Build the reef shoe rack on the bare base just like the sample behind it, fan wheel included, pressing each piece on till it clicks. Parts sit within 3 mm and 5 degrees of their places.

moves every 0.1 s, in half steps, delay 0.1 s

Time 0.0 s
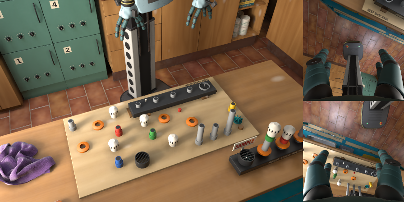C545 R470672535500600501574500567112t519434631i519566631m481566631r481434631e402625568 L556681575500600500426500433112t519566631i519434631m481434631r481566631e597644637

R500498504 L500500504
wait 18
B503498497
B510493491
R500500500 B520485482
L500500494 B530478473
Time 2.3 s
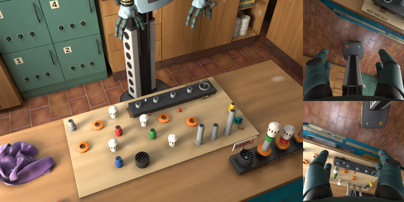C545 R469671535500600500575500566112t519434631i519566631m481566631r481434631e401625567 L555681574500600500425500434112t519566631i519434631m481434631r481566631e597644634

B539471464
B545466458
B550462454
B552460451
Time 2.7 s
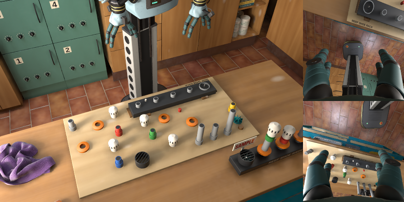C545 R460672517500600500581500559112t519434631i519566631m481566631r481434631e395625557 L549681548500600500419500441112t519566631i519434631m481434631r481566631e596644604

B552460450
B551461452
B548463456
B543467460
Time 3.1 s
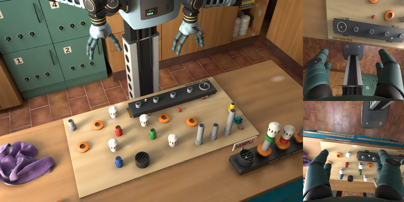C545 R442672495500600501588500547112t519434631i519566631m481566631r481434631e384625544 L535681512500600500411500454112t519566631i519434631m481434631r481566631e590644562

B535473467
B527481475
B517488484
B507495493
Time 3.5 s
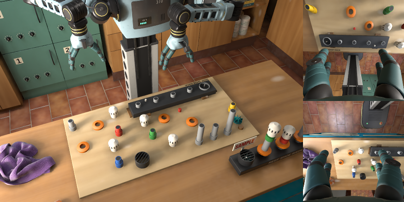C545 R427672480500600501593499538112t519434631i519566631m481566631r481434631e374625536 L521681488500600501407501463112t519566631i519434631m481434631r481566631e582644533

hold
hold
hold
hold
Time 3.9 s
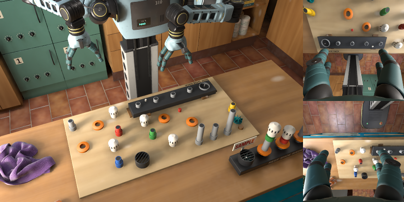C545 R426671480500600500593500536112t519434631i519566631m481566631r481434631e373624535 L520681487500600500407500464112t519566631i519434631m481434631r481566631e581644530

hold
hold
hold
hold
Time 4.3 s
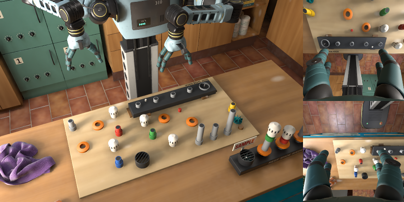C545 R426672479500600501593499536112t519434631i519566631m481566631r481434631e373625535 L520681486500600500407500464112t519566631i519434631m481434631r481566631e581644530

R502498504
R500500500500496500500
R498502498500490498500
R496504494500480496500
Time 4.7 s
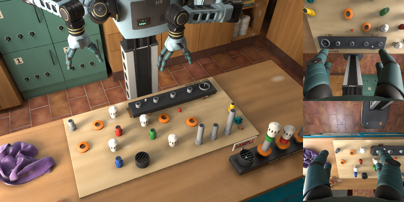C545 R426672480500600501593500537112t519434631i519566631m481566631r481434631e373625534 L520681487500600500407500464112t519566631i519434631m481434631r481566631e581644530

R497504492498470494500
R495506490497460492500e496510502
R493508486495448490500e496512502
R491512481495438490500e494514502
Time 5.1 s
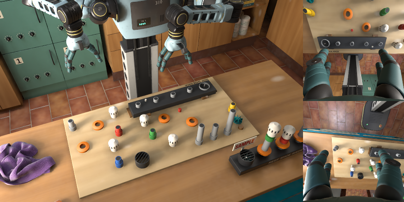C545 R425672478503600500587497549112t519434631i519566631m481566631r481434631e373626534 L520681487500600500407500464112t519566631i519434631m481434631r481566631e581644530

R489514477493430490500
R488518473491422487500
R486520471487412487500
R484524469483404487500
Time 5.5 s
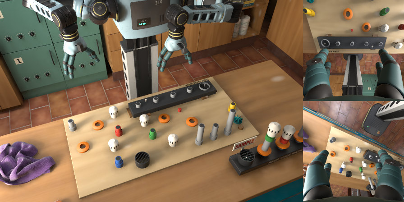C545 R424675474509600500564494576112t519434631i519566631m481566631r481434631e372629534 L520681487500600500407500464112t519566631i519434631m481434631r481566631e581644530

R482526467479398489500
R482530467477392489500
R482534465473386490500e493534492
R482538465469382490500e493536492
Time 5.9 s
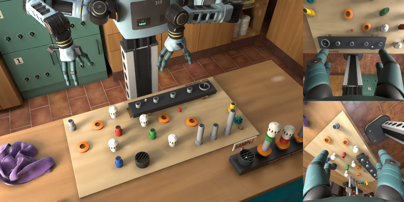C545 R421679469518598498516499599112t519434631i519566631m481566631r481434631e370633534 L520681487500600500407500464112t519566631i519434631m481434631r481566631e581644530

R480542463466378492500e493538490
R480544463462376494500e495536490
R480546465460374498500e497534486
R482548467458374499500e497532488
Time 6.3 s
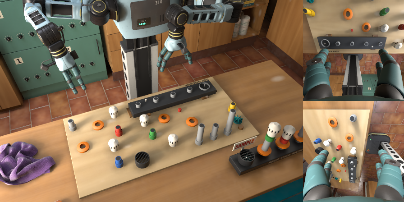C545 R418685462526596496455516588112t519434631i519566631m481566631r481434631e369638533 L520681487500600500407500464112t519566631i519434631m481434631r481566631e581644530

R484550467456374501500e499530484
R484550469456376501500e499528486
R486552471456378503500e499528488
R484550473456380505500e501524484
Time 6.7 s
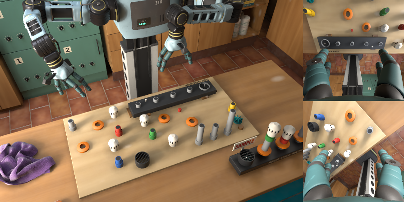C545 R416693457531595493412531535112t519434631i519566631m481566631r481434631e369643531 L520681487500600500407500464112t519566631i519434631m481434631r481566631e581644530

R486550475455384507500e501526484
R488548475457390509500e501524484
R487546479459398510500e503520482
R489542481461404510500e501520486
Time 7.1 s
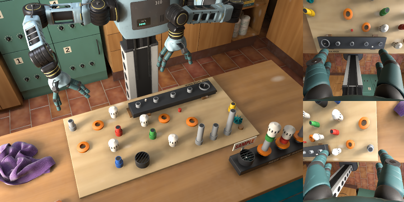C545 R413701452533594492409529469112t519434631i519566631m481566631r481434631e369647529 L520681487500600500407500464112t519566631i519434631m481434631r481566631e581644530

R489540483465412510500
R491536485469418510500
R493532488471428510500
R495526492475438508500
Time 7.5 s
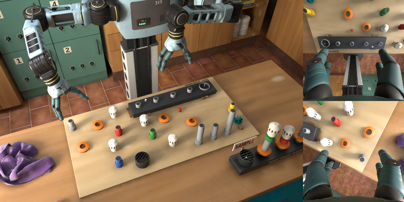C545 R411708449533594490435515426112t519434631i519566631m481566631r481434631e369650527 L520681487500600500407500464112t519566631i519434631m481434631r481566631e581644530

R494522494480448507500e501510490
R494516496484460505500e500510492
R496512498490470505500e500508494
R498506500494482504500e502504492
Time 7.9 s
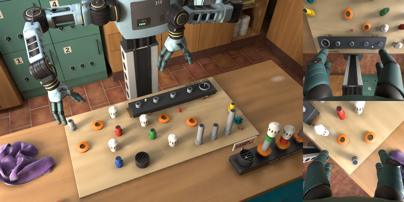C545 R410712447533594489461503408112t519434631i519566631m481566631r481434631e370651526 L520681487500600500407500464112t519566631i519434631m481434631r481566631e581644530

hold
hold
R502498502
hold
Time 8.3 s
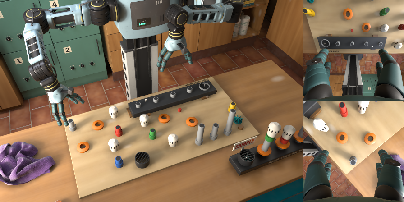C545 R410713447532594490468500405112t519434631i519566631m481566631r481434631e370651525 L520681487500600500407500464112t519566631i519434631m481434631r481566631e581644530

hold
hold
hold
R502498504
R502496506
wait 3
R502500502t500502500i500498500m500498500r500502500 L502502502t500498500i500503500m500503500r500497500
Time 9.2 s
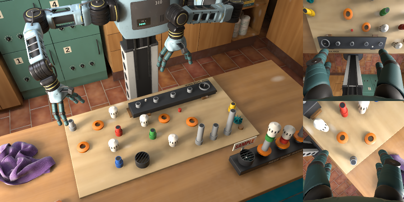C545 R410713447532594489468500405112t519434631i519566631m481566631r481434631e370651526 L520681487500600500407500464112t519566631i519434631m481434631r481566631e581644530

Rt500512500i500488500m500488500r500512500 L502504500498500500500t500488500i500512500m500512500r500488500e498490500
R502502502 Lt500488500i500512500m500512500r500488500e500484502
Rt500511500i500489500m500489500r500511500 L504504500t500489500i500511500m500511500r500489500
R502502504t500511499i500490499m500490499r500510499 L504504500498500500500t500489500i500511500m500511500r500489500
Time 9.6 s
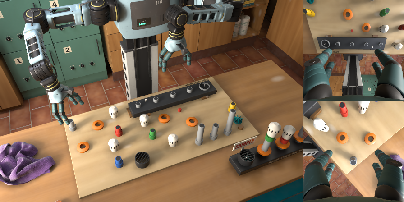C545 R410713447532594490468500405095t519445631i519556632m481556632r481444632e370651526 L520682486500600500407500464095t519555631i519444631m481444631r481556631e581643530

R502502504t500511498i500489500m500489500r500511500 L504506500496500500500t500489498i500511499m500511499r500489499
Rt500511493i500489495m500489495r500511495 L502506500t500489494i500511495m500511495r500489495
R502502502t500515485i500488488m500488488r500512488 L502506500496500498500t500487486i500511488m500511488r500489488
R502502502t500516483i500485483m500485483r500515483 L502506500t500484483i500517482m500517482r500483482
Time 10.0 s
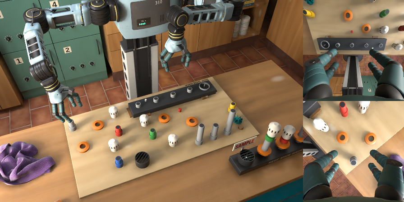C545 R410714447532594490468500405070t519458627i519544630m481544630r481456630e370651526 L520683486501600498407500464070t519542628i519456629m481456629r481544629e582643530

Rt500512487i500486484m500486484r500514484 L502506500t500487485i500515484m500515484r500485484
R500502502t500501500i500495498m500495498r500505498 L504506500498500500500t500490490i500512488m500512488r500488488
R500502502t500509496i500483493m500483493r500517493 L504506500498500500500t500497496i500508492m500508492r500492492
Rt500503498i500495498m500495498r500505498 L504504500496500500500t500497498i500502497m500502497r500498497
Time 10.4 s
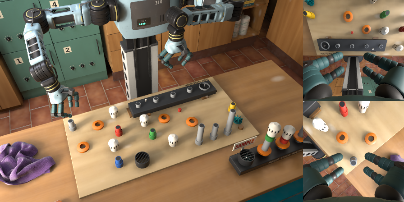C545 R410714447532594490468500405043t519471614i519531615m481531615r481469615e370651525 L521684485501600497407500464039t519527612i519472613m481472613r481528613e581643530

R502502504t500513492i500482490m500482490r500518490 L502504500t500498499i500502498m500502498r500498498
R502502504t500497499i500504497m500504497r500496497 L502504500t500497498i500503499m500503499r500497499
R502502504t500503497i500494494m500494494r500506494 L502506500498500498500t500493496i500511495m500511495r500489495
R502502502t500493502i500509501m500509501r500491501 L504506500t500497498i500504498m500504498r500496498
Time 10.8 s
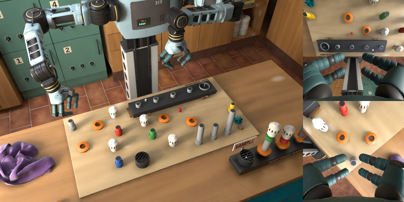C545 R410715447532594489468500405026t519478610i519520611m481520611r481480611e370651525 L521685485502600496407500464031t519524609i519476610m481476610r481524610e582643531

R502502502 L504506500496500498500t500501501i500498500m500498500r500502500
R502502502 L504506500t500504502r500505502
L504512498494500500500
R500502504 L509542491488500497500i500498501m500498501
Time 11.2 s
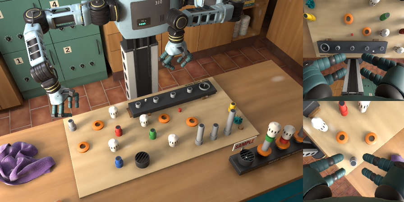C545 R410716447532594489468500405036t519473612i519526611m481526611r481474611e370651525 L521686484503600495407501464029t519523609i519478608m481478608r481522608e582643531

R500508504 L515576479478500493500r500501500e512524505
R500536502498498500500 L520604471473500490500e516534507
R502566502 L522618467469500488500e512538505
R502586502 L522624467469500488500
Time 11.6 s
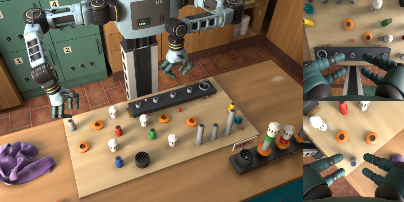C545 R410717447532594489468500405038t519473612i519527611m481527611r481473611e370651525 L523695481506599486407500463032t519524609i519476609m481476609r481524609e584646531

R502588502 L522626467467500488500
R502576504 L522626469469500488500
R500560502 L522626469469500490500
R502540504 L522626471469502490500
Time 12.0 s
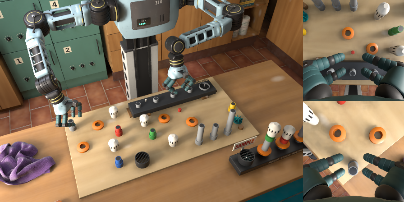C545 R410731447533594489469500405038t519473612i519527611m481527611r481473611e371652522 L526714475512595471407501463032t519524609i519476609m481476609r481524609e585654532

R500524502 L520624473471502490500
L515612481476502493500
L509596489484500495500
L504566496490500497500
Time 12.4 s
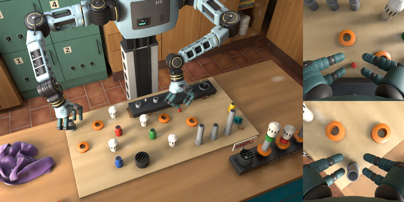C545 R410736447533594489469500405038t519473612i519527611m481527611r481473611e372653520 L530735470517588456407500463032t519524609i519476609m481476609r481524609e583662532

L504540500
R502498504
hold
hold
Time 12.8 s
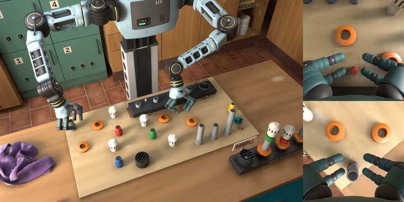C545 R410736447533594489469500405038t519473612i519527611m481527611r481473611e372653520 L530742469518587453407500463032t519524609i519476609m481476609r481524609e582667532

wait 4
L502498504
hold
hold
hold
L498498500t500488500i500512500m500512500r500488500
L496498498
Lt500489500i500512500m500512500r500488500
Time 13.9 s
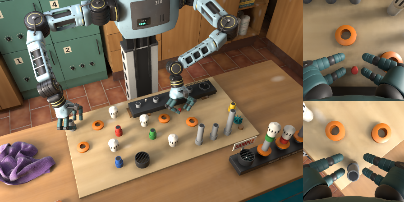C545 R410736447533594489469500405038t519473612i519527611m481527611r481473611e372653520 L530742469518587453407500463029t519523609i519477609m481477609r481523609e582667532

L498500500t500495497i500508496m500508496r500492496
Lt500491492i500515488m500515488r500485488
Lt500489489i500517483m500519482r500481482
Lt500492494i500512490m500516486r500484486
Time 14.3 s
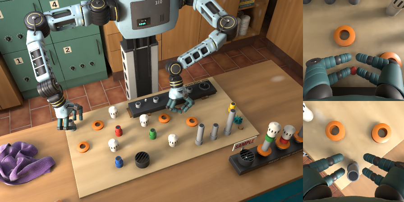C545 R410736447533594489469500405038t519473612i519527611m481527611r481473611e372653520 L530742469518587453407500463003t519510607i519491606m481487609r481513608e581667531

L502498502t500498498i500503498m500513489r500487490
Lt500505505i500492508m500501502r500499502
Li500491507m500502502
Lr500498502
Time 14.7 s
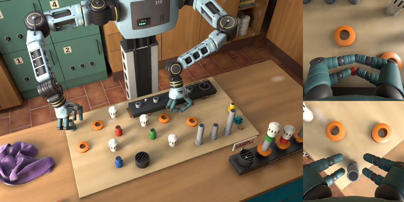C545 R410736447533594489469500405038t519473612i519527611m481527611r481473611e372653520 L530742469518587453407500463000t519508605i519495603m481487608r481512608e581667531

Li500496503
Lm500504499
L502498500r500496499
L500490502m500505498r500495498
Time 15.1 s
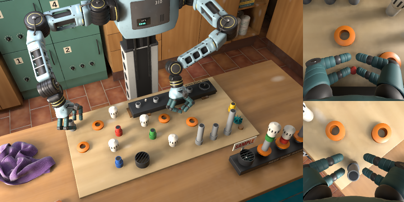C545 R410736447533594489469500405038t519473612i519527611m481527611r481473611e372653520 L530742469518587453407500463007t519512609i519488609m481487611r481513611e581667532

L496470504t500499500i500501500
L486448505m500506497r500495497
L461430514r500494497
L433422520m500506496r500494496
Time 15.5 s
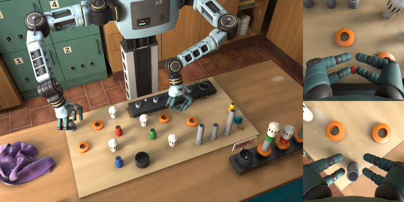C545 R410736447533594489469500405038t519473612i519527611m481527611r481473611e372653520 L529737469518587453407500463006t519511609i519489609m481487611r481513611e582665531

L406428528
L390438531m500507495r500493495
L382452533
L378462535m500507494r500493494
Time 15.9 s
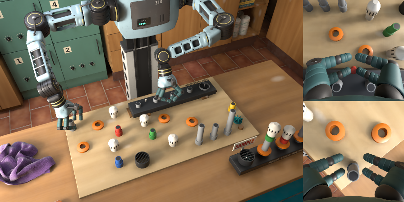C545 R410736447533594489469500405038t519473612i519527611m481527611r481473611e372653520 L514726473518586453407500463006t519511609i519489609m481487611r481513611e575662527

R502498502 L376476536
L378494537m500508494r500492494
L404520530m500508494r500492494
L435540522
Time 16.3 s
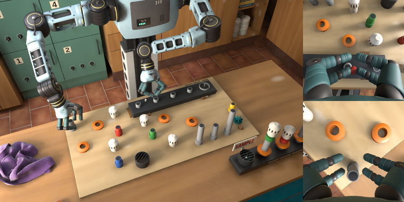C545 R410736447532594489469500405038t519473612i519527611m481527611r481473611e372653520 L495723477519587454407500463006t519511609i519489609m481487610r481513610e560662522

L465540514
L486528507m500509494r500491494
hold
hold
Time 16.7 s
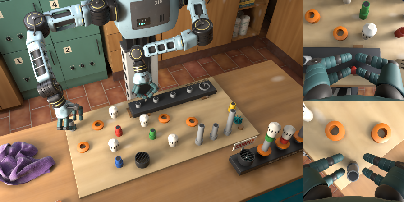C545 R410736447533594489469500405038t519473612i519527611m481527611r481473611e372653520 L489728479519587453407500463006t519511609i519489609m481487610r481513610e552665521

Lm500509493r500490493
hold
L502500502m500510493
hold
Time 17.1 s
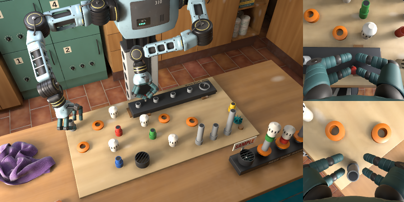C545 R410736447533594489469500405038t519473612i519527611m481527611r481473611e372653520 L489729479518587453407500463006t519511609i519489609m481488609r481513610e552666521

hold
Lm500510493r500489492
L502502504m500511493
L504506506
L504510506r500488492
L504512504
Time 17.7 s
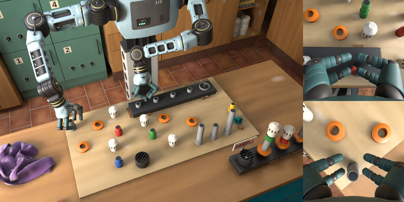C545 R410736447533594489469500405038t519473612i519527611m481527611r481473611e372653520 L489729479518587453407500463006t519511609i519489609m481488609r481513610e552666521

L502512504m500511492
L502514504m500512492r500488491
L502512504
hold
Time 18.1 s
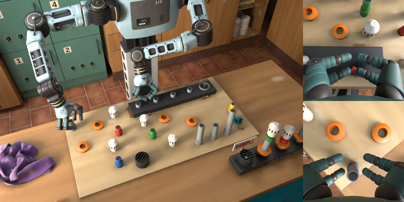C545 R410736447533594489469500405038t519473612i519527611m481527611r481473611e372653520 L489732480518587453407500463006t519511609i519489609m481488610r481512610e552667521

L502504502r500487491
Lm500513491
hold
hold
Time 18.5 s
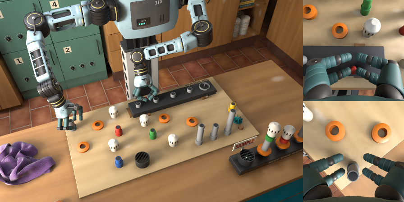C545 R410736447533594489469500405038t519473612i519527611m481527611r481473611e372653520 L489733480518587453407500463006t519511609i519489609m481488610r481512610e552667522

L502502504
L502508502r500486490
L502516502m500514491
L502522500
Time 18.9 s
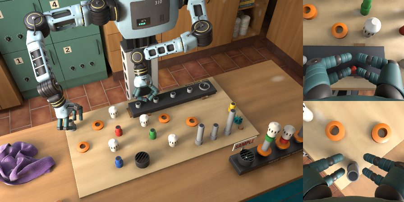C545 R410736447533594489469500405038t519473612i519527611m481527611r481473611e372653520 L489733480518587453407500463006t519511609i519489609m481488610r481512610e552667522

L502524502m500514490
L502528500r500486490
L502528500
L504528498r500485491
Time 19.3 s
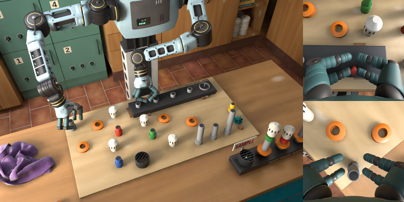C545 R410736447533594489469500405038t519473612i519527611m481527611r481473611e372653520 L489735480518587454407500463006t519511609i519489609m481488608r481512608e552668522

Lm500514493r500485492
Lm500515493
Lm500515494r500485493
L504520498498500498500
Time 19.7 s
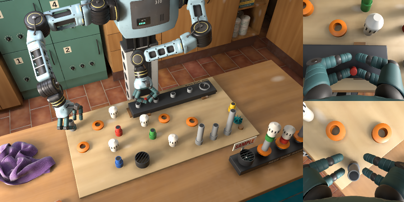C545 R410736447533594489469500405038t519473612i519527611m481527611r481473611e372653520 L489736480517587454407499463006t519511609i519489609m481488607r481512607e552669522

Lm500516495r500484494
hold
Rt500503498i500496498m500496498r500504498 L504518498t500507500i500493500m500510497r500490496
R500500500t500509498i500490498m500490498r500510498 L504512500t500513500i500487500m500502499r500498498
R500500502502502500500t500510498 L504506500m500499499r500500498
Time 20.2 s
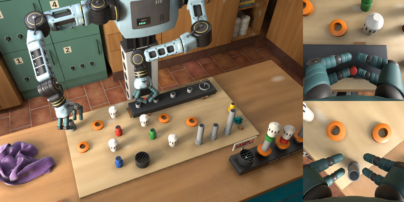C545 R410736447533594489469500405038t519473611i519527611m481527611r481473611e372653520 L489736480517587455407499464007t519512609i519488609m481488608r481512608e552669522

R502500502t500509499i500491499m500491499r500509499 L504500502m500497500r500502499
Rt500506496i500492495m500492495r500508495 L502494502t500503500m500495502r500504501
Rt500509493i500486489m500485489r500515489 L502492504m500494503r500506502
R502498504t500510491i500484486m500481484r500519484 Lm500493503r500507502
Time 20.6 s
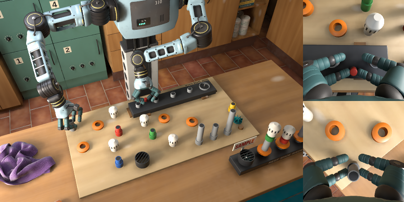C545 R410736447532594490468500405016t519484609i519516609m481518610r481482610e372653520 L489736480518587455407500463031t519524609i519476609m481485606r481515606e552669522

Rt500506495i500490492m500484488r500516488 Lm500493502r500507502
Rt500496504i500508508m500498501r500502501 Lr500506502
Rt500494504i500511509 Lm500496500r500504501
Rm500497501 L502500502
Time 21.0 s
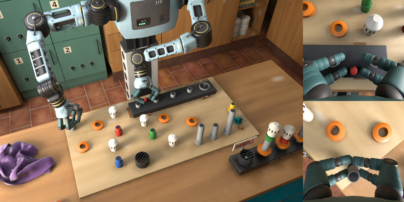C545 R410736447532594489468500405000t519490605i519505600m481517609r481483609e372653520 L489735480518587454407500463032t519524609i519476609m481478609r481522608e552668522

Rm500496499r500504499
Rm500495498
Rr500506498
Ri500501501m500494498 L502502502
Rm500494497r500506497
Rr500507497
Rm500493496
Rr500508496
Rm500492496
Rm500492495r500508495
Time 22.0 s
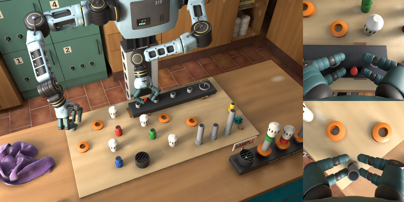C545 R410736447532594489468500405015t519484609i519515609m481518611r481482611e372653520 L489736480518587454407500463032t519524609i519476609m481476609r481524609e552668522

R502486502 L502500502r500500501
R504464504m500491495r500509495 Lm500499501
R519438509m500491494r500509494 L502498504
R545418519
R574416531m500490494r500510494e491496519 L506484502
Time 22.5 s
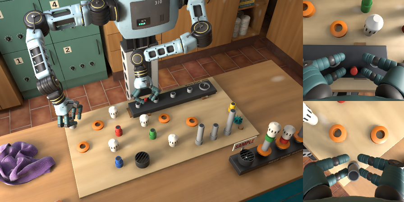C545 R411732447532594489468500405015t519484609i519515609m481518611r481482611e371652522 L489735480518587454407500463032t519524609i519476609m481476609r481524609e552668522

R600426540m500490493e498500508 L514460501502502500500m500500501
R617442545r500510493e500502496 L538438494504504502500
R629456550m500489493r500511493e505504482 L571428486510508503500m500501500
R633466552m500489493 L604436478514510505500
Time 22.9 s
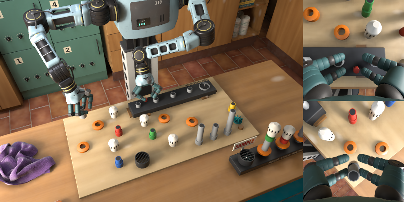C545 R426720453532594489468500405015t519484609i519515609m481518610r481482610e370652524 L492730479517587455407500465032t519524609i519476609m481476610r481524610e554666522

R637472553m500489492r500511492 L624448476518512505500m500500499
R637478555m500488492 L636462474518512505500
R637482555r500512492 L640472473518512505500
R635486554r500512492 L642482473520512505500
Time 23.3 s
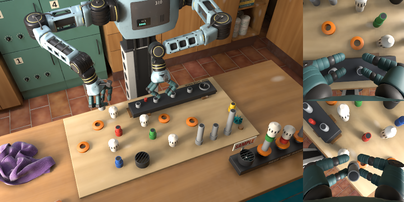C545 R447716461532594489468500405015t519484609i519515609m481517610r481483610e372653518 L511722475512592462404500471032t519524609i519476609m481476609r481524610e572660525

R635488554m500487492 L642488471520514505500
R637490555m500487491r500513491e562510408 L644494473520514505500
R637492555e574508404 L644496471520514505500
R637492555 L644498471520514503500
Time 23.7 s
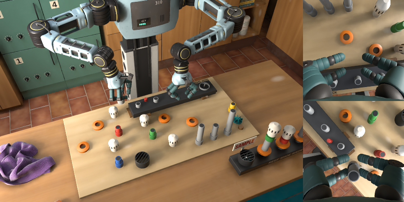C545 R468714469532594490468500405015t519484609i519515609m481517610r481483610e379655506 L532720471507595471403500478032t519524609i519476609m481476609r481524610e587658533

R637494555m500486491 L644500471520514503500
R637496555m500486490r500514491 L644502473520514503500
R637498555r500514490 L644504473520512503500
R637500555m500485490 L644508473520514501500
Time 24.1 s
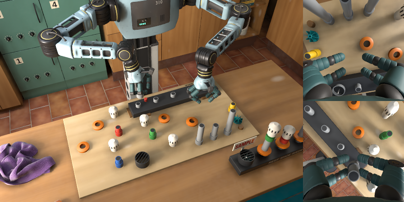C545 R489714477531594490468500405015t519484609i519515609m481517610r481483610e394656491 L555721466503598482401500485032t519524609i519476609m481476609r481524610e594657540

R637502557r500515490e638510436 L644512473520514501500
R635508554 L642518475520514501500
R633516554m500485489 L640524475520514501500
R617528547r500515489 L624532478516512499500
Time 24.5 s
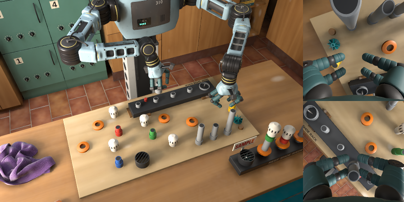C545 R511714485531594490468500405015t519484609i519515609m481517610r481483610e415658480 L577723462500600493400500492032t519524609i519476609m481476609r481524610e595658540

R592544538m500484489 L597540482512510499500
R561546526r500516489 L565538490508506498500
R531536516 L532526496
Rm500484488
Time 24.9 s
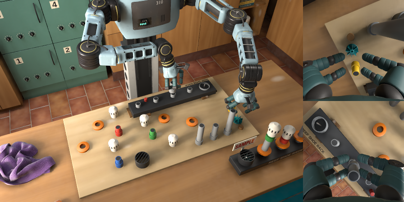C545 R525720490531594489468500405015t519484609i519515609m481517610r481483610e433662477 L593729459499600500400499497032t519524609i519476609m481476609r481524610e588661535

Rm500483488r500517488
hold
R498502500
hold
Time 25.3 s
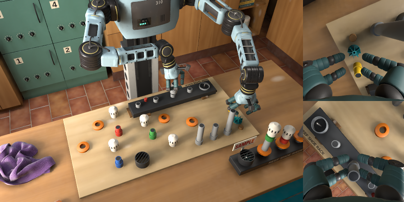C545 R526722491532594489468500405015t519484609i519515609m481517610r481483610e435663477 L593730458500600500400500498032t519524609i519476609m481476609r481524610e587662534

R498500500m500482487
Rr500518487
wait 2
R496498502 L496496504
Rm500481486
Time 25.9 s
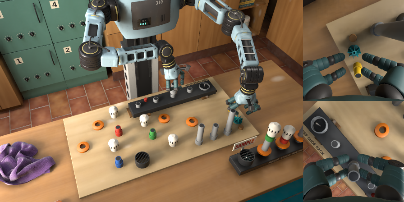C545 R526722491532594489468500405015t519484609i519515609m481517610r481483610e435663477 L593730458500600500400500497032t519524609i519476609m481476609r481524610e587662534

Rr500519486 L496496504
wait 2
R498506502
R496512504m500480485
R496520504r500520485
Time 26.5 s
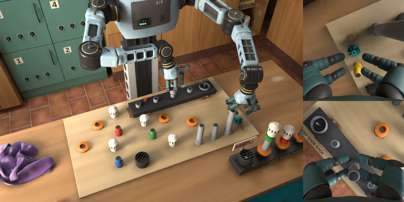C545 R526722491532594489468500405015t519484609i519515609m481517610r481483610e434663477 L593729458500600500400500497032t519524609i519476609m481476609r481524610e587661534

R498522504
R498526502
R498528502
R500530502m500480484r500521484 L498498504
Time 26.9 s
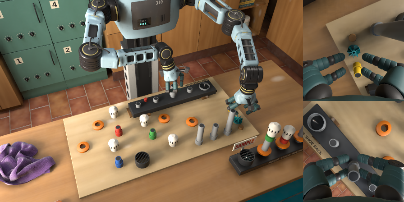C545 R525726491532594489468500405015t519484609i519515609m481517610r481483610e434665478 L593729458500600500400500497032t519524609i519476609m481476609r481524610e587661534

R500530500
R500528500m500479484
R500528500r500521484
R500530500
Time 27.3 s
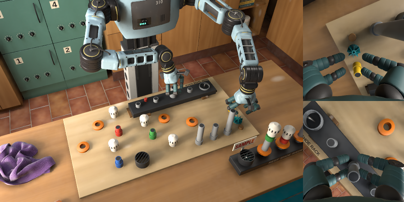C545 R526729491532594489468500405015t519484609i519515609m481517609r481483609e435666478 L593729459500600500400500498032t519524609i519476609m481476609r481524610e587661534

R500530500m500479485r500521485
hold
R498526500m500478486
Rm500478487r500522487
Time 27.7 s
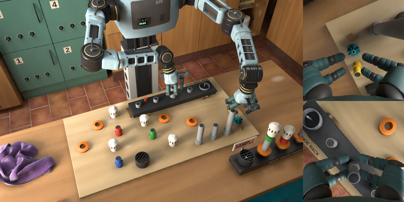C545 R526730491531594489468500405015t519484609i519515609m481517607r481484607e435667478 L593729459500600500400500498032t519524609i519476609m481476609r481524610e586662534

Rr500522488
Rm500477488
Rr500523488
Rt500493500i500507500m500483491r500517491 L498500500t500503503i500497503m500497503r500503502
R496516500498500496500t500484507i500517507m500491503r500509503 L498508500t500504503
R496508500t500483508i500517508m500494507r500505507 L498518502t500503502i500497502r500503502
R496502500i500513506m500497509r500502509 L498544502
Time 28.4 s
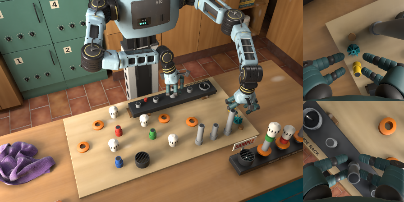C545 R526730491531595490468500405026t519479610i519520610m481517607r481483607e436667478 L593729459500600500400500497036t519526611i519474611m481474611r481526611e586662534

R496498500m500500508r500500508 L498566502
R498494502m500503506r500497506 L498572504
Rm500507504r500495504 L498566504
Rm500509502r500493502 L498546504
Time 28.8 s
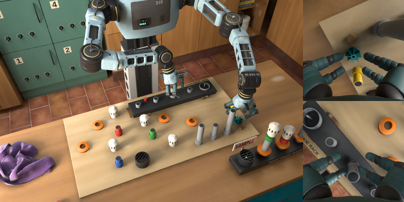C545 R525730491532594489468500405050t519467617i519533616m481518618r481480618e434667478 L593738459500600501400500497038t519527612i519473612m481473612r481527612e584666533

Rm500512499r500491500 L498528504
Rm500511498r500490498 L498512504
R498498502m500508497r500492497
hold
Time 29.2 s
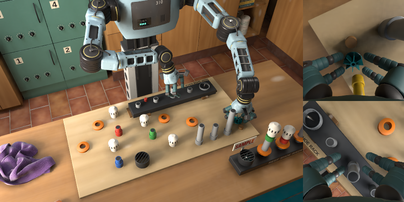C545 R525730491532594489468500405050t519467617i519533616m481529619r481472619e434667478 L593744459500600500400500497038t519527612i519473612m481473612r481527612e582668532

Rm500502499
hold
hold
Lt500491497i500509497m500509497r500491497
L498496504
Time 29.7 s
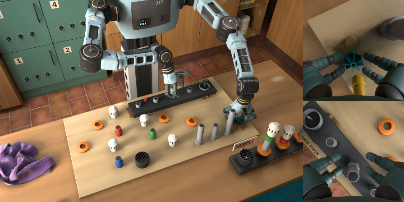C545 R525729491532594489468500405050t519467617i519533616m481533617r481467617e434667478 L593744459500600500400500497038t519527612i519473612m481473612r481527612e582669532

L498498502t500491498i500509498
Lt500496499i500506499m500506499r500494499
Lt500497498i500505497m500506497r500495497
Lt500490492i500515488m500516488r500485489
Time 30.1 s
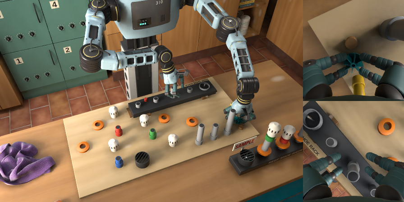C545 R525729491532594489468500405050t519467617i519533616m481533617r481467617e434667478 L593744459500600500400500498021t519518609i519481610m481481610r481518609e581669532

L498498504498500498500t500484487i500522480m500523479r500477480
Lt500485488i500521481m500521481r500479481
Lt500487491i500517488m500518486r500481485
Lt500490494i500513492m500515490r500485489
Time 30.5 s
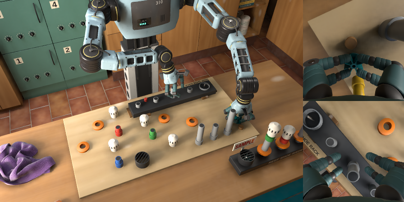C545 R525729491532594489468500405050t519467617i519533616m481533617r481467617e434667478 L593744458501600500400501498010t519514606i519488605m481487605r481513606e582669532

L498498504500500500500t500493496i500509495m500511494r500488493
Lt500495497i500508496m500509495r500491494
Li500507496r500491494
Lt500495497i500506496m500508494r500492494
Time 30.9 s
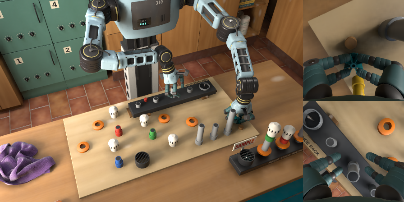C545 R525729491532594489468500405050t519467617i519533616m481533617r481467617e434667478 L593744458501600500400501498011t519514607i519487607m481486607r481514607e582669532

R498494502 Lt500496497i500506496m500508495r500493495
R498474502 L500496504t500496498
R498446500500502500500 L498488506i500505497m500507496r500493496
R495418490498512496500 L498466506
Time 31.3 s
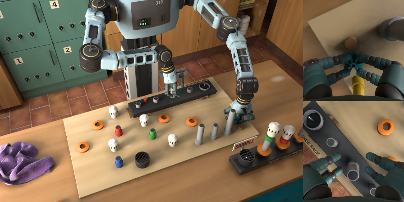C545 R525728491533594489468500405050t519467617i519533616m481533617r481467617e434666478 L593744458501600500400500498012t519515607i519486607m481486607r481514607e582669532

R489404479498522494500 L495440510
R484420467497532490500 L487414521500504500500
R479448457495540488500 L478398537500506500500
R477482452493544488500 L462402560500512500500i500506496m500508495r500492495
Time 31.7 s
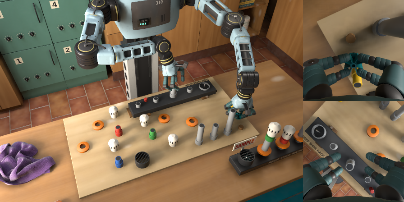C545 R524715487534593484457500410050t519467617i519533616m481533617r481467617e431661477 L592735460501600499400501498012t519515607i519486607m481486607r481514607e587665535

R475504450491548487500e474502502 L449416581500516500500t500495496i500508495m500509493r500491493
R475520450489548487500 L436440598502520502500t500494496m500510493r500490493
R473530450489548487500 L429462610502520502500
R473538450487548489500 L427482616502522502500i500509494r500490493e550482569
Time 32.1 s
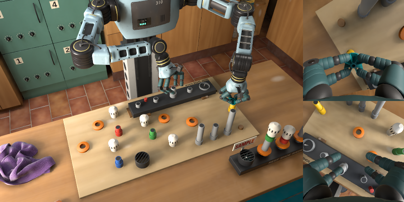C545 R520715479535589471436500423050t519467617i519533616m481533617r481467617e427661478 L584723471501600499400501507012t519514607i519487607m481486607r481514607e599658545

R473544450487548489500 L425498618502522502500e542490567
R473546452487550489500 L425508618504524502500
R473548452487550491500 L423514617504524502500
R473550452485548491500 L423520617504522500500
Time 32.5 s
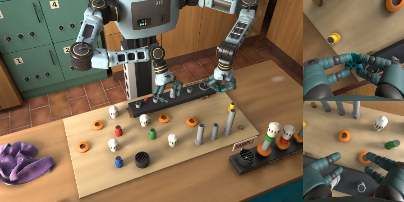C545 R516722470530585457418500442050t519467617i519533616m481533617r481467617e425665478 L573722489501600498402501519012t519514607i519487607m481486607r481514607e606656556

R473554454484548493500 L427526614502522500500
R473558454484548493500 L438534594502518502500
R473560456484546495500 L454540571502514502500
R478566465486538495500 L471534544
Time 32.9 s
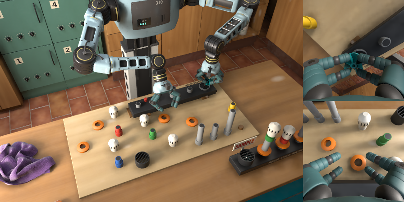C545 R512730462521580444406500465050t519467617i519533616m481533617r481467617e426670480 L563727505501600499404501529012t519514607i519487607m481486607r481514607e609657564

R484566475490528497500 L485524521t500497498i500504498m500506496r500494496
R491552487
R494532496
Lt500496498i500505497m500507496
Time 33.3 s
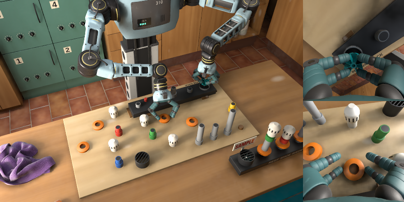C545 R510740458513577438402500480050t519467617i519533616m481533617r481467617e429676481 L560730509500600500405500532012t519515607i519486607m481486607r481514607e610659565

hold
hold
hold
hold
hold
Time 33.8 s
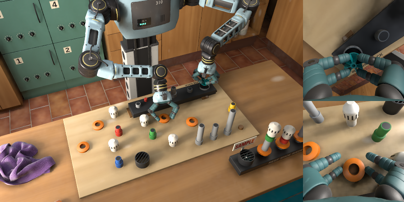C545 R509741458513577437402500480050t519467617i519533616m481534617r481467617e430677481 L560731509500600500405500532012t519515607i519486607m481486607r481514607e610659565

R498500500
hold
L498500500
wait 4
L500502500
L500506500
L500508500
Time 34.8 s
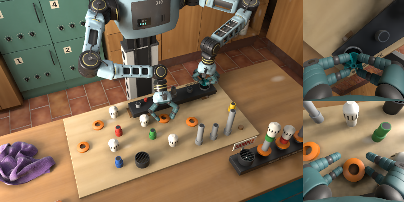C545 R509741458513577437402500480050t519467617i519533616m481533617r481467617e430677481 L560731509500600500405500532012t519515607i519486607m481486607r481514607e610660565

L500510500
L498512500
L498514500
L498514502
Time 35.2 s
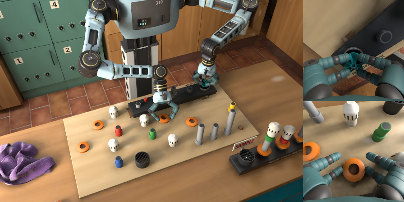C545 R509741458513577437402500480050t519467617i519533616m481533617r481467617e430677481 L560732508500600500405500532012t519515607i519486607m481486607r481514607e609660564

L498514502
Rr500499500 L500514502
L500516502
hold
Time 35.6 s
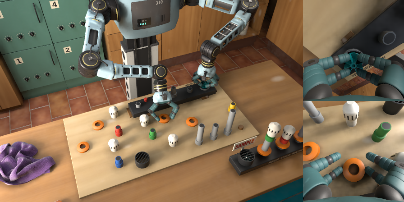C545 R509741458513577437402500480050t519467617i519533616m481533617r481466617e430677481 L560735508500600500405500532012t519515607i519486607m481486607r481514607e609661564

L498508502
Rm500501500
hold
hold
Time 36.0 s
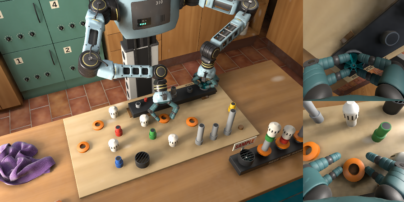C545 R509741458513577437402500480050t519467617i519533616m481534617r481466617e430677481 L560737508500600500405500532012t519515607i519486607m481486607r481514607e609662564

Rt500501499i500498499m500499499r500501499
R500498502t500509492i500494495m500494495r500506495 L498498500t500498499i500502499m500503498r500497498
R500496502t500506495 L498496500t500501500i500499500m500499500r500501500
Rt500504496m500500501r500499500 Lt500502500i500498500m500498500r500502500
R498496502t500502497i500497497m500502501r500498501 Lt500504500i500496500m500496500r500504500
Rt500502498i500497498 Lt500510502i500489502m500490502r500511502
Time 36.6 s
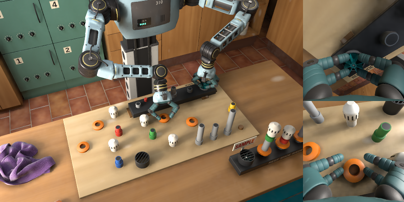C545 R510740458513577437402500480038t519473612i519528612m481530614r481470614e430677481 L560736508500600500405500532015t519516608i519485608m481484608r481515607e609662564

Rt500502500i500496499m500494498r500506498 Lt500512504i500488504m500488504r500512504
Rt500503499i500495498m500490495r500510495 Lt500508504m500491504r500509504
hold
Li500498501
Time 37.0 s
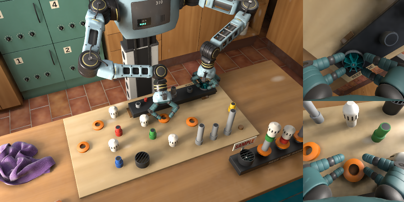C545 R509740458513577437402500480032t519475610i519524610m481529614r481471614e430677481 L560736508500600500405500532036t519527611i519474610m481474611r481526610e609662564

Rt500498500i500502500m500498497r500501497
Rm500498496r500502496
Rm500498496
L498486496
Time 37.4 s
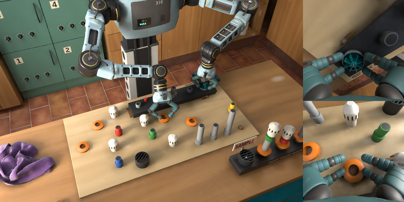C545 R509740458513577437402500480031t519476609i519523609m481526611r481473611e430677481 L560736508500600500405500532038t519527612i519473611m481473612r481527612e609662564

Rm500497497r500503497 L495464484496500500500
L491446457492500502500
Rm500497496r500503496 L483438425488500505500e486474461
L476440398484500507500e477482446
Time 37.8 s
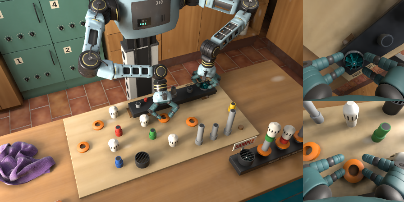C545 R509740458513577437402500480033t519475609i519524609m481526611r481474611e430677481 L560732506500600498405501532038t519527612i519473611m481473612r481527612e609661563

Rm500496496r500504496 L473446378480500507500e468484434
L472454372478500507500
Rm500496495 L472460368476500507500
Rr500504495 L470464366475500508500
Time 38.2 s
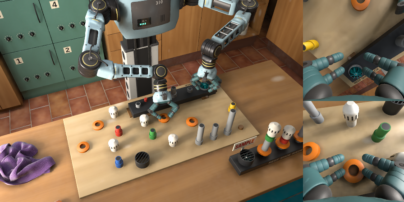C545 R509740458513577437402500480033t519475609i519524609m481526610r481474610e430677481 L556724488497599489405500532038t519527612i519473611m481473612r481527612e605658554

Rm500495495r500505495 L470468366473500508500
L470470364473500508500
L470472366473500508500
R500496502m500495494r500505494 L472474364473500508500
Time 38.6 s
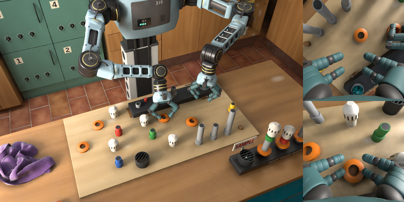C545 R509740458513577437402500480033t519475609i519524609m481526610r481474610e430677481 L552719470493598479405500532038t519527612i519473611m481473612r481527612e598658544

R500492502m500494494r500506494 L472476366474500506500
R500480504 L472478364474500506500
R500460506 L472480366474500506500
R505438516498498500500r500506493 L474488372476500507500
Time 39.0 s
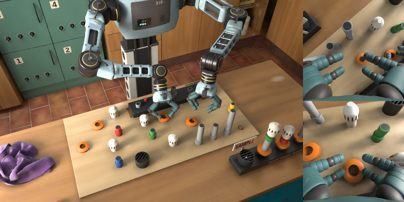C545 R509739458513577437402500480033t519475609i519524609m481526610r481474610e430677481 L547715446488593466405500532038t519527612i519473611m481473612r481527612e587659534

R512418535498496500500m500493493r500507493 L475502384478500507500
R521410555500492500500 L481522413482500505500
R530408572500488500500 L489540447
R535414584500486500500r500507492 L497544478
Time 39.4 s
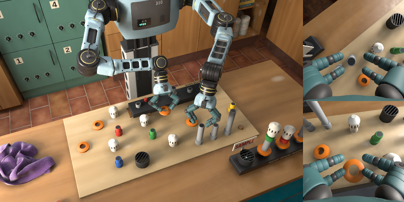C545 R511729462514576437402500478033t519475609i519524609m481526610r481474610e430673480 L543714426484588456405499533038t519527612i519473611m481473612r481527612e571661525

R538420593500484500500m500493492e553460489 L500534494
R542430599500484500500m500492492r500508492e563448488
R544444603500484500500e577436491 L502508502
R536472592500486502500e570456496
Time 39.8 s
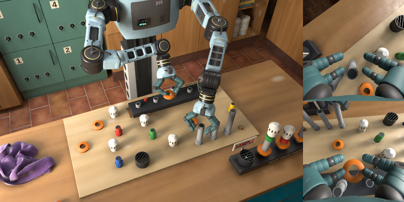C545 R517716475519576438404501471033t519475609i519524609m481526610r481474610e436668478 L543720423484587454405500532038t519527612i519473611m481473612r481527612e566663524

R526508570500490502500r500508491e554480501 L500502504498500500500
R515530543m500491491r500509491e532504504
R507530520500496500500
hold
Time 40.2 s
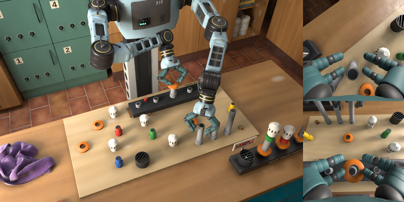C545 R522714487523576439406500465033t519475609i519524609m481526610r481474610e446663478 L543721423484587453405500532038t519527612i519473611m481473612r481527612e566664524

R500508504
Rm500491490r500509490
Rm500490490r500510490
hold
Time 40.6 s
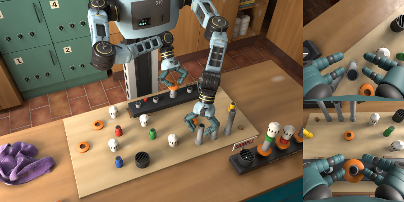C545 R522717488523576440407500464033t519475609i519524609m481526610r481474610e447664479 L543721423484587453405500532038t519527612i519473611m481473612r481527612e567664524

hold
Rm500490489
Rr500510489
Rm500489489 L500496506
Rr500511489
hold
Rm500489488r500511488
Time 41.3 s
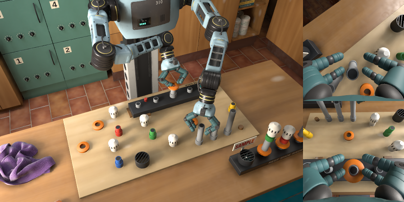C545 R522717488523576440407500464033t519475609i519524609m481526610r481474610e447664478 L543720423484587453405500532038t519527612i519473611m481473612r481527612e567664524

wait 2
R500502504m500488488r500512488
R500506506
R500512506m500488487r500512487
R500518504
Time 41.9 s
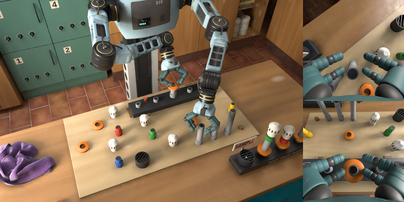C545 R522717488523576440407500464033t519475609i519524609m481526610r481474610e447664479 L543720423484587453405500532038t519527612i519473611m481473612r481527612e567664524

R500532502
R500542502
R500550502m500487486r500513486
R500546502
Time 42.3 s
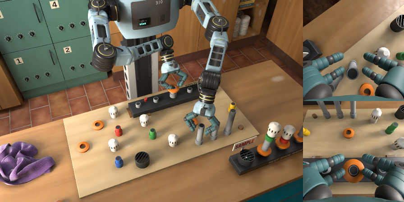C545 R522723488523576440407500464033t519475609i519524609m481526610r481474610e447666479 L543720423484587453405500532038t519527612i519473611m481473612r481527612e567664524

R500534502
hold
hold
R498502504
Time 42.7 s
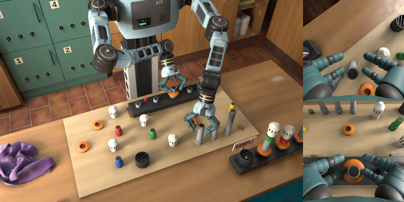C545 R522727488523576440407500464033t519475609i519524609m481526610r481474610e448669480 L543720423484587453405500532038t519527612i519473611m481473612r481527612e567664524

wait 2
Rt500497504i500504504m500489491r500511491 L502498504t500497497i500504497m500503497r500497497
R498500504t500491508i500509508m500493498r500507498 L502498504500498500500t500491497i500510497m500509497r500491497
Rt500492507i500509507m500494500r500506500 Lt500491498i500510498m500509498r500490498
Rm500496501r500505500 Li500506499r500493499
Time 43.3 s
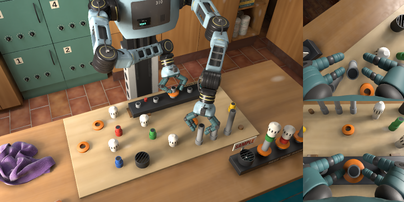C545 R522727488523576440407500464036t519473611i519526611m481526610r481474610e448669480 L543720423484587453405500532035t519526611i519474610m481474611r481526611e567664524

Rm500497502r500504502 Lt500495497i500508496m500508496r500492496
Rm500499503r500502502 Lt500490492i500515489m500516488r500484488
Rm500500503r500500503 Lt500486488i500521482m500522480r500478481
Rm500501503r500499503 Lt500490492i500515488m500520483r500481484
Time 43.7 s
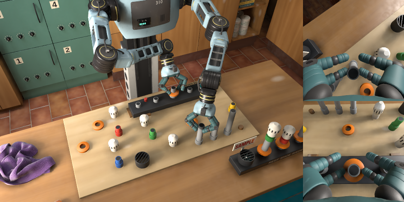C545 R522727488524576440407500464051t519467617i519533617m481526613r481474613e448669480 L543720423484587453405500532013t519515607i519486606m481482609r481517608e567664524

Rm500503504r500497504 Lt500504504i500491508m500502501r500499502
Rm500504504r500496504 Lm500503501
R500504500m500506504r500494504 Lt500506504m500503501
Rm500507503r500492504 Lm500505500r500497501
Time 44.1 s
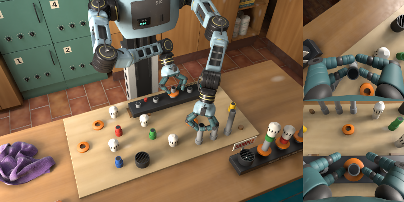C545 R522727489524577440407500464051t519467617i519534617m481526615r481474615e447669480 L543720423484587453405500532005t519513608i519491605m481481610r481518610e567664524

Rm500507503r500491504 Lm500505499r500496499
Rm500506501r500490504 L502502500m500506499r500495499
Rm500503500r500491502 Lm500506498r500495498
Rm500501499r500496500 Lm500506497r500494498
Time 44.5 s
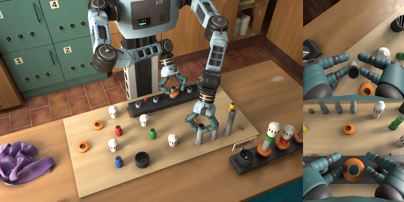C545 R522728488524577440407500464051t519467617i519534617m481534618r481467618e447669480 L543720423484587453405500532015t519515609i519485609m481482611r481518611e567664524

Rm500499499r500501499 Lm500507497r500494497
Rm500499499r500503498 Lm500507496r500493497
Rm500499499 Lr500493496
Lr500492496
Lm500508495
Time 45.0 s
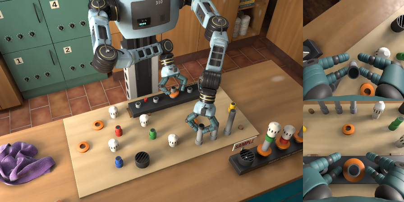C545 R522728488523576440407500464051t519467617i519534617m481534617r481466617e448669480 L543720423484587453405500532015t519515609i519484609m481482611r481518611e567664524

R498498504 Lr500492495
R498496504 Lr500491495
Lm500509494
R498482502 Lr500490495
R498458500
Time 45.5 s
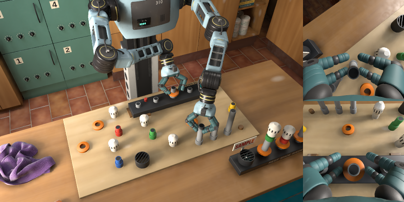C545 R522727489523576440407500464051t519467617i519534617m481533617r481467617e448669480 L543720423484587453405500532015t519515609i519484609m481482610r481518610e567664524

R492426496502502500500 Lm500510494r500490494
R485400487504504502500 Lm500510493r500489494
R464396472508508502500 L500486504
R439414452514514505500 L500462506m500511493r500489493
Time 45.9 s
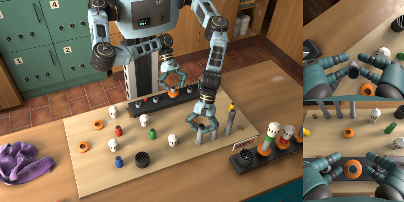C545 R521718488523577440407500464051t519467617i519534617m481533617r481467617e446665479 L544720423484587453405500532015t519515609i519484609m481483610r481518610e567664524

R416448433518520505500 L496440526498508500500
R401484420522524507500 L490426562498520500500m500511492r500488493
R395510413524526507500 L488430599500534500500m500512492
R393524413524526507500 L486442629500542500500r500487492
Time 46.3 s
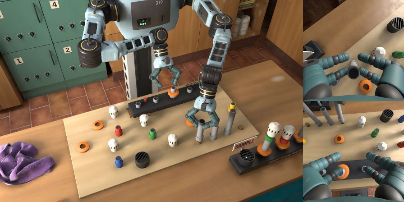C545 R510708479516582446404501472051t519467617i519534617m481533617r481467617e432659477 L543714426483586453406500535015t519515609i519484609m481483610r481518610e573661526

R391530411524526505500 L487456645502548500500m500512492
R389534411524526505500 L485468653502552500500
R389534411524526503500 L484476657502552500500m500513491r500487491
R389534411524526503500 L482482659502554502500r500486491
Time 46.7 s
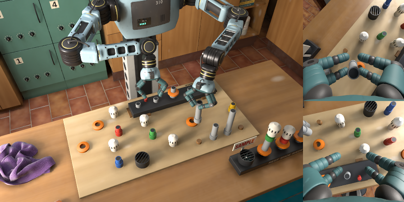C545 R493713465507589456401500486051t519467617i519534617m481533617r481467617e414659480 L541706446473586457416501555015t519516609i519484609m481483610r481517610e591659537

R389534413526526502500 L484486659504554500500
R389534413526526502500 L484488659504554500500m500514490
R389536413524526499500 L486490659504554500500r500486490
R391542415524526499500 L486496659502554500500r500485490
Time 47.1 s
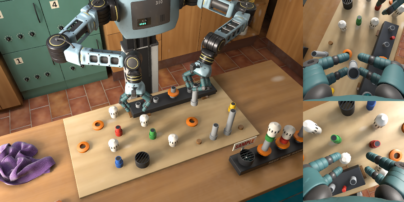C545 R476719451500595468400500500051t519467617i519534617m481533617r481467617e402659486 L538703470463586466435501576015t519516609i519484609m481483610r481517610e603659551

R402556426520522499500 L487504647502548502500e539498583
R423576441516518499500 L490518622502540502500m500515489
R448584461510512499500 L493524588504530500500r500485489
R471584480 L495522550
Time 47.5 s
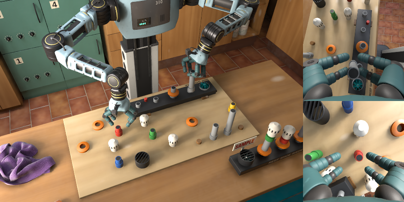C545 R461727439498598481401500512051t519467617i519534617m481533617r481467617e397661489 L536704493455586477456502590015t519516609i519484609m481483610r481517610e610659564

R486566493 L499516524r500484489
R496542500 L499508510m500516489
R500522502 Lm500516488
Lr500484488
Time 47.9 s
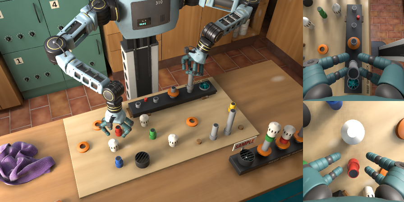C545 R457738436497599483401500515051t519467617i519534617m481533617r481467617e398664489 L535707499454587481463500593015t519516609i519484609m481483610r481517610e611660567

Lr500483488
Lm500517488
Lm500517487
Lr500483487
hold
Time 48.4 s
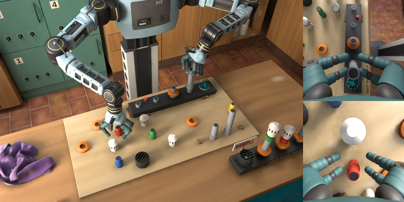C545 R457739436497598483401500515051t519467617i519534617m481533617r481467617e398665489 L535707499454587482463500593015t519516609i519484609m481483610r481517610e611660567

Lr500482487
Lm500518487
Lm500518486
R502498502 Lr500482486
hold
Lm500519486r500481486
Lm500519485
hold
Lr500481485
hold
L500502502m500520484
L500508502r500480485
L502514504r500480484
L502520504
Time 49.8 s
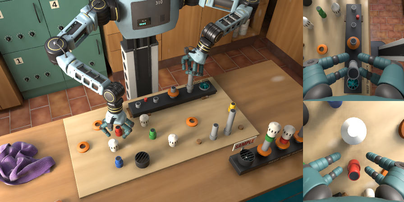C545 R457739436497598483401500515051t519467617i519534617m481533617r481467617e398665489 L535707499454587482463500593015t519516609i519484609m481483610r481517610e610660567

L502524504
L500528502m500521483
L498530502
L498530502r500479483
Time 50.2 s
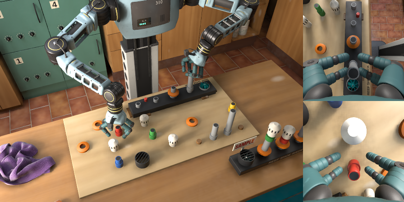C545 R457739436497598483401500515051t519467617i519534617m481533617r481467617e398665489 L536711499454587482463500593015t519516609i519484609m481483610r481517610e610661567

L498528502
L498526502m500521483
L496528502m500521483
L498528500500500502500m500522483
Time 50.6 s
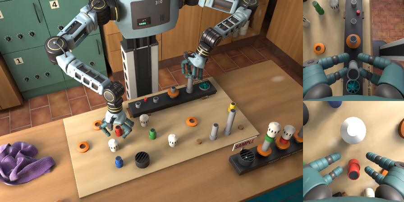C545 R457739437497598483401500515051t519467617i519534617m481533617r481467617e398665489 L535713499454587481463501593015t519516609i519484609m481483609r481516608e610662567

Lm500522484r500479485
L498524502r500479486
Lm500523486
Lr500478487
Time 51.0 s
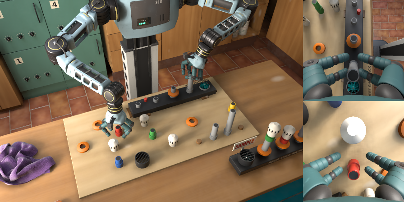C545 R457739437497598483401500515051t519467617i519534617m481533617r481467617e399665489 L535714499455587481463501593015t519516609i519484609m481483607r481516606e610662567

Lr500478488
Lm500524487
Rt500506495i500494495m500494495r500506495 L498522502t500507500i500493500m500517490r500484491
Rt500510492i500490492m500490492r500510492 L498514502t500512503i500488503m500513496r500488497
R500498498t500510493i500490493m500490493r500510493 L500506504m500511497r500490499
Rt500508496i500491496m500491496r500509496 L500500504m500510498r500492500
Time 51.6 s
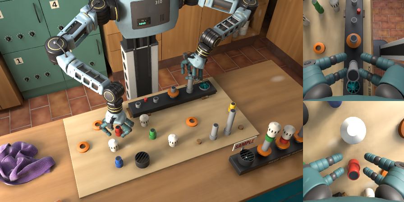C545 R457739437497598483401500515038t519473612i519527612m481527612r481473612e399665489 L535714499456588481463501593029t519523611i519478610m481483607r481517607e610662567

R500498498t500509499i500491498m500491498r500510498 L500498504m500508499r500493501
Rt500503498i500496497m500496497r500504497 L500498504m500507500r500495501
Rt500509495i500487492m500487492r500513492 Lm500505500r500497501
Rt500503499i500495498m500495498r500504498 Lm500503500r500499501
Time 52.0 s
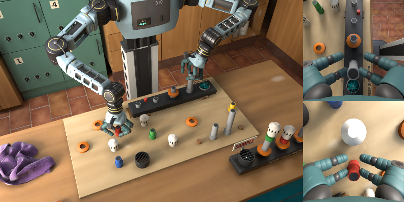C545 R457739436497598483401500515021t519481609i519519609m481520609r481481609e399665489 L536713499455587481463501593038t519527612i519473612m481482610r481518610e610662567

Rt500509495i500488493m500487492r500513492 Lm500502500r500500501
Rt500511493i500485489m500480485r500520485 Lm500499500r500502501
Rt500510492m500480484 Lm500498501r500504502
Rt500495504i500508507m500498502r500501502 Lm500497501r500505501
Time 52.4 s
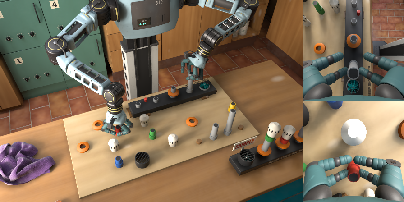C545 R457739436497598483401500515003t519489605i519508602m481517608r481483608e398665489 L536713499454587481463501593038t519527612i519473612m481482611r481519611e610662568

Rr500501502 Lm500496501r500506501
Ri500512509 Lm500495501r500506500
Rm500496500r500504500 Lm500494500
R502496504m500496499 L500494502
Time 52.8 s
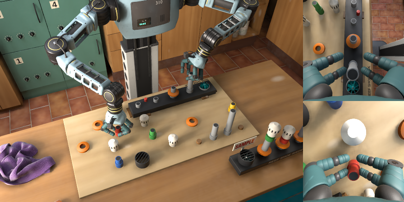C545 R457739436497598483401500515013t519485609i519514608m481518611r481481611e398665489 L535713499454587481463500593038t519527612i519473612m481477612r481525612e610662568

R507476508m500495498r500505499e502488496 L502472500
R519452517500502500500r500505498e502478494 L506446492500496500500m500498500
R542432537500504500500m500495497r500506497 L520424471502488498500
R565424556500506500500m500494496r500506496 L536414442502476496500
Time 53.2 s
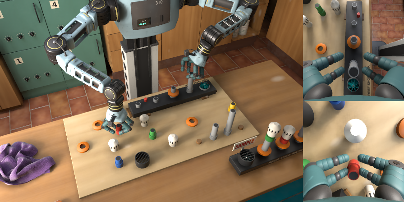C545 R459735437497598483401500515015t519484609i519516609m481518611r481482611e398663489 L536709498454587481462500593038t519527612i519473612m481473612r481527612e610661568

R584428573500506500500 L553426413502466494500
R595434580500508500500r500507496 L567444392504456492500
R599444586502508500500m500493495r500507495 L574466380504452492500e476476440
R603448589502508500500 L578482375504448492500e472480438
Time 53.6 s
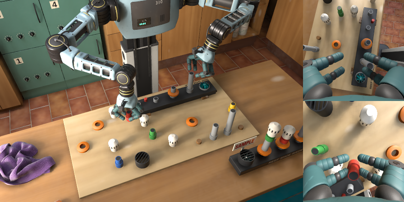C545 R471724448497598483402500519015t519484609i519516609m481518611r481482611e401660486 L544698485460589476447499584038t519527612i519473612m481473612r481527612e609657563

R605452591502508500500r500508495 L580494375504448492500e466484434
R604454593500508500500m500492495r500508495 L582500375504448492500e460484429
R606458593500508500500 L582506375504448492500e453486425
R606460593500508500500m500492494r500508494 L584512375506446492500e443492422
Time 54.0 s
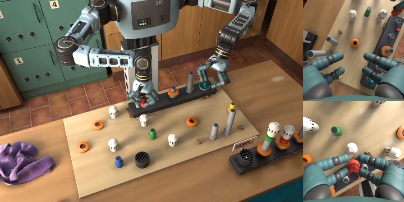C545 R487717461496598483403500523015t519484609i519516609m481518610r481482610e412660481 L557697465471591470426498567038t519527612i519473612m481473612r481527612e604654553

R606464593500508500500m500491494r500509494 L584520375506446492500
R606468593502508500500 L580532379506448492500
R606476595502510500500r500509494 L571550394504454492500
R604488593502510498500m500490494 L555568417504464494500
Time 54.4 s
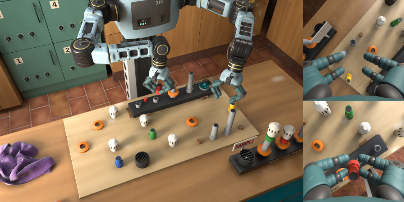C545 R504711475495598483404499528015t519484609i519516609m481518610r481482610e429659477 L570700445482593468410498544038t519527612i519473612m481473612r481527612e595653540

R585510577r500510494 L537574448502476494500
R563532558500504498500 L520572475
R536534534r500510493 L506554492498494496500
R517526519m500489493r500511493 L500534500
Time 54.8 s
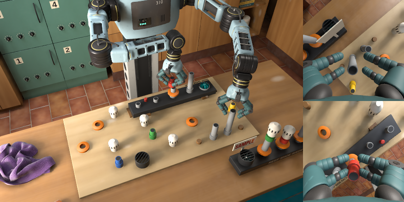C545 R517713486494598484405499531015t519484609i519516609m481518610r481483610e445660478 L576711436488594468405499532038t519527612i519473612m481473612r481527612e583656531

hold
hold
R498502502m500488493
Rr500512493
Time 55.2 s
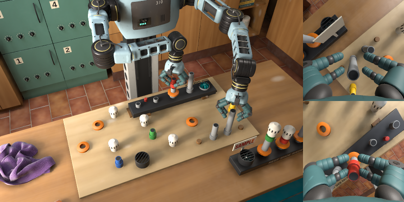C545 R519715488494599484405500532015t519484609i519516609m481518610r481483610e448662478 L576714436489594467405500532038t519527612i519473612m481473612r481527612e583658531

hold
Rm500487492r500512492
hold
Rr500513492
R496500500
L496498504
Rm500486492
Rr500514491
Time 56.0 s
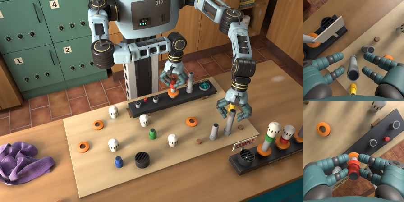C545 R519716488494599484405500532015t519484609i519516609m481517610r481483610e447662478 L576714436489594467405500532038t519527612i519473612m481473612r481527612e583658531

Rm500486491
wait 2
R498504502m500485491
R498508504m500485490r500515490
R498514504
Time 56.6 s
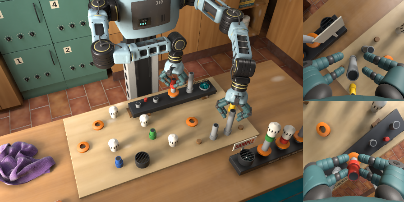C545 R518716488494599484405500532015t519484609i519516609m481517610r481483610e447662478 L576714436489594467405500532038t519527612i519473612m481473612r481527612e583658531

R498520502
R498524502
R498528502r500516490
R498528502m500484489
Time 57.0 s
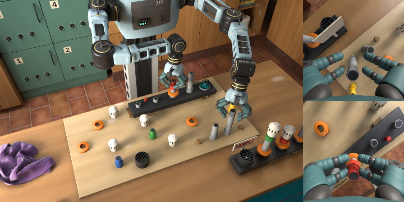C545 R518719488494599484405500532015t519484609i519516609m481517610r481483610e447663478 L576714436489594467405500532038t519527612i519473612m481473612r481527612e583658531

R498530500r500516489
R498526500
R498526500m500484489r500516489
R498526500r500517490
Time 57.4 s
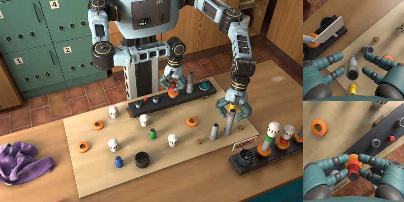C545 R518722488495599484405500531015t519484609i519516609m481517609r481483609e447664479 L576714436489594467405500532038t519527612i519473612m481473612r481527612e583658531

R498526498m500484490 L500500500
R498524500
Rm500483492r500517492
hold
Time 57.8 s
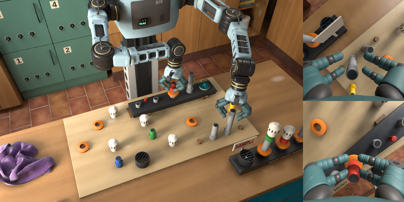C545 R519723488495599485405501532015t519484609i519516609m481517607r481484607e447665479 L576714436489594467405500532038t519527612i519473612m481473612r481527612e583658531

Rm500482493r500517493
Rm500482494r500518494
hold
R496520500t500493500i500507500m500488496r500511496 Lt500497497i500503497m500503497r500498497
R498514500t500484506i500517507m500497507r500502507 L502498500t500491497i500509497m500510497r500492497
R498506502t500483507i500517508m500501510r500498510 Lt500491497i500509497r500491497
R498500502m500504511r500495511 Lt500491499i500509499m500509499r500490499
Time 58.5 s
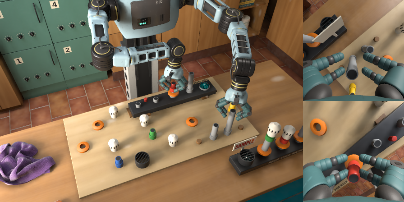C545 R519723488496599485405500532026t519478611i519521610m481517608r481483608e447665479 L576714436489594467405500532033t519524610i519475610m481475610r481525610e583658531

R498498502m500508511r500493509 Lt500494497i500506496m500506496r500494496
Rm500510508r500490508 L500500502t500489493i500514490m500514490r500486490
Rm500514507r500488505 Lt500486488i500519482m500521481r500480481
Rm500513504r500489502 Lt500490492i500514488m500518485r500483485
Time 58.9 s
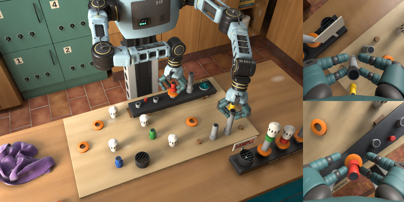C545 R518722488495599485405500531050t519467616i519533617m481522617r481476619e447665479 L576714436489594467405500532013t519514607i519485606m481482608r481518608e583658531

Rm500508499r500493497 Lt500505504i500493508m500502502r500498502
Rm500504496 Lt500508505r500498502
Rr500499496 Li500489509r500497502
R498494500 Lm500504500
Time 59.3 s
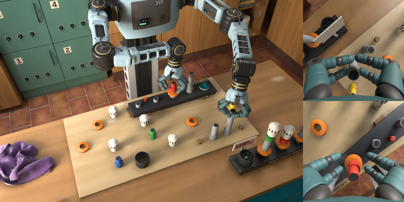C545 R518722488495599484405500532050t519467616i519533617m481533620r481467619e447665479 L576714436489594467405500532005t519512607i519490605m481482610r481519610e583658531

R498474500 Lr500495499
R492448496498502500500 Lm500505499r500495499
R475424484496504502500 Lm500505498r500494498
R454410471492508503500 L498498502m500506498
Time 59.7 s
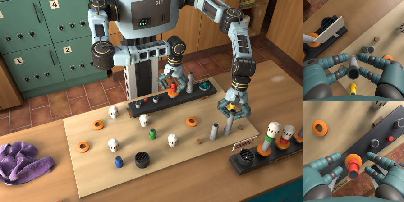C545 R518719488494598484405500532050t519467616i519533617m481534617r481467617e447663478 L576713436489594467405500532014t519515609i519485609m481482611r481518611e583658531

R427420453486512505500e441440488 L496478504m500506497r500493497
R406438440482514507500e422438491 L490456505m500507497
R390462431479516509500e410448496 L467438520m500507496r500493496
R382478429479518511500 L436432536m500508496r500492496
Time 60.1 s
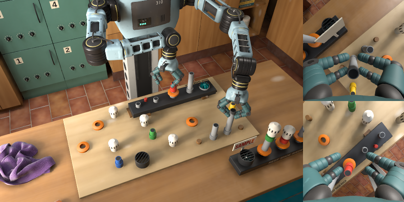C545 R509707481492597478407501536050t519467616i519533617m481534617r481467617e439655477 L576711436489594467405500532014t519515609i519485609m481482611r481518611e584657531

R380492426479518511500 L409440552m500508495r500492495
R380502424479518513500 L392452563m500509495
R380512424479518513500 L384464567m500509494r500491494
R382518425479518513500 L379474571r500491494
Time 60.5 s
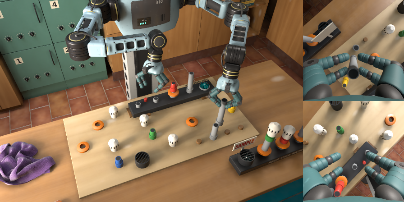C545 R491705469485594469411501545050t519467616i519533617m481534617r481467617e424651477 L564702442489594467405500532014t519515609i519485609m481482611r481518611e589652535

R382522425479518513500 L377480571m500510493
R382524427479518513500 L375484570r500491493
R382526427479518515500 L375486570m500510493r500490493
R384528429479518515500 L375488570m500510493
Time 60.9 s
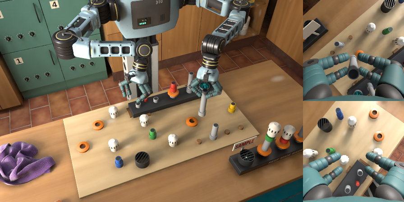C545 R473707457476589461415500553050t519467616i519533617m481534617r481467617e410652481 L546698452489594467405501532014t519515609i519485609m481482610r481518611e591650537

R386532427481518515500 L375490572m500511493r500489493
R386534427481518515500 L375490570m500511492r500489492
R386536429481516515500 L375492570
R386538429481516517500 L377494571m500512492
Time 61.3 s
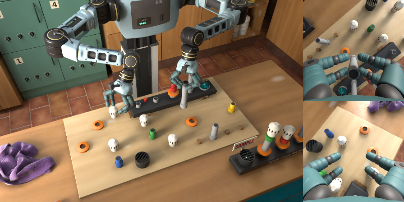C545 R455712445466583455421500561050t519467616i519533617m481534617r481467617e401653486 L526696463489594467405500532014t519515609i519485609m481483610r481518610e588648534

R388542431481516517500 L377496571m500512492r500488492
R390546431481516517500 L382502569
R394552431483516515500e487512509 L400512560m500512491r500488491
R398558434483516515500 L423522547m500513491r500487491e455502477
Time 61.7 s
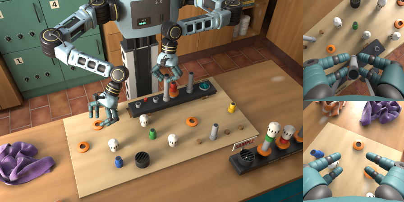C545 R438718434455575451427500568050t519467616i519533617m481534617r481467617e395655490 L507696473489594467405500532014t519515609i519485609m481483610r481517610e580647529

R404568438485514515500 L454524531e471502486
R415578445487512513500 L479518517
R438584462489508511500 L494510508
R461582478 Lm500514491r500486491
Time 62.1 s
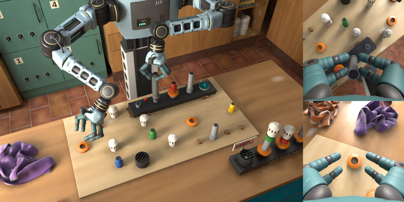C545 R422728424446567450432500574050t519467616i519533617m481534617r481467617e395658490 L497699479489594467405500532014t519515609i519485609m481483610r481517610e574647526

R481562491496502504500 Lm500514490
R492538498 Lr500486490
R498518502 Lm500515490r500485490
hold
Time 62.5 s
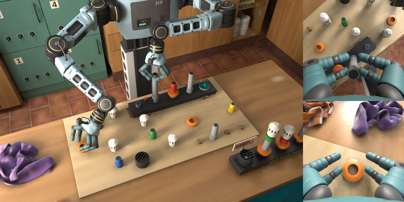C545 R417739420442564450434500575050t519467616i519533617m481534617r481467617e398662489 L497700479489594467405500532014t519515609i519485609m481483610r481517610e574647526

Lm500515489
hold
Lm500516489r500484489
hold
hold
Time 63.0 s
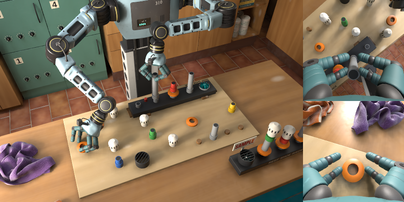C545 R417740420442564450434500575050t519467616i519533617m481534617r481467617e398663488 L497700479489594467405500532014t519515609i519485609m481483610r481517610e574647526

Lm500516488
Lr500483489
R504496502 L504498502m500517488r500483488
hold
Lr500483488
hold
L502500504m500518487r500482488
hold
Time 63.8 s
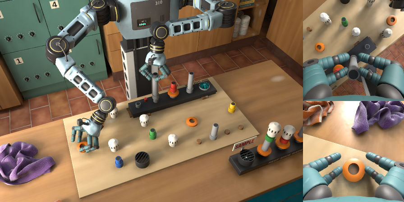C545 R418740420442564449434500575050t519467616i519533617m481534617r481467617e399663488 L497700479489594467405500532014t519515609i519485609m481483610r481517610e574647526

Lr500482487
L502502504
L504508504m500519486
L504514504r500481486
L504518504
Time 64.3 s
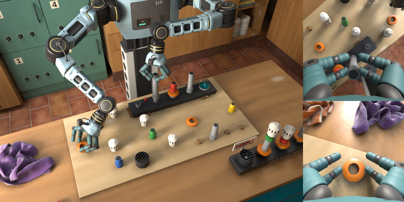C545 R418740420442564449434500575050t519467616i519533617m481534617r481467617e399663488 L498701479489594468405500532014t519515609i519485609m481483610r481517610e574647526

L502522504
L502526504
L502530502m500520485
L502530502r500480485
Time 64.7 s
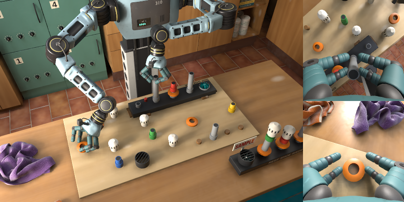C545 R418740420442564449434500575050t519467616i519533617m481534617r481467617e399663488 L498704479489594468405500532014t519515609i519485609m481483610r481517610e575649526

L502528500
L502528502
L502530500m500520485
L502532498
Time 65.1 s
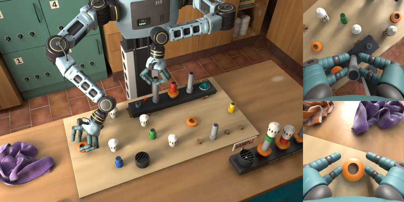C545 R418739421442564449434500575050t519467616i519533617m481534617r481467617e399663488 L498707479489594468405500532014t519515609i519485609m481483608r481517608e575650526

Lm500521486r500480486
R502500500 Lm500521487r500479487
L502526500m500521488r500479488
Lr500478489
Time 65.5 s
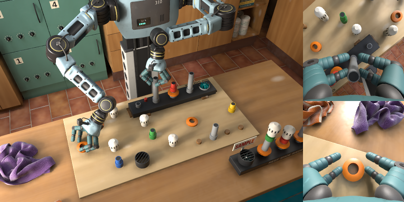C545 R418740421442564449434500575050t519467616i519533617m481534617r481467617e399663488 L498707479489594468405500532014t519515609i519485609m481484607r481517607e574651526

Lm500522489
hold
Lm500522490r500477490
L502520500t500511502i500489502m500512496r500487496
L502512502t500512503i500488503m500510499r500489499
L504504502m500509500r500491500
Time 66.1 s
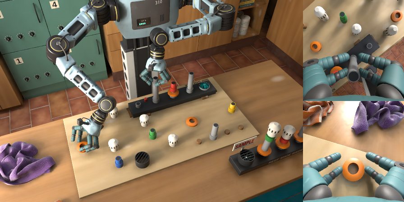C545 R418740421442564449434500575050t519467616i519533617m481534617r481467617e399663488 L498707479489594469405500532017t519517610i519483609m481483607r481517608e574651526

L504500502t500505501m500507501r500493501
L504498502m500505501r500494501
Lm500503501r500496501
Lm500502501r500498501
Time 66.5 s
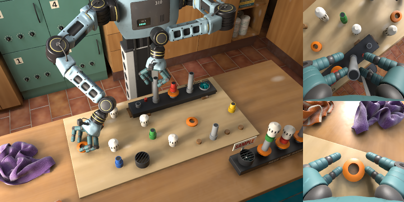C545 R418740420442564449434500575050t519467616i519533617m481534617r481467617e399663488 L498706479489594469405500532038t519527612i519473612m481483610r481518610e574650526

Lm500500501r500499500
L502504502m500498501r500501500
Lm500496501r500503500
L504488502m500495501r500504501
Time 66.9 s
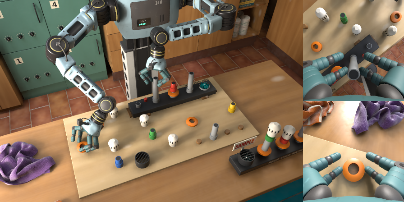C545 R418740420442564449434500575050t519467616i519533617m481534617r481467617e399663488 L498706479489594468405500532038t519527612i519473612m481481612r481519611e575650526

L504460500m500494501r500505501
L521436491498500500500m500494500r500505501
L548424473496500502500r500505500
L579436455494500502500
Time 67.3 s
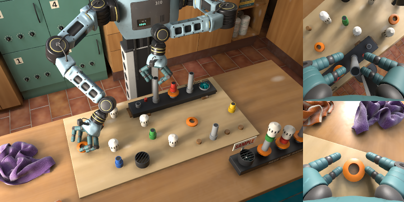C545 R418740420442564449434500575050t519467616i519533617m481534617r481467617e399663488 L499701478489594467405500532038t519527612i519473612m481475612r481525612e575648526

L604460440492500503500
L618486431490500503500m500499500
L623508429490498503500
L623522429488498503500
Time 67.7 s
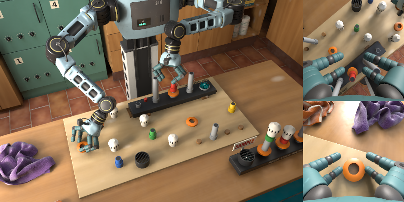C545 R418740420442564449434500575050t519467616i519533617m481534617r481467617e399663488 L512694470487593464405500532038t519527612i519473612m481473612r481527612e583646531

L623532429488498503500
L623538429488500501500
L623542429490500501500
L618550431490500501500
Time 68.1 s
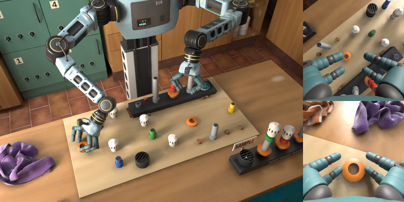C545 R418740420442564449434500575050t519467616i519533617m481534617r481467617e398663488 L533699457486590458405500532038t519527612i519473612m481473612r481527612e591651537

L614558435490500503500
L600564444490500501500
L577568459492500502500
L550558475
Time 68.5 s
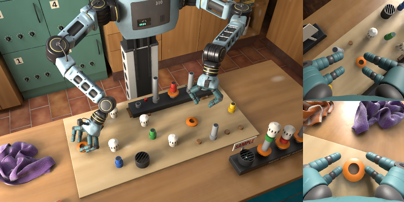C545 R418740420442564449434500575050t519467616i519533617m481534617r481467617e398663488 L550708447484588455405499532038t519527612i519473612m481473612r481527612e594656540

L525536488496498500500
L510516497
hold
hold
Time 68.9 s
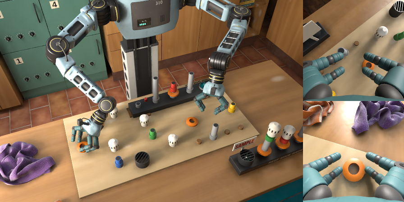C545 R418740420442564449434500575050t519467616i519533617m481534617r481467617e398663488 L554714444484587453405500532038t519527612i519473612m481473612r481527612e594660540

hold
Rt500506495i500494495m500494495r500506495
R500496502
hold
Rt500503497i500497497m500501501r500499501
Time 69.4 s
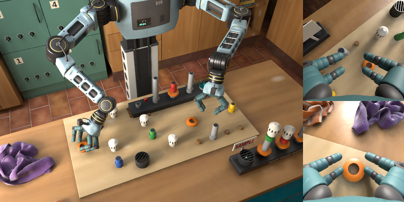C545 R418740420442564449434500575042t519471613i519529614m481530614r481470614e398663488 L555714444485587453405500531038t519527612i519473612m481473612r481527612e594660540

Rt500503497i500498497
R502500502t500502498i500498497
Rt500503499i500495498m500492496r500507496 L500500502
Rt500503499i500495498m500490494r500510494
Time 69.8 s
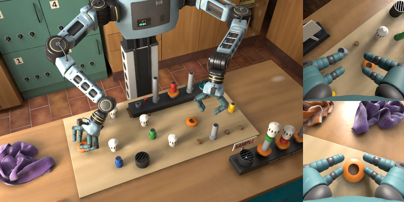C545 R418740420442564449434500575034t519475609i519526610m481531615r481469615e398663488 L554714444485587453405500531038t519527612i519473612m481473612r481527612e594660540

Ri500495498m500490494r500510494
Rt500502499
Rt500498501i500503501m500499498r500501498 L502498502
R500496504m500498497 L507494488
R500490504r500502498 L512492471
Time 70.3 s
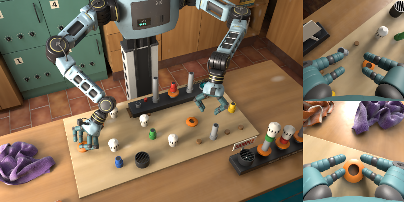C545 R418740420442564449434500575027t519478608i519521608m481526611r481474611e398663488 L554714444485587453405500531038t519527612i519473612m481473612r481527612e594660540

R504466506500496500500t500499500r500502498 L519504445
R511442509500490500500 L527524427
R525424518500478500500 L526548431498500502500
R538416528498466500500m500497497r500503497 L521562447
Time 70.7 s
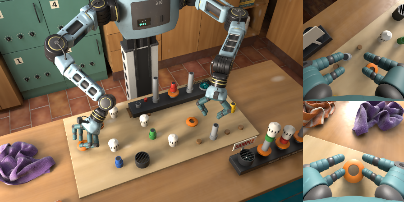C545 R418736421444565449433500574033t519475609i519525610m481526610r481474610e397661489 L557715437484587453405500532038t519527612i519473612m481473612r481527612e589661536

R548422535498456502500 L514566471
R556430542500452502500 L507558486
R560440542500450502500 L504544498498500498500
R560448542500448500500 L502526500
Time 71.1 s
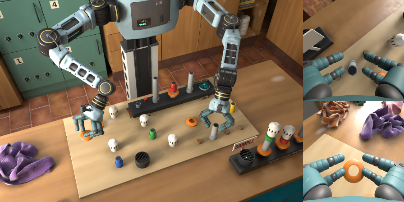C545 R425724425455564438419500559033t519475609i519525610m481526610r481474610e389657495 L559724430483587453405499532038t519527612i519473612m481473612r481527612e581666531

R560454542500448500500m500496497r500504497 L502514502
R560456542500448500500m500496496r500504496
R560458542498448500500
R559460544500448500500
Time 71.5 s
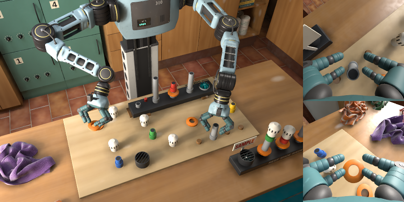C545 R435717431474564428406500534033t519475609i519525610m481526610r481474610e383655501 L560728429484587453405500532038t519527612i519473612m481473612r481527612e580667530

R561462544500448500500
R561464544500448500500m500495496r500505496
R561466544500448500500
R559468544498448500500r500505495
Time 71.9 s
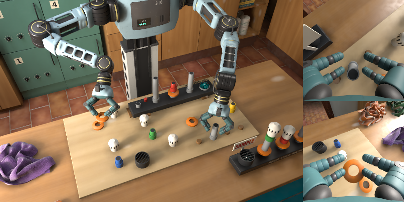C545 R444711437494564424400500507033t519475609i519525610m481526610r481474610e379655506 L560728429484587452405500532038t519527612i519473612m481473612r481527612e580667530

R559468546498448500500m500495495
R559470546500448500500
R561470548500446500500r500506495
R559470546500446500500m500494495
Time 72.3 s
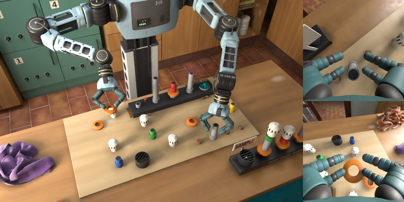C545 R454706444515564425402500480033t519475609i519525610m481526610r481474610e376654512 L560728429484587452405500532038t519527612i519473612m481473612r481527612e580667530

R559470546500448500500
R559472546500448500500r500506494
R559472544500448498500m500494494
R561474544500446498500
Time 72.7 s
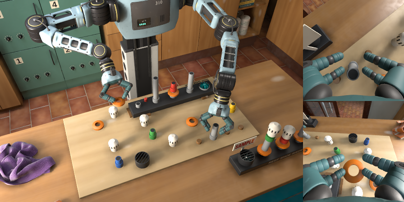C545 R463702451535564432412499453033t519475609i519525610m481526610r481474610e374654515 L560728429484587452405500532038t519527612i519473612m481473612r481527612e580667530

R561474546500446498500m500493494r500507494
R559472548500448500500
R557472552500448500500
R557472552500448500500
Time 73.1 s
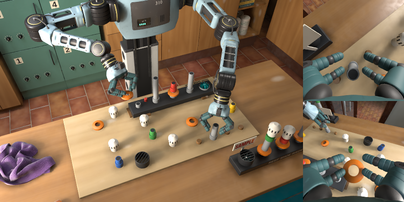C545 R473698457553564445428500430033t519475609i519525610m481526610r481474610e373654516 L560728429484587452405500532038t519527612i519473612m481473612r481527612e580667530

R557474552500448500500m500493493r500507493
R559476552500448500500r500508493
R559476550500448498500m500492493
R557478550500448498500
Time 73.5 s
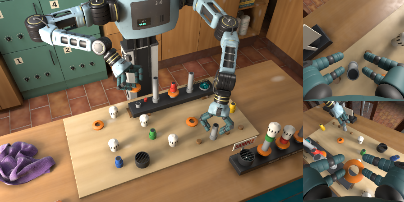C545 R482694465566565462450499413033t519475609i519525610m481526610r481474610e374653514 L560728429484587452405500532038t519527612i519473612m481473612r481527612e580667530

R557478550500448498500e525484459 Le496500498
R557480552500446500500
R555482549500446500500r500508492
R555486549500448500500m500491492r500509492
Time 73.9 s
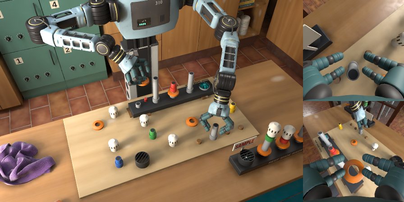C545 R491691473574564481476500403033t519475609i519525610m481526610r481474610e378651508 L560728429484587452405500532038t519527612i519473612m481473612r481527612e580667530

R555488549500448500500
R553496549500448500500
R545510545500456500500
R536526536500466500500
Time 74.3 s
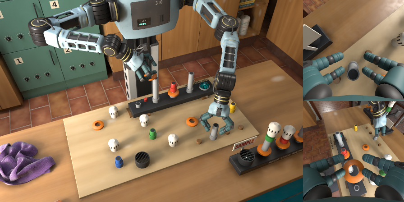C545 R500689481576565503504500400033t519475609i519525610m481526610r481474610e384649500 L560728429484587452405500532038t519527612i519473612m481473612r481527612e580667530

R523528523500478498500
R511522515m500490491r500510491
hold
hold
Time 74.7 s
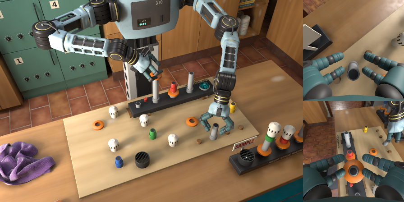C545 R504693485575564515519500402033t519475609i519525610m481526610r481474610e388650495 L560728429484587452405500532038t519527612i519473612m481473612r481527612e580667530

hold
hold
R500504502
R498508504r500511490
R498514504m500489490
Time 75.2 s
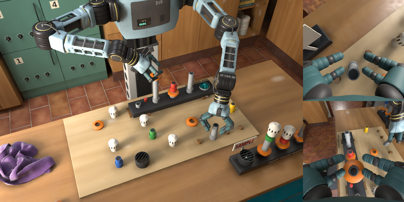C545 R504694486575564515520500402033t519475609i519525610m481526610r481474610e389650495 L560728429484587452405500532038t519527612i519473612m481473612r481527612e580667530

R498520504
R500538502
R500560502
R500586502
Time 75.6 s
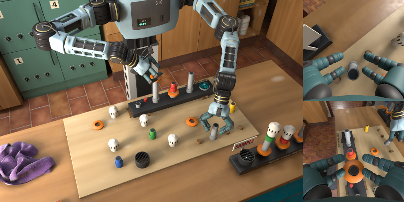C545 R504697486575564515520500402033t519475609i519525610m481526610r481474610e388651495 L560728429484587452405500532038t519527612i519473612m481473612r481527612e580667530

R500604502m500489489
R500616502m500488489r500512489e525532482
R500618504e525534482
R498604504e527528482
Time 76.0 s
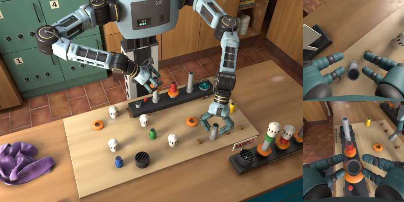C545 R504711485576564515520500402033t519475609i519525610m481526610r481474610e390655494 L560728429484587452405500532038t519527612i519473612m481473612r481527612e580667530

R498584504498500502500e523526485
R498552504
hold
R500510502m500488488r500512488
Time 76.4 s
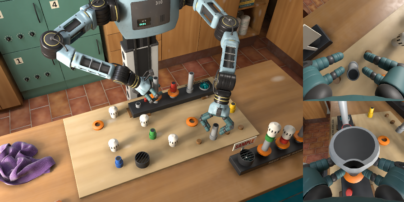C545 R504726486575564515520500402033t519475609i519525610m481526610r481474610e394659491 L560728429484587452405500532038t519527612i519473612m481473612r481527612e580667530

R500504502m500487488
Rr500513488
hold
Rt500496503i500504503m500489492r500510492 Lt500497497i500503497m500503497r500497497
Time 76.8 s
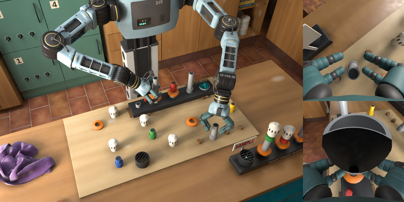C545 R504727486575565515520500402033t519475609i519525610m481526610r481474610e394659491 L560728429484586452405500532038t519527612i519473612m481473612r481527612e580667530

Rt500491507i500509507m500494499r500506499 L500498504t500491497i500509497m500509497r500491497
R498502502m500495501r500504501 Lt500490497
Rm500496502r500503503 Lt500491499i500509499m500509499r500491499
Rm500498503r500502504 Lt500495497i500508496m500508496r500492496
Rm500499503r500500504 Lt500491493i500516489m500516489r500484489
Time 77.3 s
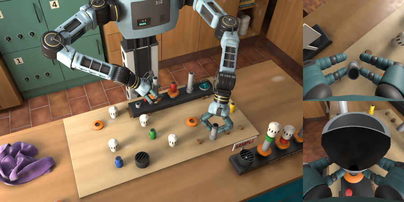C545 R503727486575565515520500402049t519467616i519533616m481526612r481474611e394659491 L560728430484587452405500532021t519518609i519481609m481480610r481519609e580667531

Rm500501503r500499504 Lt500488489i500520482m500521481r500479481
Rm500502503r500497504 Lt500491493i500514488m500519484r500482484
Rm500504503r500495504 Lt500504504i500491508m500502501r500498501
Rm500506504r500494505 Lt500506504m500502501
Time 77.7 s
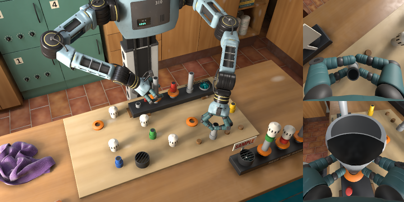C545 R503726485575565515520500402050t519467616i519533617m481526614r481474614e393659491 L560728430484586452405500532000t519510605i519496600m481483608r481517608e580667531

Rm500507504r500492505 Lt500506504m500503501r500498502
Rm500508503r500491505
R502504504m500506502r500490504 Lm500505499r500496500
Rm500503500r500489504 Lm500506498r500495498
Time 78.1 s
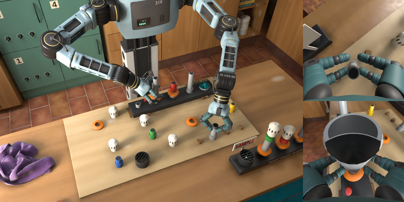C545 R503726485575565515520500402050t519467616i519533617m481532618r481473615e394659491 L559728429484587452405500532014t519515609i519485609m481481611r481518611e580667531

R500502504m500501499r500487504
R500494504 Lm500506497r500494497
R500472502m500499499r500500499 Lm500507497
R498446504r500504498 Lm500507496r500493497
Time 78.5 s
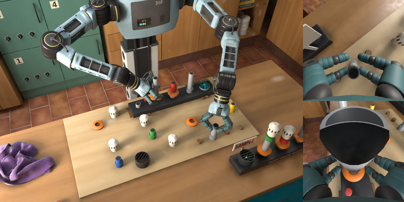C545 R503727485575565515520500402050t519467616i519533617m481534617r481462619e393660492 L560728429484587453405500532015t519515609i519484609m481482611r481518611e580667531

R494414502500502502500 Lm500508496r500493496
R484392501500506502500 L500498504m500508495
R468380500500510506500 L500480504r500492496
R450384499500516508500r500501499 L496458506m500509495r500492495
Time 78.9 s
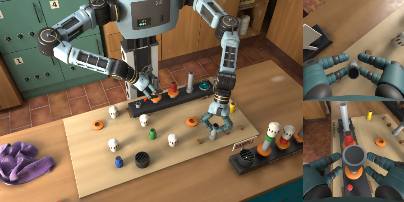C545 R502716485575565514519500402050t519467616i519533617m481534617r481466617e390656494 L560728429484587453405500532015t519515609i519484609m481482611r481518611e580667531

R424404497497522514500 L473436516m500509494
R400430496497528518500 L446426531r500491494
R382464493499534520500 L417428545m500510494
R372492488501538522500 L398438554m500510493r500490494
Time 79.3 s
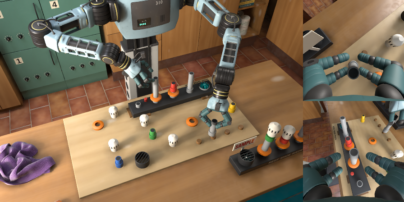C545 R492700484572569506508499400050t519467616i519533617m481534617r481467617e380652505 L556720431484586452405500532015t519515609i519484609m481482610r481518611e583663532

R373512476503540524500 L388448559
R378522462504540526500 L384456561m500511493r500490493
R389526445504542526500e482512559 L382462563m500511493
R402528428506542526500 L380466563r500489493
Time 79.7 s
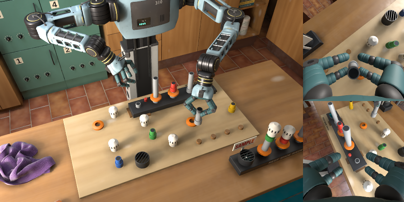C545 R472700481563577492488500401050t519467616i519533617m481534617r481467617e371654522 L540711439485586452405501531015t519515609i519484609m481483610r481518610e586658533

R417528409506542526500 L378468563m500511492r500489493
R430528394508542527500 L380470563m500512492r500488492
R445528378508542527500 L380474563
R456528369508542525500 L380476563m500512491e456476473
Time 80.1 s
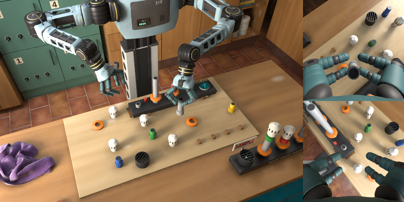C545 R458705467550585483467501406050t519467616i519533617m481534617r481467617e370654524 L521706448485586452405501531015t519515609i519484609m481483610r481518610e583655530

R466530366509540523500 L378478565e448480471
R470532368509538521500 L378482565m500513491r500487491e440484470
R475536388509534519500 L378488565m500513491e432490470
R481536413507526514500 L378498565
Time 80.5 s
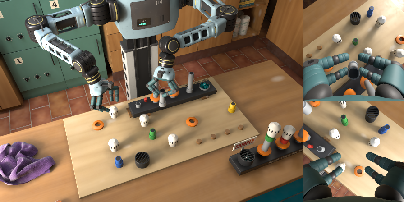C545 R451710447535591479448501415050t519467616i519533617m481534617r481467616e376652510 L502703458485586452405500531015t519515609i519484609m481483610r481518610e575652526

R489528445503518510500 L382514565r500486491
L388532561m500514490
L415550549r500486490
L444562533
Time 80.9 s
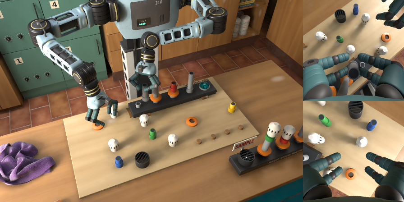C545 R449714435527594479438500421050t519467616i519533617m481534617r481467616e382651502 L484704467485587452405501531015t519515609i519484609m481483610r481517610e563652522

L473552518r500485490
L489536509m500515489
Lr500485489
L500506504500500502500
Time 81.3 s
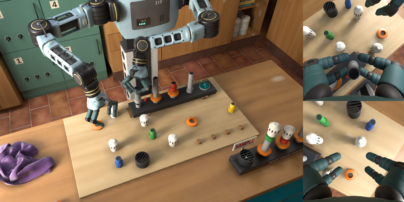C545 R449715435526594479438500422050t519467616i519533617m481534617r481467616e382651502 L476713471485587452405500531015t519515609i519484609m481483610r481517610e557656521

Lr500484489
Lm500516489
Lm500516488
Lr500483488
L502500502
L502504502
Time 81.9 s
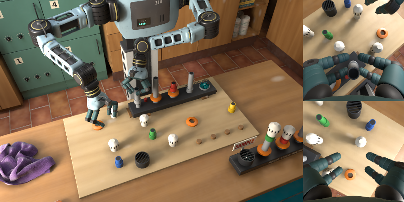C545 R449715435526594479438500422050t519467616i519533617m481534617r481467616e382652502 L476714471484586452405500531015t519515609i519484609m481483610r481517610e557656521

L502512502m500517488
L502518504m500517487
L502522504r500482487
L502524504
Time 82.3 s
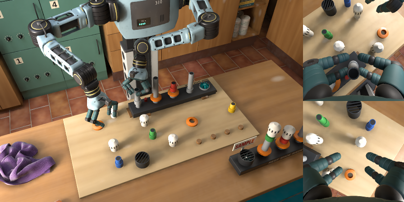C545 R449715435526594479438500422050t519467616i519533617m481534617r481467616e382652502 L476715471484587453405500532015t519515609i519484609m481483610r481517610e557657521

L502526502m500518487
L502528502
L500530500m500518486
L500528500r500481486
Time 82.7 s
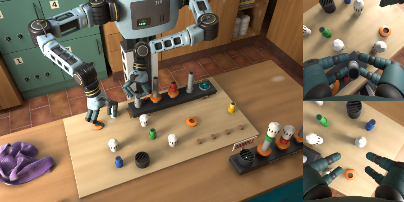C545 R449715435526594479438499422050t519467616i519533617m481534617r481467616e382652502 L476719471484587452405500531015t519515609i519484609m481483610r481517610e557659521

L502526500m500518486
R500500500 L502528500m500519487
L502528498
Lm500520488
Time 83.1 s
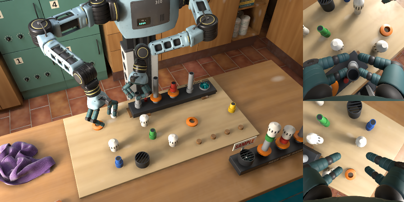C545 R449715435526594478438499422050t519467616i519533617m481534617r481467616e382651502 L476721471484587453405500532015t519515609i519484609m481483608r481516608e556660521

Lr500481489
Lm500520489
Lm500521490
Lr500480490
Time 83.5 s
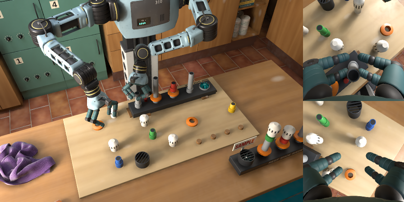C545 R449715435526594478438499422050t519467616i519533617m481534617r481467616e382651502 L476722470484587454405499532015t519515609i519484609m481483607r481516607e556660521

hold
Lt500506500i500494500m500516493r500485493
L502516502t500515505i500485505m500509502r500493502
L502506502t500517508i500483508m500504508r500498508
L502500504m500501510r500501510
L502494502i500492504m500498509r500504509
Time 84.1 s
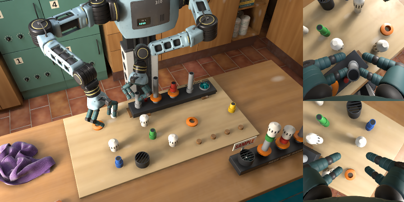C545 R449715435526594479438499422050t519467616i519533617m481534617r481467616e382652502 L477722471484587454405500532037t519527613i519474613m481482610r481518610e556660521

L500490502m500495506r500506506
Lt500501500m500492504r500509504
L502494504m500490501r500511500
Lm500489498r500510498
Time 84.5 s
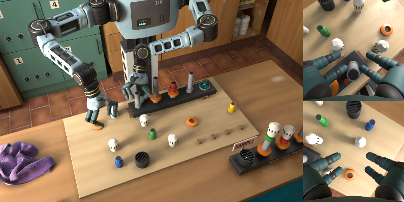C545 R448715435526594479438500422050t519467616i519533617m481534617r481467616e382652502 L476721471484587453405500532050t519533617i519467617m481478619r481523619e557660521

Lr500507497
L502496504
L500476502
L502450502m500498499
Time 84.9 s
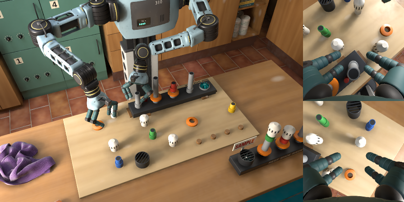C545 R449715435526594479438499422050t519467616i519533617m481534617r481467616e382652502 L477721471484587452405500532051t519534617i519466617m481468618r481532617e557660521

L506420492498502500500m500499499
L515400483498506502500
L531404458494510502500
L546424433492516503500
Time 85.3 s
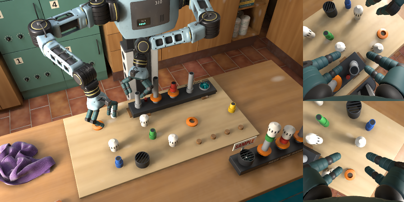C545 R448715435526594479438500422050t519467616i519533617m481534617r481467616e382652502 L477711470483586452405500532051t519534617i519466617m481467617r481533617e559655521

L559460414488520505500
L570494402486522505500
L576524403486522507500
L582540409484524507500
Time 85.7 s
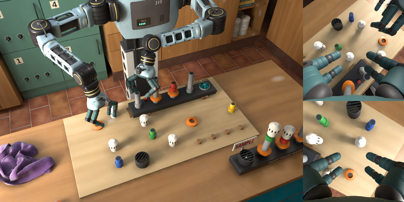C545 R449715435526594479438500422050t519467616i519533617m481534617r481467616e382652502 L485702458477583450409500541051t519534617i519466617m481467617r481533617e565653522

L591552425483524509500
L602558442483526509500
L612560469483526511500
L619560491483526511500
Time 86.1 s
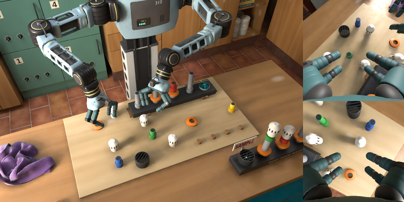C545 R448715435526594479438500422050t519467616i519533617m481534617r481467616e382652502 L497709444467578448415499553051t519534617i519466617m481467617r481533617e572659525

L621558516483526511500
L620556531485524509500
L618556543487522509500
L613558549489522509500
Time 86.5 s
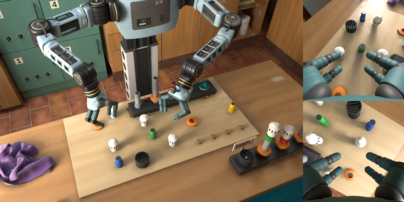C545 R449715435526594479438500422050t519467616i519533617m481534617r481467616e382652502 L515718444455572447424500564051t519534617i519466617m481467617r481533617e586666534

L605568551489520509500
L595580546491518509500
L570584534494514506500
L545582523
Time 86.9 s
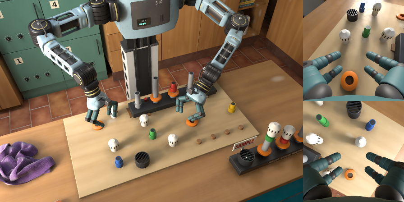C545 R449715435526594479438500422050t519467616i519533617m481534617r481467616e382652502 L532728451445566449431499572051t519534617i519466617m481467617r481533617e595674546

L521562513
L507540508498502500500
L502518504
hold
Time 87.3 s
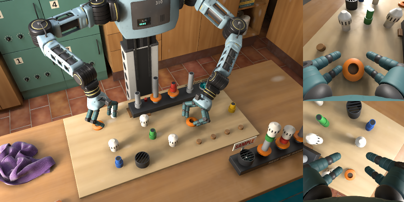C545 R449715435526594479438500422050t519467616i519533617m481534617r481467616e382652502 L537739454443565450434500575051t519534617i519466617m481467617r481533617e595681550

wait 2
Lr500501500
hold
Lt500494495i500506495m500506495r500494495
L502500502
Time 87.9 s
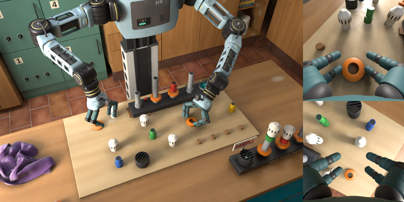C545 R449715435526594479438500422050t519467616i519533617m481534617r481467616e382652502 L537740454442564449434500575051t519534617i519466617m481467616r481533617e595681550

L502496502m500503497r500497497
Lt500497497i500504497m500499501r500501501
Lt500497497i500503497
Lr500501501
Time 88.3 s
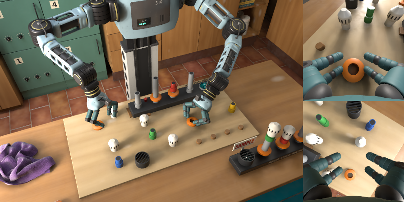C545 R449715435526594479438500422050t519467616i519533617m481534617r481467616e382652502 L538740454443564450434500575039t519527612i519472612m481469615r481531615e595681550

Lt500496499i500506498m500509497r500491497
Lt500490496i500516493m500522490r500478490
Lt500484491i500524484m500532480r500468480
Li500520486
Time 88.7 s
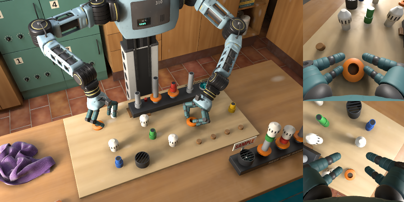C545 R449715435526594479438499422050t519467616i519533617m481534617r481467616e382652502 L537739454443564450434500575028t519522609i519479609m481471615r481530615e595681550

Lt500508503i500489504m500501495r500499495
R504498502t500497502i500502502m500502501r500497502
R517494509 L500500504m500502494r500498494
R539488518 L500492504m500502495r500498495
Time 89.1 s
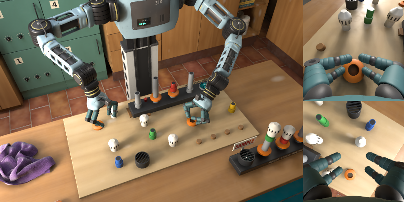C545 R449715435526594479438500422051t519466617i519534617m481534617r481466617e382652502 L537739454443565450434500575019t519520608i519485606m481474611r481526611e595681550

R568490530 L500468506
R594500540 L502440506m500503496r500497496
R609510547 L501408516500502500500m500503496r500497496
R617518549 L502384528500506500500m500499500r500501500
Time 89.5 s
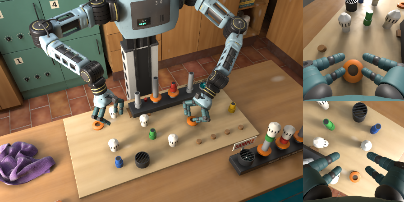C545 R457714438526594478438499422055t519464618i519536618m481536618r481464618e385651499 L537736454443565449434500575033t519525610i519476609m481476608r481524608e596679551

R619524551500498498500e564494444 L499372548500512500500m500498502r500502502e529462516
R619530551e570494444 L500372568500516502500e546440541
R613542549 L499382588500520502500e547444553
R605556545 L499394606500524502500m500499501
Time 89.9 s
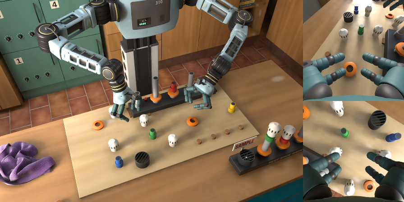C545 R475718445526594479438500422055t519464618i519536618m481536618r481464618e393651491 L537718460441565452437500578033t519525610i519476609m481476608r481524608e602671555

R582568535500500498500 L499406620502526500500
R553578525 L498418628502530500500
R527574514 L498432636502532500500
R510566507 L495446640500534502500
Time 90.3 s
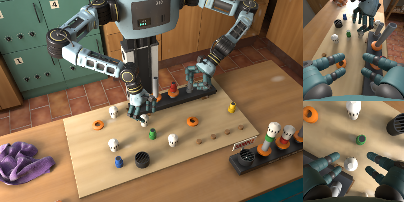C545 R489727451526594479438500422055t519464618i519536618m481536618r481464618e404653484 L537702476435565459447500585033t519525610i519476609m481475609r481525609e610663566

R502548504 L496480622500530502500
R500530502 L496514594502522502500
L498530558502516500500
R498506500 L498528530
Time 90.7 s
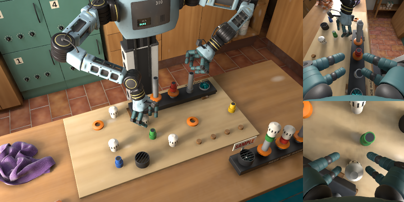C545 R491736452527594479438500422055t519464618i519536618m481536618r481464618e407657483 L537697496430564469460501592033t519525610i519476609m481475609r481525609e613661579

L499516514
hold
L498502504500500500500
hold
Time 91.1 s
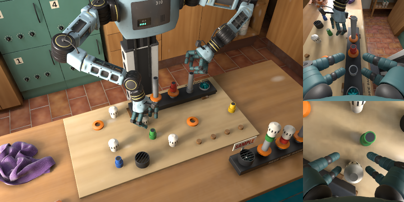C545 R490737451527594479438500422055t519464618i519536618m481536618r481464618e407657483 L537701499429564472464500593033t519525610i519476609m481475609r481525609e613662582

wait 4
R498500502 L498498502
hold
hold
R498498502t500510492i500490492m500490492r500510492
Rt500512491i500489491m500489491r500512491 L498500502
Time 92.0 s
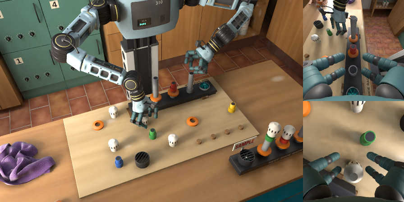C545 R490737451527594479438500422055t519464618i519536618m481536618r481464618e407657483 L537701499429564472464500593033t519525610i519476609m481475609r481525609e613662582

Rt500511492m500489492
R500500502t500503499i500496498m500495498r500505498
Rt500507497i500487494m500486494r500514494
Rt500513493i500478487m500477486r500524486
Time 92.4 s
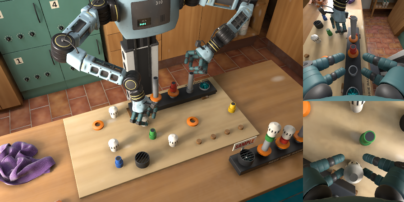C545 R490737451527594479438500422034t519476610i519525610m481526611r481473611e407657483 L537701499429564472464500593033t519525610i519476609m481475609r481525609e613662581

Rt500518488i500474480m500472478r500529478
Rt500496501i500507502m500498498r500502497
Rr500502497
Rm500498497r500503496
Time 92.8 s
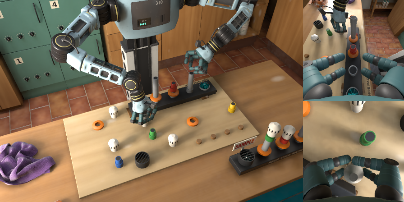C545 R490737451527594479438500422001t519487606i519505600m481525611r481475611e407657483 L537701499429564472464500593033t519525610i519476609m481475609r481525609e613662581

R500496502 L502498500
R504476502m500496496 L514494499502496496500
R514448503498496500500m500495496r500505496 L530492494502490492500
R542426505498490500500 L557498489505480486500
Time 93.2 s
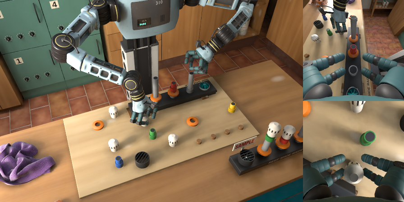C545 R490736451527594479438500422030t519477609i519523609m481526610r481474610e407657483 L537701499429565472463500593033t519525610i519476609m481475609r481525609e613662582

R574416507498480500500e547468479 L577510487507474482500
R604422508500472500500m500494496r500506496e578470469 L593522484511470481500
R622430510500468500500e596474470 L601530480513466479500
R629438520500464500500e606482472 L602538478513466479500
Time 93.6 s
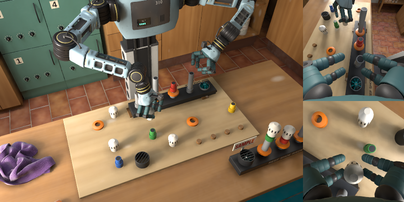C545 R499725452529594480445500417030t519477609i519523609m481526610r481474610e412653481 L547702497438571467453500588033t519525610i519476609m481475609r481525609e614660585

R628440534500460500500m500493496r500507495e601484480 L599542480513466479500
R612440563500456500500e589480487 L581544485511472483500
R591440590500454498500m500493495r500508495 L561542490509480487500
R559440614500454498500m500492495 L534530494507488490500
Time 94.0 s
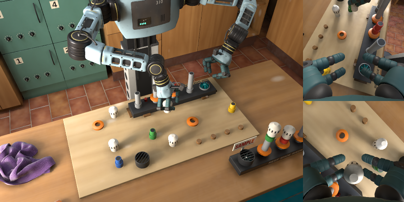C545 R519716456531594487463500407030t519477609i519523609m481526610r481475610e428650477 L563708493452579463438499579033t519525610i519476609m481475609r481525609e614659587

R530444630500456498500r500508495
R507450639500458498500m500491495 L504506500
R493460640500462500500r500509494
R488480624500468500500m500491494
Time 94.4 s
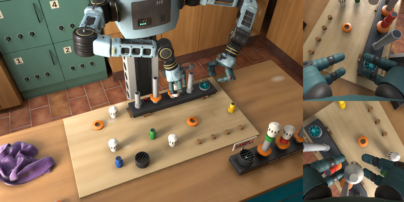C545 R527708472534594494483499401030t519477609i519523609m481526610r481475610e432646477 L568712492456582463434499575033t519525610i519476609m481475609r481525609e614659586

R488502597502474500500m500490494
R490516564r500510494
R494516534
Rm500489493
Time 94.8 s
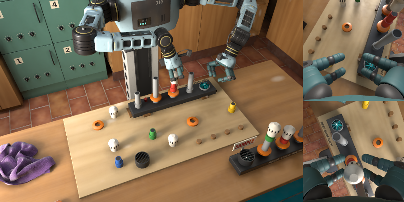C545 R526705491535594499501499400030t519477609i519523609m481526610r481475609e432645477 L568712492457582463434500575033t519525610i519476609m481475609r481525609e614659586

hold
Rr500511494
R498500502m500489493
Rm500488493
Rr500512493
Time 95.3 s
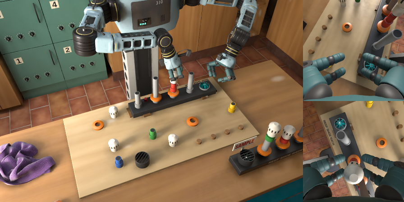C545 R526707493534594501502500400030t519477609i519523609m481525610r481475610e432646477 L568712492457582463434500575033t519525610i519476609m481475609r481525609e614659586

hold
Rm500487492
Rr500513493
R496498502
hold
Rm500486492r500514492
R496500500
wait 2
Rm500485491r500515492
R498500502
R498504500r500515491
R498510500m500484491
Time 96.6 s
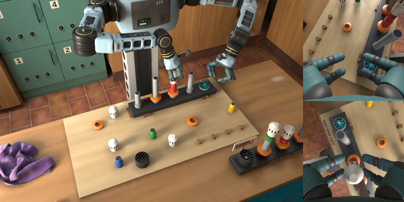C545 R526707493534594501502500400030t519477609i519523609m481525609r481475610e432646477 L568712492457582463434500575033t519525610i519476609m481475609r481525609e614659586

R498516500r500516491
R498522500
R498526502e506502500
R496528502m500483490e504506500 Le500496498
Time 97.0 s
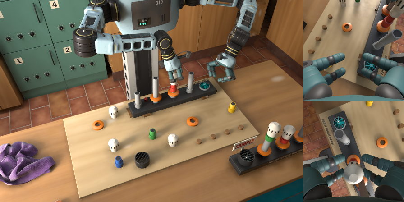C545 R526709493534594501502500400030t519477609i519523609m481525609r481475609e432647477 L568712492457582463434500575033t519525610i519476609m481475609r481525609e614659586

R498530502r500517490
R498530500
R498532500
R500532500500500500500m500483490r500517490
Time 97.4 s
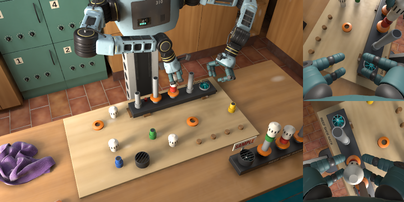C545 R526712493534594501502500400030t519477609i519523609m481525609r481475609e433647477 L568712493457582462434500575033t519525610i519476609m481475609r481525609e614659586

R498528500 L498500500
R498528500r500518490
Rm500482490
hold
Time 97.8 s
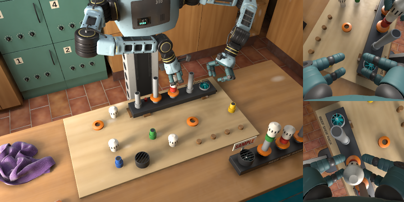C545 R526713493534594500502499400030t519477609i519523609m481525609r481475609e434648477 L568712493457582462434500575033t519525610i519476609m481475609r481525609e614659586

Rm500482491
hold
Rr500519491
Rm500481491
R498522500t500491507i500509507m500487501r500513501 Lt500509507i500491508m500491508r500509508
R498512500t500482517i500520521m500496522r500504522
R496504500t500484520i500517520m500495524r500506524
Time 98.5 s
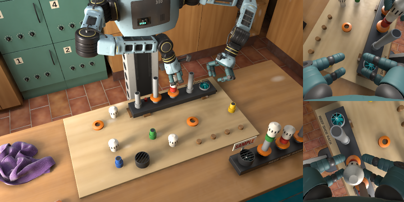C545 R526713493533594500502499400033t519475610i519524610m481525609r481475609e434648477 L568712493457582462434500575035t519526611i519475610m481474610r481526610e614659586

R498496500t500490514m500495522r500504522
R496482502t500494507i500506506m500512510r500489511
Rm500520502r500485505
Rm500520498r500483500
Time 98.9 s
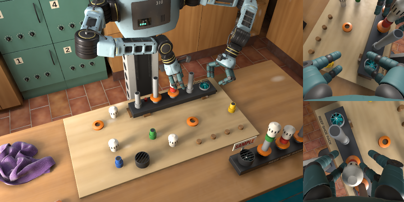C545 R526714492534594501502500400066t519459629i519541629m481522633r481476633e433648477 L568713492457582463434499575051t519534617i519467617m481466617r481533617e614659586

Rm500513497r500487497
R498498500r500492495
Rr500495496
hold
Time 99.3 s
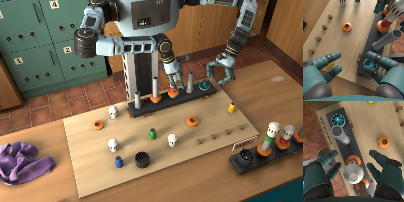C545 R526713493534594501502500400072t519456631i519544631m481542632r481458633e433648477 L568712492457582463434500575051t519534617i519467617m481466617r481534617e614659586

Rm500501499
hold
hold
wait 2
R498488502 L496490500
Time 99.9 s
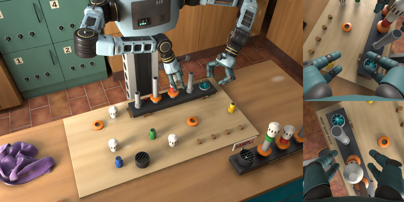C545 R526712493534594501502500400072t519456631i519544631m481544631r481456631e433648477 L568712492457582463434500575051t519534617i519467617m481466617r481534617e614659586

R496464502 L492472494498500502500
R496432498500502500500 L479470477496500504500
R493402492500504500500 L457488451492500507500
R487386479500512502500 L436514426489500511500
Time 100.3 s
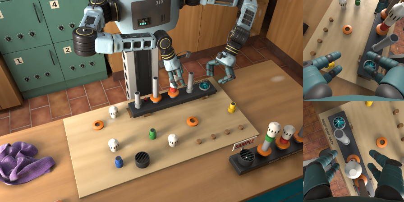C545 R525706492534594500502500400072t519456631i519544631m481544631r481456631e432646477 L567709491456581462434500575051t519534617i519467617m481466617r481534617e614659585

R480382463500522502500 L425536411487500513500
R471396444500534504500 L420548405487498515500
R464422430500542504500 L420554405485498515500
R461450421502546504500e471472510 L420560407485498515500
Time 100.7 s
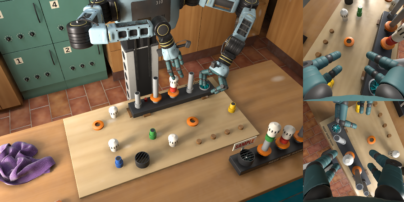C545 R523689486533594496490500401072t519456631i519544631m481544631r481456631e429639478 L556714477450576457434499575051t519534617i519467617m481466617r481534617e612663573

R459476417502550504500 L421564409485498513500e453550413
R457496415502550504500 L425572413485498513500e445556416
R457510413502550504500 L431582418487498511500e439558424
R457522413502550504500 L442588432489500509500e438562438
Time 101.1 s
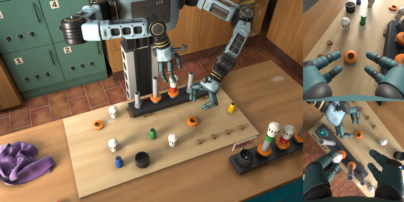C545 R517685473529595489464500407072t519456631i519544631m481544631r481456631e424635479 L544724462445568452434499575051t519534617i519467617m481466617r481534617e605671560

R459530413502550506500 L461590455492500505500
R459538413502552506500 L477578477494498504500
R459544415502552506500 L491554491
R459548415502552504500 L496530500
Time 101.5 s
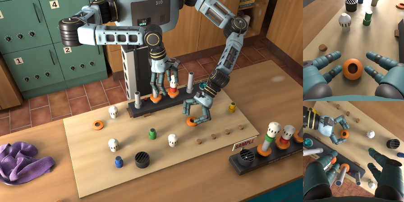C545 R510690459522596484440501420072t519456631i519544631m481544631r481456631e422637480 L538737455442564450434500575051t519534617i519467617m481466617r481534617e597680552

R459552413502550504500
R459554413502550502500
R457556413502550502500
R459558413502550502500
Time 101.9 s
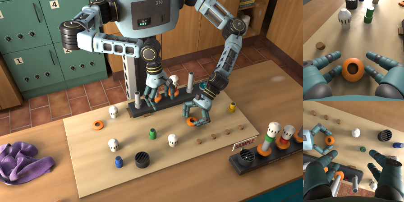C545 R504698445516597481421501439072t519456631i519544631m481544631r481456631e422640479 L538740455443564449434500575051t519534617i519467617m481466617r481534617e595682552

R459560413502550502500
R459560413502550502500
R459562413502550502500
R459564413504550502500 Lm500501499
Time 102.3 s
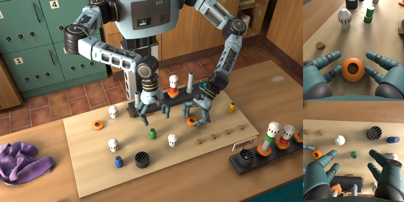C545 R497708431509597479407500462072t519456631i519544631m481544631r481456631e424644478 L538740455443564449434500575051t519534617i519467617m481466617r481534617e595682552

R461566413504550502500
R461568413504552500500
R461572413502552500500
R461580417502548500500
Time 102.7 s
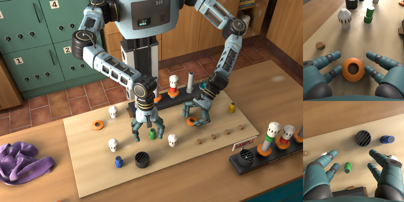C545 R491718417502598481401500489072t519456631i519544631m481544631r481456631e431650477 L538740455443564449433500575051t519534617i519467617m481467616r481534617e595682552

R465588424502544500500
R472590440502534500500 Lm500499501
R484584465500522500500
R491568485
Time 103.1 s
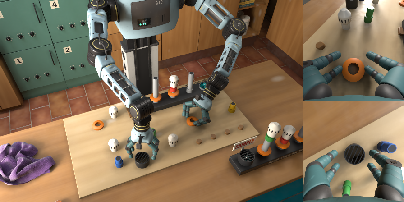C545 R486732405498599484401500512072t519456631i519544631m481544631r481456631e444659477 L538740455443564449433500575051t519534617i519467617m481467616r481534617e595682552

R498546500
R500526502 Lm500499500
R500510504
hold
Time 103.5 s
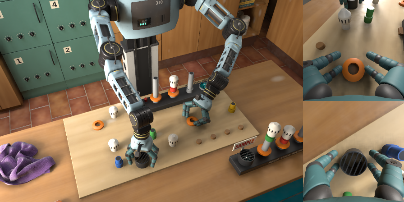C545 R485739404497599483401500515072t519456631i519544631m481544631r481456631e454666480 L538740455443564449433500575051t519534617i519467617m481467617r481534617e595682552

hold
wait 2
Lt500494495i500506495m500505495r500494495
L500498502500502500500i500509492m500506495
Li500505495
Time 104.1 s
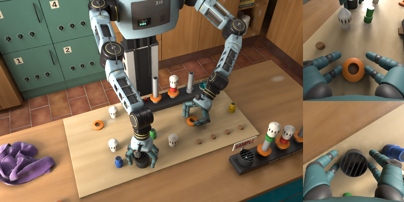C545 R485740404497598483401500514072t519456631i519544631m481544631r481456631e455666481 L538740455443564449433500575046t519531615i519469615m481469615r481532615e595682552

Lt500497497i500503497m500499501r500501501
L498498502t500497497i500502498
L498498502t500498500i500504499m500505499r500495499
Lt500492497i500513494m500517492r500483492
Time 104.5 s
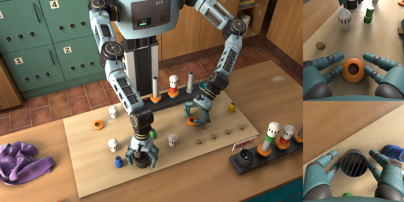C545 R485739404497598483401500514072t519456631i519544631m481544631r481456631e455666481 L538740454442564449434500575035t519526610i519474611m481468615r481532615e595682552

Lt500486493i500522486m500529483r500471483
Lt500482488i500525480m500533475r500467475
Lt500505501i500491503m500501496r500498496
Lm500501495r500498495
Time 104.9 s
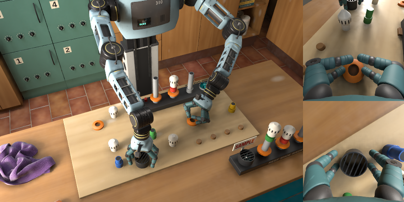C545 R485739404497598483401500514072t519456631i519544631m481544631r481456631e455666481 L538739454442564449434500575006t519514606i519492601m481474613r481526613e595682551

L500500502m500502495
L500490504m500502496r500498496
L500464506m500502496
L500434508
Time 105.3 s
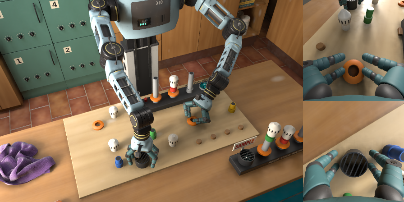C545 R485740404497598483401500514072t519456631i519544631m481544631r481456631e455666481 L538739454442564450434500575032t519524609i519476609m481474610r481526610e595682551

L499402518500504500500m500503496r500497496
L498380530500506500500
L497372550500512500500
L498374568500516500500
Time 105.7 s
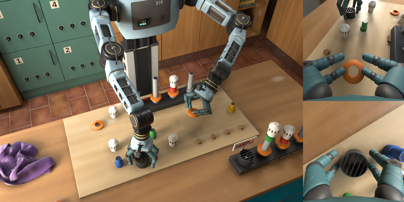C545 R485740404497598483401500514072t519456631i519544631m481544631r481456631e455666481 L538724457442564450435500576033t519524609i519475609m481474610r481526610e600676553

L496384590500520500500r500496495
L498394604500524500500e542450561
L497408618502528500500m500504496e540458571
L496418628502530500500e535462576
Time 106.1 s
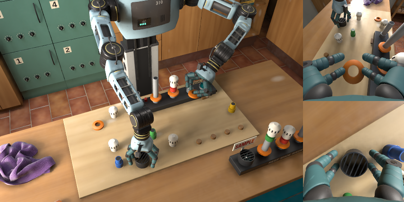C545 R485739404497598483401500514072t519456631i519544631m481544631r481456631e455666481 L538707470437564456443501582033t519524609i519475609m481474610r481526610e607668561

L496434636502532500500m500504495
L495450638502534500500r500495494
L495486616502528502500
L497518586502522502500
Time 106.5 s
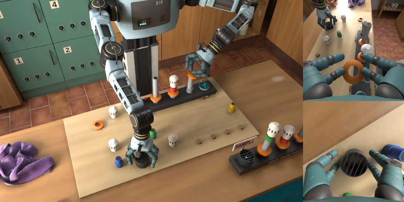C545 R485739404497598483401500514072t519456631i519544631m481544631r481456631e455666481 L537697491432565467457501590033t519524609i519475609m481474610r481526610e612662574

L497530550m500505495
L499526524
L497514510500504500500r500494494
hold
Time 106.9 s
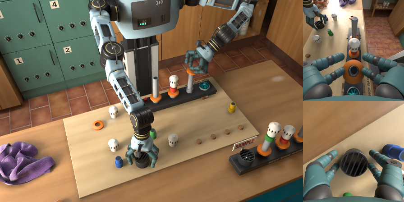C545 R485739404497598483401500514072t519456631i519544631m481544631r481456631e455666481 L537701499429564472463500593033t519524609i519475609m481474610r481526610e613663581

Lm500505494
Lm500506494r500494493
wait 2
L494502502r500493493
L492506502
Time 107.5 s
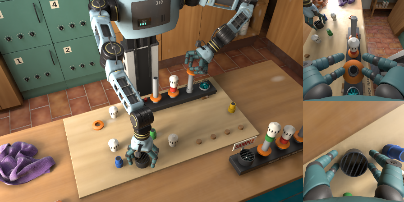C545 R485739404497598483401500514072t519456631i519544631m481544631r481456631e455666481 L537701499429564472464500593033t519524609i519475609m481474610r481526610e613663582

L492508502
L494508502m500507493
L496508502r500493492
L498512502r500492492
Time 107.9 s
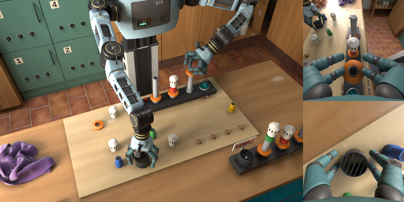C545 R485739404497598483401500514072t519456631i519544631m481544631r481456631e455666481 L536702499429564472464500593033t519524609i519475609m481474610r481526610e613663581

L498526502
L498544502
L498564502
L500580502
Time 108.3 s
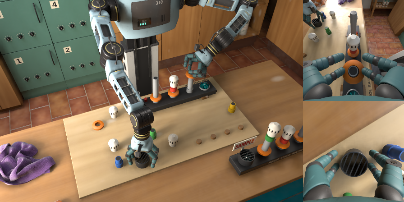C545 R485739404497598483401500514072t519456631i519544631m481544631r481456631e455666481 L536707499429564472464500593033t519524609i519475609m481474610r481526610e613665581

L500590502m500508492r500492491
L500590502
L498580504r500491491e493524490
L500562504
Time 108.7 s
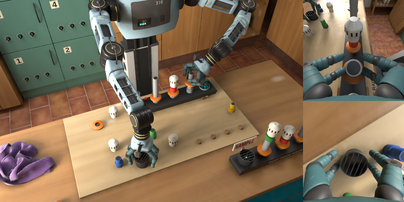C545 R485739404497598483401500514072t519456631i519544631m481544631r481456631e455666481 L536720499428564472464500593033t519524609i519475609m481474610r481526610e612669580

L500538504
Lm500509492
L498508502
L498504502m500509491
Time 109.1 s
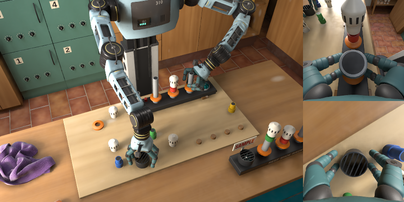C545 R485739404497598483401500514072t519456631i519544631m481544631r481456631e454666481 L536726499429564472464500593033t519524609i519475609m481474610r481526610e611671579

Lr500490490
hold
Rt500503496i500496493m500496493r500504493 Lt500504503i500497503m500507495r500493494
R498500508t500513486i500485482m500485482r500516482 L500502502t500509507i500491507m500502501r500498501
R497500510t500515482m500485482 Lt500509507m500500503r500500503
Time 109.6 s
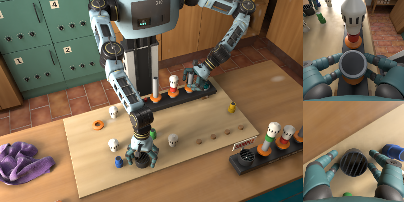C545 R485739404497598483401500514071t519456630i519543630m481543630r481456630e455666481 L536726499429565472464500593034t519525610i519475610m481474610r481526610e611671579

Rt500510493i500492497m500492497r500508497 Lm500499504r500501504
Rt500509496i500485495m500485495r500514495 L500502502i500497502m500497505r500502505
Rt500516496i500473489m500473489r500527489 Lm500496505r500504505
Rt500523488i500464476m500464476r500535476 Lm500494505r500506505
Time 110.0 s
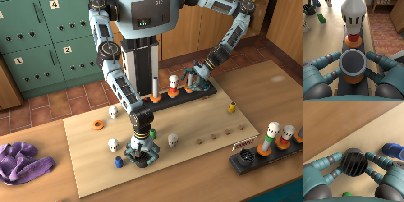C545 R485740405497598483401500514045t519470618i519531619m481531619r481470619e452666480 L536726499429565472464500593050t519533616i519467616m481474613r481526612e611671579

Ri500467477m500467477r500534477 Lm500493505r500507505
Rt500521489i500468479m500468479 Lm500491504r500509505
Rt500520490r500533478 L496504502m500493503r500510505
Lm500496500r500511504
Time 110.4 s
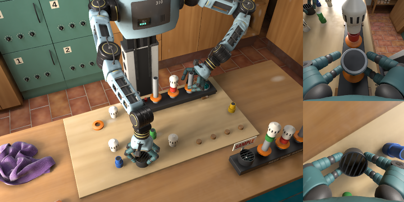C545 R485740405497598483401500514040t519472617i519528618m481528618r481472618e452666480 L537726499429565472464500593051t519533617i519467617m481468618r481527615e611671579

Lm500500499r500511504
hold
R498498506 L496498502r500499499
R498496508 Lm500501499r500497498
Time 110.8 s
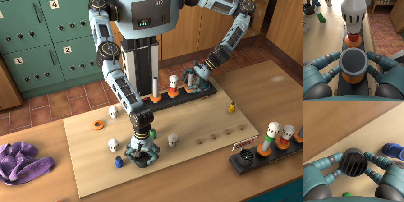C545 R485740404497598483401500514040t519471617i519528618m481528618r481472618e451666480 L536727499429564472464500593051t519533617i519467617m481465618r481537619e611671579

hold
hold
hold
hold
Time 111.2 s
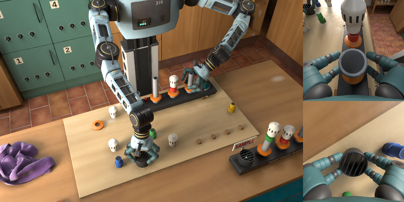C545 R485740405497598483401500514040t519471617i519528618m481528618r481472618e450665479 L536727499429564472464500593051t519533617i519467617m481466617r481534617e611671579

R498494506 L500498502
R498486506
R501464510498498500500 L500496502
R507442518498492500500 L500492504
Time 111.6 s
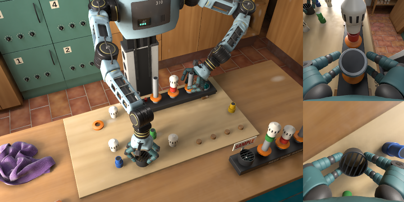C545 R485739405497598483401500514040t519471617i519528618m481528618r481472618e449665479 L536727499429564472464500593051t519533617i519467617m481466617r481534617e611671580

R520424537500478500500 L502470504
R533416556500466500500 L506442506
R544420571502456500500 L517412513502496496500
R549428577502450500500t500520491m500468478 L535394520502494492500
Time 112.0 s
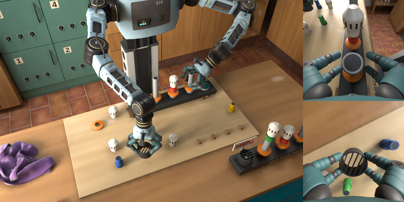C545 R489728410499598481400500503040t519471617i519528618m481528618r481472618e441658477 L537722499429564472463500593051t519533617i519467617m481467617r481534617e612670580

R551438579502448500500 L562400534505488488500
R553446579502448500500 L585420545507484486500
R553452579502448500500e488470501 L605450557509480483500
R553456579502448500500e494472502 L616474561511478481500
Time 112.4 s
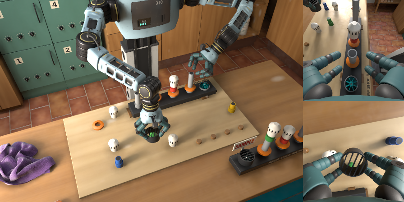C545 R497718422504598482403499476040t519471617i519528618m481528618r481472618e434651477 L547707504435569469457500590051t519533617i519467617m481467617r481534617e614662589

R553458579500448500500e496476502 L627494556511478479500
R553462579500448500500e500480502 L631506546513476479500
R553462577502448500500e506482502 L637512524515474477500
R551466577502448500500e512486501 L640514503517472477500
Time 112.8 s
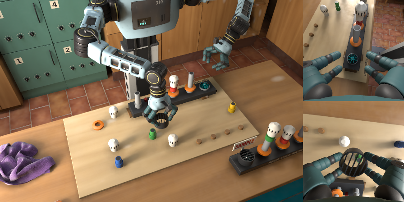C545 R506712434508598484413499450040t519471617i519528618m481528618r481472618e433647477 L566706512447577466447500585051t519533617i519467617m481467617r481534617e612654604

R551466577502448500500e516484501 L638514474517472477500
R553468577502448500500 L633516450517472477500
R553468575502448500500 L625516430517474479500
R551470575502448500500 L617516415517474479500
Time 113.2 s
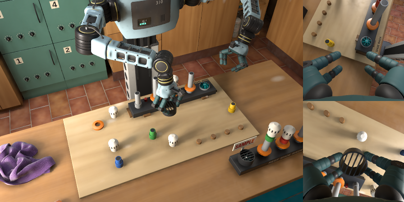C545 R513707444512598487428499431040t519471617i519528618m481528618r481472618e435644477 L585708510459585466436500577051t519533617i519467617m481467617r481534617e612654604

R551470577500448500500t500519492i500468478 L610518405517474481500
R551470577500448498500 L602520404517476481500
R551472577500448498500 L585526417515478483500e497516394
R551474577502448500500 L566530436511484487500e493510411
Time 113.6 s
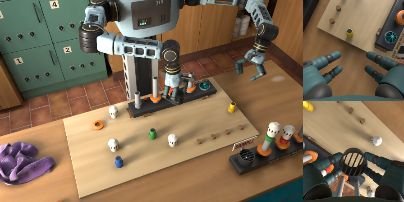C545 R523702457515598491453499412040t519471617i519528618m481528618r481472618e439643477 L606711494472592471426499567051t519533617i519467617m481467617r481534617e614659589

R551474577502448500500 L541524460507490490500e494506441
R551476577500448500500 Le496504466
R551478579500450500500
R551482579500448500500
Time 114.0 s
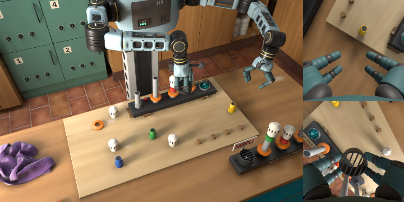C545 R532699469517598496480499402040t519471617i519528618m481528618r481472618e445641478 L613715488478594474422499563051t519533617i519467617m481467617r481534617e613660578

R551486577500448500500
R551488575502448500500
R551494575502448500500
R551498575500450500500
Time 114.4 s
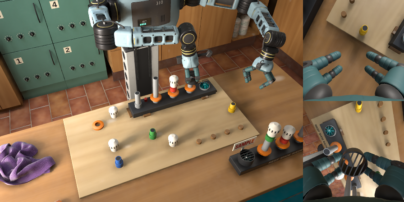C545 R540696481517599501507499400040t519471617i519528618m481528618r481472618e453641480 L613715488478594474422500563051t519533617i519467617m481467617r481534617e613660578

R551504577500450498500
R551510579500448498500
R551520577500448498500
R551532577500448500500
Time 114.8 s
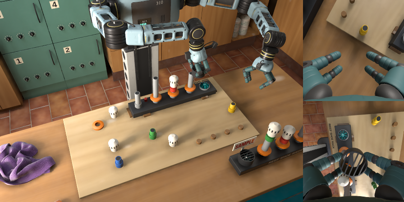C545 R548697493516599505534500406040t519471617i519528618m481528618r481472618e462642482 L613715488478594474422500563051t519533617i519467617m481467617r481534617e613660578

R551552575500450500500
R548574571500452500500
R540598561500460498500
R529614548500468498500
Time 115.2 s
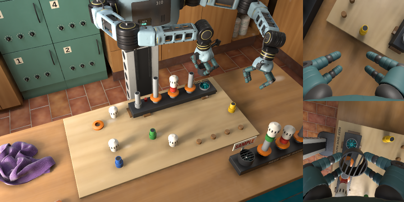C545 R557706504513599510558500419040t519471617i519528618m481528618r481472618e472647487 L613715488478594473422500563051t519533617i519467617m481467617r481534617e613660578

R518612531500480498500t500519493r500533477
R509600519500488498500
R502570508
R498542504
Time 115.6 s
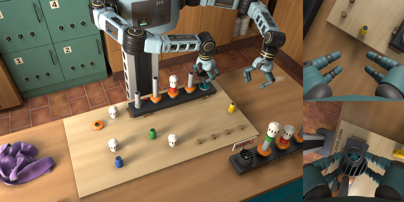C545 R560723509512599511567500426041t519471618i519528618m481528618r481471618e478656491 L613715487478594473422500563051t519533617i519467617m481467617r481534617e613660578

R498518502
L498498502
hold
hold
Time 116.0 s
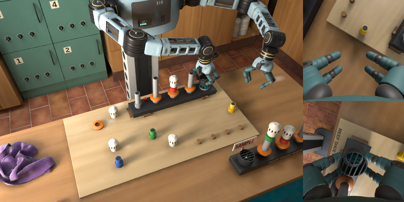C545 R560726510513599511568500426041t519471618i519528618m481528617r481471618e478659492 L613715488478594473422500563051t519533617i519467617m481467617r481534617e613660578

hold
hold
hold
R496498498 L498498500
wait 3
L498496502
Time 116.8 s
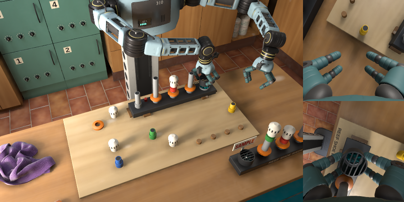C545 R560726509513598511568500426041t519471618i519528618m481528617r481471618e478659492 L613715487478594473422500563051t519533617i519467617m481467617r481534617e613660578

hold
hold
R496504498500498500500
R496508496500496500500
R496516496
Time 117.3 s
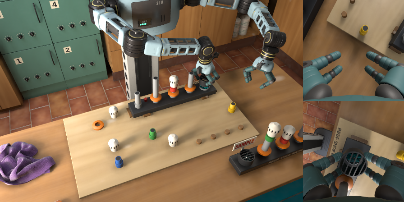C545 R560726509513599511568500426041t519471618i519528618m481528617r481471618e478659492 L613715487478594473422500563051t519533617i519467617m481467617r481534617e613660578

R496520498
R496526500
R496530502
R498532502
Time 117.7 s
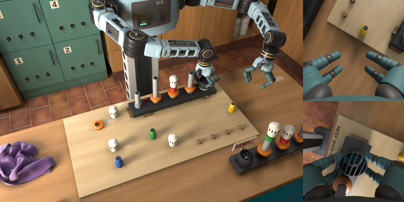C545 R560729508513599512569500427041t519471618i519528618m481528617r481471618e478660492 L613715487478594473422500563051t519533617i519467617m481467617r481534617e613660578

R498530502
R498526502
R496528502
R496530500t500521489i500468480m500469481r500533480
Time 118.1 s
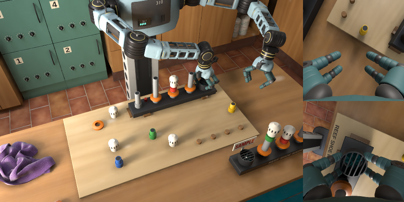C545 R560733509513599511569499427041t519471618i519528617m481527617r481471617e479662493 L613715488479594473422500563051t519533617i519467617m481467617r481534617e613660578

R496530500
hold
hold
Rt500520491i500468480r500531481
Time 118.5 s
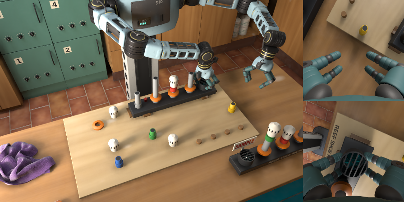C545 R560733509513599511569499427040t519472616i519528617m481528617r481472616e479662493 L613715488479594473422500563051t519533617i519467617m481467617r481534617e613660578

hold
Rt500519491i500469481m500470482r500530482
hold
R496526500t500515494i500476488m500477489r500524489 Lt500494495i500506495m500506495r500494495
R496518500t500505499i500491497m500492498r500509498
R496508500t500498502i500502502m500502502r500498502 Lt500499500i500501500m500501500r500499500
R496502498t500495505i500504506m500504505r500495505 Lt500494497i500510496m500510496r500490496
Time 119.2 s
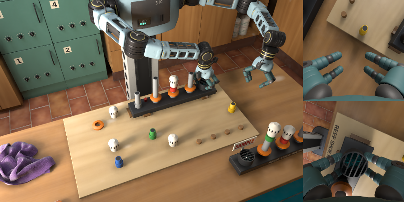C545 R560733509513599511569499427041t519471616i519529617m481528616r481471616e479662493 L613715488479594473422500563042t519529613i519470614m481470614r481530614e613660577

R496498498t500494509i500505510m500506509r500494509 Lt500499500i500501500m500501500r500499500
R496494500t500487515i500509514m500513516r500487516 Lt500493496i500510495m500510495r500490495
Rt500488514i500512511m500512512r500487514 Lt500490494i500515491m500515491r500485491
R494492504t500491507i500510506m500509507r500491508 Lt500502500i500497500m500497500r500502500
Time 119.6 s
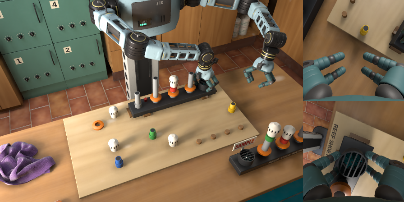C545 R560734508512599512569500427056t519463625i519535626m481535625r481464624e479662493 L613715487478594474422500563034t519526612i519475612m481475612r481525612e613660578

R496494504t500498500i500506501m500504501r500492502 Li500493502m500493502
R496478504r500491500
R494450502r500491499 Lt500503501
R488416497500502498500m500501500r500497499
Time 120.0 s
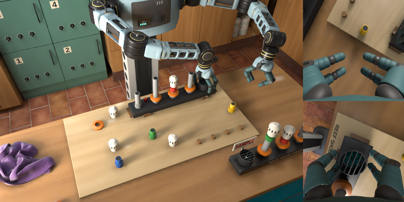C545 R560732508512599512569500428073t519455632i519544632m481544631r481456632e479661492 L613715487478594473422500563036t519527612i519475611m481475611r481525612e613660578

R480392493500504498500r500500499e479440479 L492498500r500501500
R465380488502506498500r500502500 L475500488500502500500
R449380481502510498500r500502500 L453504475500506500500
R430388472504514496500 L426520459500512500500
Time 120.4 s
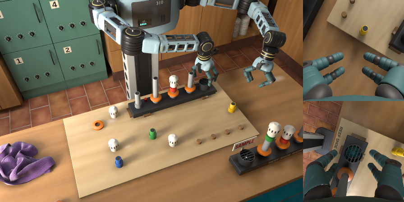C545 R558718507514598512568499426073t519455631i519545631m481545631r481454631e475653489 L612715487478594473422500563038t519527612i519473612m481473612r481527612e613660578

R414398463504518494500 L405536448500516498500
R399414456506520494500 L393552441500518498500
R389428453506522494500 L392562439498518500500
R381444451506524494500 L401572446498516500500
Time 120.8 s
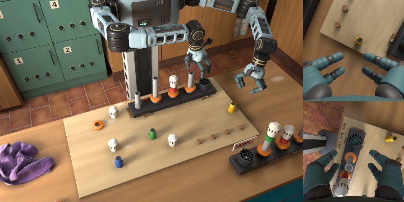C545 R547701502518598512561499421073t519455631i519545631m481545631r481455631e461645482 L600720480477594476427500568038t519527612i519473612m481473612r481527612e611662570

R377456448506526494500 L415578455498514500500
R373470446506526492500 L442576470
R369478444506528492500 L467570484500506500500
R367486444506528492500e349506511 L484550495
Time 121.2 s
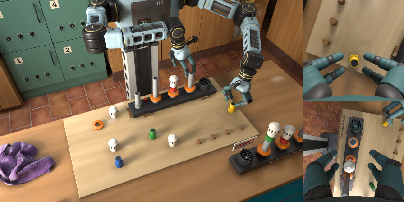C545 R529693494523596512550499414073t519455631i519545631m481545631r481455631e440643477 L587731472475594477433500574038t519527612i519473612m481473612r481527612e606668560

R367492444504528492500 L494532502
R369498446504528492500
R369504446504528492500
R369508444504526492500
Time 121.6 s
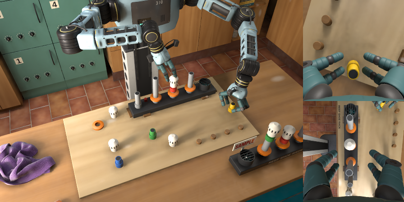C545 R509691485530595511537499407073t519455631i519545631m481545631r481455631e416645480 L585738471474594478434500575038t519527612i519473612m481473612r481527612e605670558

R367510444504526492500
R367514444502526492500
R367518444502528492500
R369522444502528492500
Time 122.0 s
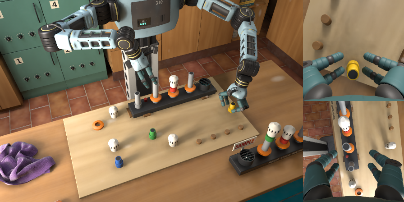C545 R489693476537593508523499403073t519455631i519545631m481545631r481455631e395649490 L585738471475594478434500575038t519527612i519473612m481473612r481527612e605671558

R371526446502528492500
R373532446500526492500
R375538446500526492500
R377546448500526492500
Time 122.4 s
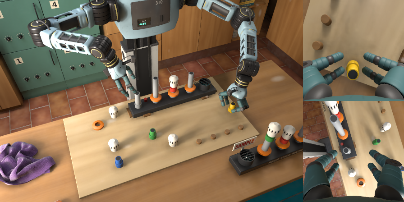C545 R470696467542591504509500400073t519455631i519545631m481545631r481455631e381651504 L585738471475594478434500575038t519527612i519473612m481473612r481527612e605671558

R381554449500526492500
R387568453498524492500
R394580457498522494500
R410596464498518494500
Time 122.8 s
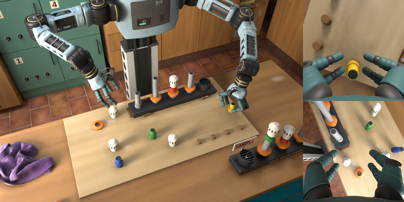C545 R451704458547588498495500400073t519455631i519545631m481545631r481455631e373652516 L585738471475594478434500575038t519527612i519473612m481473612r481527612e605671558

R428604471498514496500
R451600481498510498500
R471586490
R486558497
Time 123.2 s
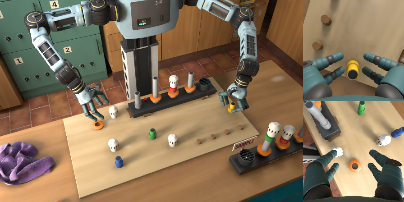C545 R440717453550587494487501401073t519455631i519545631m481545631r481455631e372653519 L585738471475594478434500575038t519527612i519473612m481473612r481527612e605671558

hold
hold
L500498502
hold
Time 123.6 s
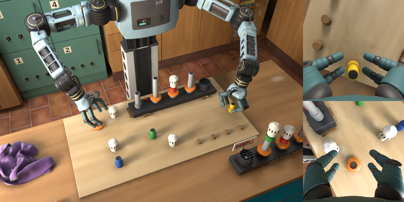C545 R437727452550587493486500401073t519455631i519545631m481545631r481455631e372653518 L585738471475594478434500575038t519527612i519473612m481473612r481527612e605671558

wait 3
R504498502 L502500504
L504500504
hold
L502500502
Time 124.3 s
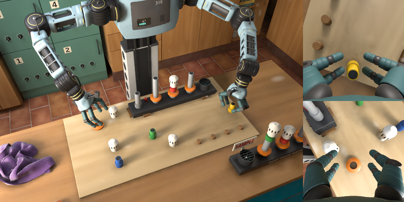C545 R437727452549587493486500401073t519455631i519545631m481545631r481455631e373653518 L585738471475594478434500575038t519527612i519473612m481473612r481527612e605671558

R502498504
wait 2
L500498502498500500500t500497498i500502498m500502498r500498498
R500500502500502500500 L500496502t500491497i500509497m500509497r500492497
L500498502t500490497r500491497
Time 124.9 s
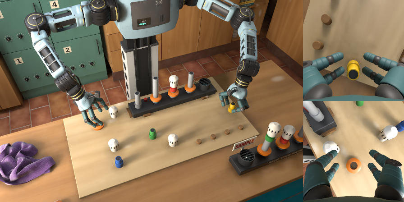C545 R438727452549587493486500401073t519455631i519545631m481545631r481455631e372653518 L585738471475594478434500575038t519527611i519473612m481473612r481527612e605671558

Lt500491499i500510498m500509498r500491498
Li500506499r500494499
Lt500499499i500503498m500503498r500497498
R502498502 Lt500496496i500507495m500509494r500491494
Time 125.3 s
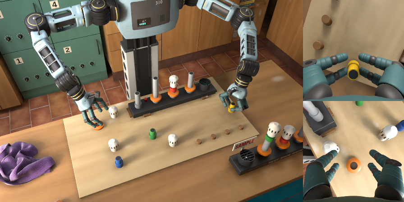C545 R438727452549587492485500401073t519455631i519545631m481545631r481455631e372653518 L585738471475594477434500575018t519516609i519483609m481481609r481519610e605671559

Lt500493494i500511491m500514490r500486490
Lt500494495i500509493m500513491r500488491
Lt500497498i500505497m500511493r500489493
Rt500503496i500496495m500496495r500504496 L500496504t500504503i500493507m500502501r500498501
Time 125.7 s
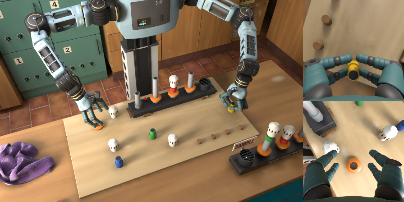C545 R438727452549587492485500401073t519455631i519545631m481545631r481455631e372653518 L585738471475594477434500575004t519511606i519491602m481483608r481517608e605671559

R500500502t500505492i500489485m500489485r500512485 L496474504
R500504502t500505491i500495491m500495491r500508489 L488448505m500503501r500497501
R500506502t500505491i500496491m500496491r500504491 L468422506m500504500
R500508502t500506492i500497494m500497494r500503494 L443408509t500501501m500505499r500495499
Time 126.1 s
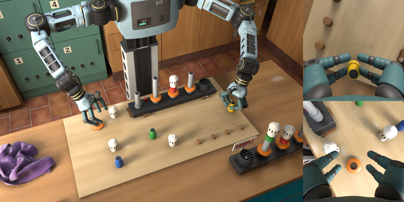C545 R438727452549587492485500401060t519460625i519537622m481537622r481464622e373653518 L584735471475594477434501575013t519515608i519486608m481481610r481518610e605669559

R500508502t500503500i500495498m500495498r500504499 L419404511r500495498
R500512502t500511497i500482494m500482494r500518494 L403410514m500506498
R500534504t500504499i500495499m500495499r500505499 L391420515m500506497r500494497
R500560504t500510495i500488495m500487495r500512495 L385426515r500494496
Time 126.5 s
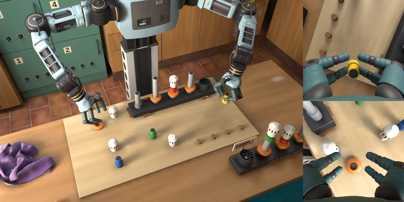C545 R438729452549587492485500401050t519466620i519532618m481532618r481468618e373654517 L574721472475594477433501575015t519516609i519485609m481482611r481518611e607665559

R500572502t500496498i500508500m500507500r500492500 L381434515m500506496r500493496
R498566502 L379438517m500507496r500493495
R500546502 L375442516m500507495r500493495
R500528504m500505501 L373444518
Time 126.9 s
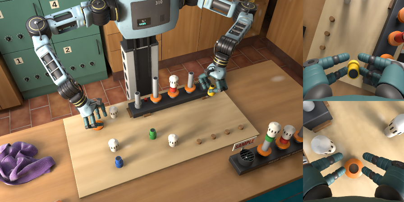C545 R438738452550587493485500401044t519469616i519529616m481528616r481471616e374655514 L556710474475594477433501575015t519516609i519485609m481482611r481518611e605662555

L373446518m500508495r500492495
L373448518m500508495r500492495
L373450518m500508494r500492494
Rm500501500 L373452518m500509494r500491494
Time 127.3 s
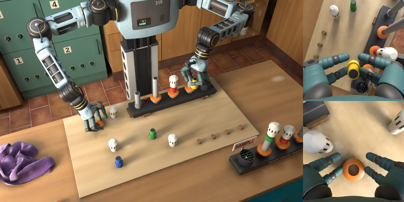C545 R438742452549587492485500401050t519467616i519533616m481533616r481467616e375656513 L536702476475594477433501575015t519516609i519485609m481482611r481518610e600659546

L373452516m500509494
Rr500499501 L371454518m500509494r500491494
Rm500502500 L371456516r500490494
Rr500498501 L373462518
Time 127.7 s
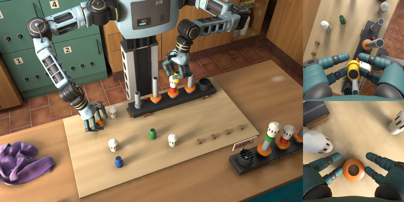C545 R438742452549587492485500401050t519467616i519533616m481533616r481467616e375656513 L516695479475594477433501575015t519516609i519485609m481482610r481518610e590656536

L393478515m500510493
Rm500502501 L415496513r500489493
L449506509
Rr500498501 L474508506m500511493
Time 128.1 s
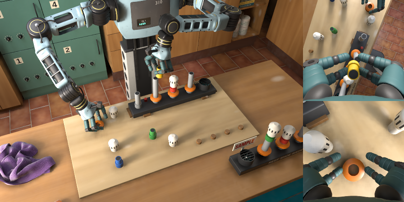C545 R438742452549587493485500401050t519467616i519533616m481533616r481467616e375656513 L498691481475594477434501575015t519516609i519485609m481483610r481518610e579653528

L492506503
Lr500488493
Lr500488492
Lm500512492
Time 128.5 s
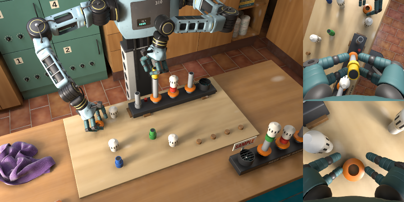C545 R438742452549587492485500401050t519467616i519533616m481533616r481467616e375656513 L495692481475594477434500575015t519516609i519485609m481483610r481518610e576653527

Rm500503501
Rr500497501 Lr500487492
Rr500497502
L502504500m500513492
L502510498r500487491
L502516498m500513491r500486491
L502520500
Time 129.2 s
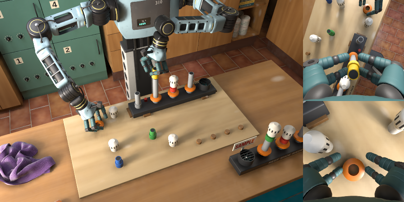C545 R437741452549587492485500401050t519467616i519533616m481534617r481467617e375656513 L495693481475594477434500575015t519516609i519485609m481483610r481517610e576654527

Rr500496501 L502524502m500514491
L500528502
L500530502
L500530502r500485490
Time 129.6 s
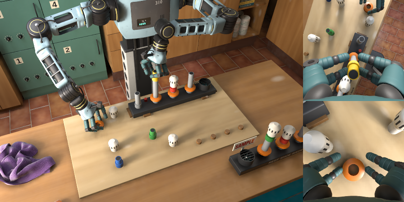C545 R437741452549587493485500401050t519467616i519533616m481534617r481467617e375656513 L495696480475594477434500575015t519516609i519485609m481483610r481517610e577655527

L500526502m500515490
L500526502
Rm500501500 L500528500r500485491
L500528500500500502500
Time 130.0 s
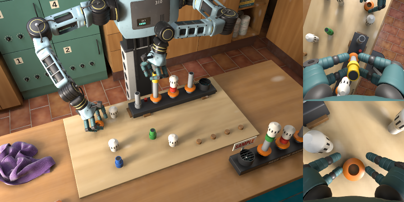C545 R437741452549587492485500401050t519467616i519533616m481535617r481466617e375656513 L495699480475594477434501575015t519516609i519485609m481483608r481517608e576656527

Lm500516493r500485493
hold
Lm500516495r500485495
Rm500500499 Lm500517495r500484495
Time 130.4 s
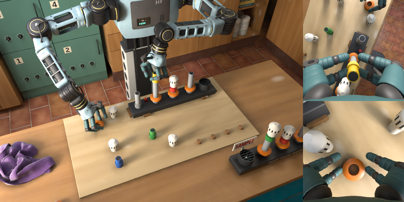C545 R437741452549587492485500401050t519467616i519533616m481535617r481466617e375656513 L495699480475594477434501575015t519516609i519485609m481483607r481516606e576657527

hold
Lr500484496
Rt500506495i500494495m500494495r500504496 L500522500t500507500i500493500m500511497r500490497
R502500502m500494495r500505495 L500514500t500512503i500488503m500506502r500496502
R502498502r500506496 L502506502m500504503r500498503
R502496500t500503497i500497497m500501500r500499500 L502500502m500502504r500500504
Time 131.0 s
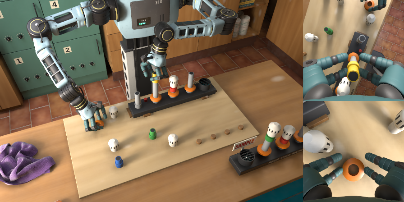C545 R437742452549587492485500401042t519471613i519529613m481530614r481469615e375656513 L495699480475594478434500575025t519521610i519480610m481483607r481517607e576657527

Rt500502498i500497497m500501501 L502498502m500500505r500502505
Rt500502499i500497499m500496499r500504499 Lm500498504r500503504
Rt500502500i500496499m500494498r500507497 Li500499500m500497503r500504503
Rt500503499i500496499m500493496r500509495 L500498504m500495502r500505502
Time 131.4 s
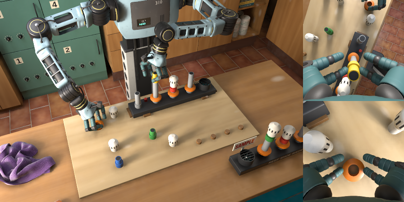C545 R438741452549587492485500401035t519474610i519526610m481529614r481469615e375656513 L495699480475594478434500575038t519528612i519473612m481482612r481520612e577657527

Rm500494497 Lm500494501r500505501
Ri500497498m500495497r500508496 Lm500494500r500505499
Rt500498500i500502500m500498497r500504496 Lm500495499
Rm500497496 L502494502m500496498r500503498
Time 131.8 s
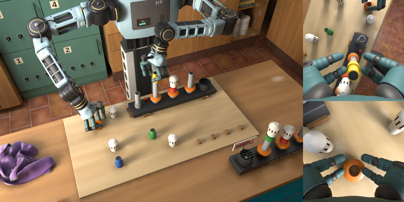C545 R438741452549587492485500401029t519477609i519522609m481527612r481472612e375656513 L495699480474594477434500575039t519528612i519473612m481476614r481525614e577657527

R502494502m500496496r500505495 L504472502
R502486504r500503497 L512448499m500499499
R508464506500496498500m500498498 L539434486498500504500
R515440511500492498500 L570436474496500506500
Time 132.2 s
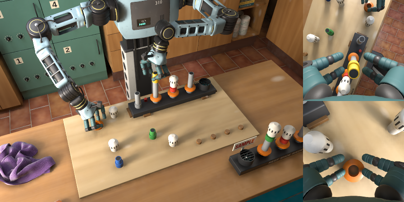C545 R438741452549587492485500401033t519475609i519524609m481526610r481474610e375656513 L495696480474594477434500575039t519528612i519473612m481473612r481527612e577655527

R539418524500484500500m500497498 L599456460492500507500
R562406538500474500500 L619482451491500509500
R583406549500464500500m500497497r500503497 L627508448491500509500
R595410556500458500500 L628524446491500511500
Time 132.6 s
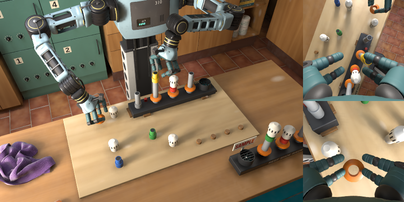C545 R442730455550586496491500400033t519475609i519524609m481526610r481474610e374654516 L507688475471592474434500575039t519528612i519473612m481473612r481527612e585654532

R602416560500454500500r500504497 L626534446489500509500
R606420563500452500500m500496497 L626540446489500509500
R610424565500452500500 L625544448489500509500
R612430567500450500500r500504496 L625548450489500509500
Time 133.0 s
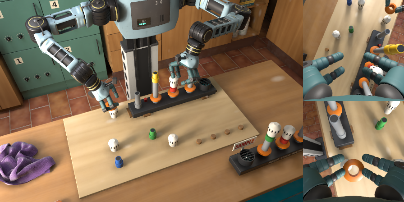C545 R457717463550587507514500401033t519475609i519524609m481526610r481474610e375654512 L527692466465589470434499575039t519528612i519473612m481473612r481527612e594658540

R614438569500450500500m500496496 L623554450489500509500
R610452567500450500500r500505496e561500422 L621558449489498509500
R591486558500458498500m500495496e556504435 L617564451491498509500
R566516542500470498500 L609570457492498507500
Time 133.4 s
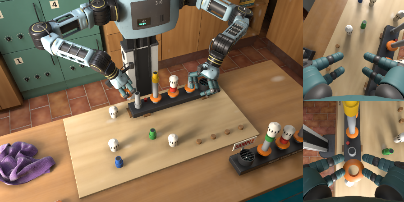C545 R474707474546587520540500408033t519475609i519524609m481526610r481474610e383655501 L546700457460585466434499575039t519528612i519472612m481473612r481527612e598664545

R536528526 L586570465494500506500
R517522513500492500500r500505495 L559564478494500504500
R506512506m500495495r500506495 L533546488
Rm500494495
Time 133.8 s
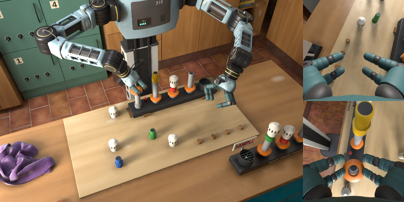C545 R483709479543587525552500414033t519475609i519524609m481526610r481474610e388656495 L561710450457582463434499575039t519528612i519472612m481473612r481527612e598668547

hold
hold
hold
hold
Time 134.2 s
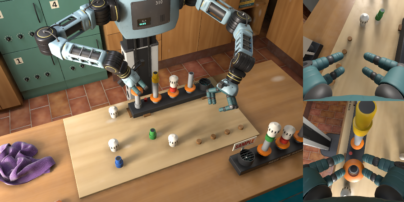C545 R483710479543587526552500415033t519475609i519524609m481526610r481474610e389656495 L562714450457582462434500575039t519528612i519472612m481473612r481527612e597670547

Rm500493494r500507494
hold
hold
R498500504
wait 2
Rm500492493r500508493
hold
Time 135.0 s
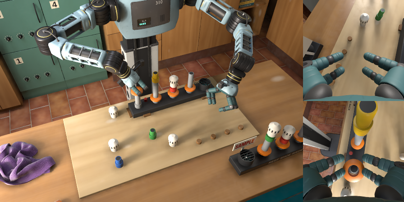C545 R483710479543587526552500415033t519475609i519524609m481526610r481474610e389656495 L562714450457582462434500575039t519528612i519472612m481473612r481527612e597670547

hold
R502502502
R502506502
R502512502
R502518502m500491492r500509492
R500532502
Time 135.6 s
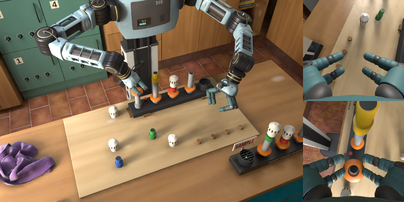C545 R483711479543587526552500415033t519475609i519524609m481526610r481474610e389657495 L562714450457582462434500575039t519528612i519472612m481473612r481527612e597670547

R500546502
R500564502
R500576502
R500574502m500490491
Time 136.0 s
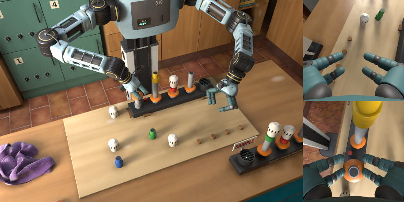C545 R483719479543587526552500415033t519475609i519524609m481526610r481474610e390659495 L562714450457582462434500575039t519528612i519472612m481473612r481527612e597670547

R500560502r500510492
R500538502
R500520502r500510491
hold
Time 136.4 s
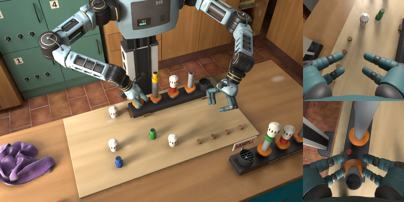C545 R483728479543587526552500415033t519475609i519524609m481526610r481474610e391662494 L562714450457582462434500575039t519528612i519472612m481473612r481527612e597670547

R500502504500500500500
hold
Rm500489490
Rt500497503i500504503m500492494r500508495
R498500502t500491507i500509507m500497501r500503501
Rt500492507m500498503r500501503
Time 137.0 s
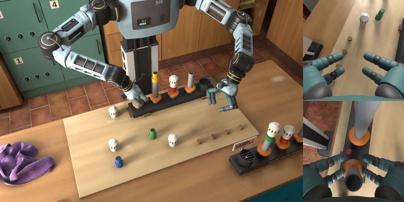C545 R483728479543587526552500415034t519474610i519525610m481526610r481474610e391662494 L562714450457582462434500575039t519528612i519472612m481473612r481527612e597670547

Rm500500504r500500505
R498498502m500501504r500498505
Rm500503504r500497505
Rm500504504r500495505
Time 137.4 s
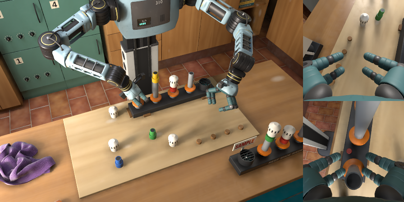C545 R483728479543587526552500415050t519467617i519533616m481526613r481474613e391662494 L562714450457582462434500575039t519528612i519472612m481473612r481527612e597670547

Rm500506504r500493505
Rm500507504r500491505
Rm500506503r500490504
R500502504m500505501r500490503
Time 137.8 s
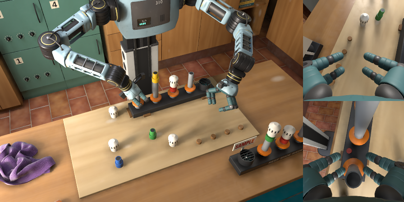C545 R483728479542587526552500415050t519466617i519533616m481531617r481472616e391662494 L562714450457582462434500575039t519528612i519472612m481473612r481527612e597670547

Rm500502500
Rm500500499r500499499
R500496502r500502498
R500492502m500499499r500503498
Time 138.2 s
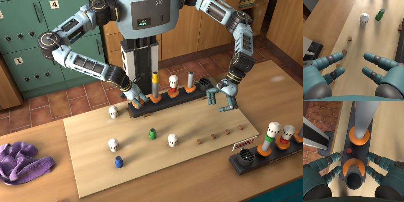C545 R483728479543587526552500415050t519466617i519533616m481534618r481463619e391662494 L562714450457582462434500575039t519528612i519472612m481473612r481527612e597670547

R500468500
R500440500
R498404498
R498378496500502500500
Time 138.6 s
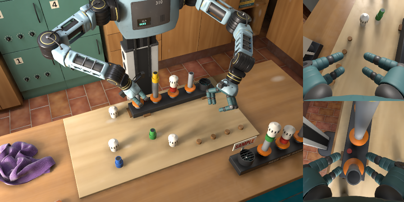C545 R483724479543587526552500415050t519466617i519533616m481533617r481466617e390661495 L562714449457582462434500575039t519528612i519472612m481473612r481527612e597670547

R497364488500506500500
R495360478500510502500e500460496
R493374453500520502500e504462492
R488398427498528504500
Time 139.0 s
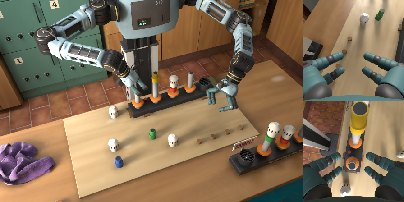C545 R482705477543587524550500413050t519466617i519533616m481533617r481466617e388656495 L562714450457582462434500575039t519528612i519472612m481473612r481527612e597670547

R482448401498538506500
R479496382498546508500
R478534372498550508500
R476554368498552508500
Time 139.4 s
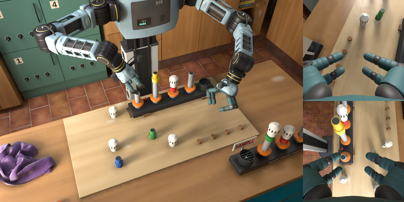C545 R480694463545588516534500406050t519466617i519533616m481533617r481466617e390652494 L562714450457582462434500575039t519528612i519472612m481473612r481527612e597670547

R474562366497552510500
R472566364497554510500
R472566364497554510500
R472566364497554510500e554512465
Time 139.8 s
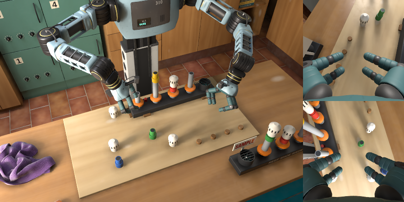C545 R476703442543590504507501400050t519466617i519533616m481533617r481466617e395654490 L562714450457582462434500575039t519528612i519472612m481473612r481527612e597670547

R472568366497554510500e562512464
R470568366499554510500
R470572368499552510500
R472578374499550510500
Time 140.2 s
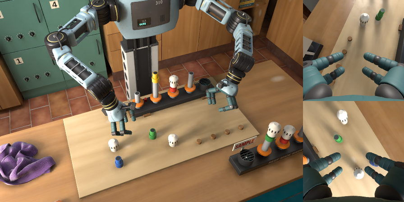C545 R472713420538592493479502402050t519466617i519533616m481533617r481466617e404656485 L562714450457582462434500575039t519528612i519472612m481473612r481527612e597670547

R476592396500542508500
R481604423498532506500
R487600453498520504500
R491586477
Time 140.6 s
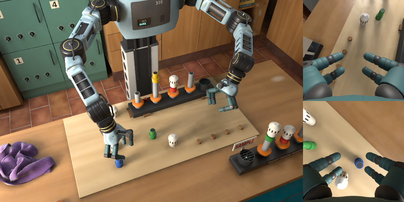C545 R468726402532594487457502410050t519466617i519533616m481533617r481466617e419662479 L562714449457582462434500575039t519528612i519472612m481473612r481527612e597670547

R496560494
R498536502
R500516504498502502500
R500506504
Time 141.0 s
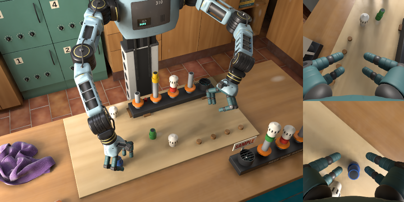C545 R467737399531594485453501412050t519466617i519533616m481533617r481466617e427667479 L562714450457582462434500575039t519528612i519472612m481473612r481527612e597670547

hold
hold
hold
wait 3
R500496506
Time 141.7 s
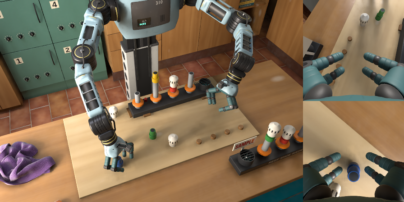C545 R467738399530594484452500412050t519466617i519533616m481533617r481466617e427667479 L562714450457582462434500575039t519528612i519472612m481473612r481527612e597670547

hold
hold
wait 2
R498498506t500510492i500490493m500490492r500510492
R498496506498500500500r500511492
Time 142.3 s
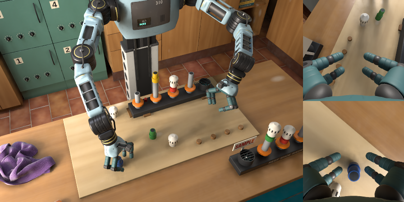C545 R467738399530594484452500412050t519466617i519533616m481533617r481466617e427667479 L562714450457582462434500575039t519528612i519472612m481473612r481527612e597670547

Rt500510493i500490493m500490493r500510493
R498498506t500509498i500492497m500492497r500509497
Rt500505500i500491499m500491499r500509499
Rt500505500i500495499m500494499r500505499
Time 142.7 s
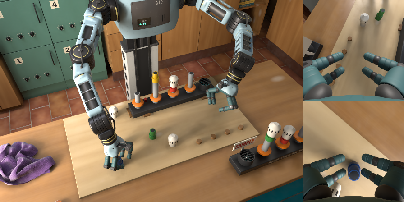C545 R467738399530594483452500412029t519478609i519523610m481523610r481477609e425667479 L562714450457582462434500575039t519528612i519472612m481473612r481527612e597670547

Rt500501499i500499499m500499499r500501499
Rt500504497i500496496m500495496r500505496
Rt500507495i500489493m500488492r500512492
Rt500511492i500484488m500482487r500518487
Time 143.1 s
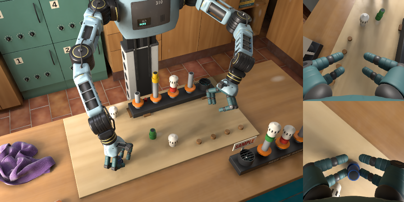C545 R467738399530594483452500412017t519483608i519517608m481519609r481482608e425667479 L562714450457582462434500575039t519528612i519472612m481473612r481527612e597670547

Ri500486489m500482486r500518486
Rt500505496i500494496m500485489r500515489
Rt500494504i500511509m500498501r500501502
Rr500502502
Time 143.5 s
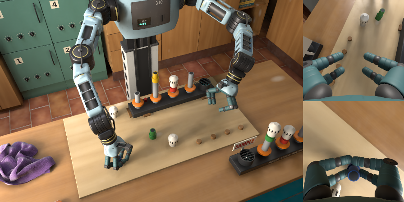C545 R467738399530594483452500412000t519491605i519504600m481517608r481483608e425667479 L562714450457582462434500575039t519528612i519472612m481473612r481527612e597670547

R500492506
R503472514500496502500m500496500
R506446526500492500500i500502501r500504499
R513424555500480500500m500495498r500505498
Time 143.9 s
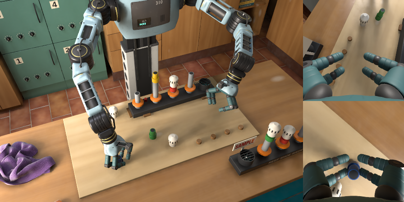C545 R467736400530594484453500412015t519484609i519516609m481518611r481482611e424667479 L562714449457582462434500575039t519528612i519472612m481473612r481527612e597670547

R519416587500468500500m500495498
R523416614500458500500m500494497r500506497
R526422630500452500500
R528428638502450500500m500493496
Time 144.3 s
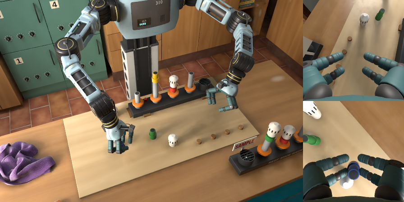C545 R470726410532594487465499406015t519484609i519516609m481518611r481482611e411661482 L562714450457582462434500575039t519528612i519472612m481473612r481527612e597670547

R529434642502448500500r500507496
R529438642504448500500m500493495e452476525
R529442642502446500500m500493495r500507495e458474523
R529446642504446500500m500492495r500508495e467476520
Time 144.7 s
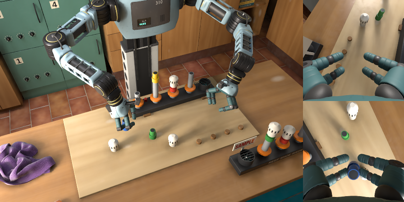C545 R475714433534594496494498400015t519484609i519516609m481518611r481482611e400657487 L562714450457582462434500575039t519528612i519472612m481473612r481527612e597670547

R527448642502446500500m500492495e477486517
R527450644504446500500r500508494e481488513
R527454642502446500500m500492494r500509494
R525464642502446500500m500491494
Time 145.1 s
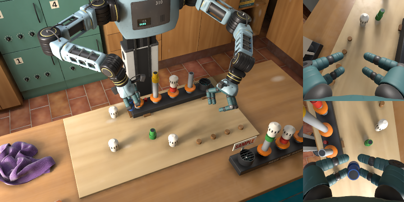C545 R479706455534594506522499402015t519484609i519516609m481518610r481482610e394654490 L562714450457582462434500575039t519528612i519472612m481473612r481527612e597670547

R524476638502448502500r500509494
R519502615502456502500
R515524585502466500500m500490494r500510494
R509530553
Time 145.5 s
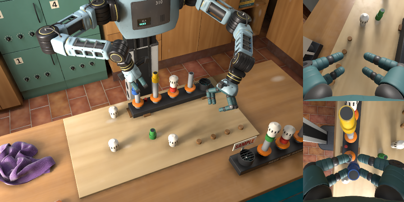C545 R482703475530594514546499411015t519484609i519516609m481518610r481482610e393653491 L562714450457582462434500575039t519528612i519472612m481473612r481527612e597670547

R504524526m500490493r500510493
R501512512502496500500
Rm500489493r500511493
hold
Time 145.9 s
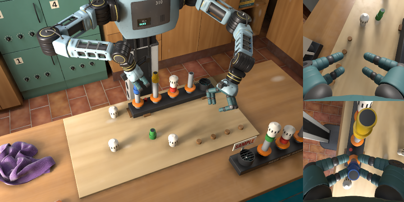C545 R483707480529594517552500414015t519484609i519516609m481518610r481483610e393654491 L562714450457582462434500575039t519528612i519472612m481473612r481527612e597670547

Rr500511493
hold
Rm500488492r500512492
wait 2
Rm500487492r500513492
R500500500
hold
Rr500513491
Rm500486491
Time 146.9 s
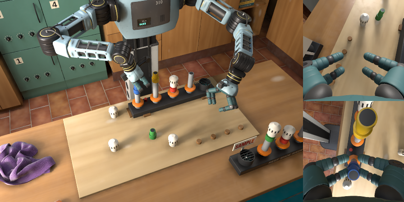C545 R483707479529594518552500415015t519484609i519516609m481517610r481483610e393654491 L562714450457582462434500575039t519528612i519472612m481473612r481527612e597670547

Rr500514491
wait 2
R500502502
R498506502m500485490r500515490
R498514502
R498518502
R500524502
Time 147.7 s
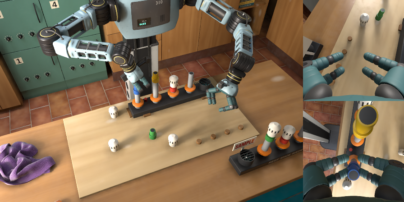C545 R483708479529594518552500415015t519484609i519516609m481517610r481483610e393654491 L562714450457582462434500575039t519528612i519472612m481473612r481527612e597670547

R500528502r500516490
R500530502m500484490r500516489
R502530502
R502526502m500484489
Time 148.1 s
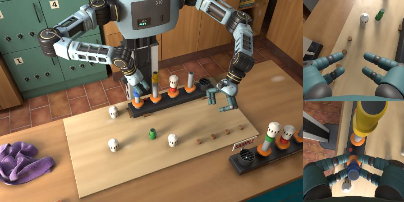C545 R483712479529594518552500415015t519484609i519516609m481517610r481483610e394656491 L562714450457582462434500575039t519528612i519472612m481473612r481527612e597670547

R502526504
R502526504m500484490r500516490
R500526502r500516491
R500524502m500483491
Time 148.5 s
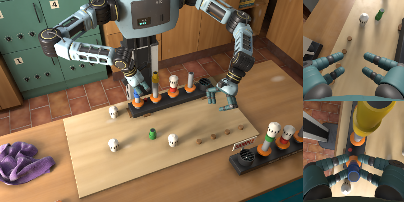C545 R483714479529594516552499415015t519484609i519516609m481517608r481483607e394656491 L562714450457582462434500575039t519528612i519472612m481473612r481527612e597670546

Rm500483492r500517493
hold
Rm500482493r500517494
hold
Rm500482494r500518495
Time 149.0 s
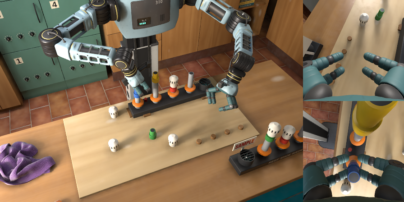C545 R483714479528595516552499415015t519484609i519516609m481517607r481483607e394657490 L562714450457582462434500575039t519528612i519472612m481473612r481527612e597670546

R500520504t500493500i500507500m500488496r500511497
R500514504t500483507i500517508m500498507r500501508
R498506502t500481509i500519509m500503512r500495513
R498500502i500515508m500507513r500491514
R500498502m500510511r500487514
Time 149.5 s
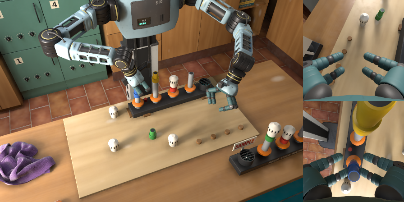C545 R483714479528595516552499415046t519468616i519530616m481519614r481484610e394656490 L562714450457582462434500575039t519528612i519472612m481473612r481527612e597670546

Rm500512508r500484512
R500498504m500513506r500486505
Rm500510499r500491498
Rm500506496r500495495
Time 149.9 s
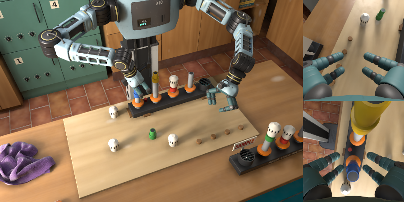C545 R483714479529594517552500415055t519464618i519535618m481531624r481467624e394657491 L563714449457582462434500575039t519528612i519472612m481473612r481527612e597670547

Rm500503495
R500494500
R500474500
R494450500r500500499
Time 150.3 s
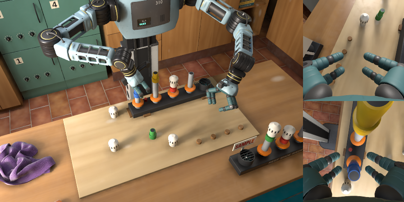C545 R483713479529594518552500415055t519464618i519535618m481536619r481464619e394656491 L562714450457582462434500575039t519528612i519472612m481473612r481527612e597670547

R472432494500504500500
R445430487500510500500
R415464477500514500500
R398508472500518500500
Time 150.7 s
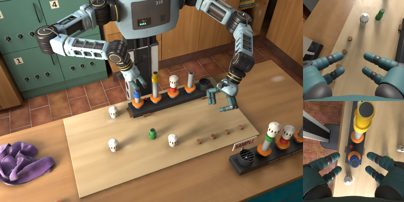C545 R478704478530594516549500413055t519464618i519536618m481536619r481464618e391654493 L562714450457582462434500575039t519528612i519472612m481473612r481527612e597670547

R394550469500518500500
R398578470500518502500
R413600475500514502500
R431612482500512502500
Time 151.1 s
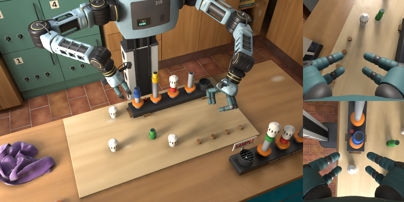C545 R462711472532594514541500409055t519464618i519536618m481536619r481464618e381654504 L562714450457582462434500575039t519528612i519472612m481473612r481527612e597670547

R453616489
R472608494
R486592499
R494574502
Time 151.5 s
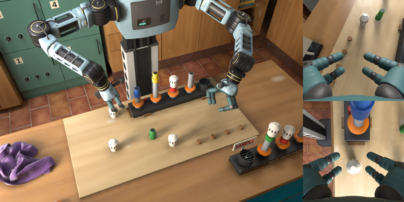C545 R455726470532594513537500407055t519464618i519536618m481536619r481464618e378656508 L562714450457582462434500575039t519528612i519472612m481473612r481527612e597670547

R498550502
R500528502
R500514502500502500500
hold
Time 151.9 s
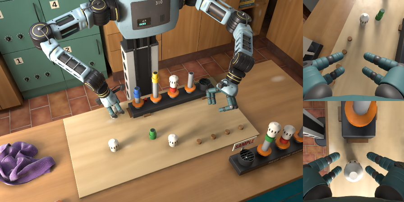C545 R455737470532594513537500407055t519464618i519536618m481536619r481464618e379658506 L562714450457582462434500575039t519528612i519472612m481473612r481527612e597670547

hold
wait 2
R502498504t500511491i500489491m500489491r500512491
R504496504
Rt500510492i500489492m500490492
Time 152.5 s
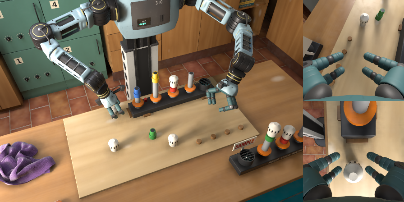C545 R455737470532594513537500407052t519466617i519534617m481534618r481466617e379658506 L562714450457582462434500575039t519528612i519472612m481473612r481527612e597670547

R502498504t500503499i500495498m500495498r500505498
Rt500507498i500488495m500486494r500513494
Rt500513494i500480489m500477487r500523487
Rt500515491i500478485m500474482r500526482
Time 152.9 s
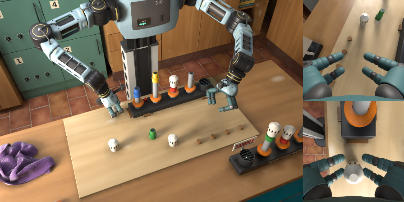C545 R455737470532594513536500407030t519476610i519523610m481526611r481474611e379658506 L562714450457582462434500575039t519528612i519472612m481473612r481527612e597670547

Rt500496501i500507502m500498497r500502497
Rm500498497r500502497
Rm500497496
R502496502r500504496
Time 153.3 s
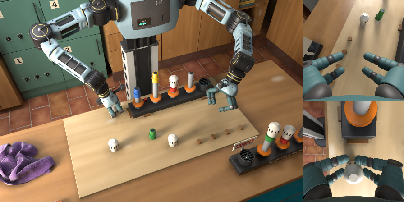C545 R455737470532594513537500407017t519481608i519515606m481526611r481474611e379658506 L562714450457582462434500575039t519528612i519472612m481473612r481527612e597670547

R502472502r500505496
R506444504m500495496
R516410507r500505496
R529386512m500494496r500506496
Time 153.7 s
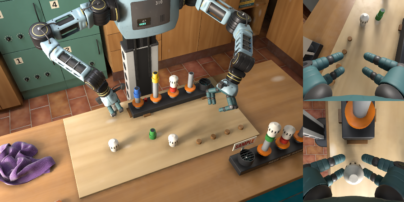C545 R455734470532594513536500407030t519477609i519523609m481526610r481474610e379658507 L562714449457582462434500575039t519528612i519472612m481473612r481527612e597670547

R547374517e507478484
R561374520m500494496e518480471
R575378525m500493495r500507495e529480458
R586384527e544482445
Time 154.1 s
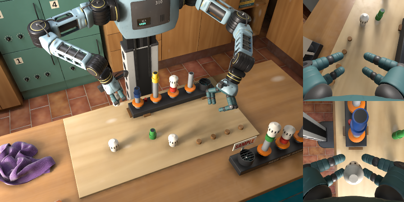C545 R461716472532594512536500407030t519477609i519523609m481526610r481474610e379655506 L562714450457582462434500575039t519528612i519472612m481473612r481527612e597670547

R596392530r500508495e554480437
R600406532m500492495e562476434
R588446530e558486441
R569490524r500509494e547494457
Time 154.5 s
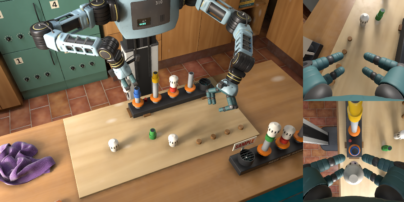C545 R475699476531594512536500407030t519477609i519523609m481526610r481474610e386651497 L562714449457582462434500575039t519528612i519472612m481473612r481527612e597670547

R541514515m500491494e530504474
R519518509
R506510504r500510494
Rm500490494
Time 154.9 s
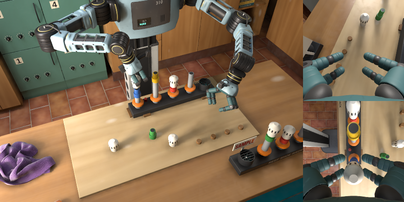C545 R484698478531594513537500407030t519477609i519523609m481526610r481474610e392651492 L562714450457582462434500575039t519528612i519472612m481473612r481527612e597670547

hold
Rm500489493r500511493
hold
R500500502
Rr500512493
R500504502m500488493
R500510500r500512492
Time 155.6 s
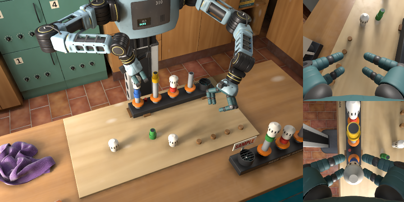C545 R484699479532594513537500407030t519477609i519523609m481525610r481475610e392651492 L562714450457582462434500575039t519528612i519472612m481473612r481527612e597670547

R500516500m500488492
R500522500m500487492r500513492
R500526502
R500528502
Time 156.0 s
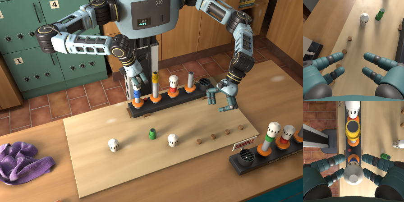C545 R484701478532594513537500407030t519477609i519523609m481525610r481475610e392652492 L562714450457582462434500575039t519528612i519472612m481473612r481527612e597670547

R500528504r500514492
R500530504m500486492
R502532502m500486491r500514491
R500532502500500500500
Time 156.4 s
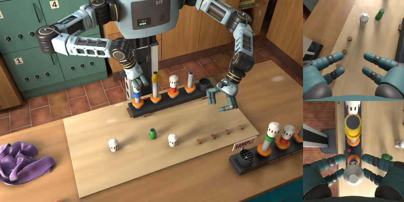C545 R484704478532594512537500407030t519477609i519523609m481525609r481475609e392653492 L562714450457582462434500575039t519528612i519472612m481473612r481527612e597670547

R500532502m500486492
R500526502r500515492
R502526502r500515492
R502526502m500485492
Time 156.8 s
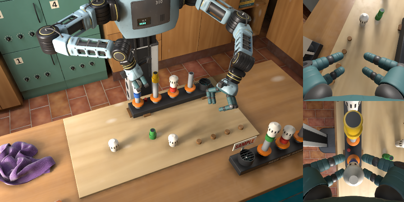C545 R484706478531594511537499407030t519477609i519523609m481525609r481475609e393653491 L562714450457582462434500575039t519528612i519472612m481473612r481527612e597670546

hold
Rr500515492
hold
Rm500484492r500516492
R502524502t500497502i500503502m500486495r500514495
R500516502t500490508i500510508m500492504r500508504
R500508502t500490507m500493505r500506505
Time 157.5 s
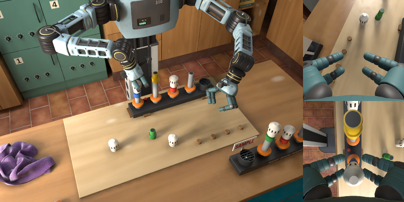C545 R484706478530595511536499407033t519475610i519524610m481525609r481475609e393654491 L562714450457582462434500575039t519528612i519472612m481473612r481527612e597670546

R500502502m500495507r500505507
R500494502m500495505r500504506
Rm500497503r500504504
Ri500501500m500501502r500501502
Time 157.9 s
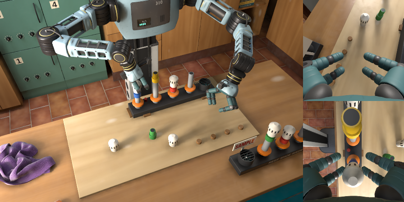C545 R484707478531594512537500407050t519467616i519533617m481524617r481474617e393654491 L562714449457582462434500575039t519528612i519472612m481473612r481527612e597670546

R500492504m500502501r500500501
Rm500503500r500498500
R500496502m500504499r500497499
Rm500504499r500496498
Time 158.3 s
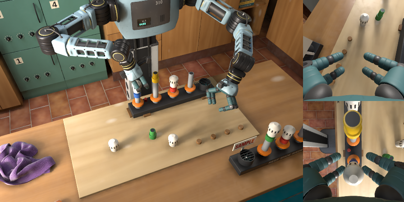C545 R484706478532594512537500407051t519467616i519534617m481527619r481473619e392654492 L562714450457582462434500575039t519528612i519472612m481473612r481527612e597670547

Rm500505498r500496498
Rr500496498
Rm500503499
Rr500498499
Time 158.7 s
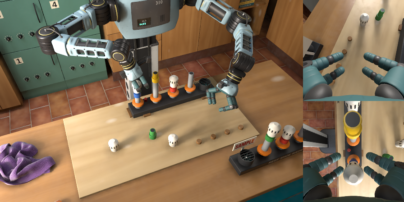C545 R484705478532594512537500407051t519467616i519534617m481532617r481468617e392653492 L562714450457582462434500575039t519528612i519472612m481473612r481527612e597670547

hold
R500496502r500499500
R500474502
R500446502
R502412494500502500500
R509392485500506500500
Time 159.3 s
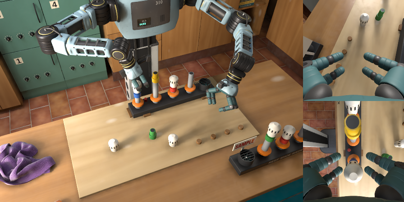C545 R484702478532594512537500407051t519467616i519534617m481533617r481467617e392653492 L562714450457582462434500575039t519528612i519472612m481473612r481527612e597670547

R521408455500516500500e531466478
R535444426500528500500
R544500407500536500500
R544548399500538500500
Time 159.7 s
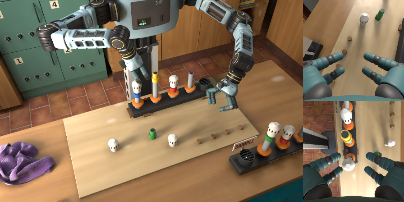C545 R486688472532594510530500405051t519467616i519534617m481533617r481467617e396648489 L562714450457582462434500575039t519528612i519472612m481473612r481527612e597670547

R542582400498536500500
R540602406498534500500
R537612412496534500500
R535618416496532500500
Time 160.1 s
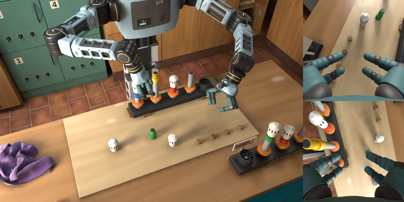C545 R493698456533594505511501401051t519467616i519534617m481533617r481467617e404651484 L562714449457582462434500575039t519528612i519472612m481473612r481527612e597670547

R533622420496532498500
R529624424496530498500
R524626433496526500500
R519624447496520500500e555546489
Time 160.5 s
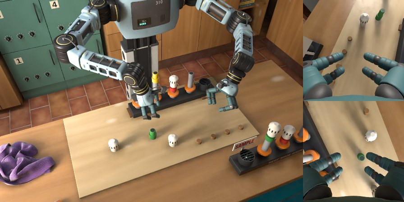C545 R499716443534594499495501400051t519467616i519534617m481533617r481467617e413657481 L562714450457582462434500575039t519528612i519472612m481473612r481527612e597670547

R512612467e542540495
R507592484
R500564496
R498538500498502500500
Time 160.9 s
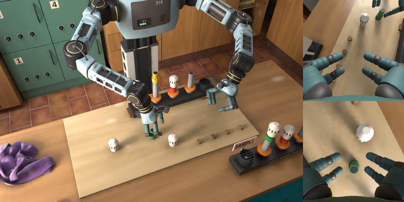C545 R501731436534594496486500401051t519467616i519534617m481533617r481467617e420664479 L562714449457582462434500575039t519528612i519472612m481473612r481527612e597670547

R498518502
hold
hold
hold
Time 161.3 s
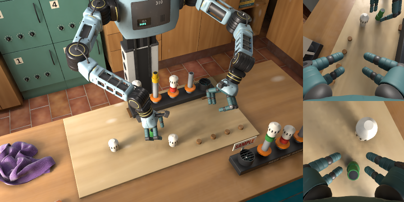C545 R501738436534594495485500401051t519467616i519534617m481533617r481467617e421666479 L562714450457582462434500575039t519528612i519472612m481473612r481527612e597670547

R500500502
hold
Rt500506495i500494495m500495495r500506495
R500498504t500510492i500490492m500490492r500510492
Rt500510493i500490493m500490493r500510493
Rt500509497i500491496m500491496r500509496
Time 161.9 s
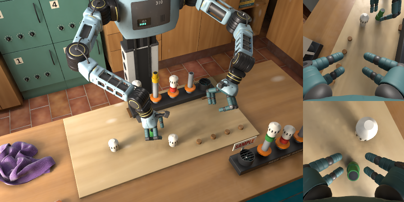C545 R501738436534594494485499401041t519472613i519529614m481529614r481471613e421666480 L562714450457582462434500575039t519528612i519472612m481473612r481527612e597670547

Rt500509499i500490498m500491498r500509498
R500500502t500505500i500494499m500494499r500506499
Rt500504499i500494499m500494499r500506499
Rt500502498i500495497m500495497r500505497
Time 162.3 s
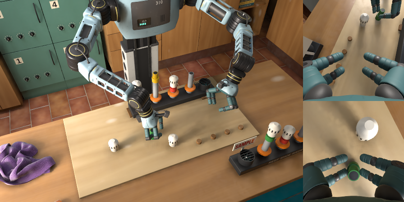C545 R501738436534594494485499401020t519482609i519519609m481519610r481481609e421666480 L562714450457582462434500575039t519528612i519472612m481473612r481527612e597670547

Rt500506495i500490493m500489492r500511493
Rt500509493i500487489m500485488r500515488
Rt500507496i500490493m500486490r500514490
Rt500497503i500506505m500498501r500502501
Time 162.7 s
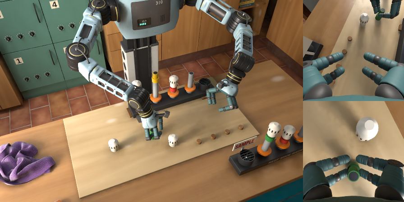C545 R502738436534594494485499401007t519487606i519510604m481517608r481483608e421666479 L562714450457582462434500575039t519528612i519472612m481473612r481527612e597670547

hold
hold
Rm500496500r500503500
R500498504r500504499
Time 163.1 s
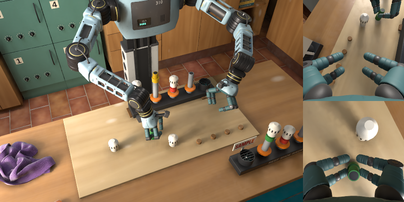C545 R501738436534594494485499401013t519485609i519514608m481519610r481482610e421666480 L562714450457582462434500575039t519528612i519472612m481473612r481527612e597670547

R502478506m500495499
R505452510m500495498r500505498
R516422525500500498500m500494497
R527404546m500494497r500506497
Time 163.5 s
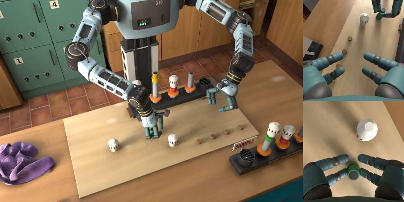C545 R502736436534594494485499401015t519484609i519516609m481518611r481482611e420665479 L562714449457582462434500575039t519528612i519472612m481473612r481527612e597670547

R542402565m500493497
R551406579m500493496r500507497
R561416590
R564424596r500508496
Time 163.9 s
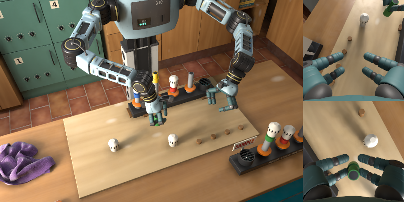C545 R507721444534594494485499401015t519484609i519516609m481518611r481482611e419659479 L562714450457582462434500575039t519528612i519472612m481473612r481527612e597670547

R568430598m500492495
R570436603r500508495
R570440604e555468489
R572444607m500491494r500509494
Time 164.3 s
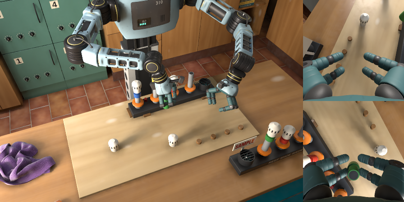C545 R518710459534594494485499401015t519484609i519516609m481518611r481482611e424654478 L562714450457582462434500575039t519528612i519472612m481473612r481527612e597670547

R572446607
R574450607r500509494
R574452607m500491493r500510494
R573456609
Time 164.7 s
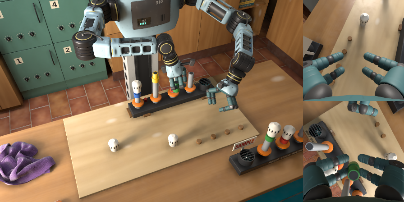C545 R529702475534594494485499401015t519484609i519516609m481518610r481482610e434649477 L562714450457582462434500575039t519528612i519472612m481473612r481527612e597669547

R573462611m500490493r500510493
R571472609m500490493
R560498592r500511493
R544522569m500489493r500511493
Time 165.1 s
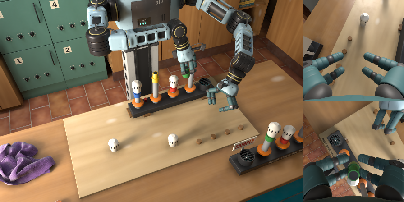C545 R541696492534594494485499401015t519484609i519516609m481518610r481482610e448646478 L563714450457582462434500575039t519528612i519472612m481473612r481527612e597669547

R525530542
R511524521r500511492
hold
Rm500488492r500512492
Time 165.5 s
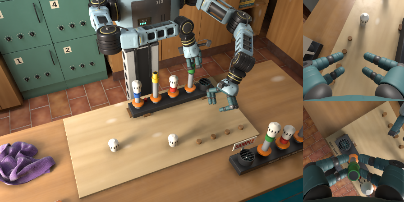C545 R547699500534594494485499401015t519484609i519516609m481517610r481483610e455646480 L563714450457582462434500575039t519528612i519472612m481473612r481527612e597669547

hold
Rr500512492
Rm500487492
Rr500513491
hold
Rm500487491
R496500500m500486491
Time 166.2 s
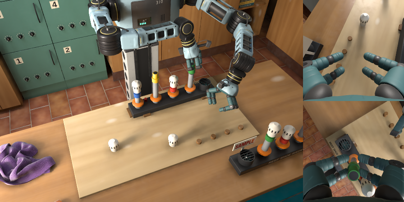C545 R547700500534594495485500401015t519484609i519516609m481517610r481483610e455647480 L563714450457582462434500575039t519528612i519472612m481473612r481527612e597669547

R494500500
Rr500514491
R496498502
Rm500485490r500514490
hold
Rr500515490
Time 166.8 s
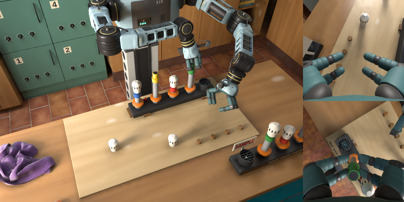C545 R547700500534594495485500401015t519484609i519516609m481517610r481483610e455647479 L563714450457582462434500575039t519528612i519472612m481473612r481527612e597669547

hold
R498502502
R498506502r500515489
R498512502m500484489
R498516502r500516489
R498522502
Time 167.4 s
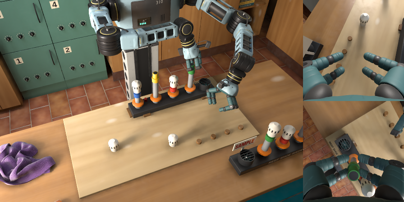C545 R547701500534594495485500401015t519484609i519516609m481517610r481483610e455647479 L563714450457582462434500575039t519528612i519472612m481473612r481527612e597669547

R498526502
R498528502
R498528500m500483488r500517488
R500528500
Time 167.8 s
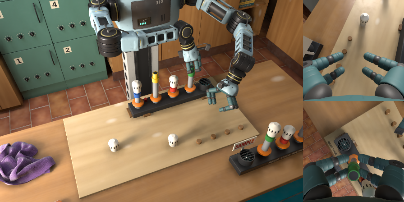C545 R547704500534594495485500401015t519484609i519516609m481517610r481483610e455649479 L563714450457582462434500575039t519528612i519472612m481473612r481527612e597669547

R500526502
R500528502
R500528500
R500528500m500482490r500517490
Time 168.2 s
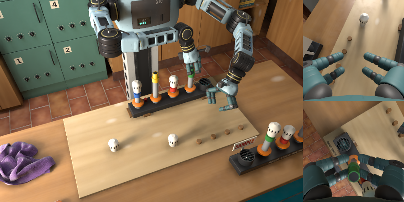C545 R547706500534594494485499401015t519484609i519516609m481517608r481484608e456650480 L562714450457582462434500575039t519528612i519472612m481473612r481527612e597669547

Rm500482491r500517491
Rm500481492r500517492
R498522500
Rm500480493r500517493
Rr500518494
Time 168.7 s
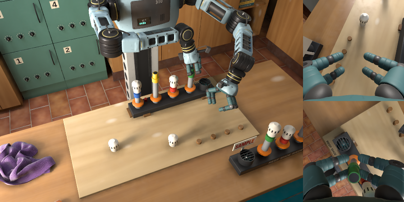C545 R547707500533594495486499401015t519484609i519516609m481517607r481484607e456650480 L562714450457582462434500575039t519528612i519472612m481473612r481527612e597669546

hold
R498520500t500489502i500510502m500490498r500508499 Lt500508506i500492506m500492506r500509506
R498512500t500480509i500520509m500499510r500498510
R498504502i500519509m500503512r500494512 Lt500507505r500508506
R498500502m500507514r500491514
R500496502t500496502m500510511r500488511 Lm500498501
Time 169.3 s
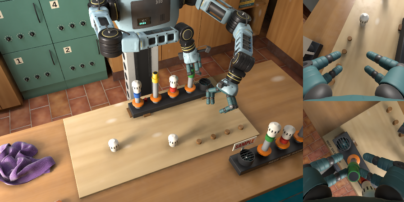C545 R547707500532594495486499401045t519468616i519530615m481518613r481481613e456650480 L562714450457582462434500575053t519535618i519466617m481466617r481534617e597670546

R500500502m500514509r500486508
Rm500516506r500488503
Rm500511499r500492497
Rm500507495r500496495
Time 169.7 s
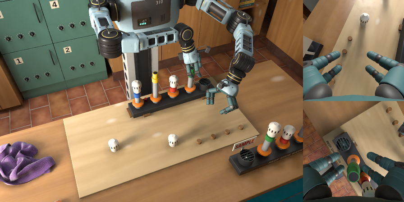C545 R547707500533594495485500401055t519464618i519536618m481530624r481468624e456650479 L563714450457582462434500575055t519536618i519465618m481464618r481536618e597669547

Rm500503495
R496486502
R496462500
R490432495m500500499
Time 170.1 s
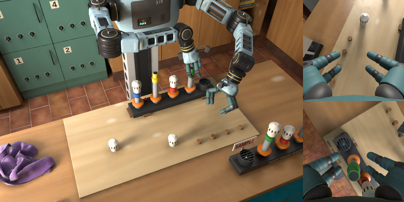C545 R547706500534594495485500401055t519464618i519536618m481536619r481464619e455650479 L563714450457582462434500575055t519536618i519465618m481464618r481536618e597669547

R481406485
R462396470
R439406448
R420426431e411474488 L488496495500498500500
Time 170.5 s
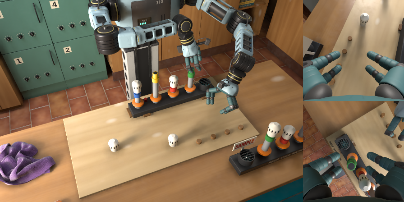C545 R545694498534594494485500401055t519464618i519536618m481536618r481464619e452645479 L563714450457582462434500575055t519536618i519465618m481464618r481536618e597669547

R405454416e396490490 L471490486500494502500
R397478409e390500495 L446488471498488502500
R392500405 L421492457498484504500
R392514405 L401498448496480504500
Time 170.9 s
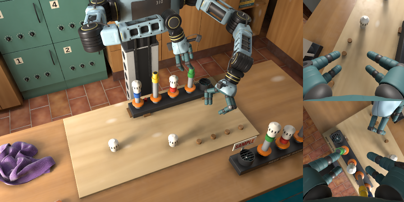C545 R532685486535594495485500401055t519464618i519536618m481536618r481464619e438642477 L560713448457581461432499574055t519536618i519465618m481464618r481536618e596669545

R392524405 L391504443496478504500
R394532407 L387512441494476504500
R395538409 L385516441494476504500
R397542409 L385520441494476504500
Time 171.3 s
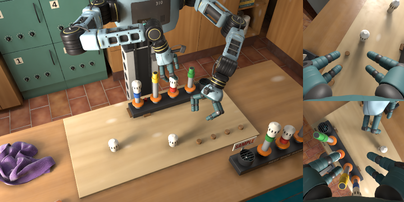C545 R516687471535594495486500401055t519464618i519536618m481536618r481464619e421646478 L544713439460580455425499566055t519536618i519465618m481464618r481536618e588670537

R399546412 L387524441494476504500
R399550412 L389532443494476502500
R399552412500502502500 L395544445494478502500
R401554412e452514523 L411556454494480502500
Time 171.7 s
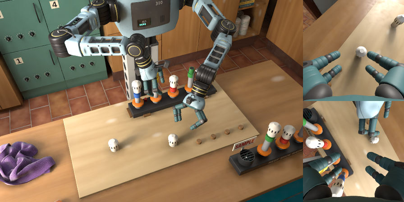C545 R500694457535594495486500401055t519464618i519536618m481536618r481464619e408650482 L527717429465578449417499556055t519536618i519465618m481464618r481536618e575671529

R401554414 L436568470
R403556414 L463574484
R405558416 L484570495498496500500
R407562418 L496556502
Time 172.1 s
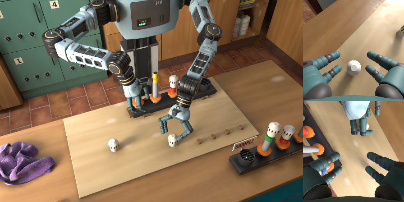C545 R484703443534594495485501401055t519464618i519536618m481536618r481464619e400653486 L515727422468577444413499549055t519536618i519465618m481464618r481536618e560673524

R409568418 L500538504
R411574422 L502522504
R416584427
R428592437498500502500
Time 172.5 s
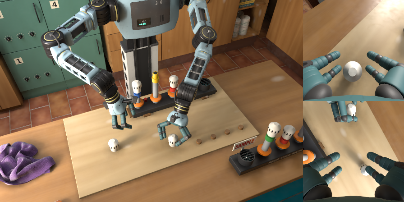C545 R470713430535594496485501401055t519464618i519536618m481536618r481464619e398656488 L514734422469577444412500548055t519536618i519465618m481464618r481536618e555676524

R449598455
R470594474
R487582489
R496564498
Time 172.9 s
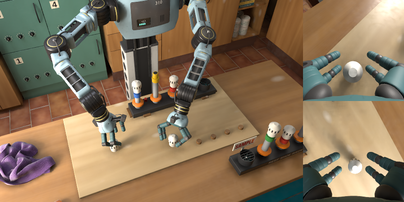C545 R460728421534594496485501401055t519464618i519536618m481536618r481464619e400662487 L514735422469577444412500548055t519536618i519465618m481464618r481536618e555676524

R500540502
R502522504
hold
hold
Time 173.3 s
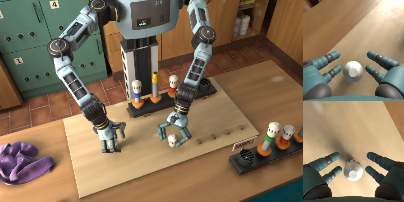C545 R460737420534594495485500401055t519464618i519536618m481536618r481464619e402665487 L514735422469577444412500548055t519536618i519465618m481464618r481536618e555676524

hold
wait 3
R504496504 L502496508
hold
hold
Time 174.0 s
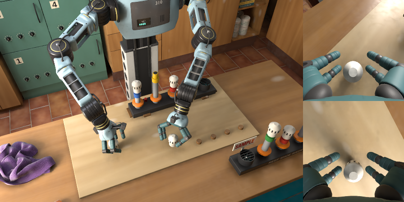C545 R460737420534594495485500401055t519464618i519536618m481536618r481464619e402665487 L514735422469577444412500548055t519536618i519465618m481464618r481536618e555676524

hold
hold
L502496506t500497498i500504497m500504497r500496497
L504496506t500489491i500511491m500512491r500488491
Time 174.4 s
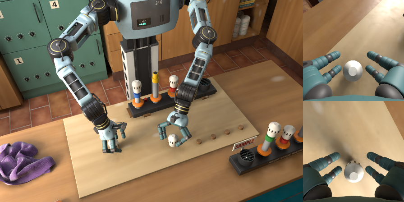C545 R460737421534594495485500401055t519464618i519536618m481536618r481464619e402665487 L514735422469577444412500548055t519536618i519465618m481464618r481536618e555676525

L504498506t500489491
Lt500496498i500503499m500504499r500496499
Lt500492497i500513494m500513494r500486494
Lt500486493i500522487m500523486r500477486
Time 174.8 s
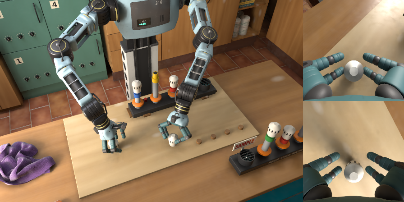C545 R460737421534594495485500401055t519464618i519536618m481536618r481464619e402665487 L515735422469577444412500548036t519526611i519473612m481473612r481528612e556676525

Lt500480486i500528477m500530476r500470476
Lt500503500i500495501m500502497r500498497
Li500485507m500502497r500498497
Lr500498496
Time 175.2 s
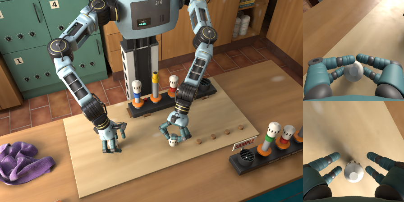C545 R460737420534594495485500401055t519464618i519536618m481536618r481464619e402665487 L515735422469577444412500548007t519515607i519491602m481474611r481526612e556676525

L502496506m500504497r500496496
L503476510498502500500m500504497r500495496
L505452518498504500500
L512428541500512500500m500505496r500495496
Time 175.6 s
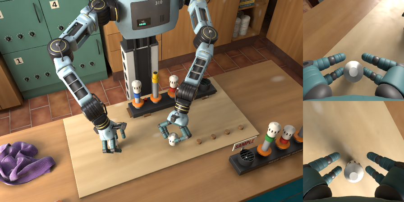C545 R460737420534594495485500401055t519464618i519536618m481536618r481464619e402665487 L515733423469577444412500548030t519523609i519477609m481474610r481526610e557676525

L518414567500520500500m500506496
L525408590500528500500r500494496
R502498504 L530410604500532502500m500506496
L531414612500536502500m500507495r500493495
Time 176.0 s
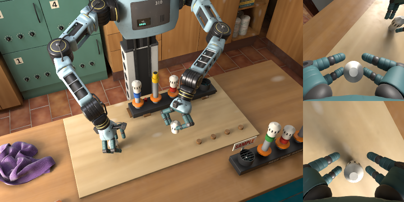C545 R460737420534594495485500401055t519464618i519536618m481536618r481464619e402665487 L517721432464576446418501557030t519523609i519477609m481474610r481526610e571673528

L531418616502538500500
L531422618502540500500
L533424618502540500500m500508495r500492495
L533426620502540500500
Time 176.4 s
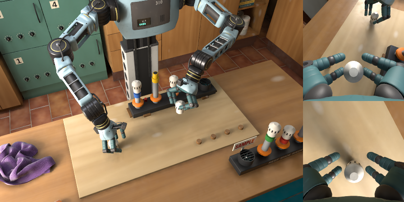C545 R460737421534594495485500401055t519464618i519536618m481536618r481464619e402665487 L521708449454576454430501571030t519523609i519477609m481474610r481526610e588670537

L535428620502540500500m500508494r500492494
L535430622502540500500m500509494r500491494
L534432624502542500500
L534434624502542500500m500509494
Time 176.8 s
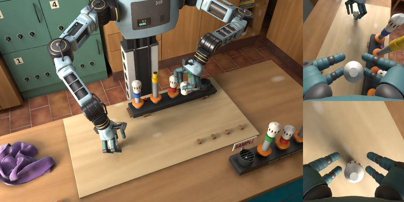C545 R460737421534594495485500401055t519464618i519536618m481536618r481464619e402665487 L526697468446576464446501584030t519523609i519477609m481475610r481526610e599666548

L534436626502542500500m500510494r500490494
L536444628502542500500
L536454628502544500500m500510493r500490493
L531480610502538500500m500511493r500489493
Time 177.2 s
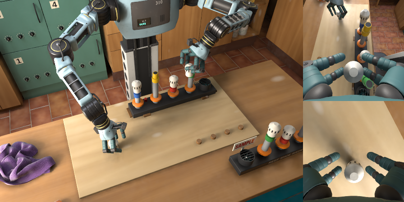C545 R460737421534594495485500401055t519464618i519536618m481536618r481464619e402665487 L532688487440576476465501594030t519523609i519477609m481475610r481526610e607663560

L523508584502530500500
L515522551
L506520526
L503512512m500512493r500488493
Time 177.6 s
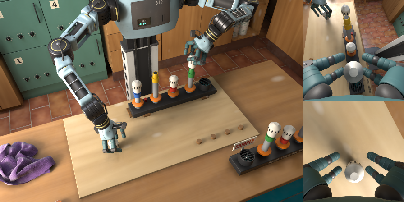C545 R460737421534594495485500401055t519464618i519536618m481536618r481464619e402665487 L535688500437577486479501598030t519523609i519477609m481475610r481525610e611663569

Lr500488492
Lm500512492
Lm500513492r500487492
hold
hold
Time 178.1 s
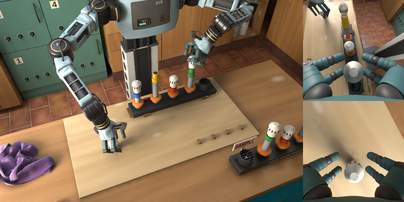C545 R460737421534594495485500401055t519464618i519536618m481536618r481464619e402665487 L535690500437577487480500598030t519523609i519477609m481475610r481525610e611663571

Lr500486491
Lm500514491
L498500500
hold
Lm500515491r500485491
hold
Lr500485490
hold
Lr500484490
Lm500516490
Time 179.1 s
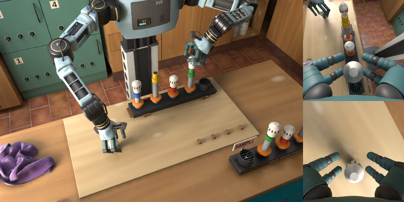C545 R460737421534594495485500401055t519464618i519536618m481536618r481464619e402665487 L535690500437577487480500598030t519523609i519477609m481475609r481525609e611664570

L502502502
L502506500
L502512500m500517490r500483490
L502518502r500483489
L500524502
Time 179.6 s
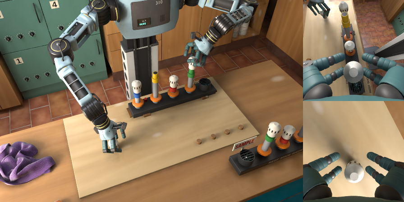C545 R460737421534594495485500401055t519464618i519536618m481536618r481464619e402665487 L535691500437577487480500598030t519523609i519477609m481475609r481525609e611664570

L500528504
L498530502m500518489r500482489
L498532502
L498532502r500482489
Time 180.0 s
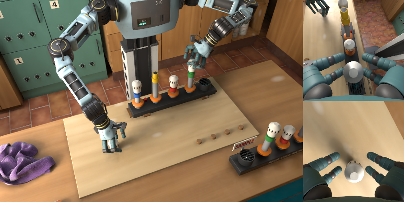C545 R460737421534594495485500401055t519464618i519536618m481536618r481464619e402665487 L535694500437577487480500598030t519523609i519477609m481475609r481525609e611665571

L498532502m500518489
L498530500
L498528502m500519489r500482489
Lr500481489
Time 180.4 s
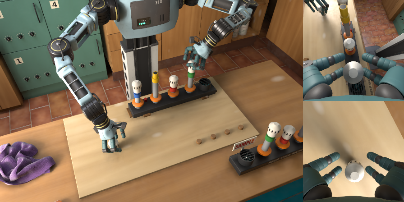C545 R460737421534594495485500401055t519464618i519536618m481536618r481464619e402665486 L535696500438577486480501598030t519523609i519477609m481475609r481525609e611666571

hold
hold
R504498500t500511491i500489491m500489491r500510491 L500516502t500509506i500491507m500514499r500487500
R504496500r500511491 L502506502t500510507i500490508m500512502r500489503
R504498498t500510492i500489492m500489492r500510491 L502500502m500511504r500490505
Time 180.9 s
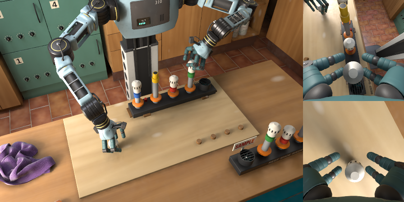C545 R460737421534594495485500401052t519466617i519534617m481534617r481466618e403665486 L535696500439578486480501598033t519525610i519476610m481475609r481525609e610666570

R502500500t500503499i500495498m500495498r500505498 L502498502t500504503m500510504r500491505
Rt500507498i500487495m500486494r500514494 L500500502m500508503r500492504
Rt500513493i500480488m500477486r500522487 Lm500507502r500494502
Rt500515491i500478485m500475483r500526483 Lm500505501r500495501
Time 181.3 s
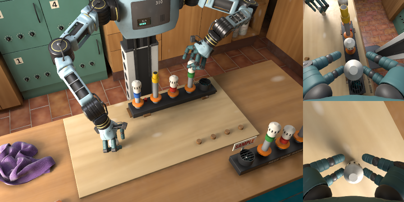C545 R461737421534594495485500401030t519476610i519523610m481526611r481474611e403665486 L536695500438577487480501598050t519533617i519467617m481474616r481526616e611665571

Rt500496501i500507502m500498497r500502497 Lm500504501r500496501
Rr500502497 Lm500502500r500498501
Rr500503497 Lm500501500r500499501
Rm500496497r500504497 Lm500500499r500499500
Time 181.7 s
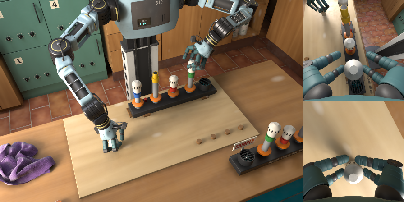C545 R461737421534594495485500401017t519481608i519514605m481526611r481474611e402665486 L536695500438577487480500598050t519533617i519467617m481474618r481527618e611665571

Lm500498499r500501499
Rm500495496r500505496 Lm500497499r500502499
R498500500 Lm500497500r500503499
Rm500494496r500506496 Lm500496500r500503499
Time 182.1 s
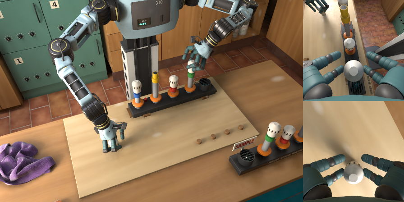C545 R460737421534594495485500401030t519477609i519523609m481526610r481474610e402665487 L536695500437577487480500598050t519533617i519467617m481472617r481528618e611666571

Lm500496500r500504499
Rr500506496 Lm500496500
Rm500493495
Rr500507495
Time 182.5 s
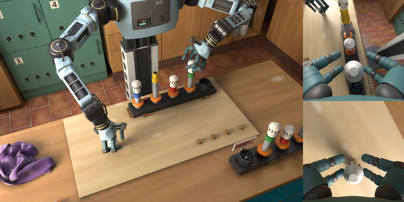C545 R460737420534594495485500401030t519477609i519523609m481526610r481474610e402665486 L535695500437577487480500598050t519533617i519467617m481468617r481532617e611666571

Lr500501500
R502484506m500492495r500508495
R505460512
R516432527500498500500
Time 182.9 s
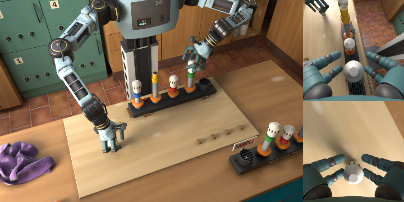C545 R460737420534594495485500401030t519477609i519523609m481526610r481474610e402665486 L536695500437577487480500598050t519533617i519467617m481467617r481533617e611666571

R531412548500496500500m500491494r500509494 L500498504
R546404567502494500500
R555402580500494500500e475460510 L502498504
R561404588502494500500m500490494r500510494 L502484502
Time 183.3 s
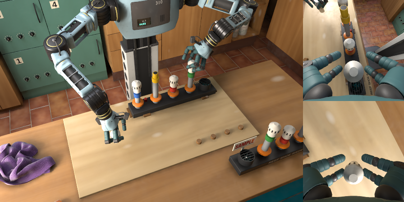C545 R464725426534594495486500401030t519477609i519523609m481526610r481475610e398661488 L535695500437577487480500598050t519533617i519467617m481467617r481533617e611666571

R562408594502492500500 L502460502e500484492
R564412596502492500500 L504426494500498500500e501472484
R566414598502492500500m500489493 L507398482500492500500
R566416600502492500500r500511493 L515394459500482498500
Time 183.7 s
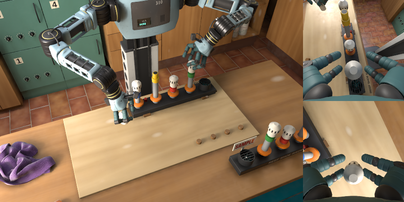C545 R474711439534594496490500401030t519477609i519523609m481526610r481475610e395655490 L536691500437577487480500598050t519533617i519467617m481467617r481533617e611664570

R568416600502492500500 L524410429502470496500
R568418600502492500500m500488493 L534446404502460494500
R570420603502492500500r500512493 L541484388502452492500
R570422603502490498500 L543514382502450492500
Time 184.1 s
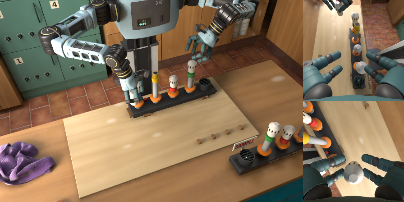C545 R484698454534594498494500400030t519477609i519523609m481525610r481475610e396652489 L539676490441578480468499595050t519533617i519467617m481467617r481533617e609659563

R572424605500490498500m500487492 L545536381502448492500
R572428607500490500500r500513492 L543548392502452492500
R573434609502492500500 L535554412502460494500
R566456600502492500500 L526546439500470494500
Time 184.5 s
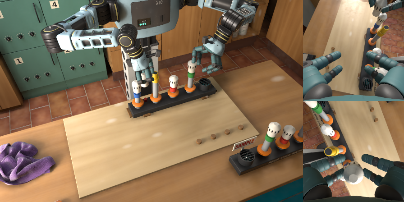C545 R495686470534594499498499400030t519477609i519523609m481525610r481475610e402647485 L546680472450581468444499583050t519533617i519467617m481467617r481534617e606658555

R553488581m500486492 L514532467
R536510558r500514492
R520518533m500486491
R507514516500498498500m500485491 L500502500
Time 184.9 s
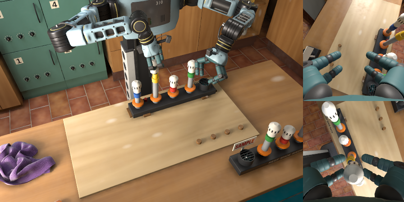C545 R504682483534594500501500400030t519477609i519523609m481525610r481475609e410645482 L549686464456582463434499575050t519533617i519467617m481467617r481534617e604659552

Rr500515491
hold
hold
hold
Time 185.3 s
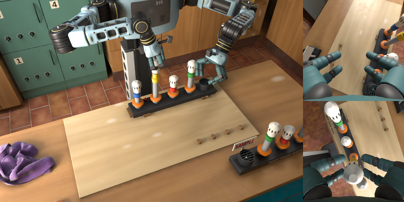C545 R505684485534594501502500400030t519477609i519523609m481525609r481475609e411645481 L550686463457582462434500575050t519533617i519467617m481467617r481534617e604659552

R500504502m500484490r500516491
R498510504
R498516504e500502500
R498522504m500483490r500517490e500504500
R498526502e500506500
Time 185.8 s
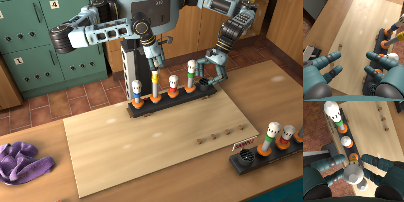C545 R505685485534594501502500400030t519477609i519523609m481525609r481475610e411646481 L550686463457582462434500575050t519533617i519467617m481467617r481534617e604659552

R500530504e500508500
R500530502
R500532502r500517490
R502532502m500482489
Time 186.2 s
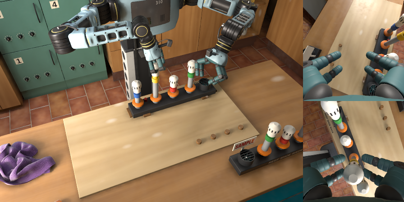C545 R505689485534594501502500400030t519477609i519523609m481525609r481475609e410646482 L550686464457582462434500575050t519533617i519467617m481467617r481534617e604659552

R502534502m500482490r500518490
R502534502
R502528502m500482490r500518490
R502528502r500518490
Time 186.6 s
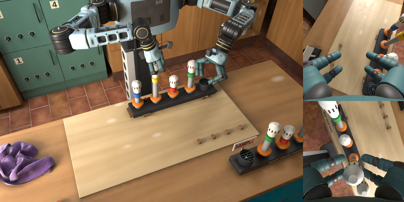C545 R505691485534594500502499400030t519477609i519523609m481525609r481475609e411647481 L549686464457582462434500575050t519533617i519467617m481467617r481534617e604659552

Rr500518490
hold
Rm500481489r500519490
hold
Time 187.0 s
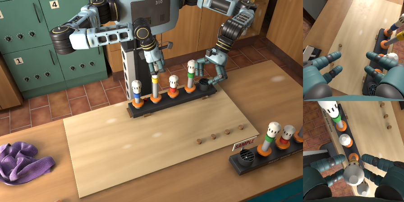C545 R505691485533594500502499400030t519477609i519523609m481525609r481476608e411647481 L550686464457582462434500575050t519533617i519467617m481467617r481534617e604659552

Rm500480489r500519491
Rt500496503i500504503m500482493r500516495
R500516502t500489508i500511508m500487502r500511504
R500508502m500488504r500510506
R500502502t500493505m500489505r500509507
R500500502i500503502m500490505r500507506
R500502504m500492503r500506504
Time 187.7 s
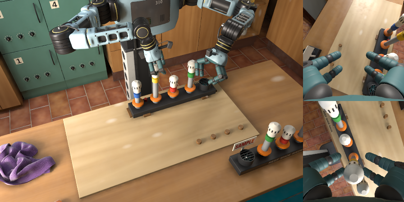C545 R505690485533594500502499400050t519467616i519533616m481526614r481475614e411647481 L549686464457582462434500575050t519533617i519467617m481467617r481534617e604659552

R502504504m500493503r500505503
Rm500495501r500504501
Rm500497501r500502500
Rm500498500r500501499
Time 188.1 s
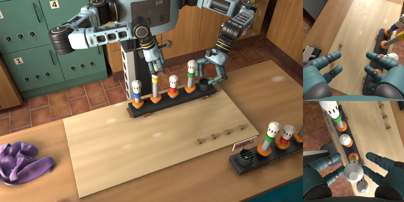C545 R505689485534594501502500400051t519466617i519533617m481526618r481474619e410647482 L549686463457582462434500575050t519533617i519467617m481467617r481534617e604659552

Rm500499500r500500499
Rm500500499r500499499
Rm500501499r500498498
Rm500502498r500497498
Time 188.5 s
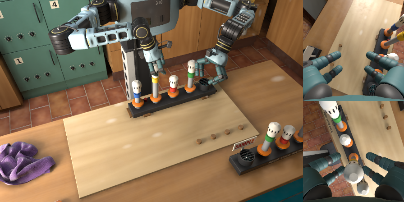C545 R505690485534594501502500400051t519466617i519533617m481527619r481473618e410647482 L550686463457582462434500575050t519533617i519467617m481467617r481534617e604659552

Rm500503499r500496499
Rm500503499r500495499
R498494502m500503499
R498474502m500503500
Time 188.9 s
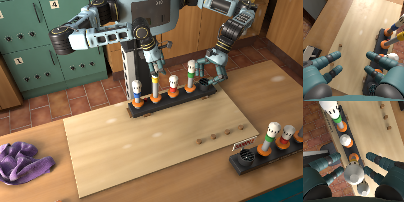C545 R505690485534594501502500400051t519466617i519533617m481530617r481469617e410647482 L550686463457582462434500575050t519533617i519467617m481467617r481534617e604659552

R494448502r500499500
R480422503m500502500
R460406504
R428416506
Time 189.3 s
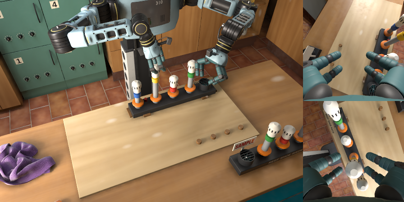C545 R504686485534594501502500400051t519466617i519533617m481533617r481467617e410645482 L550686463457582462434500575050t519533617i519467617m481467617r481534617e604659552

R399440508
R377472508
R373496510
R389516509
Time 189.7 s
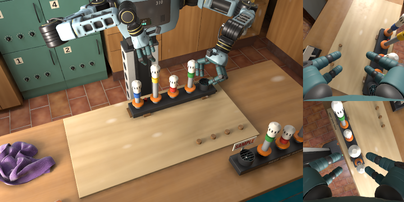C545 R491673485535594500502500400051t519466617i519533617m481534617r481467617e399643488 L550686463457582462434500575050t519533617i519467617m481467617r481534617e604659552

R415526509
R447524507
hold
hold
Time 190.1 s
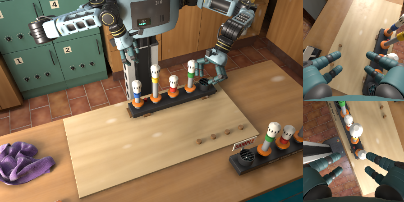C545 R476676486535594500502500400051t519466617i519533617m481534617r481467617e385647499 L549686463457582462434500575050t519533617i519467617m481467617r481534617e604659552

hold
hold
hold
hold
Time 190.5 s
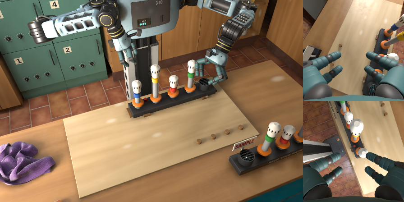C545 R475677486535594501502500400051t519466617i519533617m481534617r481467617e384647500 L550686463457582462434500575050t519533617i519467617m481467617r481534617e604659552

R500500502
hold
hold
hold
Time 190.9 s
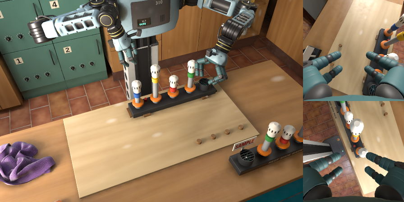C545 R475677486534594501502500400051t519466617i519533617m481534617r481467617e384647500 L549686463457582462434500575050t519533617i519467617m481467617r481534617e604659552

hold
hold
hold
hold
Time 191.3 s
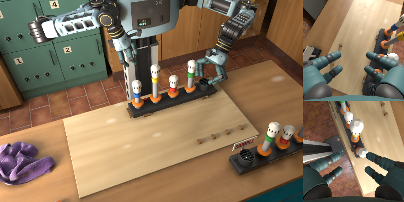C545 R475677486534594501502500400051t519466617i519533617m481534617r481467617e384647500 L550686463457582462434500575050t519533617i519467617m481467617r481534617e604659552

done
